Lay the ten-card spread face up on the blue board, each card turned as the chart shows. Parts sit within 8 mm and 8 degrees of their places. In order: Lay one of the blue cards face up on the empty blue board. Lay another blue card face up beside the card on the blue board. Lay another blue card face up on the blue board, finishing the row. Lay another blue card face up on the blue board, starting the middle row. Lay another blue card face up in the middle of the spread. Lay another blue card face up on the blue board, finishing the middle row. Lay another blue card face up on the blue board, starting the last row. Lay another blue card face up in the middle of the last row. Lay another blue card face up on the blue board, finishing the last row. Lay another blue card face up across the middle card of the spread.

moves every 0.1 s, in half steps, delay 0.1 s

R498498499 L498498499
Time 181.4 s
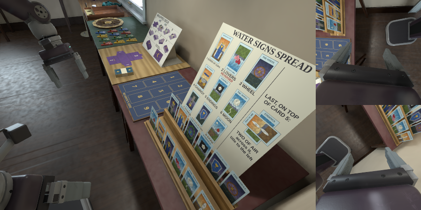C544 R451592283527590533596473495094e385492261 L420593380531591472407523472094e360498361

R498494499 L498494499
R498482499e500484500 L498482499e500484500
R498468499e503466499 L498468499e502466501
R498454499e500456500 L500454500e500456500
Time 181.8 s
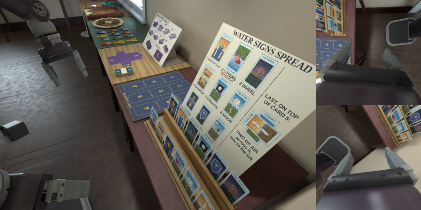C544 R451588283527590533596473495094e385488261 L420589380531591472407523472094e360494361

R498446499e491456499 L500446500e495454497
R498448499e493458500 L498448499e495456497
R498454499e500458500 L498454499e498458499
R498460499e502460501 L498458499e500460500
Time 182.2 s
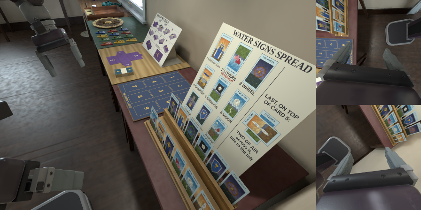C544 R451577283527590533596473496094e383479261 L420578380531591472407523472094e360485361

R500460500e500460500 L498458499e500458500
R500460500e502460501 L498460499e502460501
R498460499e503458499 L498462499e502460501
R498466499e507458500 L498468499e504462505
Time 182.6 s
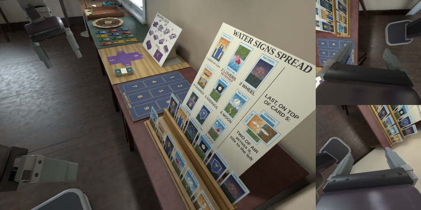C544 R451569283527590533596473496094e384470261 L420570380531591472407523472094e360476361

R498482499e512470500 L498480499e506472506
hold
hold
hold
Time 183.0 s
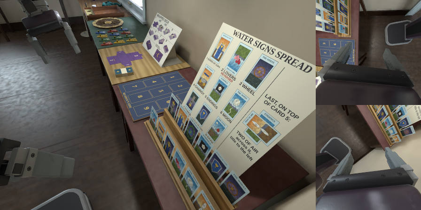C544 R451567283527590533596473496094e385466261 L420568380531591472407523472094e360472361

hold
R497498501500500500466 L497498501500500500488
R497498501500496500500 L497502501502500501500
R496500502498492499500 L495504504504502500500
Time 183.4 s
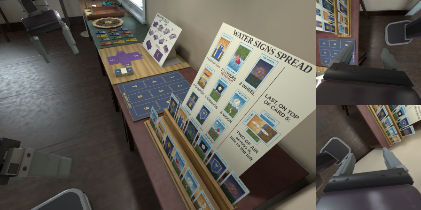C544 R451567283527590534596473497060e385466261 L420568380530591472407523472082e361472361

R497502505496488500500 L493510507506504501500
R495504509494482499500 L490516513508504502500
R493508512492474498500 L487522518511506505500
R490510513491468499500 L485526521513508506500
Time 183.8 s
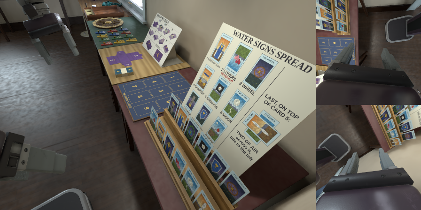C544 R450568285523592533595472511060e387467261 L418571383528593476405522477082e361473362

R490508513491464499500 L483532525517510506500
R489510514491464499500 L479536527519512507500
R489510514491464499500 L477538530519514507500
R488510512491462499500 L479540531520514505500
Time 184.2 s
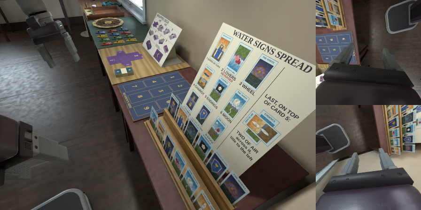C544 R448571288515594531589473538060e392467262 L414579389522597486403520488082e364475365

R488510512491462499500 L480540530522516506500
R488510512492462498500 L479538527522518506500
R488510512492464498500 L480536525520518505500
R489510510491464499500 L481534524520518503500
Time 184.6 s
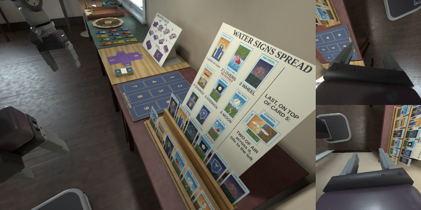C544 R446573291507596528574476563060e395467263 L410588395517599498402517504082e367478367

R489510510491464499500 L483534520520518503500
R489510510493462500500 L486536519520518503500
R489510507494462499500 L489534519518520502500
R489510507494464499500 L489532519518520502500
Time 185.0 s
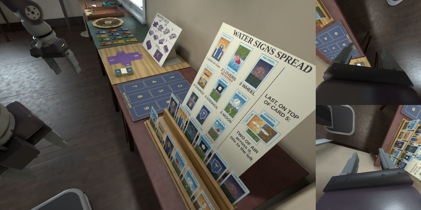C544 R444576293500597523553480583060e399468265 L407596400516598509403514520082e370481370

R489510507493464500500 L493532519516520500500
R489510507493462500500 L498530518517520499500
R491510506494464499500 L505526519516520496500
R491510506494464499500 L508526517515520495500
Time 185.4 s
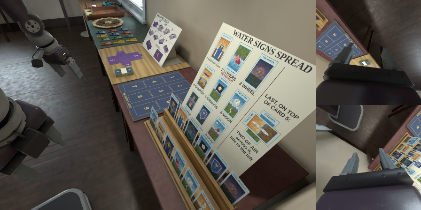C544 R442578295495598517527485595060e403469267 L407603404519596518407511536082e373485373

R490510505493462500500 L512524514516520493500
R490510505493462500500 L513522510516522493500
R491510504494464499500 L513520506514522492500
R491510504493464500500 L515520502512522491500
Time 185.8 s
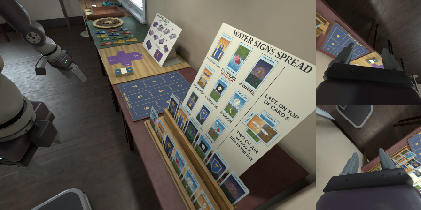C544 R440581296491599510500490599060e406470270 L411609406527593524415512552082e370494372

R492510505495462501500 L518520502511522490500
R494510506495462501500 L518522497511522490500
R492510505493464500500 L520522491509522489500
R492510502493464500500 L520518486507522488500
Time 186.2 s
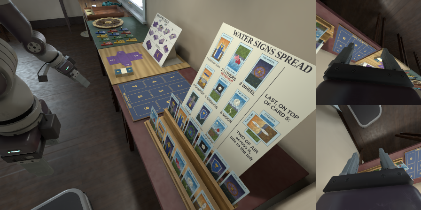C544 R439583297489599502472495596060e409471274 L415614406538589525426513566082e372499373

R493508503495462501500 L518516483507522488500
R495508504495462501500 L517516480506522487500
R493510503495462501500 L517516475504522486500
R493510503495462501500 L518514471502522485500
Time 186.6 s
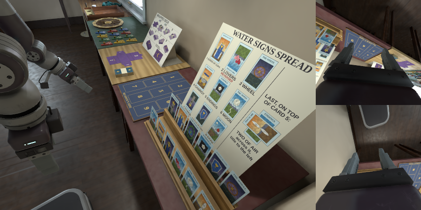C544 R438586298488599494446499584060e411473278 L419618402550584522439516578082e374504375

R495508504495464501500 L517512468502522485500
R495508504492464502500 L514512466501522487500
R496510502492464502500 L512508470500518488500
R498510503493462503500 L508508472499516490500
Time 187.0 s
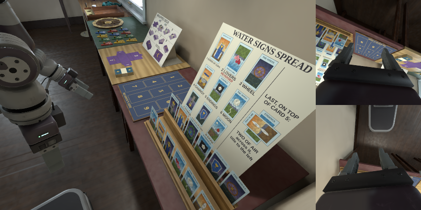C544 R437588299489598485425502566060e413474282 L423621395560579514454520586082e375508377

R497508505493462503500 L506506475498512492500
R497508505493464503500 L504502482498510492500
R498508503493464503500 L501500487499506495500
R500508504493462503500 L501500491499504497500
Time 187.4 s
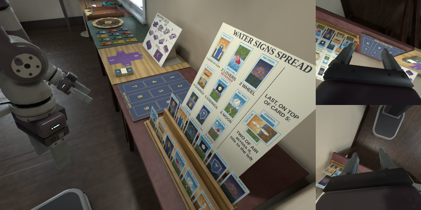C544 R437590301492597478409502542060e414476286 L424622391565575509461523589082e376510378

R500508504493462503500
R499508506493464503500 L499498497
R499508506492464502500
R500508504492462502500
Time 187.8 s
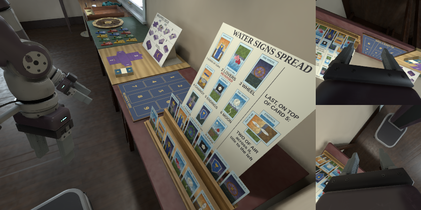C544 R437592302497595470401501515060e414478291 L424622391565575508462523590082e376511378

R501508505493464503500
R500508507493464503500
R500508507491464504500
R502508508491464504500
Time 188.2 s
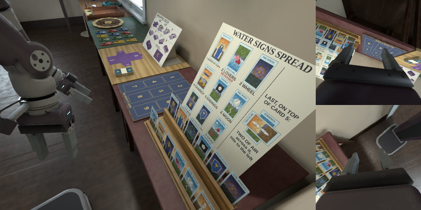C544 R438594304503593465401498487060e414481296 L424622391565575508462523590082e376511378

R501508510491464504500
R501506510492462502500
R501506510492464502500
R501506510491468504500
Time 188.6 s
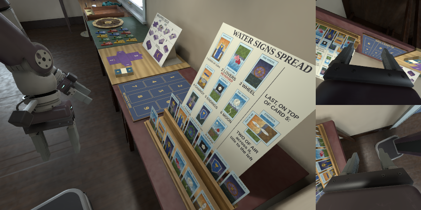C544 R438596306511591460408494460060e413483300 L424622391565575508462523590082e376511378

R502506508492472502500
R501504505495476501500
R500502504496484502500
R499500502499492502500
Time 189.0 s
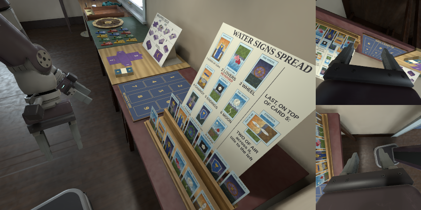C544 R439597308517589458417490445060e412485303 L424622391565575508462523590082e376511378

R500500500500496500500
hold
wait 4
R498496496 L498496496
hold
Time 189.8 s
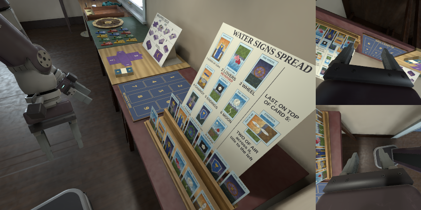C544 R439597308517589458418489444060e412485303 L424622391565575508462523590082e376510378

R498498496
hold
hold
hold
B505501499
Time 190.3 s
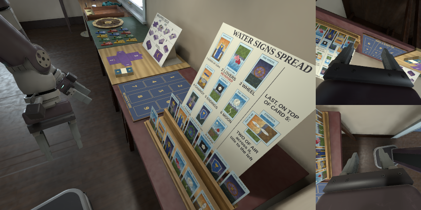C544 R439597308517589458418489444060e412485303 L424622391565575508462523590082e376510377

B513503497
B521506494
B530509491
B538511489
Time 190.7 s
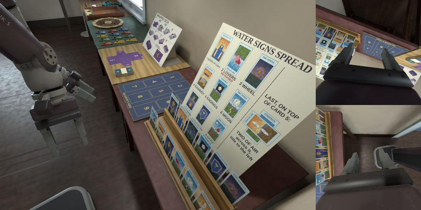C544 R443597311517589458417490445060e415485307 L429621394566575507463523590082e380510381

B545512488
B552514486
B557515485
R502500501 B561516483
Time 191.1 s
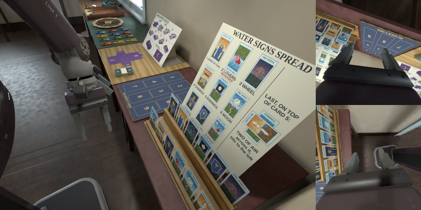C544 R460597326515589457415490449060e433485323 L450622410566575504467523592082e401510399

B565517482
B567518482
B566517482
B566517482
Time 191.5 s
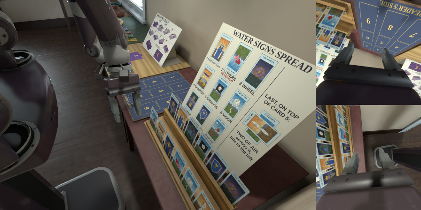C544 R482597343513589456412489453060e454485341 L476622426566575500473523593082e427510418

B563517483
B559516484
B555515485
B550513486
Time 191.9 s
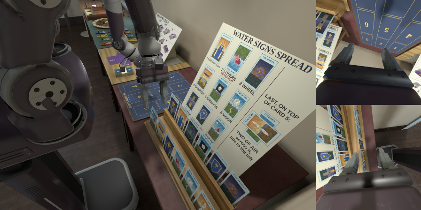C544 R502597356510589456410489458060e474485356 L500622440566575497477523594082e450510435

B543512488
B536510490
B527507493
B519505495
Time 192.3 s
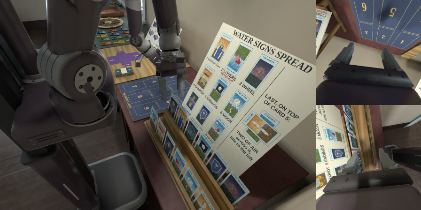C544 R515597364509589455409489461060e487485364 L516622448565575495480523595082e465510444

B509503497
hold
hold
hold
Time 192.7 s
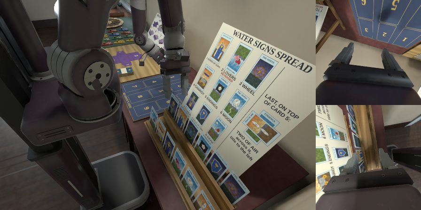C544 R516597365509589455409489461060e488485365 L518622449566575495481523595082e468510445

hold
R503502502500500500482
R507508504
R512518507
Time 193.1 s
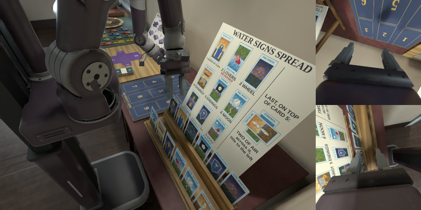C544 R517598366509589455409489461042e489486366 L518622449566575495481523595082e468510445

R524534515
R535544524500498500500
R531540519
R520526512
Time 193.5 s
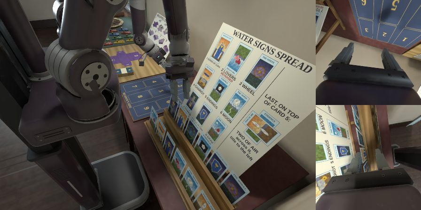C544 R523606370508589455409489461042e496494372 L518622449566575495480523595082e468510445

R509512505
hold
hold
hold
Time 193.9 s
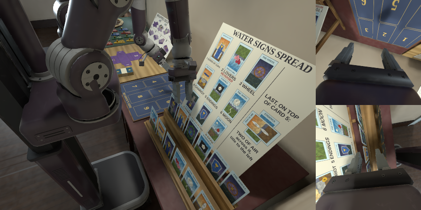C544 R524608370509589455409489460042e497495373 L518622449566575495481523595082e468510445

R503508502
R510520503
R513538506
R511552505
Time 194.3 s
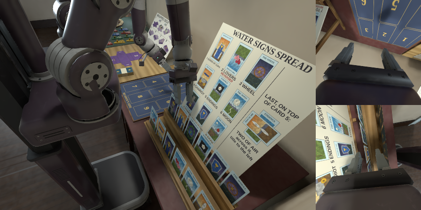C544 R526612371509589455409489460042e499499375 L518622449566575495481523595082e468510445

R506558501
R498554499
R495540497501498498500
R495526497
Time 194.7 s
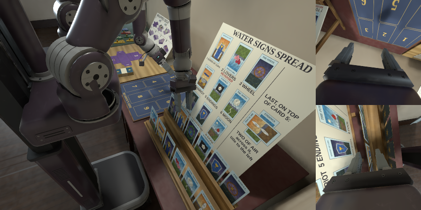C544 R527624372509589455409489460042e503508378 L518622449566575495481523595082e468510445

hold
R498502499
hold
hold
R498498499500500500460
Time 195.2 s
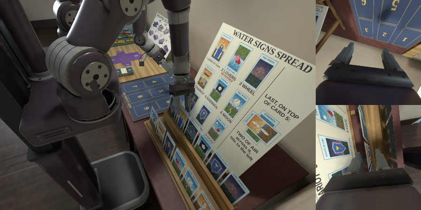C544 R527625372510589455409489460042e503510379 L518622449566575495481523595082e468510445

R498498499500500500460
R499498497500500500460
R499498497500500500488
hold
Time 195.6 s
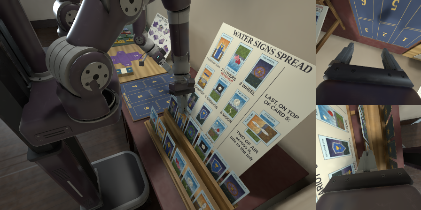C544 R527625372509589455409489460004e503510379 L518622449566575495481523595082e468510445

R500488500 L494494494501504498500
R500474500 L490490489500508496500
R499454502502500501500 L484484483502516489500
R493440503503502502500 L479480478502524485500
R470446510510504506500 L473476472502528485500
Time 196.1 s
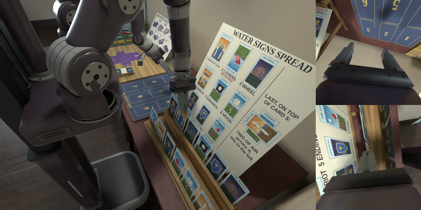C544 R527618372509589456409489459004e500502376 L515620447569572490490523597082e465510447

R446460519516506512500 L472474469502530482500
R435472530523508516500 L472474469502532482500
R434482539528508519500 L471474471502532482500
R445486548530510520500 L471474471502532482500
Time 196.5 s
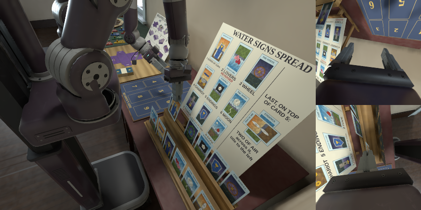C544 R516610378500595468408487462004e494493372 L509614440573563475515521597082e460509452

R457486556530510520500 L471474471502532482486
R471484562529508522500 L469474470503532483500
R485482566531508521500 L469474470503532483500
R495482570531510521500 L469474470502532482500
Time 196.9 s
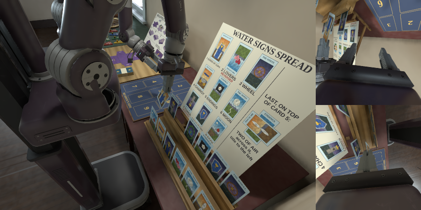C544 R508607390485598488408481465004e494490370 L503609434573555459540515591068e456508455

R498482572531510519500 L469474470502530482500
R499484570531510519500 L471474471502530482500
R499484563527508517500 L472476473502528485500
R498486546520506512500 L479484480502522489500
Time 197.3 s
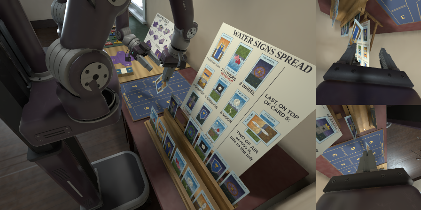C544 R508604405471595511409476467004e497492370 L496604429568546444560508580068e452508458

R499492528514504508500 L488490486500514493500
R500496512509502505500 L494494491
hold
hold
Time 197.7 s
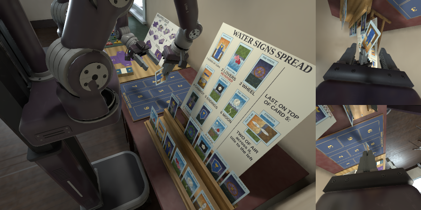C544 R508602411466592519409474467004e498493370 L494602426565544438567505574068e452508459

L500500496499504502500
L504502493498508503500
L512506488495516504500
L515510483492522505500
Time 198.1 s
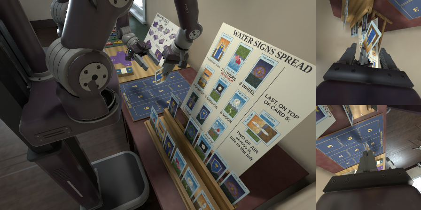C544 R507602411467592519409474467004e498493370 L495602426562544435570507571068e455509459

L519512481490526508500
L519512481490530508500
L520512479490530508500
L519512481489528507500
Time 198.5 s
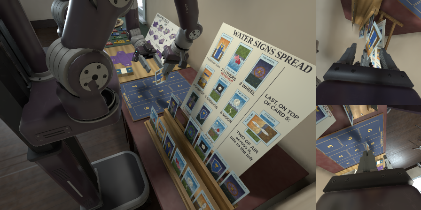C544 R508602411467592519409474467004e498493370 L499605422544542421583516554068e464514459

L516510482489526507500
L515510483491524506500
L510506487494518506500
L505502491496510502500
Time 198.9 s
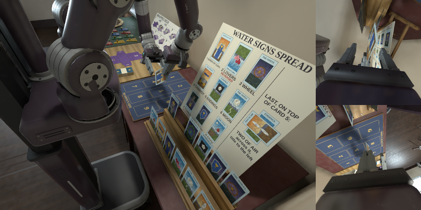C544 R508602411467592519409474467004e498493370 L503608419525537411590524536068e472521458

L503500495499504502500
hold
hold
L498498499501500498460
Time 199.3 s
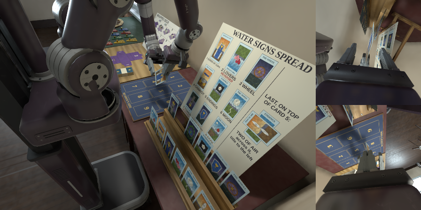C544 R508602411466592519409474467004e498493370 L504608418522537410591526533068e473522457

L498498499501500498460
L498498499500500500460
L498498496500500500472
hold
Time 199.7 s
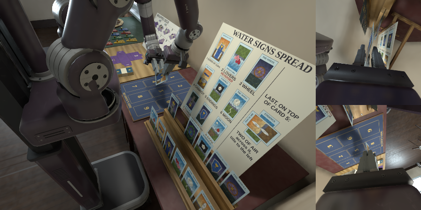C544 R508602411466592519409474467004e498493370 L504608418522537410591526532004e473522458

hold
hold
hold
R498498499500500500521
hold
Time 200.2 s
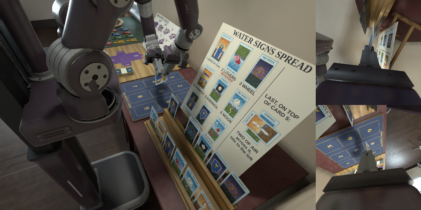C544 R508602411466592519409474467005e498493370 L503608418522537410591525533003e473522458

L499500497500500500500
hold
R499496497500500500518 L498498499
R502490497
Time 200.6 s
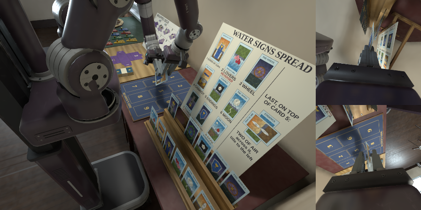C544 R508602411466592519409474467039e498493370 L504608418522537410591526533003e473522458

R505480491
R511470486
R513468475497500498500 L499502502500498500500
R513472463493498496500 L497508510499496502500
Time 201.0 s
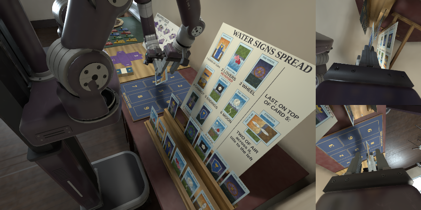C544 R510598409467592519409474467043e497490367 L503608418522537410591526533003e473522458

R511486451490496494500 L500516523500492507500
R507502439486496492500 L507524539502484513500
R506516429485496491500 L515530552501476517500
R505522423483494490500 L521530557500470519500
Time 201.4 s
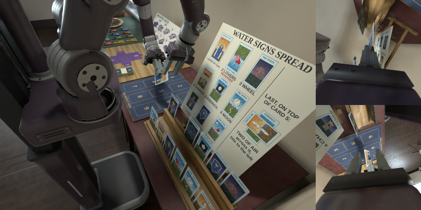C544 R512596398471595511409476467043e496486362 L505613425528538412586532540003e471526463

R503526422481494489500 L525530560501468522500
R504524420482494487500 L526530561503468523500
R504524420482494487500 L526528561501468522500
R504524420481494489500 L525530560501468522500
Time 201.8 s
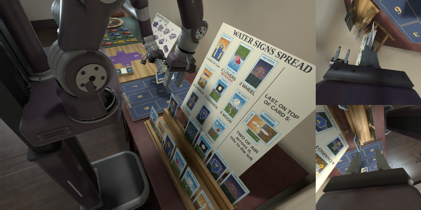C544 R513601382479598499408480465043e496486359 L510620438540544419568544558003e468531468

R506524421481494489500 L524530561503468523500
R503524422481496489500 L525528562503466523500
R503524422481496489500 L524530561501466522500
R504524420481494489500 L525530562501468522500
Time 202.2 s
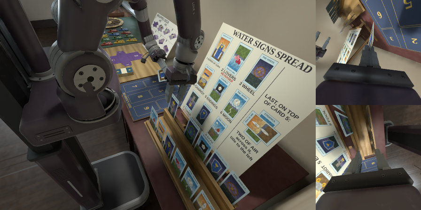C544 R514607365487598486408482465043e498487357 L516626452551551431544554572003e467534472

R506524421481494486500 L524530561503468523500
R505522423481494486500 L524528561503468523500
R503522422481494489500 L523530563503466523500
R505522423481494489500 L521530562503466523500
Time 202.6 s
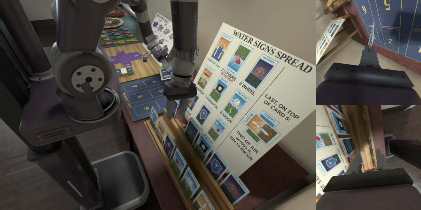C544 R516612349496596472408485463043e501490354 L521633466556560443517559579003e467538474

R505522423481494489500 L521528562501468522500
R505520423482494487500 L521530562501468522500
R503518429484496488500 L520530559503468523500
R503516438486496489500 L520526559503468523500
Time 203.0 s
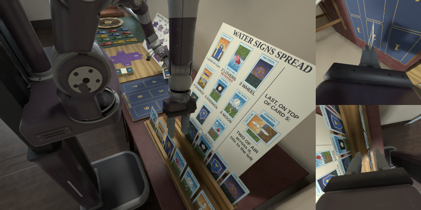C544 R517617333505592461409488461043e501496349 L526640479557570457488559580003e468542476

R503512453488496493500 L516522550501474517500
R500508469491498495500 L511516535502482513500
R499504483 L507508519503490507500
L501500505501496503500
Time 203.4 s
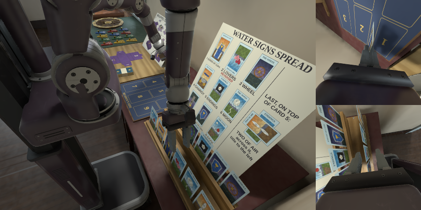C544 R517619325509589455409489460043e501499347 L529645488555576466469557576003e469546476

hold
hold
L499498497
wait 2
L499498497
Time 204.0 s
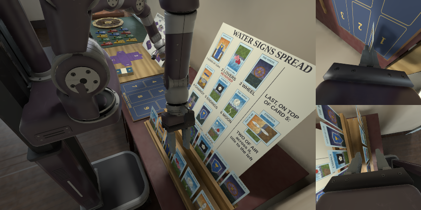C544 R517619324510588454409489460043e500500346 L529645489554577467467556576003e469546476

hold
L499498497
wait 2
R504508500 L499502497
R508520502498500499500 L498508499
R511538505 L498516499
R513552506499498502500 L498522499
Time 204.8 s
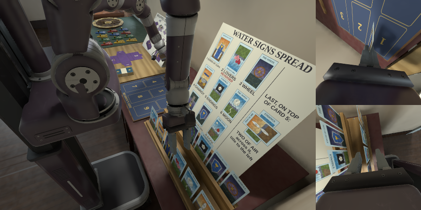C544 R519622325510588453409489460043e503505348 L529646489554577467467556576003e469548476

R506560501 L499524497
R498556499 L498520499
R495542497501500498500 L497514498
R495524497 L498506499503500499500
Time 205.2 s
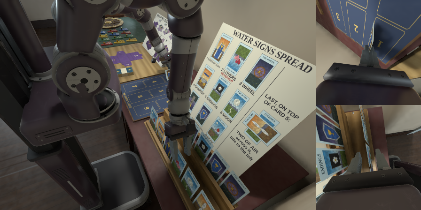C544 R520635325509588453409488460043e507516350 L529652489554577467467556576003e469553476

R495510497 L498502499
hold
R498500499
L499498497
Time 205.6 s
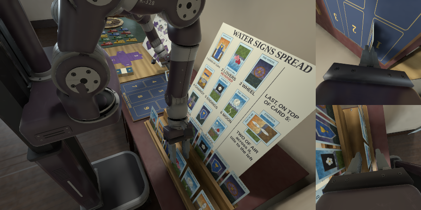C544 R519637325509588453409488460043e507517350 L529652489554577467467555576003e469553476

R498498499500500500460 L499498497500500500540
R498498499500500500460 L499498497500500500540
R498500499500500500467 L498498499500500500540
L498498499500500500539
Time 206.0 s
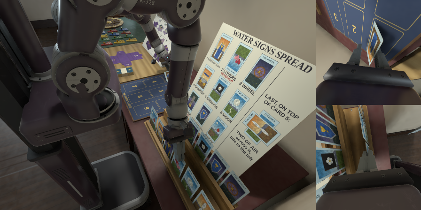C544 R519637325509588453409488460004e507517350 L529653489554577467467555576049e469553476

R499500497
hold
hold
hold
R500486500 L493498507
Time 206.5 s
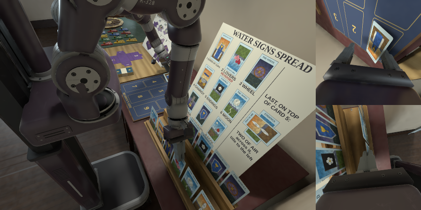C544 R520637325509588453409488460004e507517350 L529653489554577467467555576079e469554476

R503470499 L489500519
R504446500 L485500528
R504426500 L484496530
R506414501 L488488520
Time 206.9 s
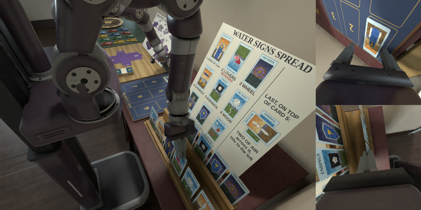C544 R520629326510588454409489460004e505507349 L527653494554577467467556576079e467556478

R508410502 L493476512
R508408502 L494460506497498501500
R507408504 L491450504495496501500
R502424515500506500500 L483456494488492504500
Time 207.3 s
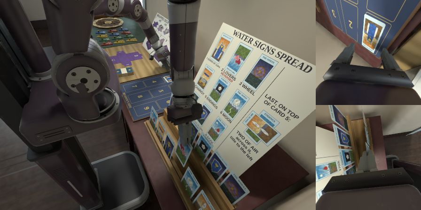C544 R522609327510588454409489460004e497490346 L525647497555577467466557575079e465550480

R496442530503514499500 L475468483481488505489
R486472554504524500500 L473480474474486505500
R478496575507532500500 L472488469470484507500
R472508584507536500500 L472490469470484507500
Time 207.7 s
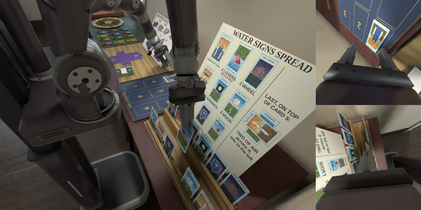C544 R521599336505589454405491471004e493485350 L520641493555573460457566562068e463545481

R471510586510538499500 L472490469470484507500
R471510586510538499500 L470490468470484507500
R470510587510538499500 L470490465470484507500
R469512589510538499500 L471488466470484507500
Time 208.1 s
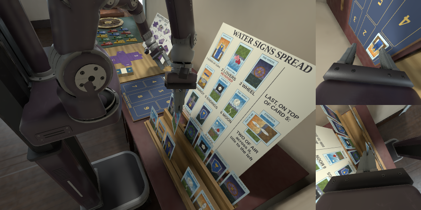C544 R515601354495591458400493498004e493487359 L514640487557567452446574540068e460543483

R472512588512538500500 L473488467470484507500
R473510587512538500500 L472488469470484507500
R474510589510538499500 L470490468470484507500
R473510587510538499500 L473488467471484506500
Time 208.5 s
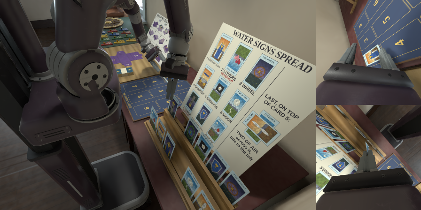C544 R509603374486593467403494525004e492491367 L508637481560559445438577515068e456543484

R473512582510538499500 L472488469471484506500
R476514577510538499500 L472490469470484507500
R477516573510538499500 L472490469470484507500
R479516569511540497500 L472488469470482507500
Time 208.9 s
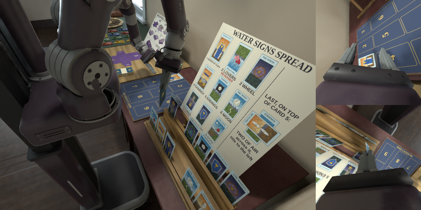C544 R504606391479595476414494550004e491495374 L502636474564549441434574490068e452543486

R481518566511538497500 L474488470471482506500
R481518561510538499500 L474488470471484506500
R483518562510538499500 L472488469470484507500
R483518562511538497500 L474488470470484507500
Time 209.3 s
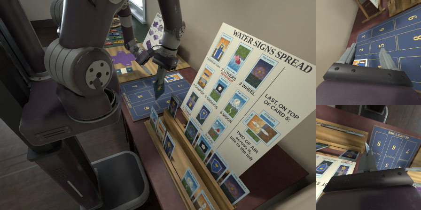C544 R500610405476596488431492572004e490499379 L496634468570539440433566465068e448544487

R482518560510538499500 L473490472471484506500
R484518561510538499500 L473490472471484506500
R484518561508538498500 L474488470470484507500
R484518561509538496500 L473490472470484507500
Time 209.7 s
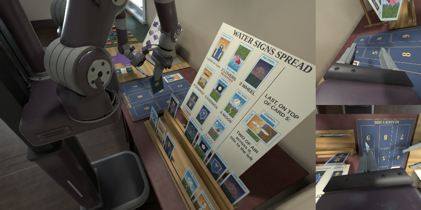C544 R497614419476597500453488587004e489503383 L491632463576530442436552443068e442546489

R484518561511538497500 L473490472470484507500
R484518561510538499500 L473490472470484507500
R485516559510538499500 L473490472471484506500
R486518557508536498500 L474490473472484504500
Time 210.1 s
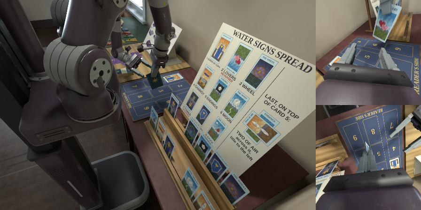C544 R493618432480597512478484596004e486507388 L485630457581522446442533426068e436549490

R486516554508534498500 L478490475475486506500
R489512540508526498500 L483492482481490505500
R494506525505516499500 L488496488489494503500
R497502510503508499500 L494498491495498501500
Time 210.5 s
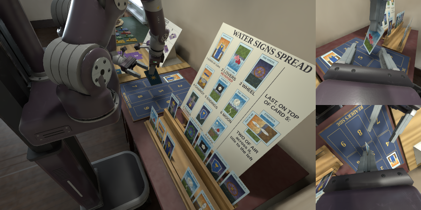C544 R491622442485597520499479598004e483511391 L481628453586516451449518416068e431551490

hold
L499498497500500500500
hold
L501498498
L505498496501494498500
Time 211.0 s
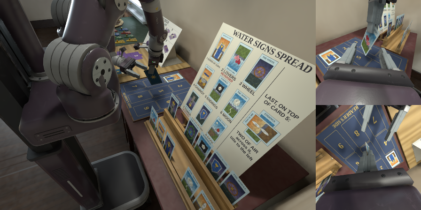C544 R491622443485597521501479598004e483511392 L480628452586516451449516415068e431551490

L510500492502488497500
L520502486501478494500
L528502482501468491500
L531504479501464491500
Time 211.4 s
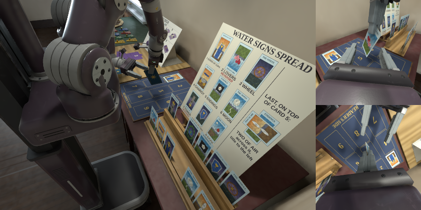C544 R491622443485597521501479598004e483511392 L484629451592513462460518410068e433556488

L531504479502462492500
L530504481502462492500
L528506482502462492500
L520504486502472492500
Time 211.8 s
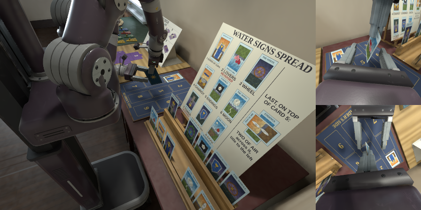C544 R491622443485597521501479598004e483511392 L491630447599507488487521403068e443566481

L511502490500482496500
R498498499 L504500493501490498500
hold
hold
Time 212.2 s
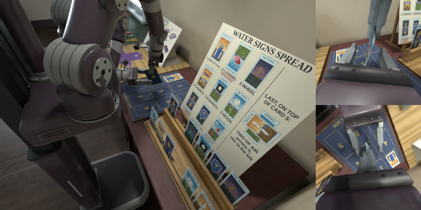C544 R491622443485597521501479598004e483511392 L493631446600505500499522403068e449569477

L499498497500500500460
L499498497500500500460
L499498497500500500460
L499498497500500500472
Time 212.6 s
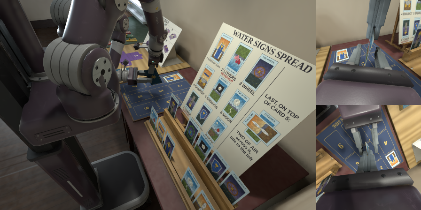C544 R491622443485597521501479598004e483511392 L493631446600505500499522403028e449569476

hold
hold
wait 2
R499498497500500500521
hold
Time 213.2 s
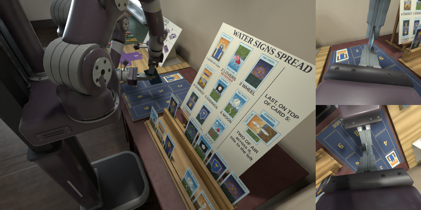C544 R491622443485597521501479598004e483511392 L493631446600505500499522402003e449569476

hold
hold
R500490496500500500518 L501500498501500498500
R502476492 L504508500503502499500
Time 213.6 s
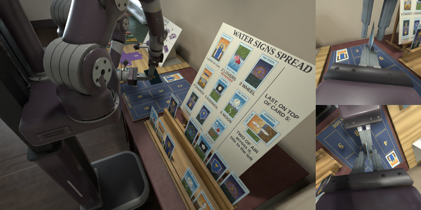C544 R491622443485597521501479598039e483510391 L493631446600505500499522402003e449569476

R507462481500498500500 L511512505507506500500
R515450464500492500500 L517514506516510500500
R524454445497482501500 L525514506523514500500
R531474425492472502500 L526508507528516501500
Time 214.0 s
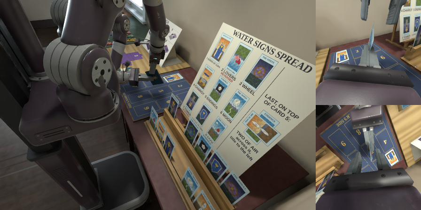C544 R493613438484597521496479598043e485502385 L496634447600504495494530405003e451570476

R534488413491466504500 L528506508531518500500
R536496407491464504500 L528504508532520501500
R536498403490462501500 L526504507532520501500
R538498404490462501500 L525504508531518500500
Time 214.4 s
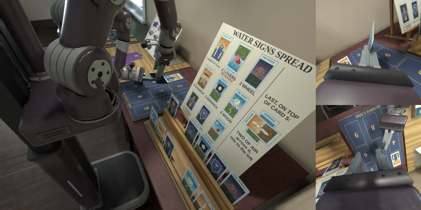C544 R501611420478597511473483595043e491499378 L503636449598506482481551416003e455566477

R537498405489464503500 L525504508531520500500
R538498404489462503500 L527504509532520501500
R538498404490462501500 L528504508532520501500
R538498404490462501500 L526504507531518500500
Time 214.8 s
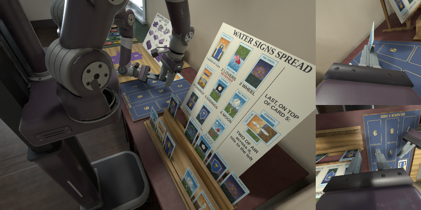C544 R509611400475597498448488584043e497497371 L509637451595512470471569434003e458562477

R539498402487462502500 L525504508531518500500
R539498405488462500500 L525506508532520501500
R539496405490462501500 L526506511532520501500
R540496403489462503500 L524504510532520501500
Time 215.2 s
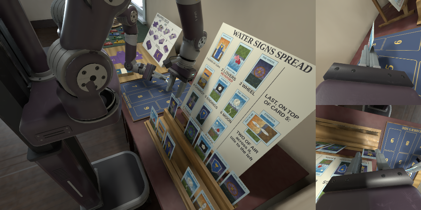C544 R518610380476596486427492567043e502496364 L515639454590520460463582457003e462558476

R540498403487462502500 L525504508531518500500
R540498403488462500500 L525506508531518500500
R539496405490462501500 L526508511532520501500
R539496405490462501500 L526506511532520501500
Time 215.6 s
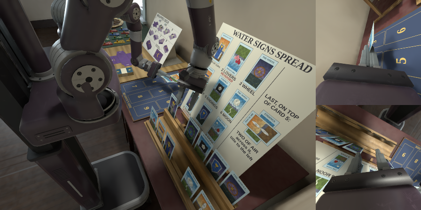C544 R527610360480594473411494545043e507496356 L521640456583529453459589482003e465555475

R541496406490462501500 L526506511532518501500
R541496406487462502500 L523506512531518500500
R541496406487462502500 L523506512531520500500
R543496407490462501500 L525506513532520501500
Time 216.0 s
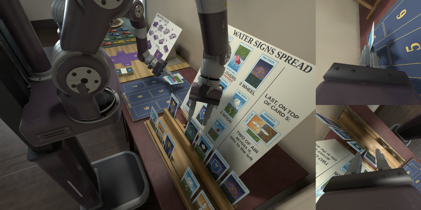C544 R536609340487592463402494519043e510496348 L526642459576541450458590510003e469552474

R543496407490462501500 L525506513532518501500
R541496406488462500500 L525506513532518498500
R542496408488462500500 L525506513531518500500
R542494408490462501500 L524508515532518501500
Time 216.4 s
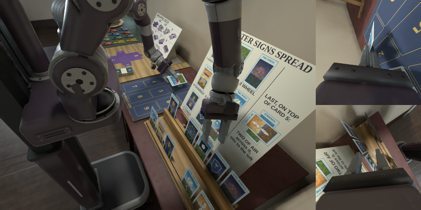C544 R545609321497589455401493492043e513497339 L532644462569552450463585537003e473550472

R541494413490462501500 L525506513531518500500
R540494415490464501500 L523504512529518499500
R534496429491470499500 L519504511523516500500
R523496451494480499500 L513502510519510500500
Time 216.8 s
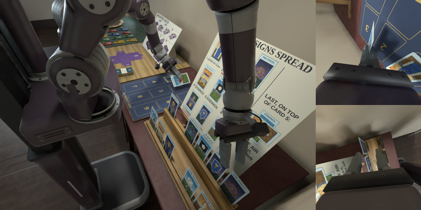C544 R554608302508587451406490467043e514498330 L538646465563563454469575559003e476549469

R512496472496488500500 L504502505510504499500
L500498500503502499500
R499498497
hold
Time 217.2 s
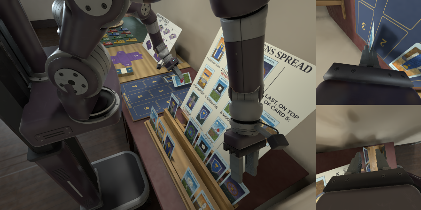C544 R556608297512586450409489460043e514498328 L539646466561565455472571565003e477549469

hold
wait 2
L497498501
hold
L497498501
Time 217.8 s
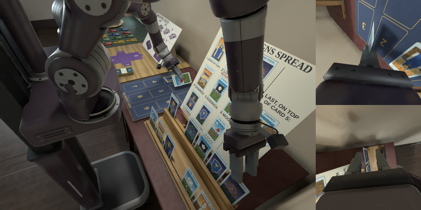C544 R556608297512586450409489460043e514498328 L539646466561565455472571565003e477549469

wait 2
R503508502 L498502499
R509520505 L498508499
R509536508 L498518499
R511550509 L498524499502500501500
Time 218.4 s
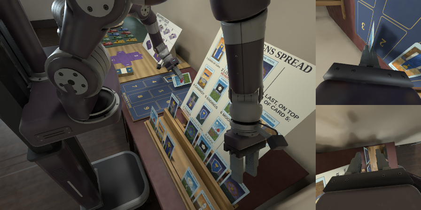C544 R558611298512586449409489460043e517502328 L539648466561565455472571565003e477551469

R504558505 L498524499
R497556501 L497522498
R495540497 L498514499
R494524499 L498508499
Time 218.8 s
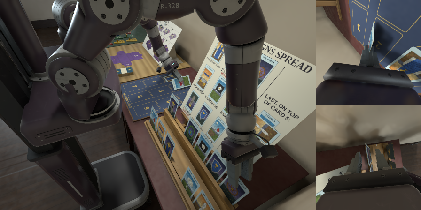C544 R559623299511586449409489460043e522512329 L539653466561566455472570565003e477556468

R496510500
hold
hold
hold
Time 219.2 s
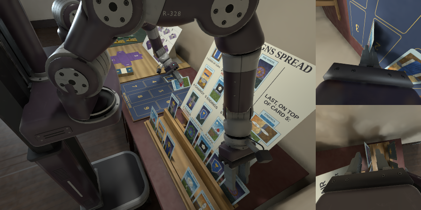C544 R558625299512585450409489460043e522513329 L539654466561566456472570565003e477557468

R498498499500500500460 L498498499500500500539
R498498499500500500460
R498498499500500500473
hold
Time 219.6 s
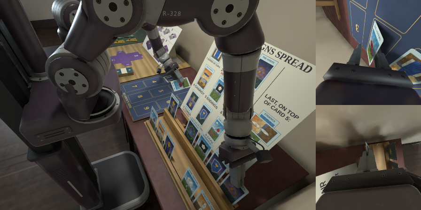C544 R559625299512586450409489460004e522513329 L539654466561566456472570565042e477557468

R498492499 L493500507
R500480500 L486500522
R498460503 L483500536
R492440509 L479500546
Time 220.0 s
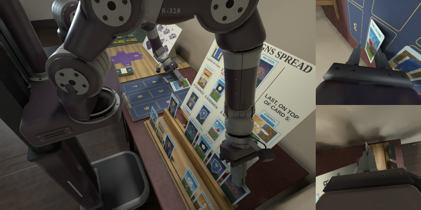C544 R559621299512586450409489460004e521509329 L537654470561566456472570565042e474558470

R476440520 L479496539
R448456536502502501500 L486488522
R427476551505502503500 L495478509
R418488562506502506500 L496466507
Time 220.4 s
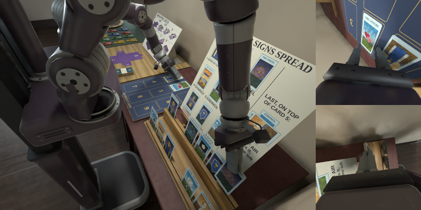C544 R549612307512586451409490460004e513499333 L535652476561566456472570565042e472557473

R420492573509504508500 L494456510503500502500
R428492583513504510500 L494454513509500505500
R438494591514504511500 L496458514515500507488
R447494599519506511500 L496464514518500509500
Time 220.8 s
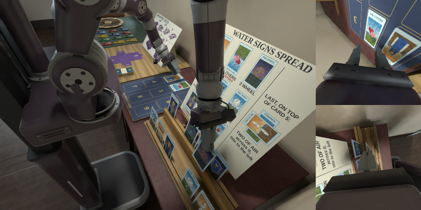C544 R534610325506590457409488461004e506493343 L534643479559570460469565570030e472545474

R455494604522508514500 L496470514522500511500
R462494608523508516500 L496472514525502513500
R464494609523506516500 L497474512526502511500
R465492612524506515500 L499478513526500511500
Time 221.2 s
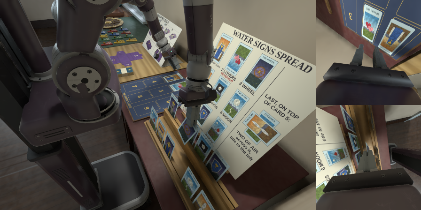C544 R526608348495595470408484464004e503490352 L533637483553581473465549580030e474534471

R465492612524506515500 L496486514525500513500
R465492612524506515500 L496494514525500513500
R464490614526508516500 L496508514528500512500
R465490615526508516500 L496520514528502512500
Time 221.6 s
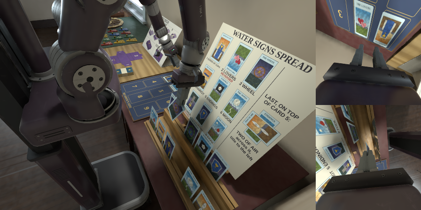C544 R519606372485598485408481466004e499489360 L533637486546588490462530587030e476528467

R465488615524506515500 L495534516525500513500
R465488612524506515500 L495548516525500513500
R466488610524508515500 L494554513524500510500
R467488608524508515500 L497556510523500509500
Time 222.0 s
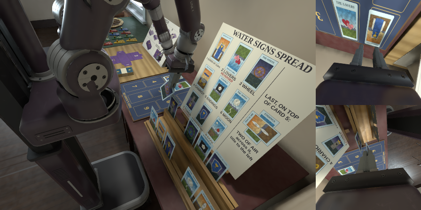C544 R512604396475597501409477467004e497491367 L532646490538592506460510591030e480534464

R472490588520506512500 L496546507519500507500
R480492560515504509500 L497532505511500505500
R486494534 L496524502508500502500
R495496511 L498522499
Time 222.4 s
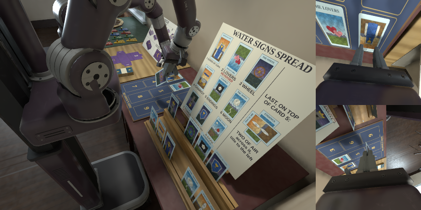C544 R508603410469594512409475467004e496493371 L532654492534593514460501592030e483540463

R499498502502500501500 L498522496
L499518497
R499500497 L498510496
L499502497
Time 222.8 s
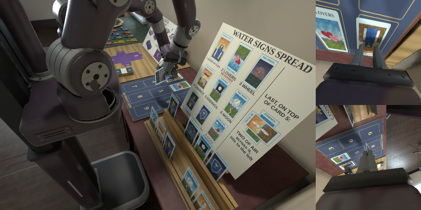C544 R507603411469594512409474467004e496494372 L532659491534593515460499592030e483546462

hold
hold
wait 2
L497500498
L497506498
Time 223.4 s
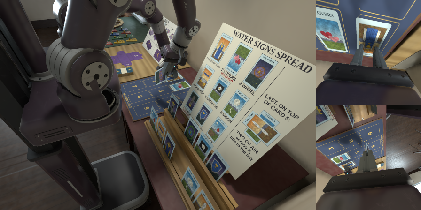C544 R507603411469594512409474467004e496494372 L532659492534593515460499592030e483546462

L499508497
hold
L498500496
hold
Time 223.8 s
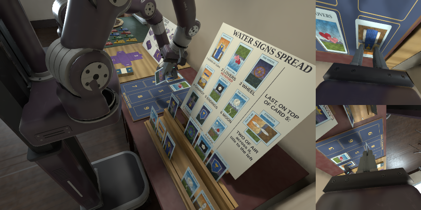C544 R507603411469594512409474467004e496494372 L532660492534593515460499592030e483547462

L497500498
L496502500
L493502503
L491502506
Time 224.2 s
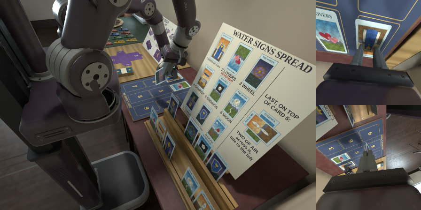C544 R507603411469594512409474467004e496494372 L532660492534593515460500592031e483547462

L490502508
L491502506
L492502505
hold
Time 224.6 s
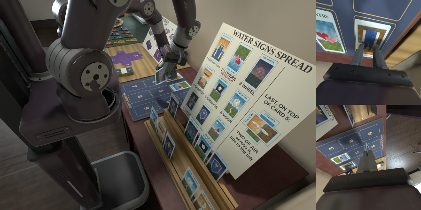C544 R507603411469594512409474467004e496494372 L531660493534593515460500592031e482547463

hold
hold
L498490499
L497476498500500500500
L496448491499502497500
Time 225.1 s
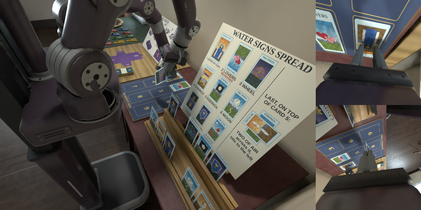C544 R507603411469594512409474467004e496494372 L531658494534593515460500592030e482545464

L491426480499508495500
L482412464497516489500
L473406448497522486538
L468404441496526484500
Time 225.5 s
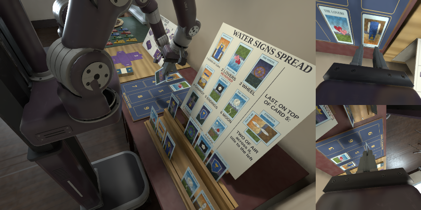C544 R507603411469594512409474467004e496494372 L527641487542590510470503595045e473530458

L469404436494528480500
L469412436494528480500
L470418435494530480500
L468430434494532480500
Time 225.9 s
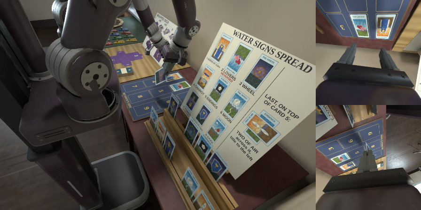C544 R507603411469594512409474467004e496494372 L520622474556583497491509599068e459516451

L467440431494532480500
L466454430492532479500
L463464426493532477500
L462472428493532477500
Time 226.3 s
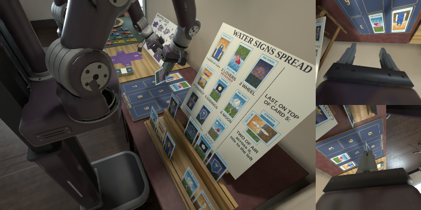C544 R507603411469594512409474467004e496494372 L513612460566573481515512598068e449510446

Re498500499 L460476427493534477500e480494502
Re499502497 L461478425493534477500e491494511
L460478427493534477500e491498511
Re500500500 L460478427493534477500e494500510
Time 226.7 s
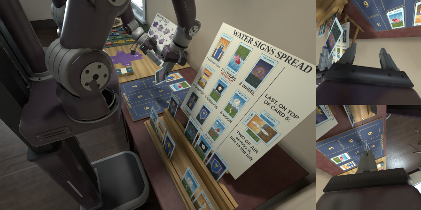C544 R507603411469594512409474467004e496494372 L505607445570561461540512591068e446509446

Re498500499 L460478427495532478500e498502515
L459480428495532478500
L461480434494530480500
L470484449494524482500
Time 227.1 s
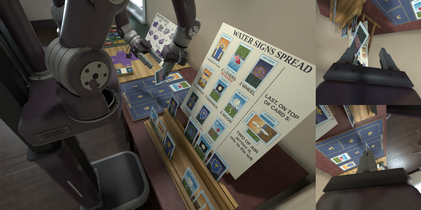C544 R507603411469594512409474467004e496494371 L496603430567548444561507579068e445509448

L480488467496516488500
L490494482
hold
hold
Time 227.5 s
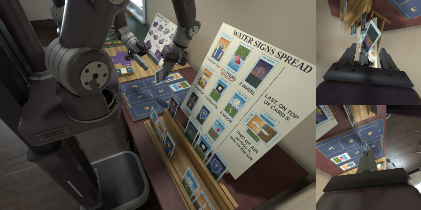C544 R507603411469594512409474467004e496494371 L494602426566544438567505574068e444510448

hold
L500500496499504502500
L505502491498508503500
L510506487495516504500
L515510483492522505500
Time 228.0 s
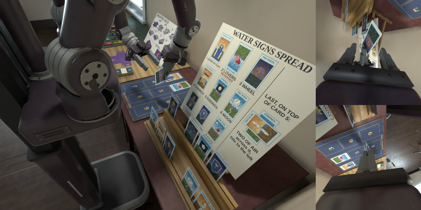C544 R507603411469594512409474467004e496494371 L495603425562544435570507571068e447511449

L518512483489526507500
L519512481490530508500
L519510481490530508500
L519510481490530508500
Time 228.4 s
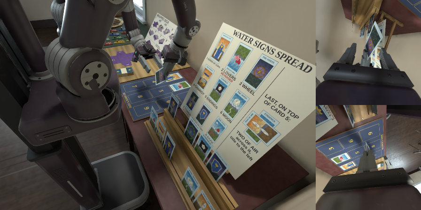C544 R507603411469594512409474467004e496494371 L499605422544542420582516554068e457518452

L516512482490528508500
L515512483491524506500
L510506487493516503500
L505502491496510502500
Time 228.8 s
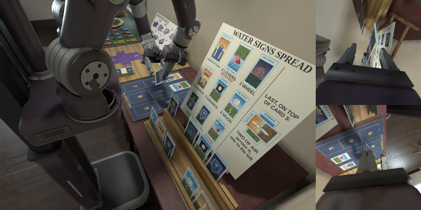C544 R507603411469594512409474467004e496494371 L502608419527538411590524537068e464524453

hold
hold
hold
L499500497500500500460
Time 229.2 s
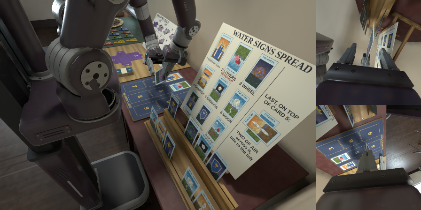C544 R507603411469594512409474467004e496494371 L503608418522537410591526532068e466525452

L499500497500500500460
L498498499500500500460
L498498499500500500472
hold
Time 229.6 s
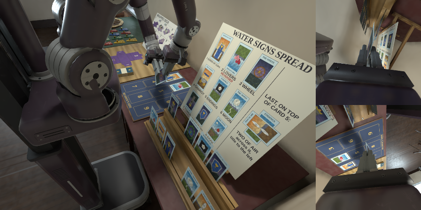C544 R507603411469594512409474467004e496494371 L503608418522536409591526532004e466526453

hold
hold
hold
R499498497500500500521
hold
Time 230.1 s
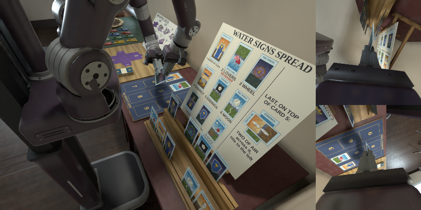C544 R507603411469594512409474467012e496494371 L503608418522536409591526532004e466526453

hold
hold
R499496497500500500518
R499494497
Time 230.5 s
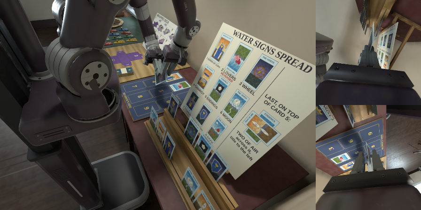C544 R508602411469594512409474467043e496494371 L503608418522536409591526532004e466526453

R502488497
R503482495
R504478493
R506476490
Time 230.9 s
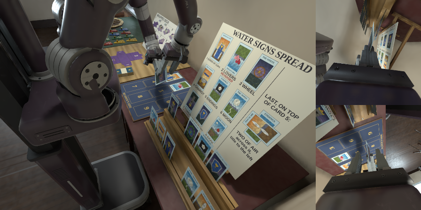C544 R508599410469594512409474467043e495492370 L503608418522536409591526532004e466526453

R507476485497498498500
R505480480495498497500
R501488475494498494500 L499502502
R497498470493498493500 L499508506499498502500
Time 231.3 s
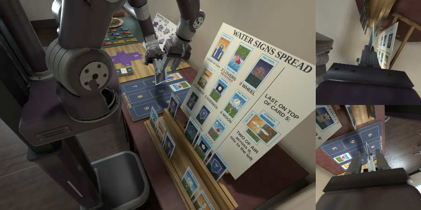C544 R510595407471595509409475467043e494489367 L503609418522536409591526532004e466526453

R496508465488496493500 L504516512499492506500
R492516460486496492500 L516526517500484512500
R490522459485496491500 L528530519498478518500
R489524456485494491500 L536530517496472521500
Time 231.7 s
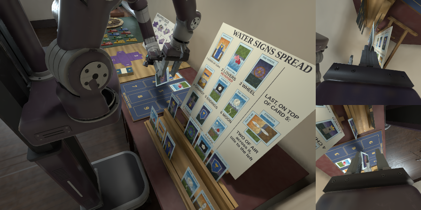C544 R508599399477597500408478466043e492488367 L507614422528537411585534541004e467531455

R492522455486494489500 L542530516496470521500
R489522456487496490500 L544530515496470521500
R488522455486496492500 L546530516495468523500
R491522457485496491500 L543530517497468524500
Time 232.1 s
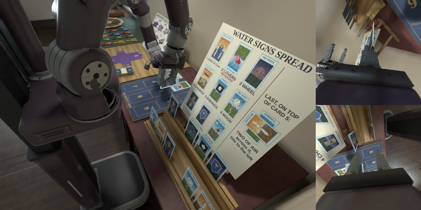C544 R506604389483598489408481465043e491489368 L516621426540539417567549556004e470536456

R491522457486496489500 L543530517497470524500
R489522456486496489500 L542530519495470523500
R489522456486494489500 L542530519495468523500
R489522456485494491500 L543530517497468524500
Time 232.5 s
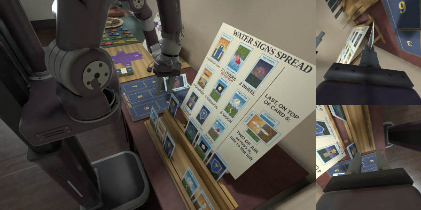C544 R505609380492597478408484464043e490491369 L526628430550545426543561566004e472540456

R491522457485496491500 L545530518497468524500
R490522454487496490500 L542532519497470524500
R489522456487496490500 L542532519498470522500
R491520457486496489500 L542530519498468522500
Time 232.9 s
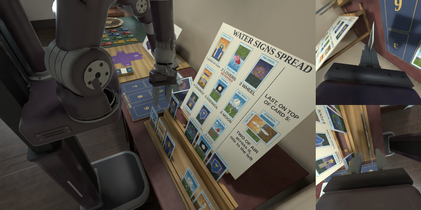C544 R503614371499595468408487462043e489494372 L535635434557552436516569571004e476543454

R492520460486496492500 L540530519495468523500
R491518464488496493500 L540530519495470523500
R493514470491496492500 L540530519497470524500
R494510475493498493500 L539528517498470522500
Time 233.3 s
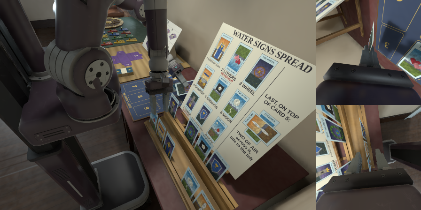C544 R501618364506591460409489461043e488498374 L544642439560560447489572569004e480547452

R495506481493498496500 L531524514498474518500
R496504488 L523516509497484512500
R497502493498500499500 L513506506499490506500
R498500496 L503502502
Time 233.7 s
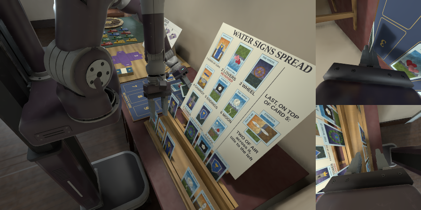C544 R501620361508590457409489460043e488500374 L550646441560565454472571565004e483550451

hold
hold
hold
R504508500 L499502497
R511520502 L498506499
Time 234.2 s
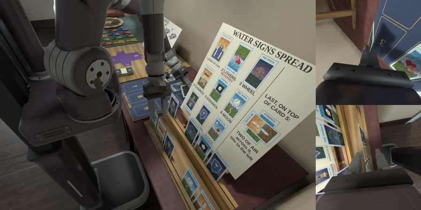C544 R501620361508590457409489460043e488500375 L550647441560565455472571565004e483550451

R515536502498498499500 L498514499502500501500
R517550503498498499500 L497522498
R507558500 L498524496
R499556497 L498520499
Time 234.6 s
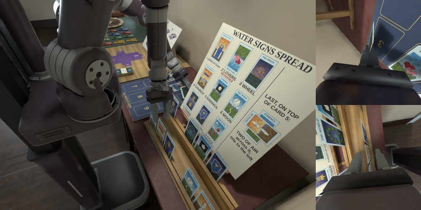C544 R504629362508589456409489460043e493511379 L550651441560566455471570565004e483554451

R495540497 L498512499
R495524497 L498506499
R497510498
hold
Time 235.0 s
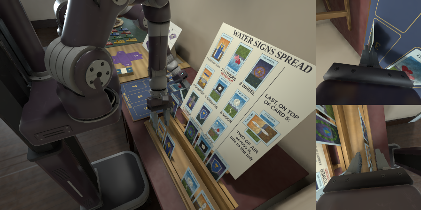C544 R504637361509589456409489460043e493517380 L550653441560566455472570565004e483556451

hold
R498498499500500500460 L499498497500502500540
R498500499500500500460
R499500497500500500463 L498498499500500500500
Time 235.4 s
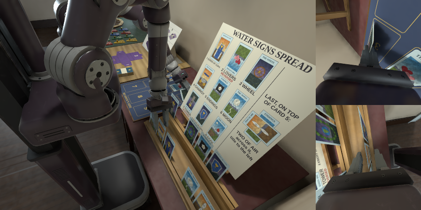C544 R504637361509589456409489460006e493517380 L550654441560566454472570565034e483556451

hold
R499498497 L497498501
R498494499 L493500512
R500486500e498496499 L486500527e486508515
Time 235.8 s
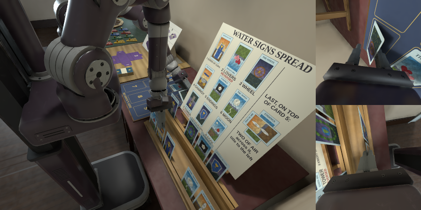C544 R504637361509589456409489460004e493516380 L549654442560566455472570565044e482556452

R502476501 L481500540
R500466500 L479498541
R497456501502500501500 L485488528
R493448500 L492474514
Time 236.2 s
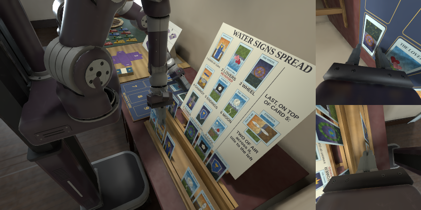C544 R504630362509590457409489460004e492509378 L546653450560566455472570565044e479557456

R482450503504502505500 L490454505503502499500
R468456506509504508500 L484440504505506496500
R457462513514504508500 L473440495509512489500
R452466517514506511500 L461446483512518484525
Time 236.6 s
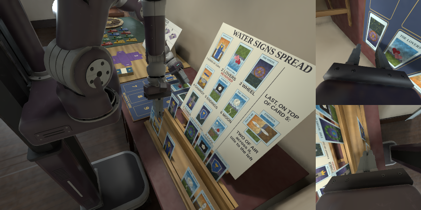C544 R499621363505592461409488461004e489501375 L543644452560566455475569568044e478548457

R456468522516506512500 L454450476517522480500
R466470526518506513500 L451454473518522478500
R476474532518506513500 L450456470518524478500
R484476537518506513500 L452456468518526478500
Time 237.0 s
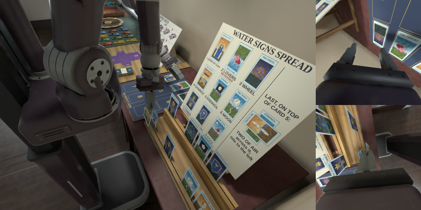C544 R491614369496596472408486463004e484492372 L533634447563562454496562578069e473537457

R495478544518506513500e501488491 L450456467518526478500e464462485
R504480547519506511500e503494490 L449456469517524480500e460464485
R515482552520506512500 L449454469518524478500
R525482555520506512500 L449454469518526478500
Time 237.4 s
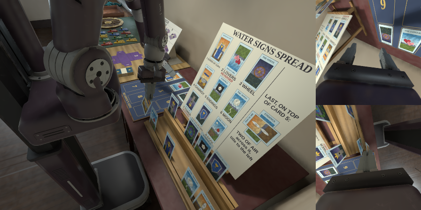C544 R491609381486598487408482465004e485488368 L521623440565558451522547585069e463525453

R530484558520506512500 L449456469518526478500
R532486562520506512500 L449456469518526478500
R532486562520506512500 L449456469518526478500
R532484562520506510500 L449456469516526477500
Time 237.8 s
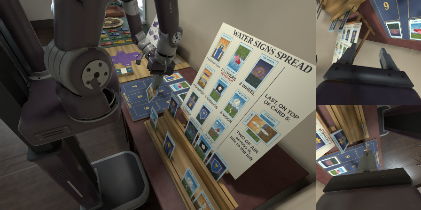C544 R498606394476597502409478466004e490489368 L510614434564555447544530585069e455517450

R532484559520506510500 L449456469516526477500
R531486556519506511500 L449456469518524478500
R528488550517506510500 L450458470517524480500
R523490540514504508500 L454460472516522482500
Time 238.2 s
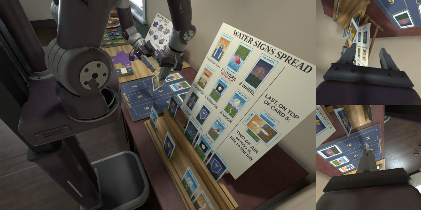C544 R505604407469594515409475467004e496493369 L499605429563552443562511578069e447509446

R515492525509502505500e508508502 L467470477511518486500e483476494
R508494514506502501500 L479482485506512490500
R503498507 L489490491503506495500
hold
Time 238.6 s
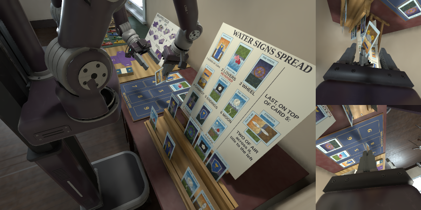C544 R508603411467592520409474467004e497494369 L494601426562551441568501573069e444505445

hold
hold
L502502497497506501500
L507506493495512504500
L514510485490520508500
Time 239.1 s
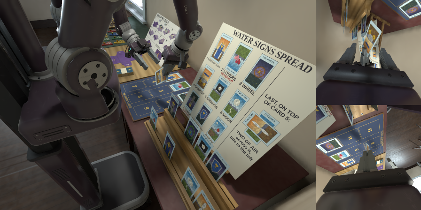C544 R507603411467592520409475467004e497494369 L495601425560551438571502571069e446506446

L520514479489528510500
L522518479488532512500
L522518479486532512500
L522516479486532512500
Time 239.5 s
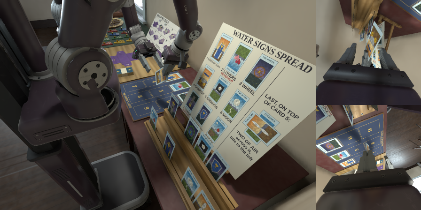C544 R508603411467592520409475467004e497494369 L499605421541549423583514553069e458514450

L521516480488530512500
R498498496501500503500 L514512485490522508500
L508506491495514504500
L501502494499506502500
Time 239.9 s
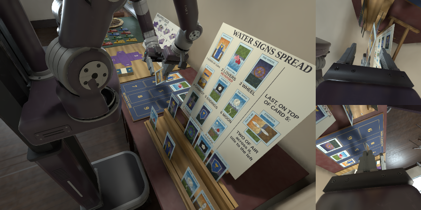C544 R508603411466592520409474467004e497494369 L503608418521544413591525534069e466521451

R498498499
hold
R498498499501500498500 L500498500500500500460
L501498498500500500460
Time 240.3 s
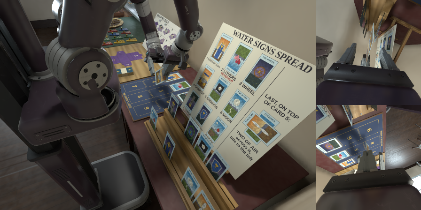C544 R507603411466592521409474467004e497494369 L504608417519544412591525532069e467522451

L499498497500500500460
L497500498500500500465
hold
L498498499
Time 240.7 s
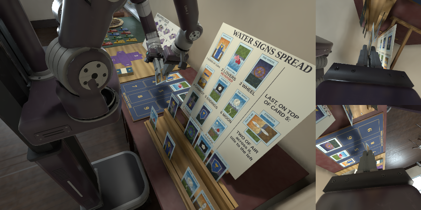C544 R507603411466592521409474467004e497494369 L504608417519544412591526532004e467522451

hold
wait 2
R499498497500500500521
hold
hold
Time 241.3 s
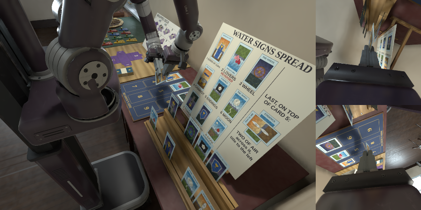C544 R508603411466592521409474467025e497494369 L504608418519544412591526532004e467522451

hold
R499494497500500500518 L497502501
R503486495 L495508509499498502500
R510474487498500499500 L492518521499492506500
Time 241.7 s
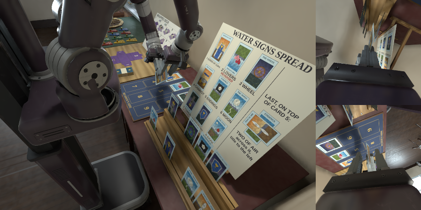C544 R508602411466592521409474467043e497494368 L503609418519544412591526532004e467523452

R515464479497500498500 L492526533498484511500
R521464466493498496500 L491530541497478517500
R527476448488496493500 L492530547496474521500
R531494430483494490500 L494530548497472524500
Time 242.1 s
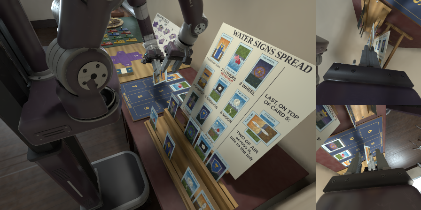C544 R511596407468593518409475467043e496490365 L502614425525543413585534541004e465526456

R534508418480494488500 L495530546497470524500
R533516412476492485500 L496530549497470524500
R532520409474492484500 L495532551495470523500
R534520410474494484500 L494532548495470523500
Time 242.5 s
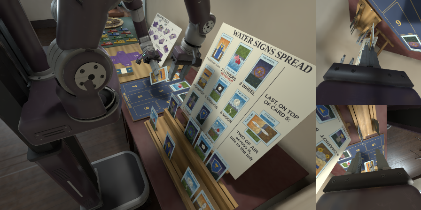C544 R519597388476597502409478466043e498488359 L501622437536546419564551558004e461533465

R534518410474494484500 L494530548497470524500
R534518410475492483500 L493530550497470524500
R534518410475492483500 L495532551497472524500
R534516410474492484500 L494532548495472523500
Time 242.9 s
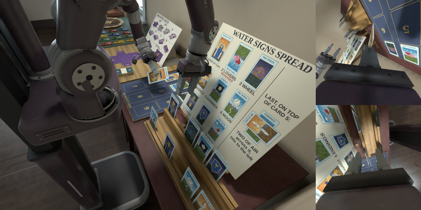C544 R526601369488598484408483464043e500488356 L500629449545551426540562567004e457537470

R534516410474492484500 L493532550497470524500
R534516410474492484500 L493532550497470524500
R532516409473492483500 L493532550497470524500
R530514415475494483500 L493530550497470524500
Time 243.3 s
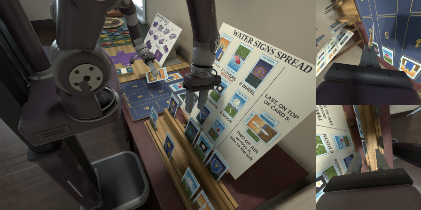C544 R534605350499594467409486462043e503491353 L499636460551557435513570571004e454541475

R530512424479494485500 L492530551497470524500
R523510439482494487500e510512495 L492532551496472521500e488522509
R513506459486496492500 L492530547496474521500
R507502476 L492524540497476520500
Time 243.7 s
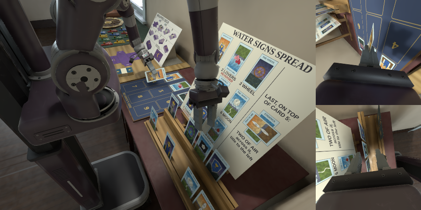C544 R539608336509588454409489460043e506495351 L497643471553563444485572568004e451545477

L493516526499484513500
L497508512500492507500
L498502503
hold
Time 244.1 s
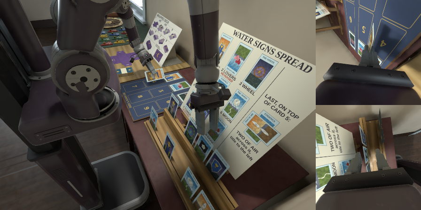C544 R540608334510587452409489460043e506495350 L497647477553568449472571565004e451546478

R499500497 L499498497
hold
hold
R503508499 L498502499
R508520502 L498508499
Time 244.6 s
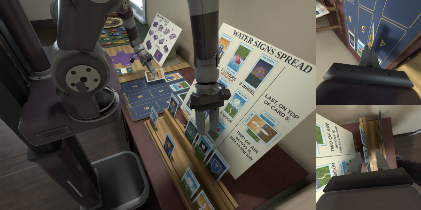C544 R541609334510587452409489460043e507496351 L497647477553568449472571565004e451547478

R512538503498500499500 L498516499500498500500
R514552504 L499522497
R506558501501500498500 L500524500
R498554499 L498522499
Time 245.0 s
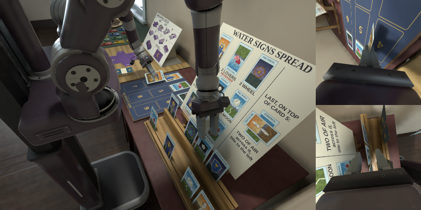C544 R543619335510587452409489460043e513505353 L497652477553567449472571564004e451551479

R495540497 L497514498
R497524498 L497506498
R498510496 L498502499
hold
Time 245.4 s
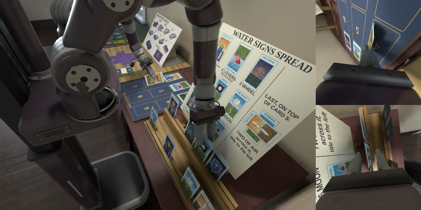C544 R542626335511587452409489460043e515510354 L496654477553568449472571565004e450553479

hold
hold
R498498499500500500460 L499498497501500498539
R498498499500500500460
R499500497500500500460
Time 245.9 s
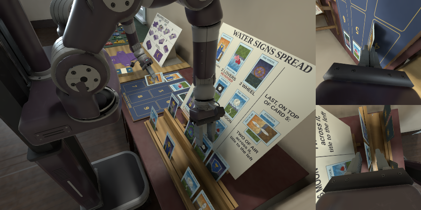C544 R542625335511587452409489460025e514510354 L496654477554567449472571565037e450554479

R499500497
hold
hold
R499496497 L496498507
R499490497 L490500520
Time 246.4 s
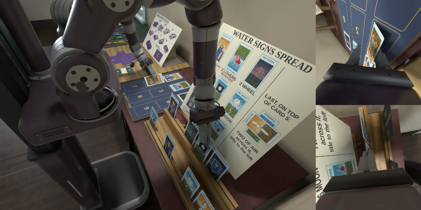C544 R542625335511587452409489460004e514510354 L496654477554567449472571565043e450554479

R501478498 L483500532
R502464501 L478500540
R498454503 L481494540
R490452508503500502500 L489482522
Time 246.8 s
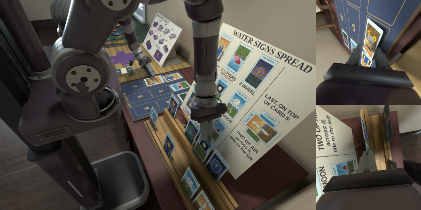C544 R543620336511587452409489460004e512504353 L493655485554567449472571565043e446556482

R476460516507502504500 L496464507
R458472526509504508500 L496446500504502498500
R446482535513504510500 L496438488507508493500
R439490542514504511500 L498442468511514486500
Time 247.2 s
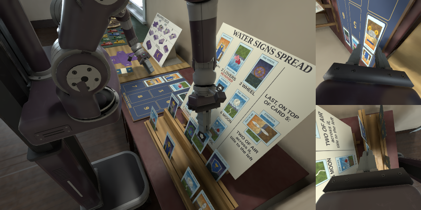C544 R537612341508590456409489461004e506496354 L492646487554568450474570566043e446546482

R438494549517506510500 L501448449514518481525
R443494552519506511500 L503452438516522477500
R447492557518506513500e488488504 L505452435517524475500e500456465
R454492561518506513500e481490512 L505454435517524475500
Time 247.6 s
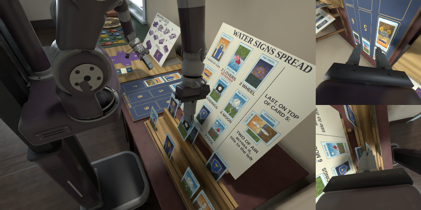C544 R524610351500594467408486463004e501492357 L492636476557565450494564576043e446535476

R459492567520504512500 L503454434517522475500
R466492571520504512500 L501454433517522475500
R472492572519506514500 L503454434517524475500
R478490578519506514500 L503454434516524474500
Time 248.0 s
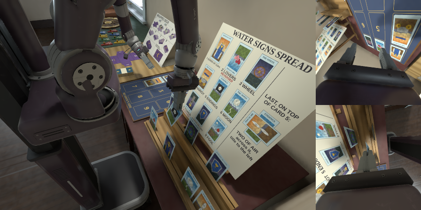C544 R516608366490597479408483464004e497490360 L492626463560562449517552584068e446525469

R482490580520506512500 L503454434516524474500
R482490580520506512500 L503456434517524475500
R483490578520506512500 L501456433517522475500
R483488581520506512500 L501454433517522475500
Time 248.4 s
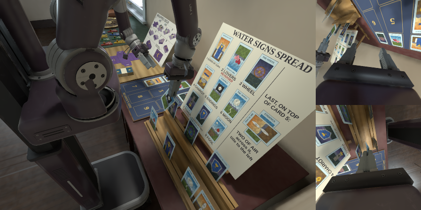C544 R513606383481598492408480466004e497491364 L493617449562557447540536585068e445517460

R483488581520506512500 L503454434517524475500
R483488581520506512500 L503454434516524474500
R485488575520506512500 L502454436516522474500
R487490564517506510500 L500458439516522477500
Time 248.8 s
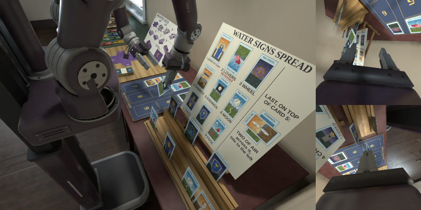C544 R509604401473596506409476467004e496493369 L494607435563553444558516580068e445510451

R489492549515504507500 L500464446513518482500
R491494530511502505500 L500474462508512486500
R494496517 L499484478503508490500
hold
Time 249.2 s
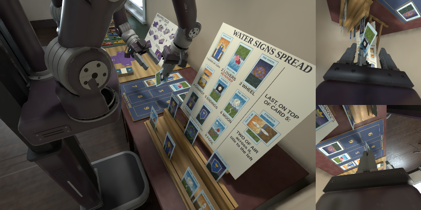C544 R508603410469594515409475467004e496494370 L494601427563551442567502574068e444506445

L499498497
hold
hold
hold
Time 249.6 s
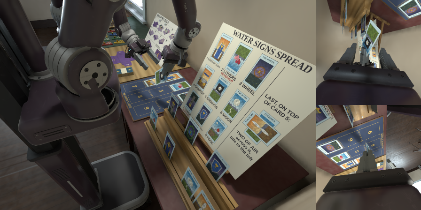C544 R507603411468594516409475467004e496494370 L494601426563550441568501573068e444506445

L501500494499504502500
L505504491498508503500
L509508489494516506500
L514512485492522509500
L518514483490526508500
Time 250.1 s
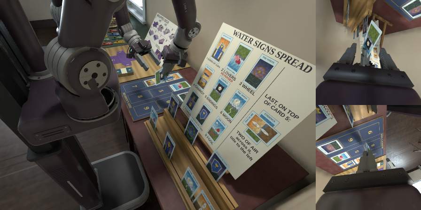C544 R507603411468594516409475467004e496494370 L496602424556550434574506567068e449509447

L519514481489528510500
L519514481489528510500
L519514481489526510500
L516514482489526510500
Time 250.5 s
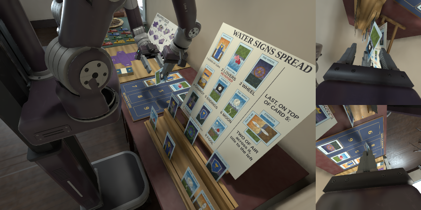C544 R507603411468594516409475467004e496494370 L500606420536548420586517549068e460516450

L514512485492524509500
L509508489494516506500
L505504491495510504500
hold
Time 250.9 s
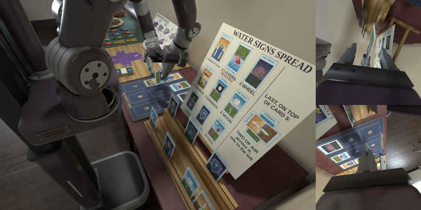C544 R507603411468594516409475467004e496494370 L503608418520544413591525534068e466521451

L499500497
hold
L499498497501500498460
L499498497500500500460
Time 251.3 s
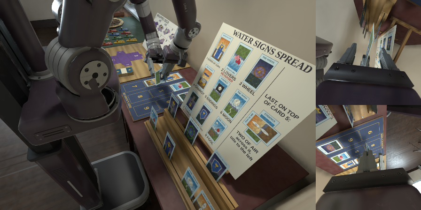C544 R507603411468594516409475467004e496494370 L503609417519544412591525533067e467522451

L498498499500500500460
L498498499500500500472
hold
hold
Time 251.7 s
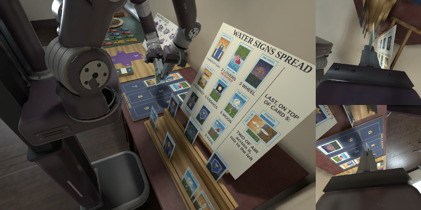C544 R507603411468594515409475467004e496494370 L503609417519544412591525532004e467522451

hold
hold
R499500497500500500521
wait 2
R498498499
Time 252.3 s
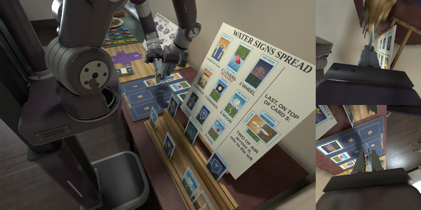C544 R507603411468594515409475467025e496494370 L503609417519544412591525532004e467522451

R501490498500500500518 L497502501
R505480496 L496508507502498501500
R511470486 L493518515499492506500
R516460470497500498500 L494526522497484512500
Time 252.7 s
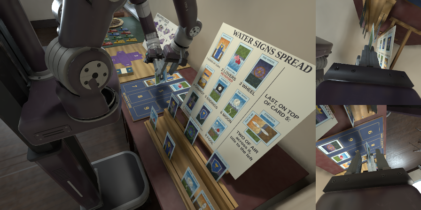C544 R508600410468594515409475467043e496492369 L503610419520544413590526534004e466524452

R519468450491498495500 L499530525497478517500
R517490426488496493500 L503530525496474521500
R514510408485494491500 L505530526497470524500
R513522398481494489500 L505530526497470524500
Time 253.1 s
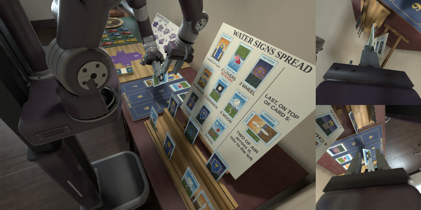C544 R512596398472595509409476467043e495487362 L503617425528544415579540547004e465528457

R513526393480494488500 L505530526497470524500
R513528393480494488500 L505530526496470521500
R512528395480494488500 L504530528496470521500
R512526395480494488500 L504530528497470524500
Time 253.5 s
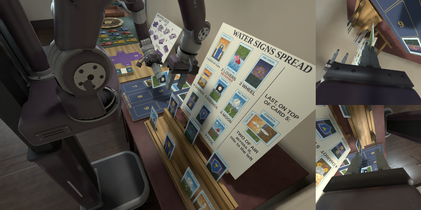C544 R515602376480598495408479466043e497487356 L504624431539548421559553561004e464532461

R513526393478494486500 L504532528497470524500
R513526393478494486500 L504532528495470523500
R512526395481494486500 L504530528495472523500
R513526393481494486500 L503530530497470524500
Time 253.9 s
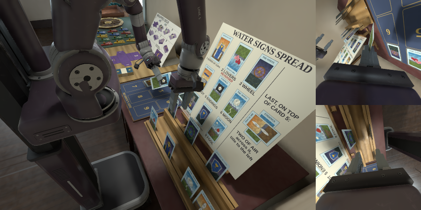C544 R519608354489598481408483464043e500488350 L506631437547552429533564569004e463536463

R512524395478494486500 L502530527497470524500
R514524396478494486500 L502532527495470523500
R514524396479494485500 L503532530495470523500
R513524398480494488500 L501532529497472524500
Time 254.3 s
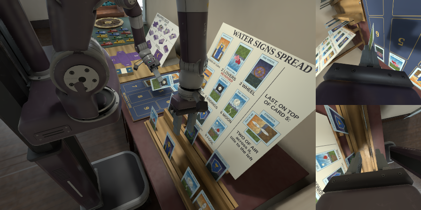C544 R522613331499595468408486463043e502493343 L507638444552559438505570571004e462539465

R512522400480494488500 L501530529498472522500
R512520404481494486500 L500528526496472521500
R510516422484496488500 L501524522497476520500
R505510447488496493500 L500516516499484513500
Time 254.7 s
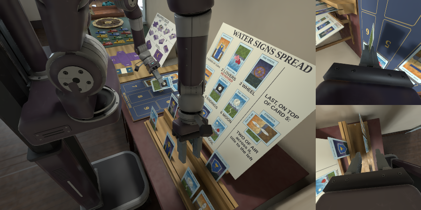C544 R524619311508590456409489461043e501501334 L507645450553566446479571567004e463541467

R503504469491498495500 L499508509500490507500
hold
L498500499500500500500
hold
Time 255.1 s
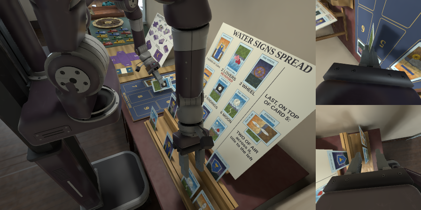C544 R525620306511587452409489460043e500502332 L507647452553568450471570565004e463541467

hold
R503508502 L500502500
R509520505 L498508499
R512538507 L498516499
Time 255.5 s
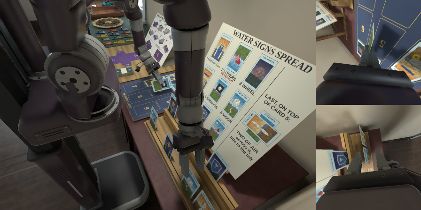C544 R526621306511587452409489461043e502505333 L507647452553568449472570565004e463542467

R512552507502498501500 L500522500
R507558504 L498524499
R497556501 L498520499
R494542499 L498514499
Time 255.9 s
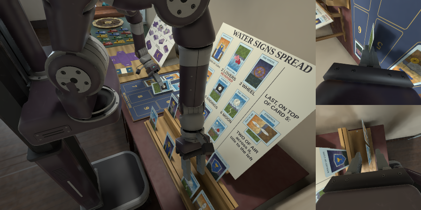C544 R528632307510587452409489460043e507516334 L507652452553568449472571565004e463547467

R495524497 L498508499
R497510498
R498502499500500500500 L498500499
hold
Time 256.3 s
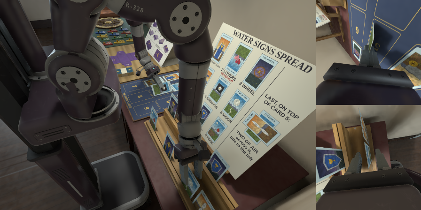C544 R527637307510587452409489460043e507519334 L507654452553568449472570565004e463549467

hold
hold
R498500499500500500460 L498498499500500500539
R498500499500500500460
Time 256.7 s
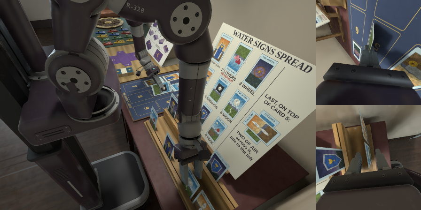C544 R528637307510587452409489460040e507519334 L507654452553568449472570565013e463549467

R498498499500500500460
hold
hold
hold
R498494499 L496500507
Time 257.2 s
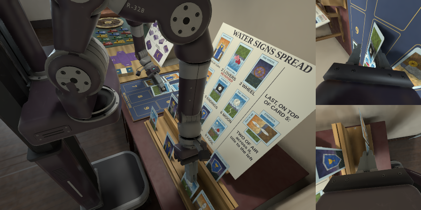C544 R528637307510587452409489460004e507519334 L507654452553568449472570565043e463549467

R500486500 L489500522
R501472503 L482500533
R502454504 L477500545
R499444513 L481494540
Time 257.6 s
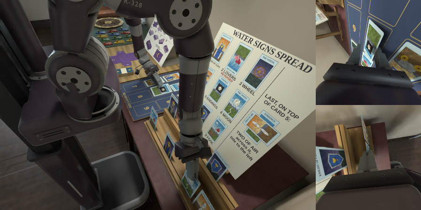C544 R528631308511587452409489460004e506513334 L504655459553568449472570565043e460550471

R496448530502500501500 L489482522
R492458551503502502500 L494464510501500498500
R488472570506502506500 L494448506502502497500
R482478583507502507500e501484529 L492440498507508493500e487448490
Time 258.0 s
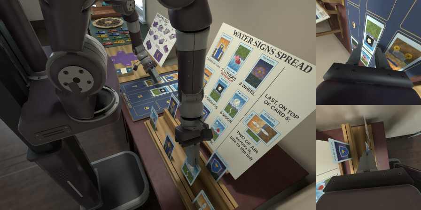C544 R527622318509588454409489460004e504504341 L502648463554568450473570566043e458543473

R480482586509502505500 L492444483511514486500
R479482588509502505500 L490448470514518481525
R479482588509502505500 L491452464515522476500
R479482588510504506500 L493454461516524474500
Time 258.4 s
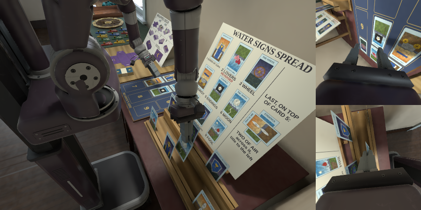C544 R523618337506591458409488461004e500499352 L501637458556566450491565575068e455533469

R479482588511504509500 L493456458517522475500
R481482589513504510500 L492456460517522475500
R479484588515504509500 L492454460517522475500
R477484587517504510500 L492456460516522477500
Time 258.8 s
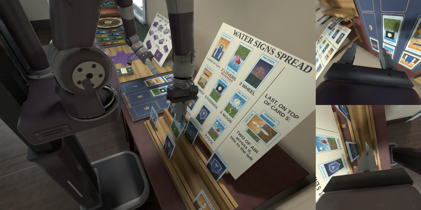C544 R519614356500594465408486462004e497496360 L499627449560562449515554583068e453525464

R478482590520506512500 L492456460516524477500
R479482592523508516500 L492454460517524475500
R480482591526508518500 L490454459516522474500
R478482590527508517500 L490456459516522474500
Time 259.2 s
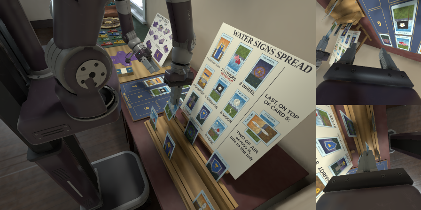C544 R515610376489597480408482465004e496494365 L497618441562558447538538585068e450518458

R478480590527508517500 L492456460516522477500
R477480591529508518500 L492454460516522477500
R479480592529508518500 L490456459517524475500e483474466
R480478586527508517500 L489458460515522476500
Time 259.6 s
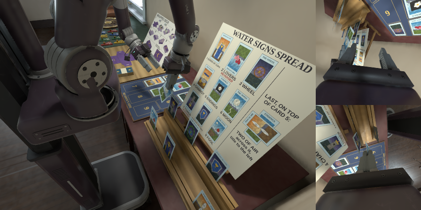C544 R511606396477597499408478466004e495494367 L496609433563554444557518580068e447511451

R480480579525508517500 L491458462515522476500
R485484563522506514500 L494464468511518481500
R490488543515504509500 L496476476508512486500
R495492523509502505500 L497486486504506493500
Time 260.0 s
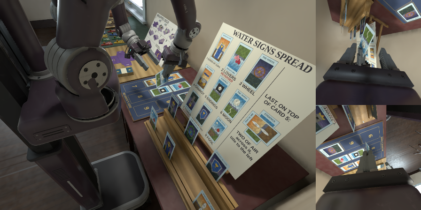C544 R507603410468594514409474467004e495495369 L494602426563551441568502574068e444506446

hold
hold
L498498499
hold
L500500496500504500500
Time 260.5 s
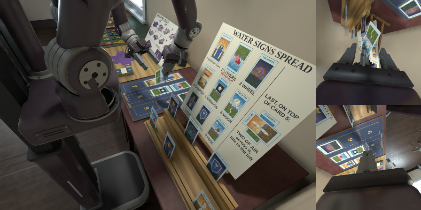C544 R507603411467593516409474467004e496495369 L494601426562550440569501573068e444506445

L504502493499508502500
R498500499 L512506488494514506500
L518512483489524510500
L522516479488530512500
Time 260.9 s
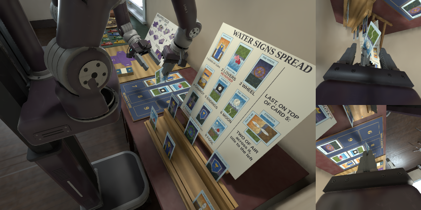C544 R507603411468593516409474467004e495496369 L496602424556550434574506567068e449509447

L523518477487534513500
L522516476486534512500
L521514478486532512500
L518512483489526510500
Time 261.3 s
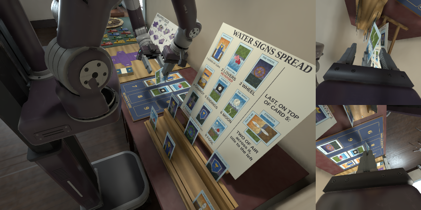C544 R507603411468593516409474467004e495496369 L501606420532547417587519544068e462517450

L511508486494518506500
L503502490496510502500
L500500496
L499498497500500500500
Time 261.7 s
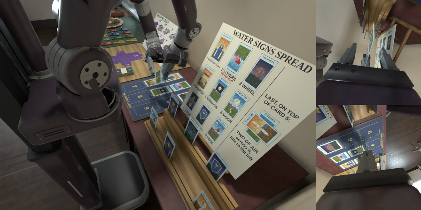C544 R507603411468593516409474467004e495495369 L503608417519544412591526532068e467521451

hold
L500498500500500500460
L498500499500500500460
L498498499500500500460
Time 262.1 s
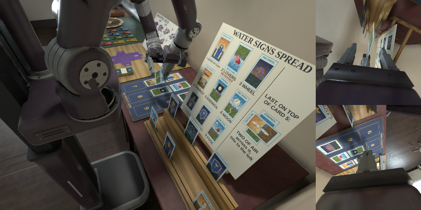C544 R507603411467593516409474467004e495496369 L504608417519544412591526532059e467521451

L499498497500500500471
hold
hold
hold
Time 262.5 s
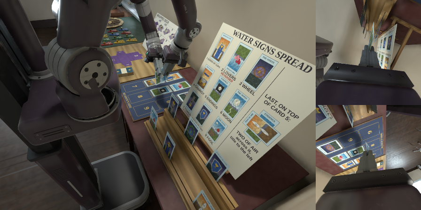C544 R507603411467593515409474467004e495496369 L504608417519544412591526532004e467521451

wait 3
L499498497
hold
hold
R498498499500500500521
hold
hold
L499498497
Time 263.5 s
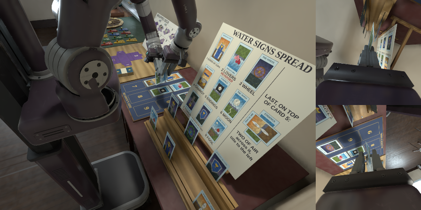C544 R507603411467593515409474467025e495496369 L504608417519544412591526532004e467521451

R499496497501500498518
R500490496
R504480493500500500500 L497502501500498500500
R510470492 L495508504502496501500
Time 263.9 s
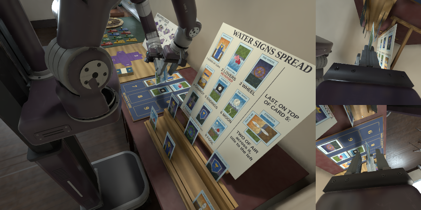C544 R508601411468593516409475466043e495494368 L504608417519544412591526532004e467522451

R512468488497500498500 L497518510499492506500
R512470484493498496500 L501526510497486512500
R511480481490496494500 L506530509497478517500
R508494479486496492500 L510530506496472521500
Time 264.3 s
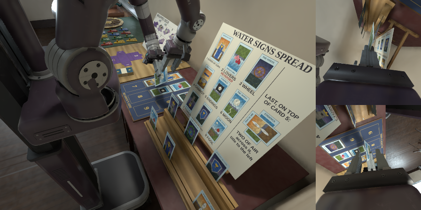C544 R511595408470595512409475467043e494491366 L504613419523544413586532539004e467526453

R505508477483494490500 L513530506497470524500
R505514477481494486500 L513530506497470524500
R505516477481494486500 L513532506496470521500
R503518476480494488500 L515532507496470521500
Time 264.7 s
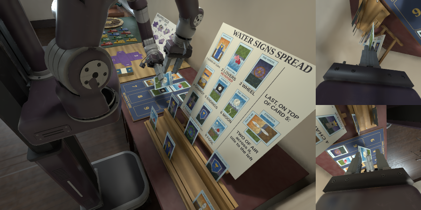C544 R512597404478598499408479466043e492491369 L507620421534546418569547555004e467529454

R503518476480494488500 L516532505495470523500
R505518477481494486500 L516530505495470523500
R505518477481492486500 L513530506497470524500
R504516474481494486500 L511530505497472524500
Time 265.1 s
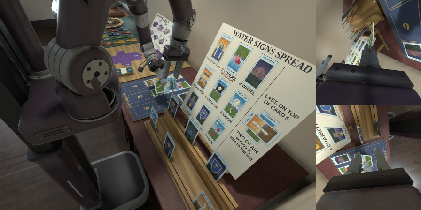C544 R513601399487598484408482464043e491494373 L511627423543550425546560566004e468533454

R504516474481494486500 L511532505495472523500
R503516476480494488500 L513532506496470521500
R505516477480494488500 L514532508498470522500
R505516477481494486500 L512532507497470524500
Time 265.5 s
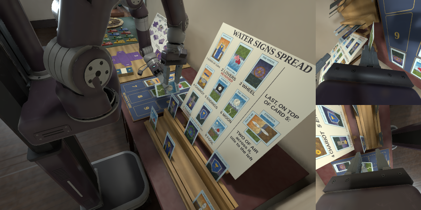C544 R514605394498595469408485463043e490497377 L514634424550555433520568571004e470536453

R502514478482494487500 L513530506495470523500
R502510482486494489500 L511530505495470523500
R502508485489496491500 L512530507496470521500
R502504489493498496500 L510530506496472521500
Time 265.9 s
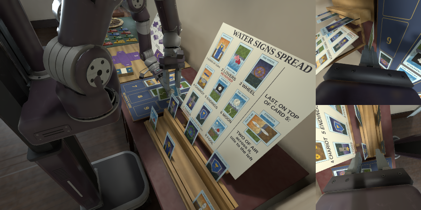C544 R515608390508590457409489460043e489501380 L517641426553562442491572569004e472539451

R500502493497498498500 L507524504498478518500
L505516503499484513500
L502508501500490507500
hold
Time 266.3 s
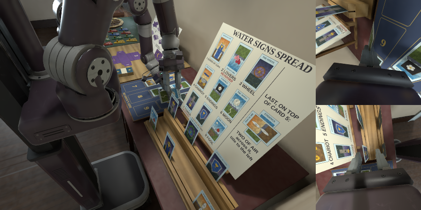C544 R516609389509589455409489459043e489501381 L518646427554567449473571565004e474540450

L499498497500500500500
hold
hold
R505506499 L498502499
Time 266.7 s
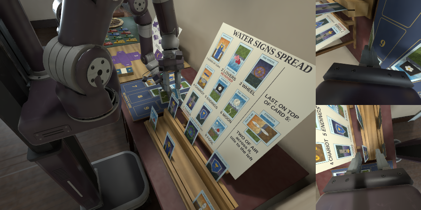C544 R516609389509589455409489460043e489501381 L518647427553568449472571565004e474540450

R512518500498500499500 L498508499
R515534502497502501500 L499516497
R515548502 L498524496
R509556501 L498524499
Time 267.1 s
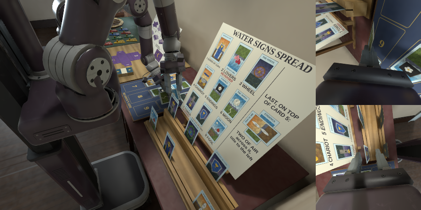C544 R518614390509588454409488461043e492508384 L518649427553568449472571565004e475544450

R499554497 L498520499
R495540497 L497514498
R495524497 L497508498
R498512496
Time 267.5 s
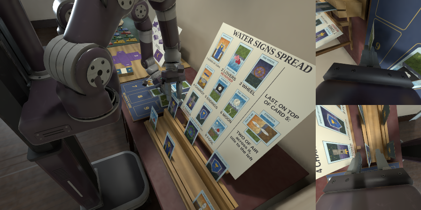C544 R519625390509588454409488461043e494515386 L518654427553568449472571565004e475547450

hold
L501498498
R498498499500500500460 L499498497500500500540
R498498499500500500460 L499498497
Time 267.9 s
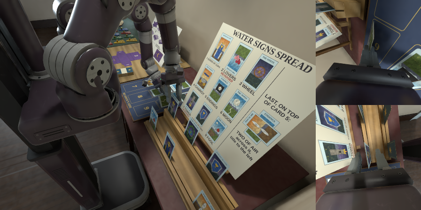C544 R519626390509588454409488461037e494515386 L518654427553568449472571565004e475547450

R498498499501500498479
R499498497
R499496497 L497498501
R501484498 L493500512
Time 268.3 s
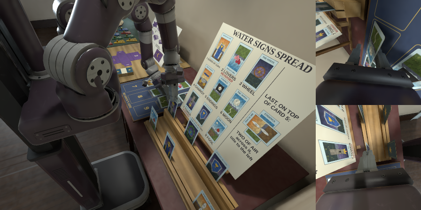C544 R519626390509588454409489461004e493515386 L518654427553568449472571565044e475547450

R500470500 L486500527
R501450503501502503500 L482500538
R496440507501506503500 L479498541
R484454514502518504500 L484488530
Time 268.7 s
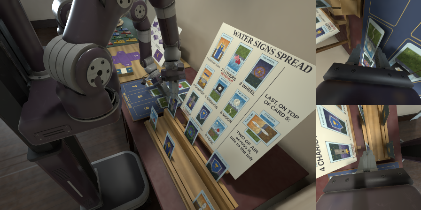C544 R519618391508589455409489461004e492508384 L515654434554567449472571565044e472548456

R470480522507528504500 L492474514
R463498526510534506500 L492458509497498501500
R461504530509536508500e502502501 L487446513492494502500e480458509
R457506532511538509500 L479452515484488504500
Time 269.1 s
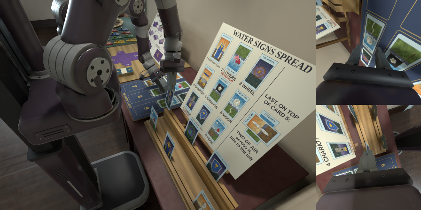C544 R513614396496591459403487480004e492507384 L513648438554567449471572563044e468540459

R459508533512538507500 L475468515478482505525
R462508535512538507500 L470478515474478505500
R465508537512538507500 L470482515471476506500
R470508538512538507500 L469484512469476505500
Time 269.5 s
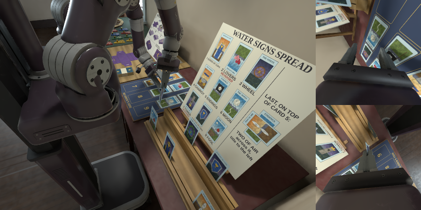C544 R504616404482593469402483506004e492508385 L507641442559560446460580546069e463539465

R472508539511540509500 L469482512469476505500
R477506542511540509500 L469482512471476506500
R481506542512538507500 L470484515471478506500
R483506543512538507500 L470484515471476506500
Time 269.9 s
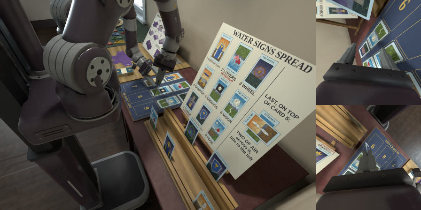C544 R499617413470594483408476533004e493510386 L501638445567551445451585519069e455540471

R483506543512538507500 L470484515471476506500
R485506544512538507500 L470484515471476506500
R485506544512538507500 L470484515471476506500
R485506544512538507500 L470484515471478506500
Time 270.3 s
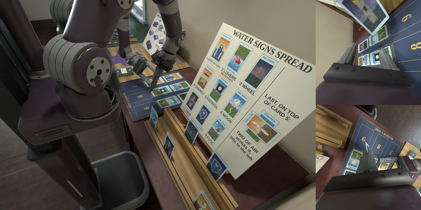C544 R496619423463593499422469554004e493512386 L494635449575542448446583490069e447542476

R486506543510538506500 L469484516471478506500
R486506543510538506500 L469484516471476506500
R486506546512538507500 L469486516471476506500
R487504544513538506500 L469486516471476506500
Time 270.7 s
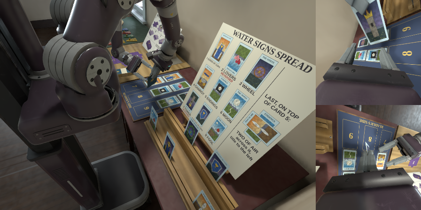C544 R493620433460590516441461571004e493514387 L487632453582535454446576462069e438543480

R487504544513540506500 L471484517471476506500
R487504544512540507500 L471484517471476506500
R489504545512538507500 L469486516471476506500
R490504543510538506500 L469486516472478504500
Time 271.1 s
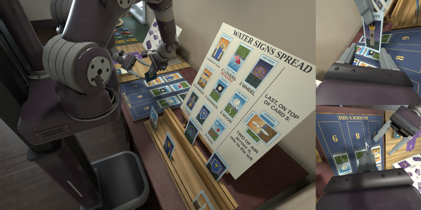C544 R490622443463586535466453581004e491516388 L481629458588529462453562437069e428543483

R489504538510534506500 L473486514475480503500
R492502528509526505500 L479490511481484505500
R497502517506518501500 L487492506488490504500
R499500506 L495496501495496501500
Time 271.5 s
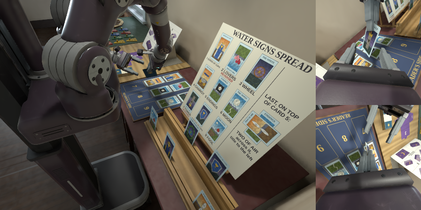C544 R488623451469583547486447584004e488518388 L476627461592526470460548422069e421543483

hold
hold
hold
L505500496502496497500
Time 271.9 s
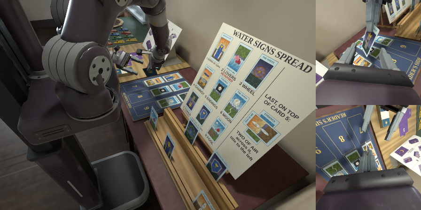C544 R488623452470582548487446583004e487518388 L475627461592526470461547421069e421543483

L511500493502490492500
L522504490501480487500
L532506489502472482500
L536506487504468479500
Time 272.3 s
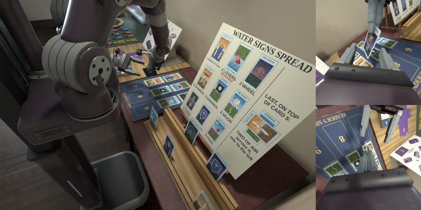C544 R488623452470582548487447584004e487518388 L480628460597518483476550417069e423550482

L535508489504468479500
L533508488504468479500
L529506487503468480500
L521506489502474485500
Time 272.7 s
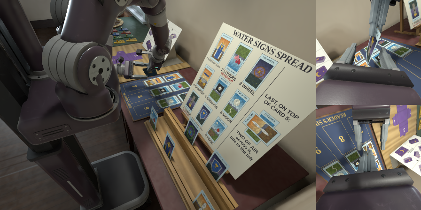C544 R488623452470582548487447584004e487518388 L488629458600502506504554416069e434563476

L512504491503484490500
L505500496503492495500
hold
hold
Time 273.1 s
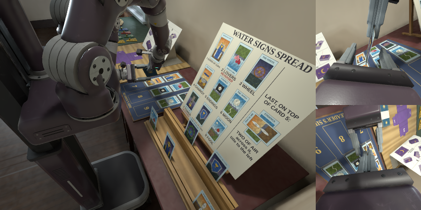C544 R488623452470582548487447584004e487518388 L490630457599498513512555417069e438568472

L499498497500500500460
L500498496500500500460
L500498496500500500460
L499498497500500500471
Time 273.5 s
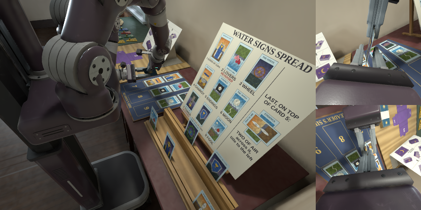C544 R488623452470582548487447584004e487518388 L490630457599498513512555417017e439568472

hold
hold
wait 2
R499498497500500500521
hold
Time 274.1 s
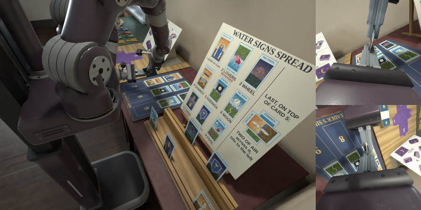C544 R488623452470582548487446583009e487518388 L490630457599498513512555417004e439568472

hold
hold
R500492493500500500518 L498500499
R504480486 L499506502502502501500
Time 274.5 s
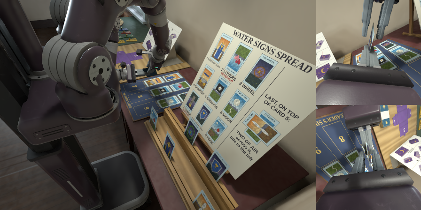C544 R488623451470582548487447584039e488518388 L490630457599498513512555417004e439568472

R513466471500498500500 L499512506506506501500
R523456451498492499500 L496514507514512504500
R529460433495482497500 L491512504521518504500
R532476421490472497500 L488508500523522505500
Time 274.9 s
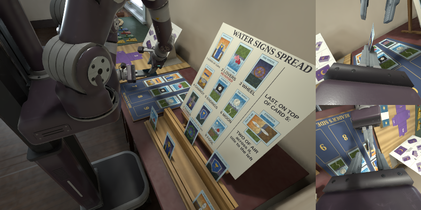C544 R492615444469583546484447583043e490509382 L489633459600498507506561421004e434569474

R533490412489466495500 L487506499525524506500
R536496407488462493500 L485506498527524505500
R535498404488462493500 L485504498527524505500
R534496406487462494500 L485504498527524505500
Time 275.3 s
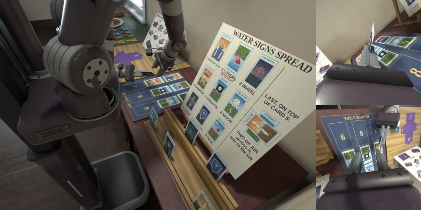C544 R499613426463587532461454580043e497505375 L486635459599502490492575434004e428566477

R534496406487462494500 L483506497527526505500
R536498407485462493500 L483506497527526505500
R536498407486462492500 L484506500527524505500
R537496405488462493500 L484506500527524505500
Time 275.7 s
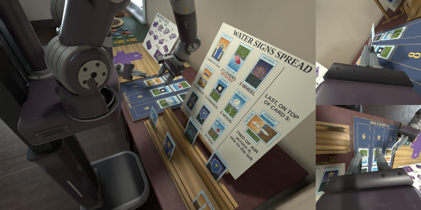C544 R507612406460591514439462569043e502503370 L483637459596509473479586453004e426563480

R537496405487462494500 L483506497527524505500
R537496405485462493500 L483506497527524505500
R538496406486462492500 L484508500526524507500
R540496407488462493500 L483508501526526507500
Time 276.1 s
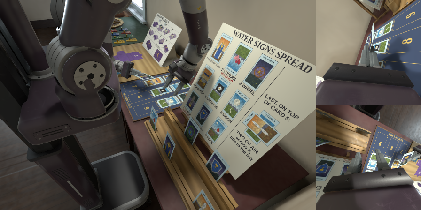C544 R515612387463593496420470552043e505501364 L479639459589519460469592476004e426558481

R538496406487462494500 L481508500527526505500
R539494405485462493500e505498489 L483508501527524505500e507476497
R541494406486460492500 L484508500527524505500
R540494407488460493500 L482508498527524505500
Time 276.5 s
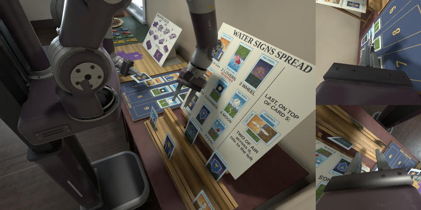C544 R523611367470593479407477530043e507500358 L475641460580532449463593501004e427553481

R540494407488462493500 L481508500527524505500
R542494408486462492500 L480508502527524505500
R542494408486462492500 L480508502526524507500
R541492410486462492500 L482508503526524507500
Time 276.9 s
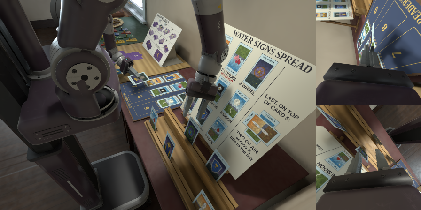C544 R532610348483592465402483505043e508498352 L471643460569546444463589527004e429548481

R542492411486462492500 L483508501527524505500
R544494409488462493500 L480508502527524505500
R541494413488464493500 L482508503526524507500
R539492416488464493500 L484508504525524506500
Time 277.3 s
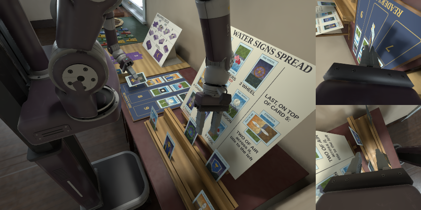C544 R541609329498590455403487479043e509497344 L467645461557560443467580551004e431543480

R533492431490470494500 L486506503521518504500
R523494451491478495500 L489502503515512502500
R513496471493488496500 L493500500508508502500
R505498489497494498500
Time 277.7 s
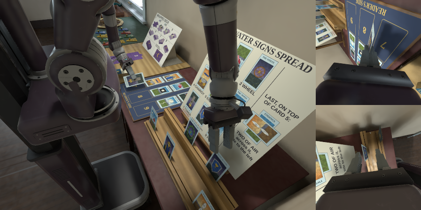C544 R547608316510587451408488462043e509497339 L465647462548569446472571565004e433539479

hold
hold
L498498499
hold
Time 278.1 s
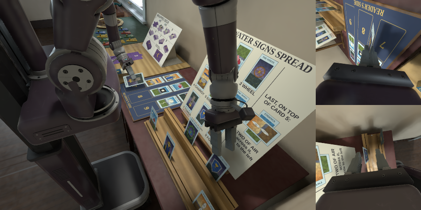C544 R548608316511586450409489460043e509497339 L465647462547569446472571565004e433539480

R499500497
R504508500 L498504499
R510520503 L498510499
R513538506 L498518499
R513552506503500499500 L498524499
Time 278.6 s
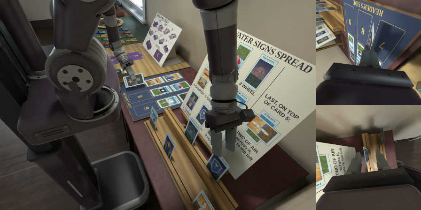C544 R550611316511586450409488460043e512501340 L465648462548569445472571565004e433542480

R506558501 L498524499
R499556497501500498500 L497522501
R497542498 L498516499
R497526498 L498508499
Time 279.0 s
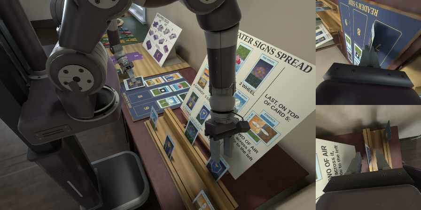C544 R551623317510586451409489461043e516511341 L465654463548569445472571565004e433547480

R497512498 L498502499
L498500499
hold
hold
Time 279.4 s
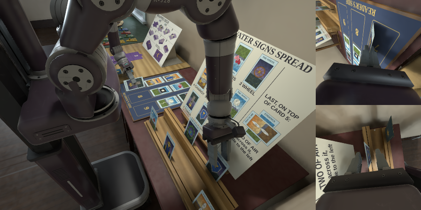C544 R550626317511586451409489460043e517512341 L464655463548569446472571565004e433547480

R499498497500500500460 L498498499500498500538
R499498497500500500460
R498498499500500500463
L499498497
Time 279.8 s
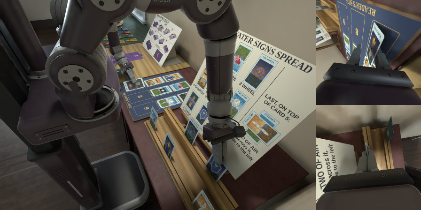C544 R550626317511586451409489460004e517512341 L464655463548569446471571565042e433547480

L498498499
R499492497 L493500512
R501480498 L485500528
R502464501 L481500540
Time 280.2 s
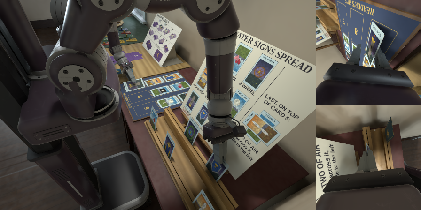C544 R551624317511586451409489460004e516510340 L463655466548569446471571565042e431548482

R500450504 L479498546
R492448516503500502500 L484488530
R484456530507502504500 L492474516
R470470550510504506500 L498456503504504498500
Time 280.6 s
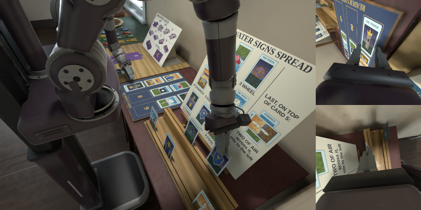C544 R549613321510588453409489460004e512501341 L460652473548569446471571565042e428547484

R457484563511504509500e487484513 L504442498506506494500e501448487
R452490571513504510500 L513440482508512486500
R450492575515504509500 L523446467511518481526
R447494575515504509500 L530450458516520477500
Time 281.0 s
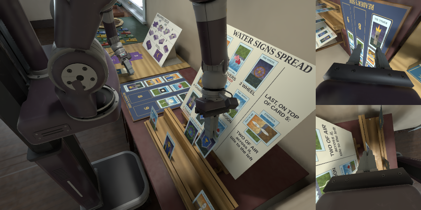C544 R541611334505591459408488462004e508498346 L462642471549569446481569570042e429538481

R448494574515506509500 L534452453517522475500
R449492576517506510500 L534454448517522475500
R449492576516504512500 L534454448517522475500
R452492579516504512500 L534454448518522474500
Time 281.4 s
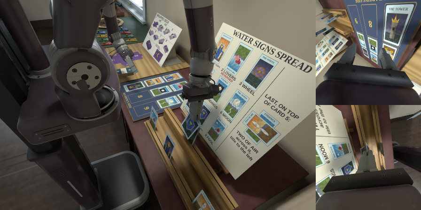C544 R529609353497595469408485463004e502493354 L470631460553567448507558581068e434526473

R454492580519506511500 L536454449517522473500
R457492582519506511500 L536454449517524473500
R461492584520506512500e492498514 L534454448518524474500e516468454
R464490586520506512500 L534454448518522474500
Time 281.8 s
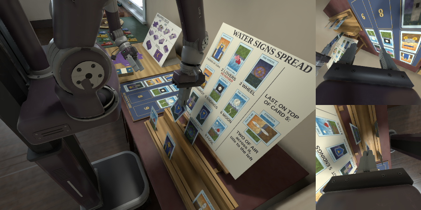C544 R520607370489598481408483465004e498491360 L478622449556564447531543585068e439518465

R467490585522506514500 L532454447516522474500
R469490586521506515500 L534452448516522474500
R472488588522506514500 L534454448518522474500
R472488588522506514500 L534454448518522474500
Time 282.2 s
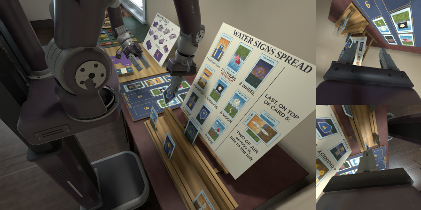C544 R514605389479598496408479466004e496492364 L485612438559561446551524583068e442510454

R472488588524506515500 L534452448517524473500
R474490580522506514500 L530454450516522474500
R478490571519506511500e499508509 L530460455516520477500e513474468
R486492550514504508500 L522470464510516483500e512480480
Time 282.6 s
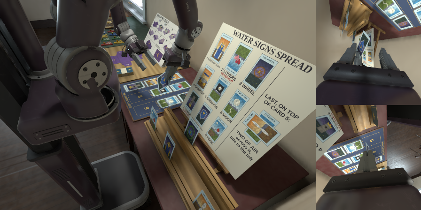C544 R509603406470595510409475467004e495494369 L492603428560557444566503575068e444504445

R490496531509502505500e500506504 L514478478507510488500e508488491
L506488490
R498498503
hold
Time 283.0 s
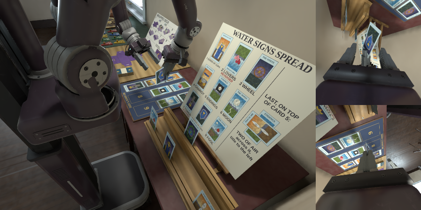C544 R508602411468594514409474467004e495495370 L494601425560556443570498572068e445502444

L499498497
hold
L500500496497504501500
L504504493496508502500
L511508490494514506500
L516512486492520509500
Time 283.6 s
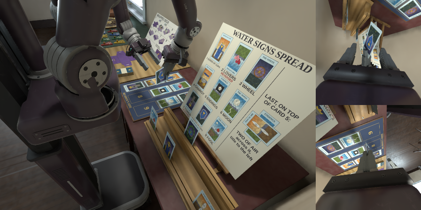C544 R508602411468594514409474467004e495495370 L495601424557555439573500569068e448504445

L519514484488526512500
L520514482488528512500
R497498498502500501500 L520514482488528512500
R497498498 L519514481488526512500
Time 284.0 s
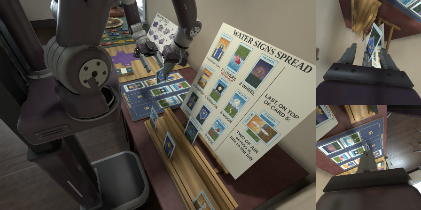C544 R508602411468594514409474467004e495495370 L500605421539554425584512553068e459510449

L518514483490524513500
L517512484491522511500
L512508488493516507500
L504504493495510504500
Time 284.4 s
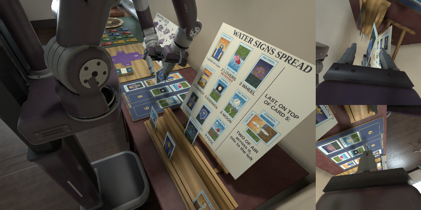C544 R508602411468594515409474467004e495495369 L504608418520551416591524535068e468517450

L500500496
hold
L499498497500500500500
L498500499500500500460
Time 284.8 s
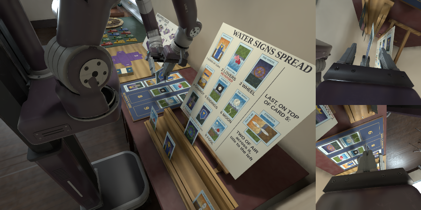C544 R508602411468594515409474467004e495495369 L504608417517549415591525532068e469518450

L498500499500500500460
L498498499500500500460
L499498497500500500472
hold
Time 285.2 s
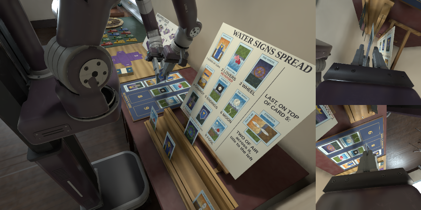C544 R508602411468594515409474467004e495495370 L504608417516549415591525532028e469518450

hold
hold
L498498499
hold
hold
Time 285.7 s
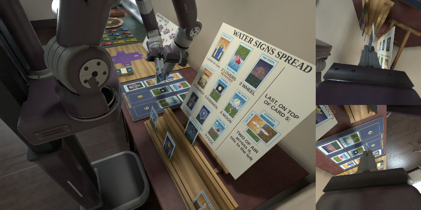C544 R508602411468594515409474467004e495495370 L504608417516549415591525532004e469518450

hold
hold
R499498497500500500521
hold
hold
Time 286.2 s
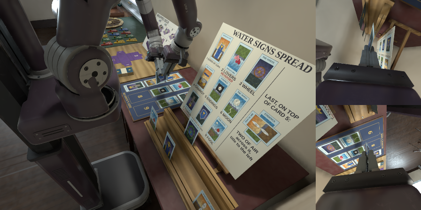C544 R508602411468594515409474467025e496495369 L504608417516549415591525532004e469518450

hold
R499496497500500500518 L496502500
R500490496 L492508505499498502500
R503482495 L487516511499492506500
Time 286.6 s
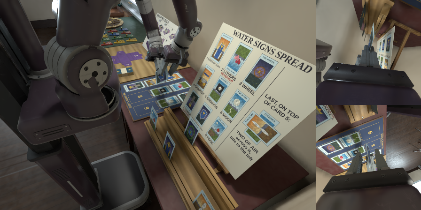C544 R508602411468594515409474467043e495495369 L504609418516549414591526532004e469519451

R507472493498500499500 L481526516500484512500
R507470488497500498500 L476530516497478517500
R505472484496498495500 L475532515496474521500
R497486477491496492500 L475532515497472524500
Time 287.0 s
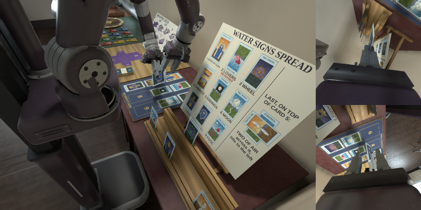C544 R510597409469594513409475467043e494491367 L500615421523549416583535543004e466523455

R490502470486496492500 L475530515497470524500
R485516467485496491500 L476530513495470523500
R481524465481494489500 L476532513495472523500
R480530464480494488500 L475532515495472523500
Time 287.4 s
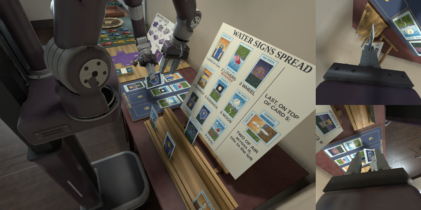C544 R508598403475597503408478467043e491490367 L495622425532551420564550558004e462527460

R477532465481494486500 L475532515497470524500
R477530465481494486500 L475532515497470524500
R478530463480494488500 L473530514495470523500
R478530463481494489500 L475530515495470523500
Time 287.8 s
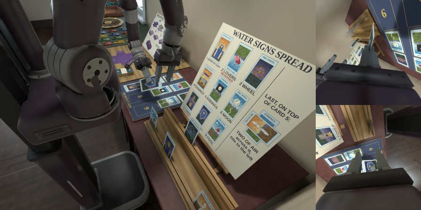C544 R503605396485598487408482466043e488492371 L489629429540554426540562567004e457530464

R478530463482492487500 L475532515496472526500
R478530463481492486500 L473532514496472526500
R478530463481494486500 L475532515495472523500
R478530463482494487500 L475532515495470523500
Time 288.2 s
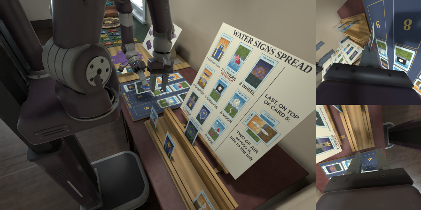C544 R499612388496596473408485463043e484496376 L484636433545559433513570571004e453534468

R479528466481494489500 L475532515497470524500
R480524467483496490500 L473532514497472524500
R484520472487496490500 L474530512495474523500
R489516479490496494500 L479524511497478520500
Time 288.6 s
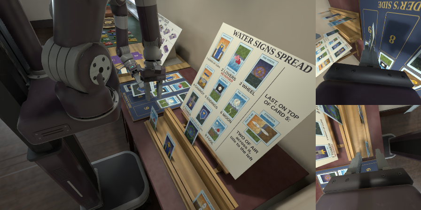C544 R495618382505592461409488461043e480501381 L478644436548565441485572568004e449537470

R492510486493498496500 L486516508499484513500
R496504491497500498500 L492508502500492507500
hold
hold
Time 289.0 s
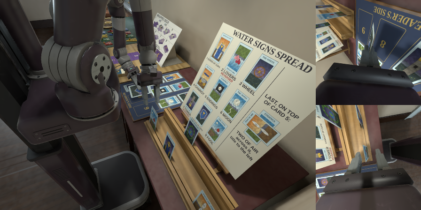C544 R493620379508590456409489461043e479503382 L476647438548569445472571565004e447538471

hold
R503508499 L498502499
R509518501500498500500 L498508499
R512536503 L501518498
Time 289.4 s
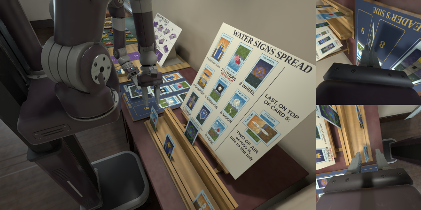C544 R494622379508590456409489460043e480505383 L475648438548569445472571565004e447539471

R512550503 L501524498
R507556500e509526512 L499524497502498501500e497524493
R499552497e512544526 L498520499
R496540495e507534523 L497514498
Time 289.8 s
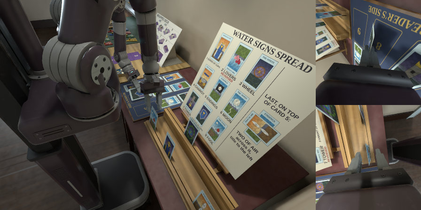C544 R496634380508589456409489460043e483515388 L476653438548569446472571565004e447544471

R495524497e502522513 L498508499
R497512498
hold
L499498497
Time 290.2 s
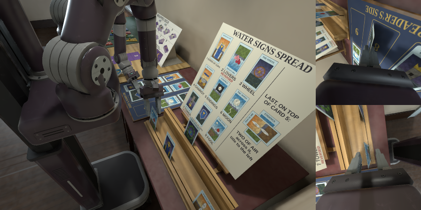C544 R495637380508590456409489460043e484518390 L476655438548569446471571565004e447546471

hold
R499498497500500500460 L499498497500500500538
R499498497500500500460
R498500499500500500473
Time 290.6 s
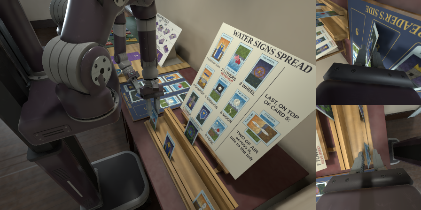C544 R496637380508590456409489460004e484518390 L476655438548569446471571565042e447546471

hold
R501496498 L496500507
R501492498 L489500522
R501484498 L484500535
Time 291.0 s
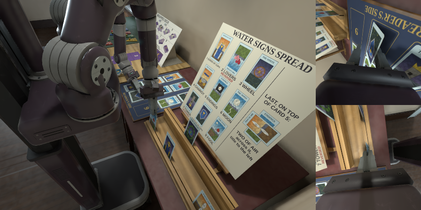C544 R496636380508590456409489460004e484517390 L475655440548569446471571565042e446546472

R501476498 L479500541
R503464499 L482494538
R502456501 L489482519
R504456505503502502500 L496464507503502499500
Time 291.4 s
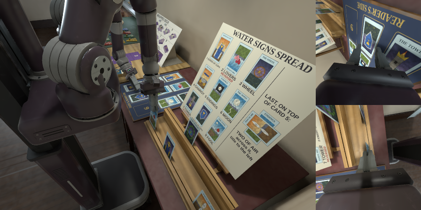C544 R496629380508590457409489460004e483511387 L471653448548569446472571565042e441545476

R508458510507502504500 L500446504505504496500
R508464514510504506500 L504440500506508490500
R508472521515504509500 L511442490510514483500
R509476527516504512500 L518448483515518479526
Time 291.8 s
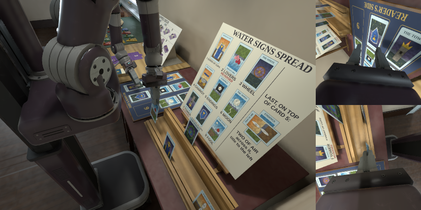C544 R498622384503593464409488461004e485503383 L472642448550569447480569570042e441533475

R511478528518506513500 L522452476516522477500
R509478527519506511500 L526454473517524475500
R509478527519506511500 L526456473517522475500
R508478529519506511500 L523454474517522475500e506468464
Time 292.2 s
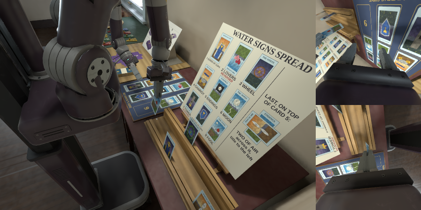C544 R500617391493597476408485463004e488499378 L477632443553567448504560580068e443525469

R509478527519506511500 L521454473518522474500
R509478527520506512500 L521454473518522474500
R509476527520506512500 L524454472517524475500
R508476529519506511500 L524454472517524475500
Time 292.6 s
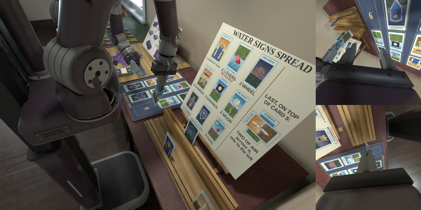C544 R503613397484598491408481465004e491496374 L483623438556564447528545585068e445517460

R510478530519506511500 L521456473516522474500
R509478527519506511500 L523456474516522474500
R509476527519506511500 L523454474517522475500
R509476527519506511500 L521454473517522475500
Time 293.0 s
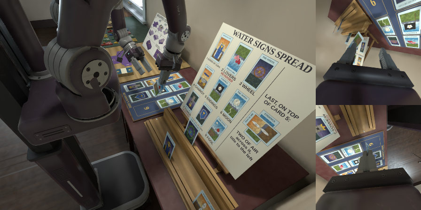C544 R505608404475597505408478466004e494494371 L488613433558561446549527583068e446510453

R509476527519504511500 L521454473517522475500
R507478523517504510500 L523456474517522475500
R506482520514504508500 L521458473515520476500
R505486515510504506500 L516464477512518480500
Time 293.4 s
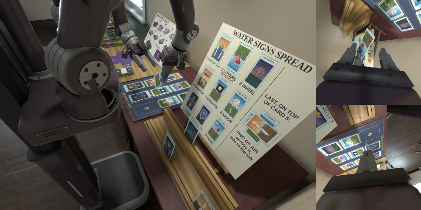C544 R507603409468593517409475466004e496494369 L493604427560557444565506576068e445504446

R502490508507502504500 L509474485508512486500
L505486491505506491500
R498498499502500501500 L502494497
hold
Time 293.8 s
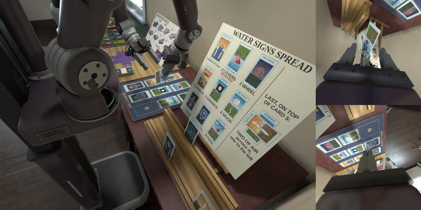C544 R507602411467592521409475466004e497494368 L494600425560556443570497572068e445502444

L498498499
hold
L499500497499502502500
L501502494498506503500
L506506490495510504500
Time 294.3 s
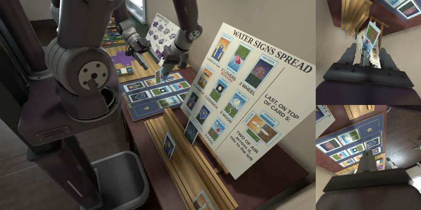C544 R507602411466592521409475466004e497495368 L495601425559556442571499571068e446503444

L513510487493516507500
L517512484489524510500
L518514483488526512500
L518516483488526512500
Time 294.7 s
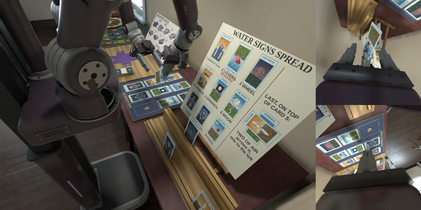C544 R507602411467592521409475466004e497495368 L498603422547555431580508560068e454507447

L516514482488528512500
L515514483488526512500
L515514483490524513500
L511512486492520509500
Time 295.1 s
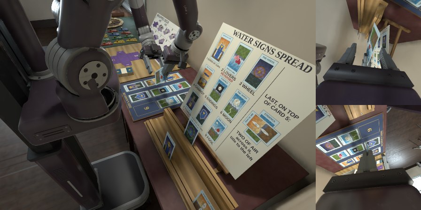C544 R507602411467592521409475466004e496494368 L502607419526552418589520541068e465515450

L508506491494512506500
L503502495496506502500
hold
hold
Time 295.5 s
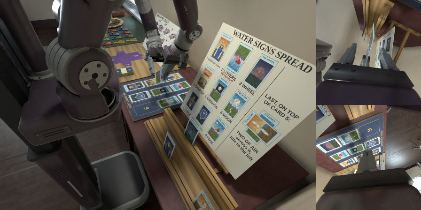C544 R507602411466592521409474466004e496494368 L503608417516549414591526532068e468518450

L499498497501498498460
L499498497500500500460
L498498499500500500460
L498498499500500500471
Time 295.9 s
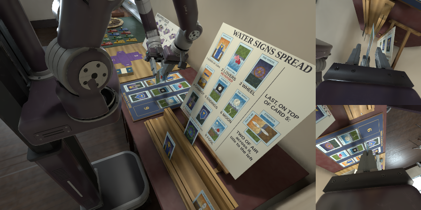C544 R507602411466592521409475466004e496494368 L503608417517549415591525532029e468518450

hold
L499498497
hold
hold
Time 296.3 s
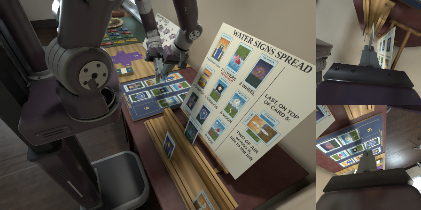C544 R507602411466592521409474466004e496494368 L503608417517549414591526532004e468518450

R498498499500500500521
hold
hold
R499500497
R502492497500500500518 L497502501
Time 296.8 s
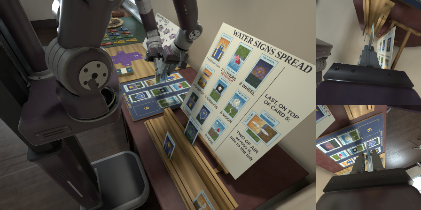C544 R507602411466592521409474466025e497494368 L503608417517549414591526532004e468518450

R506480494 L493508503502498501500
R511468481498500499500 L490514505500492504500
R519458465497500498500 L486522503498486511500
R522468441493498496500 L484528500498482515500
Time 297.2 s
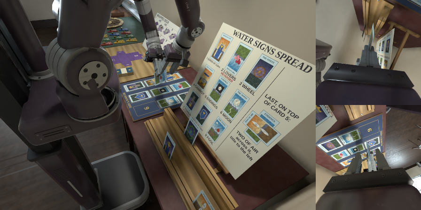C544 R509598408467592520409475467043e496490365 L502611418519549415589528536004e467520452

R520492416486496492500 L486530496497478520500
R521510400483494490500 L487528494496474521500
R521520393481494489500 L486528492496472521500
R518526389481494489500 L486528492496472521500
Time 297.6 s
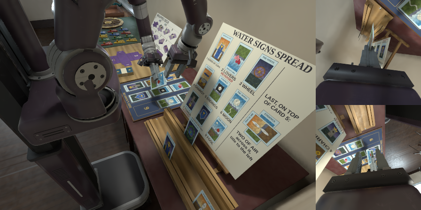C544 R514597390472595511409477466043e496487357 L499618418526550417576542549004e466524453

R518524389480494488500 L485528493496474521500
R519524388480494488500 L485530493496472521500
R518524389480494488500 L485528493496472521500
R517526388478494489500 L485528493496472521500
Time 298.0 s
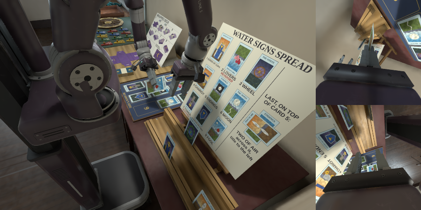C544 R519602367480598497408480465043e498487350 L496624417535552422557554562004e465527454

R518524389480494488500 L485528493496474521500
R520522390478494486500 L485530493495474523500
R518522389478494486500 L485530493495472523500
R518522389478494486500 L485530493496472521500
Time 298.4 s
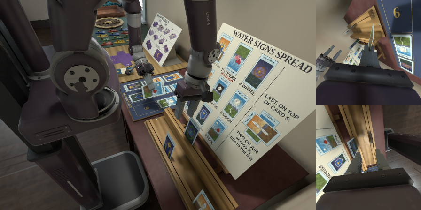C544 R523607344488598483408483464043e502489343 L494631415541556428534564569004e465530454

R518522389480494488500 L484528495496474521500
R519522392480494488500 L484528495496474521500
R519520392478494486500 L484530495496472521500
R520520390478494486500 L485530493496472521500
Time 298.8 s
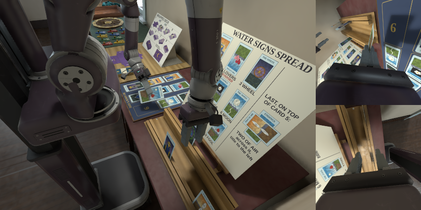C544 R527613321497595470408485463043e504494334 L491637414546561435508570571004e464534454

R519520392480494488500 L484530495496474521500
R518518394480494488500 L484528495496474521500
R518516401480496488500e492522479 L484526495497476520500e497514486
R514512419484496488500 L486522496498480515500
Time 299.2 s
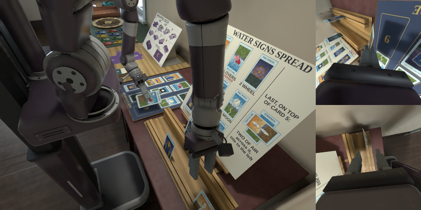C544 R531617298506590457409488461043e503501324 L488644413548566442483572568004e464538452

R508510444488496493500 L492514498498486511500
R504502467491498495500 L494506499499492506500
R501500487
L497500501
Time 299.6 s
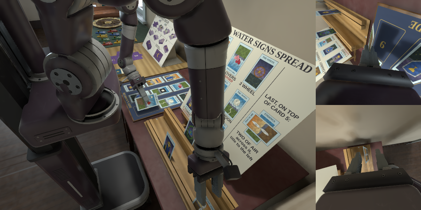C544 R533619287511587451409489460043e502505321 L486647413548569446472571565004e464539451

hold
hold
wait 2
R497498501 L499498502
hold
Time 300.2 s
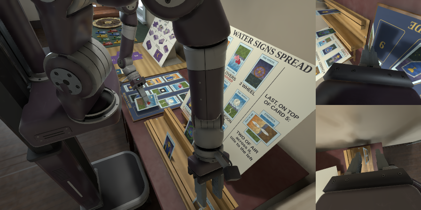C544 R534619287511586451409489460043e502505321 L486647413548569446472571565004e464539451

L497500501
hold
hold
R502508504 L497502501
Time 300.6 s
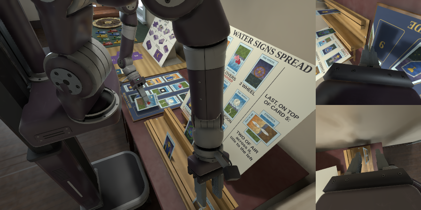C544 R534619287511586451409489460043e502505321 L486647413548569446472571565004e464539451

R507520507 L497508501
R510536511 L498516499
R511550509 L498522499
R504556505 L500524500
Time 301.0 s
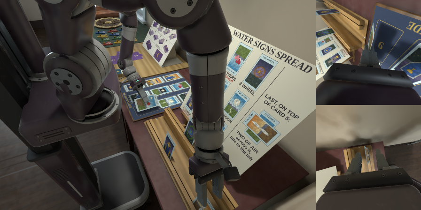C544 R536625289511586451409489460043e507512322 L486650413548569446472571565004e465543451

R497554501 L500522500
R494540499 L497514501
R494524499 L497508501
R497510501
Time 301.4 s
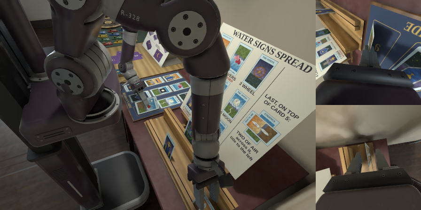C544 R536636289511586451409489460043e509520321 L486654413548569446472571565004e465546451

R497502501
hold
hold
hold
R498498499500500500460 L498500499500500500538
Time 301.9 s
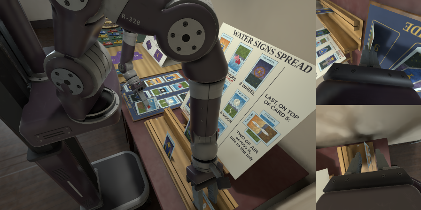C544 R535637289511586451409489460043e509521321 L486655413548569446472571565004e465546451

R498498499500500500460
R497498501500500500476
hold
hold
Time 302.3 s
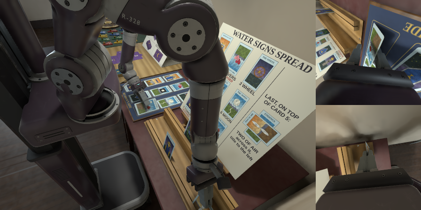C544 R535637289511586451409489460004e509521321 L486655413548569446472571565042e465547451

hold
R500492500 L495498509
R500482500 L488500523
R500464504 L483502536
R501444510e483456508 L477502545
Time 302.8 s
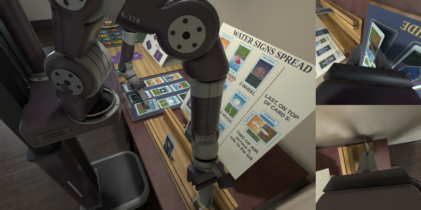C544 R536634289511586451409489460004e508517322 L485655416548569446472571565042e462547456

R498440527503502502500 L481494540
R490450550509502505500 L487482525
R483466574511504509500 L494464513503502499500
R478478590514504511500 L497444510505504496500
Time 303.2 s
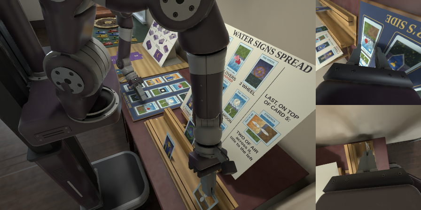C544 R535623297509588454409489460004e505506327 L481653423548569446472571565042e458543461

R474482601517504510500 L499438509508510491500
R471484602519506511500 L506442506511516486500
R471484602519506511500 L510448503514520481526
R473484603519506511500 L512454500516522477500
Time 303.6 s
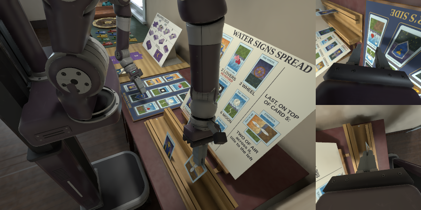C544 R530619318501593463408486463004e506499338 L482640425549569447483567572042e456530460

R473484603518506513500e505482526 L514454497519524476500e490460475
R473484603518504513500 L512454496519526476500
R471484604519504511500 L511454497519526476500
R471482602519506511500 L513456498519524476500
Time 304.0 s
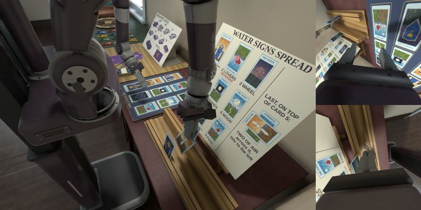C544 R525615340493596474408483464004e504495348 L485630425551568448508557582068e454521455

R473482603519506511500 L513456498519524476500
R473482603519506511500 L513456498517524475500
R471482604519504511500 L513454498517524475500
R473482605520504512500 L513454498519524476500
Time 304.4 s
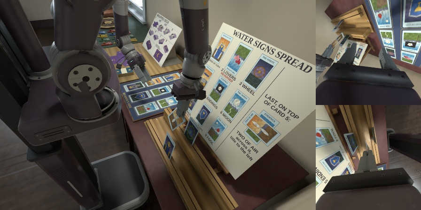C544 R519611363485598486408481466004e501492356 L488621425554566448532541585068e451513451

R473480603520506512500 L513454498519524476500
R473478603519506511500 L514454497519524476500
R473480603519506511500 L512454496519524476500
R474480604519506511500 L512454496519524476500
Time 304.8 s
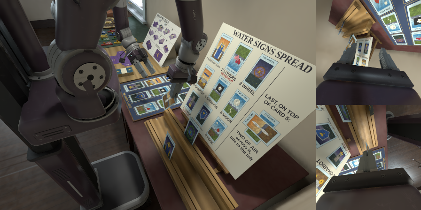C544 R514607385477597498408478466004e498493363 L491611425556565448553521582068e449505446

R475480599519504511500 L511456497518524478500
R475480595517504510500 L511458497517522480500
R478484578514504508500e493506515 L509464496513520482500e497478493
R485488552510504506500e495508516 L507474497508514486500e502484501
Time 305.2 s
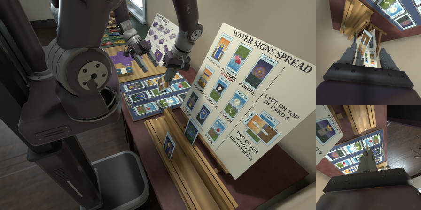C544 R509604405470595510409475467004e496495369 L494602425557563447568500573068e446499442

R491492530507502504500e499504509 L502486497505508491500e502492501
Re500502504 Le500496500
L499498497
hold
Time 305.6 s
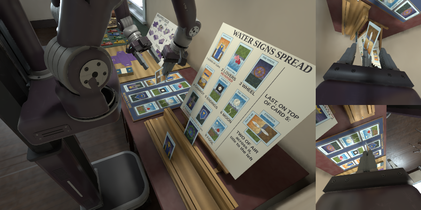C544 R507603411468594514409474467004e495495370 L495600425557562446572494569068e446498442

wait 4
R499498497
hold
hold
R499500497 L502502497498504503500
L507506493496510507500
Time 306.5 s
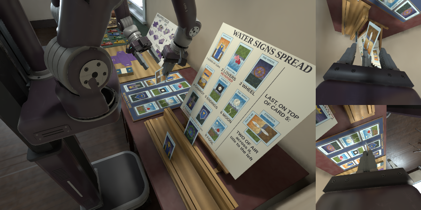C544 R508603411468594514409474467004e496495370 L495600424556562445573496569068e447498443

L513512487492518509500
L518518483487526513500
L521522480487530518500
L521522480487530518500
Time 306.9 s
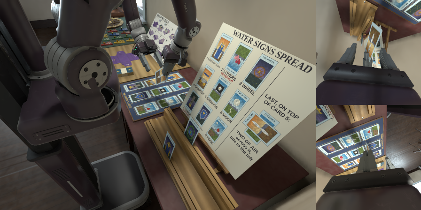C544 R508603411469594514409475467004e496495370 L499604421538562431583509554068e457504447

L520520479485528517500
L518518483485526517500
L513514487490520513500
L508510491496514507500
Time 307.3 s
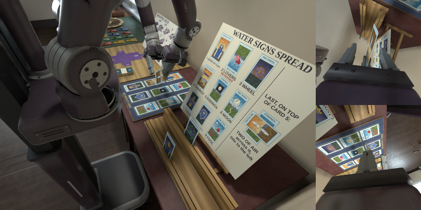C544 R508603411468594514409474467004e496495370 L503608418516558420590524536068e469512449

L501504494498506503500
hold
L498498499
L500498500501500498460
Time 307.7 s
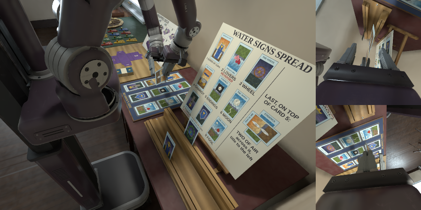C544 R508603411468594514409474467004e496495370 L503609417513557419591526533068e470514449

L500498500501500498460
L499498497500500500460
L498498496500500500469
hold
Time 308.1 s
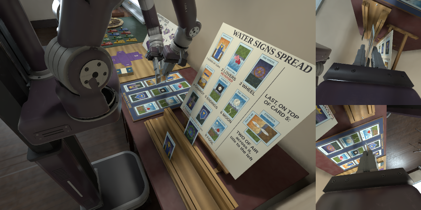C544 R508603411468594514409474467004e496495370 L504609418513557419591526533004e470514449

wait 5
L499498497
hold
hold
R498498499500500500521 L499498497
hold
hold
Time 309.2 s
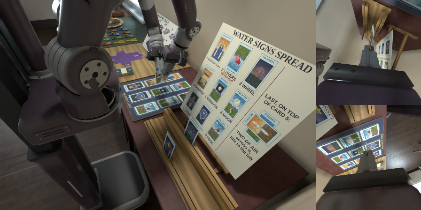C544 R508603411468594514409474467023e496495370 L504609417513557419591525533004e470514449

hold
R499496497500500500518
R500494496
R503488495
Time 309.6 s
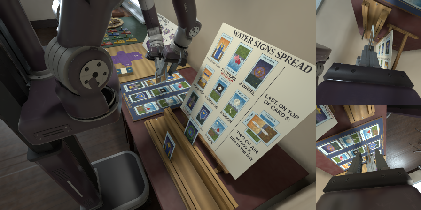C544 R508602411468594514409474467043e496495370 L504609417513557419591525533004e470514449

R505480496
R507474493 L497502501500498500500
R508470486 L494506506499496502500
R508472479501500498500 L494512510496490502500
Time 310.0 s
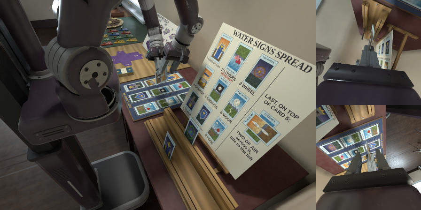C544 R509598410468594514409474467043e495492367 L504609418514557419591526534004e470514450

R508480472 L497518512493482503500
R508486463501498498500 L499518513490474505500
R505496456501498498500 L502516513487468506500
R504504451501498498500 L505514510486466508500
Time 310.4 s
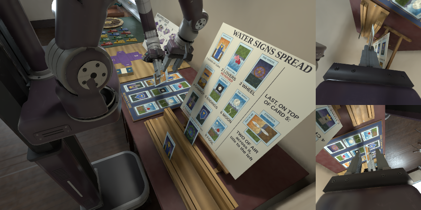C544 R511594404469594515409476466043e494488362 L503613421524552418584531545004e468519454

R503510445502498497500 L505514510486466508500
R503512445 L507512511486464508500
R503512445500498496500 L504514512486464508500
R503512445 L506514513486466508500
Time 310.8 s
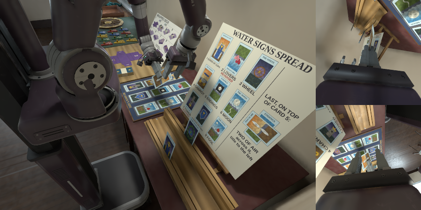C544 R512597392471594516409478465043e495487357 L505616424542545421568542560004e466524458

R501512444500498496500 L506512513486466508500
R503512445 L506514513486464508500
R503514445500500496500 L505514515486464508500
R503512445500498496500 L503514514486466508500
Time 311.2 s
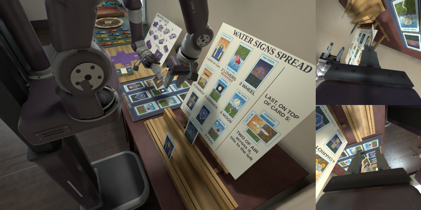C544 R513600381473595517409481464043e496487351 L506620427559540430548553570004e463529461

R501512444 L502514515486464508500
R503512445500498496500 L504514516486464508500
R503514445 L505516515486466508500
R503514445500498496500 L504516516486466508500
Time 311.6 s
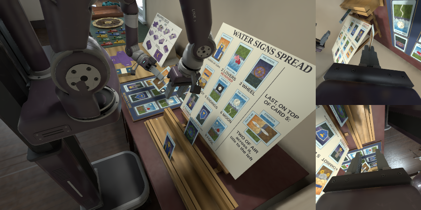C544 R514602369476595518409484462043e497487345 L508623431573537443525563573004e462534462

R503512445 L502516515486464508500
R503512445500500496500 L502516515486464508500
R503514445500498496500 L502516515487466506500
R502512447 L501516517486466508500
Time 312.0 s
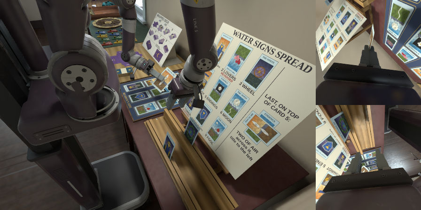C544 R515606358478596519409487461043e498488339 L509627434584536459502572569004e461538461

R501510452499498497500 L501516517486464508500
R503510457 L501516517486464508500
R502508466499500497500 L501516517486466508500
R500504477 L498516518486466508500
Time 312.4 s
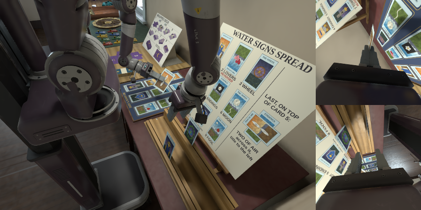C544 R515608348479596519409488460043e500489333 L509631438590538478481579559004e463542458

R500502484 L498518518486464508500
L500518516486464508500
R499500497 L500518516488466509500
R498500499501498498500 L497516517486466508500
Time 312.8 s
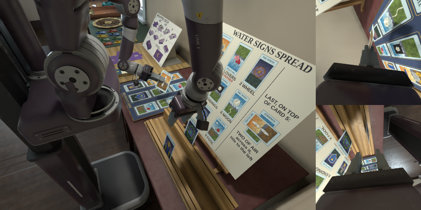C544 R516609346480596519409489460043e500489332 L509635442591542497463583542004e468544452

L497516517486464508500
R498498499500500500500 L497518517486464508500
L500518516486464508500
R498498499 L498518515486466508500
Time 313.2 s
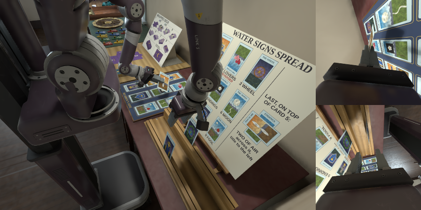C544 R516609345480596519409489460043e500489332 L509639446587547514451584524004e472545447

L495518516485466509500
L495518516485464509500
L498518515486464508500
L496518514486466508500
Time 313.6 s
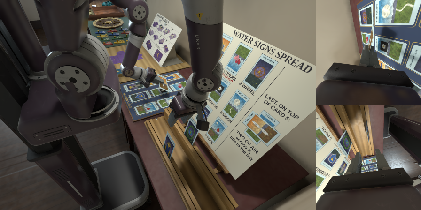C544 R516609345480596519409489460043e500489332 L509644450577556531442582498004e478544436

L494516513486466508500
L495514511489472507500
L498510508492480505500
L498504503496490502500
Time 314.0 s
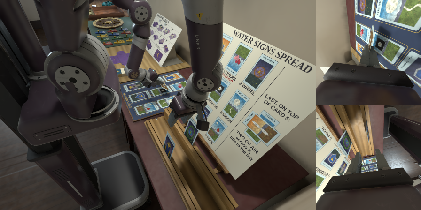C544 R516609345480596519409489460043e500489332 L508647453566562542441577477004e481543431

hold
hold
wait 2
L499498502
R497498501
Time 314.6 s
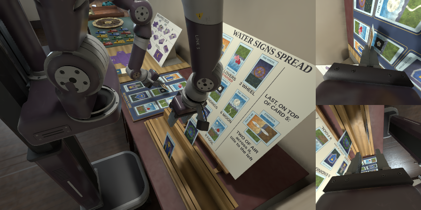C544 R516609345480596519409489460043e500489332 L508648453564563543441577475004e481543431

hold
hold
hold
L497508501
L497516501
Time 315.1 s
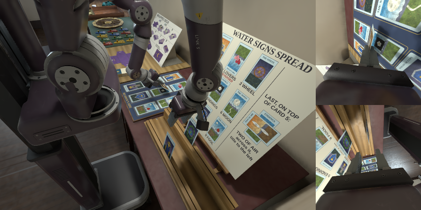C544 R516609345480596519409489460043e500489332 L508649453564564543441577475004e481544431

L500524500
L498530499497498501500
L498524499
L498514499
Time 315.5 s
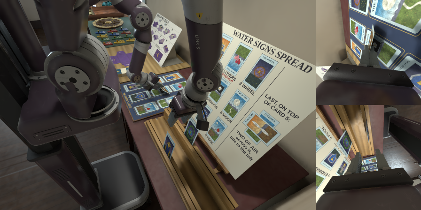C544 R516609345480596519409489460043e500489332 L508654453564564543441576474004e481549431

L498506499
L498502499500500500526
hold
hold
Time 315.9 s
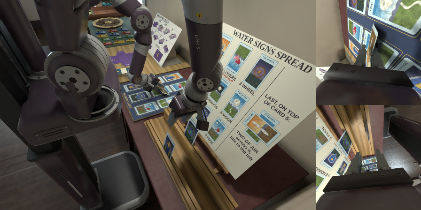C544 R516609345480596519409489460043e500489332 L508655453564564543441576474030e481550431

hold
L496498500
L483498494
L469500486
R497498501 L454502479
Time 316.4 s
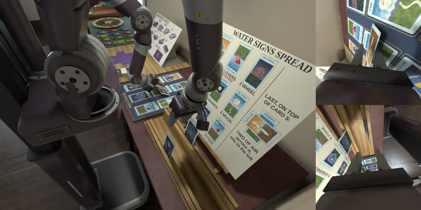C544 R516609345480596519409489460043e500489332 L506655452564564543441576473030e480551430

L448500478
L463490484
L483476494
L485460502502502501500
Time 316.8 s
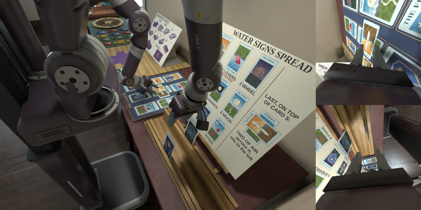C544 R515609345480596519409489460043e500489332 L497654449564564543441576474030e479550428

L481446507503506502500
L473448521507514507500
L465454537513520510540
L461460549516524512540
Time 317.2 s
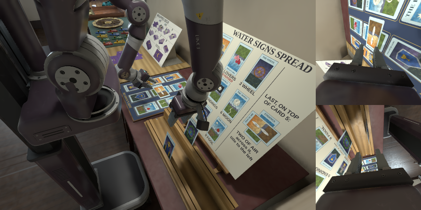C544 R516609345480596519409489460043e500489332 L493644452564565541436575481033e475540438

L459466555518526513534
L460468558517528515500
L460466558517528515500
L461466556517528515500
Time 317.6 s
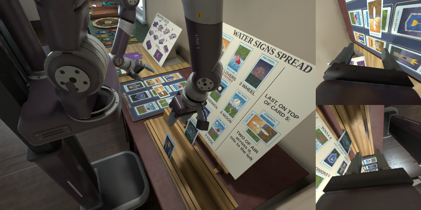C544 R515609346480596519409489460043e500489332 L485636463565567536427568504082e459531460

L459468555517528515500
L461468553516526512500
L465470549514522511500
L473478537510516511500
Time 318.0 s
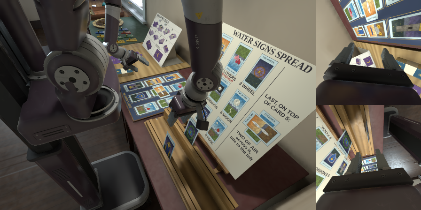C544 R515609346480596519409489460043e500489332 L476630475565569532424559527082e442521470

L482488522506510509500
L494494510505506503500
L498496503
hold
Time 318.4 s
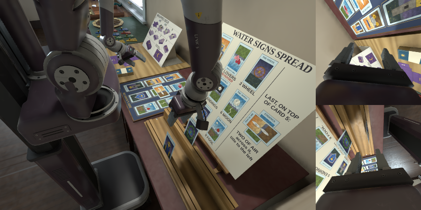C544 R515609346480596519409489460043e500489332 L473627480564571530424554535082e438518471

hold
hold
hold
hold
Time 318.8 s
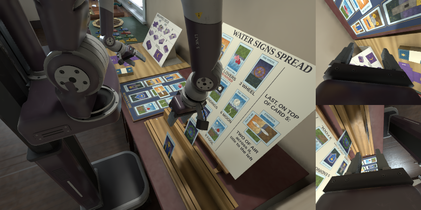C544 R515609346480596519409489460043e500489332 L473627480564571530423554535082e438518471

hold
hold
hold
hold
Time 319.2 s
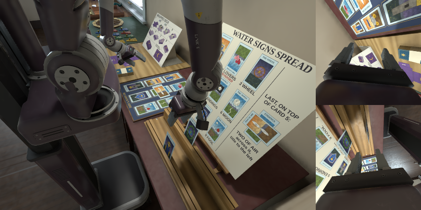C544 R515609346480596519409489460043e500489332 L473627480564571530423554535082e438518471

done
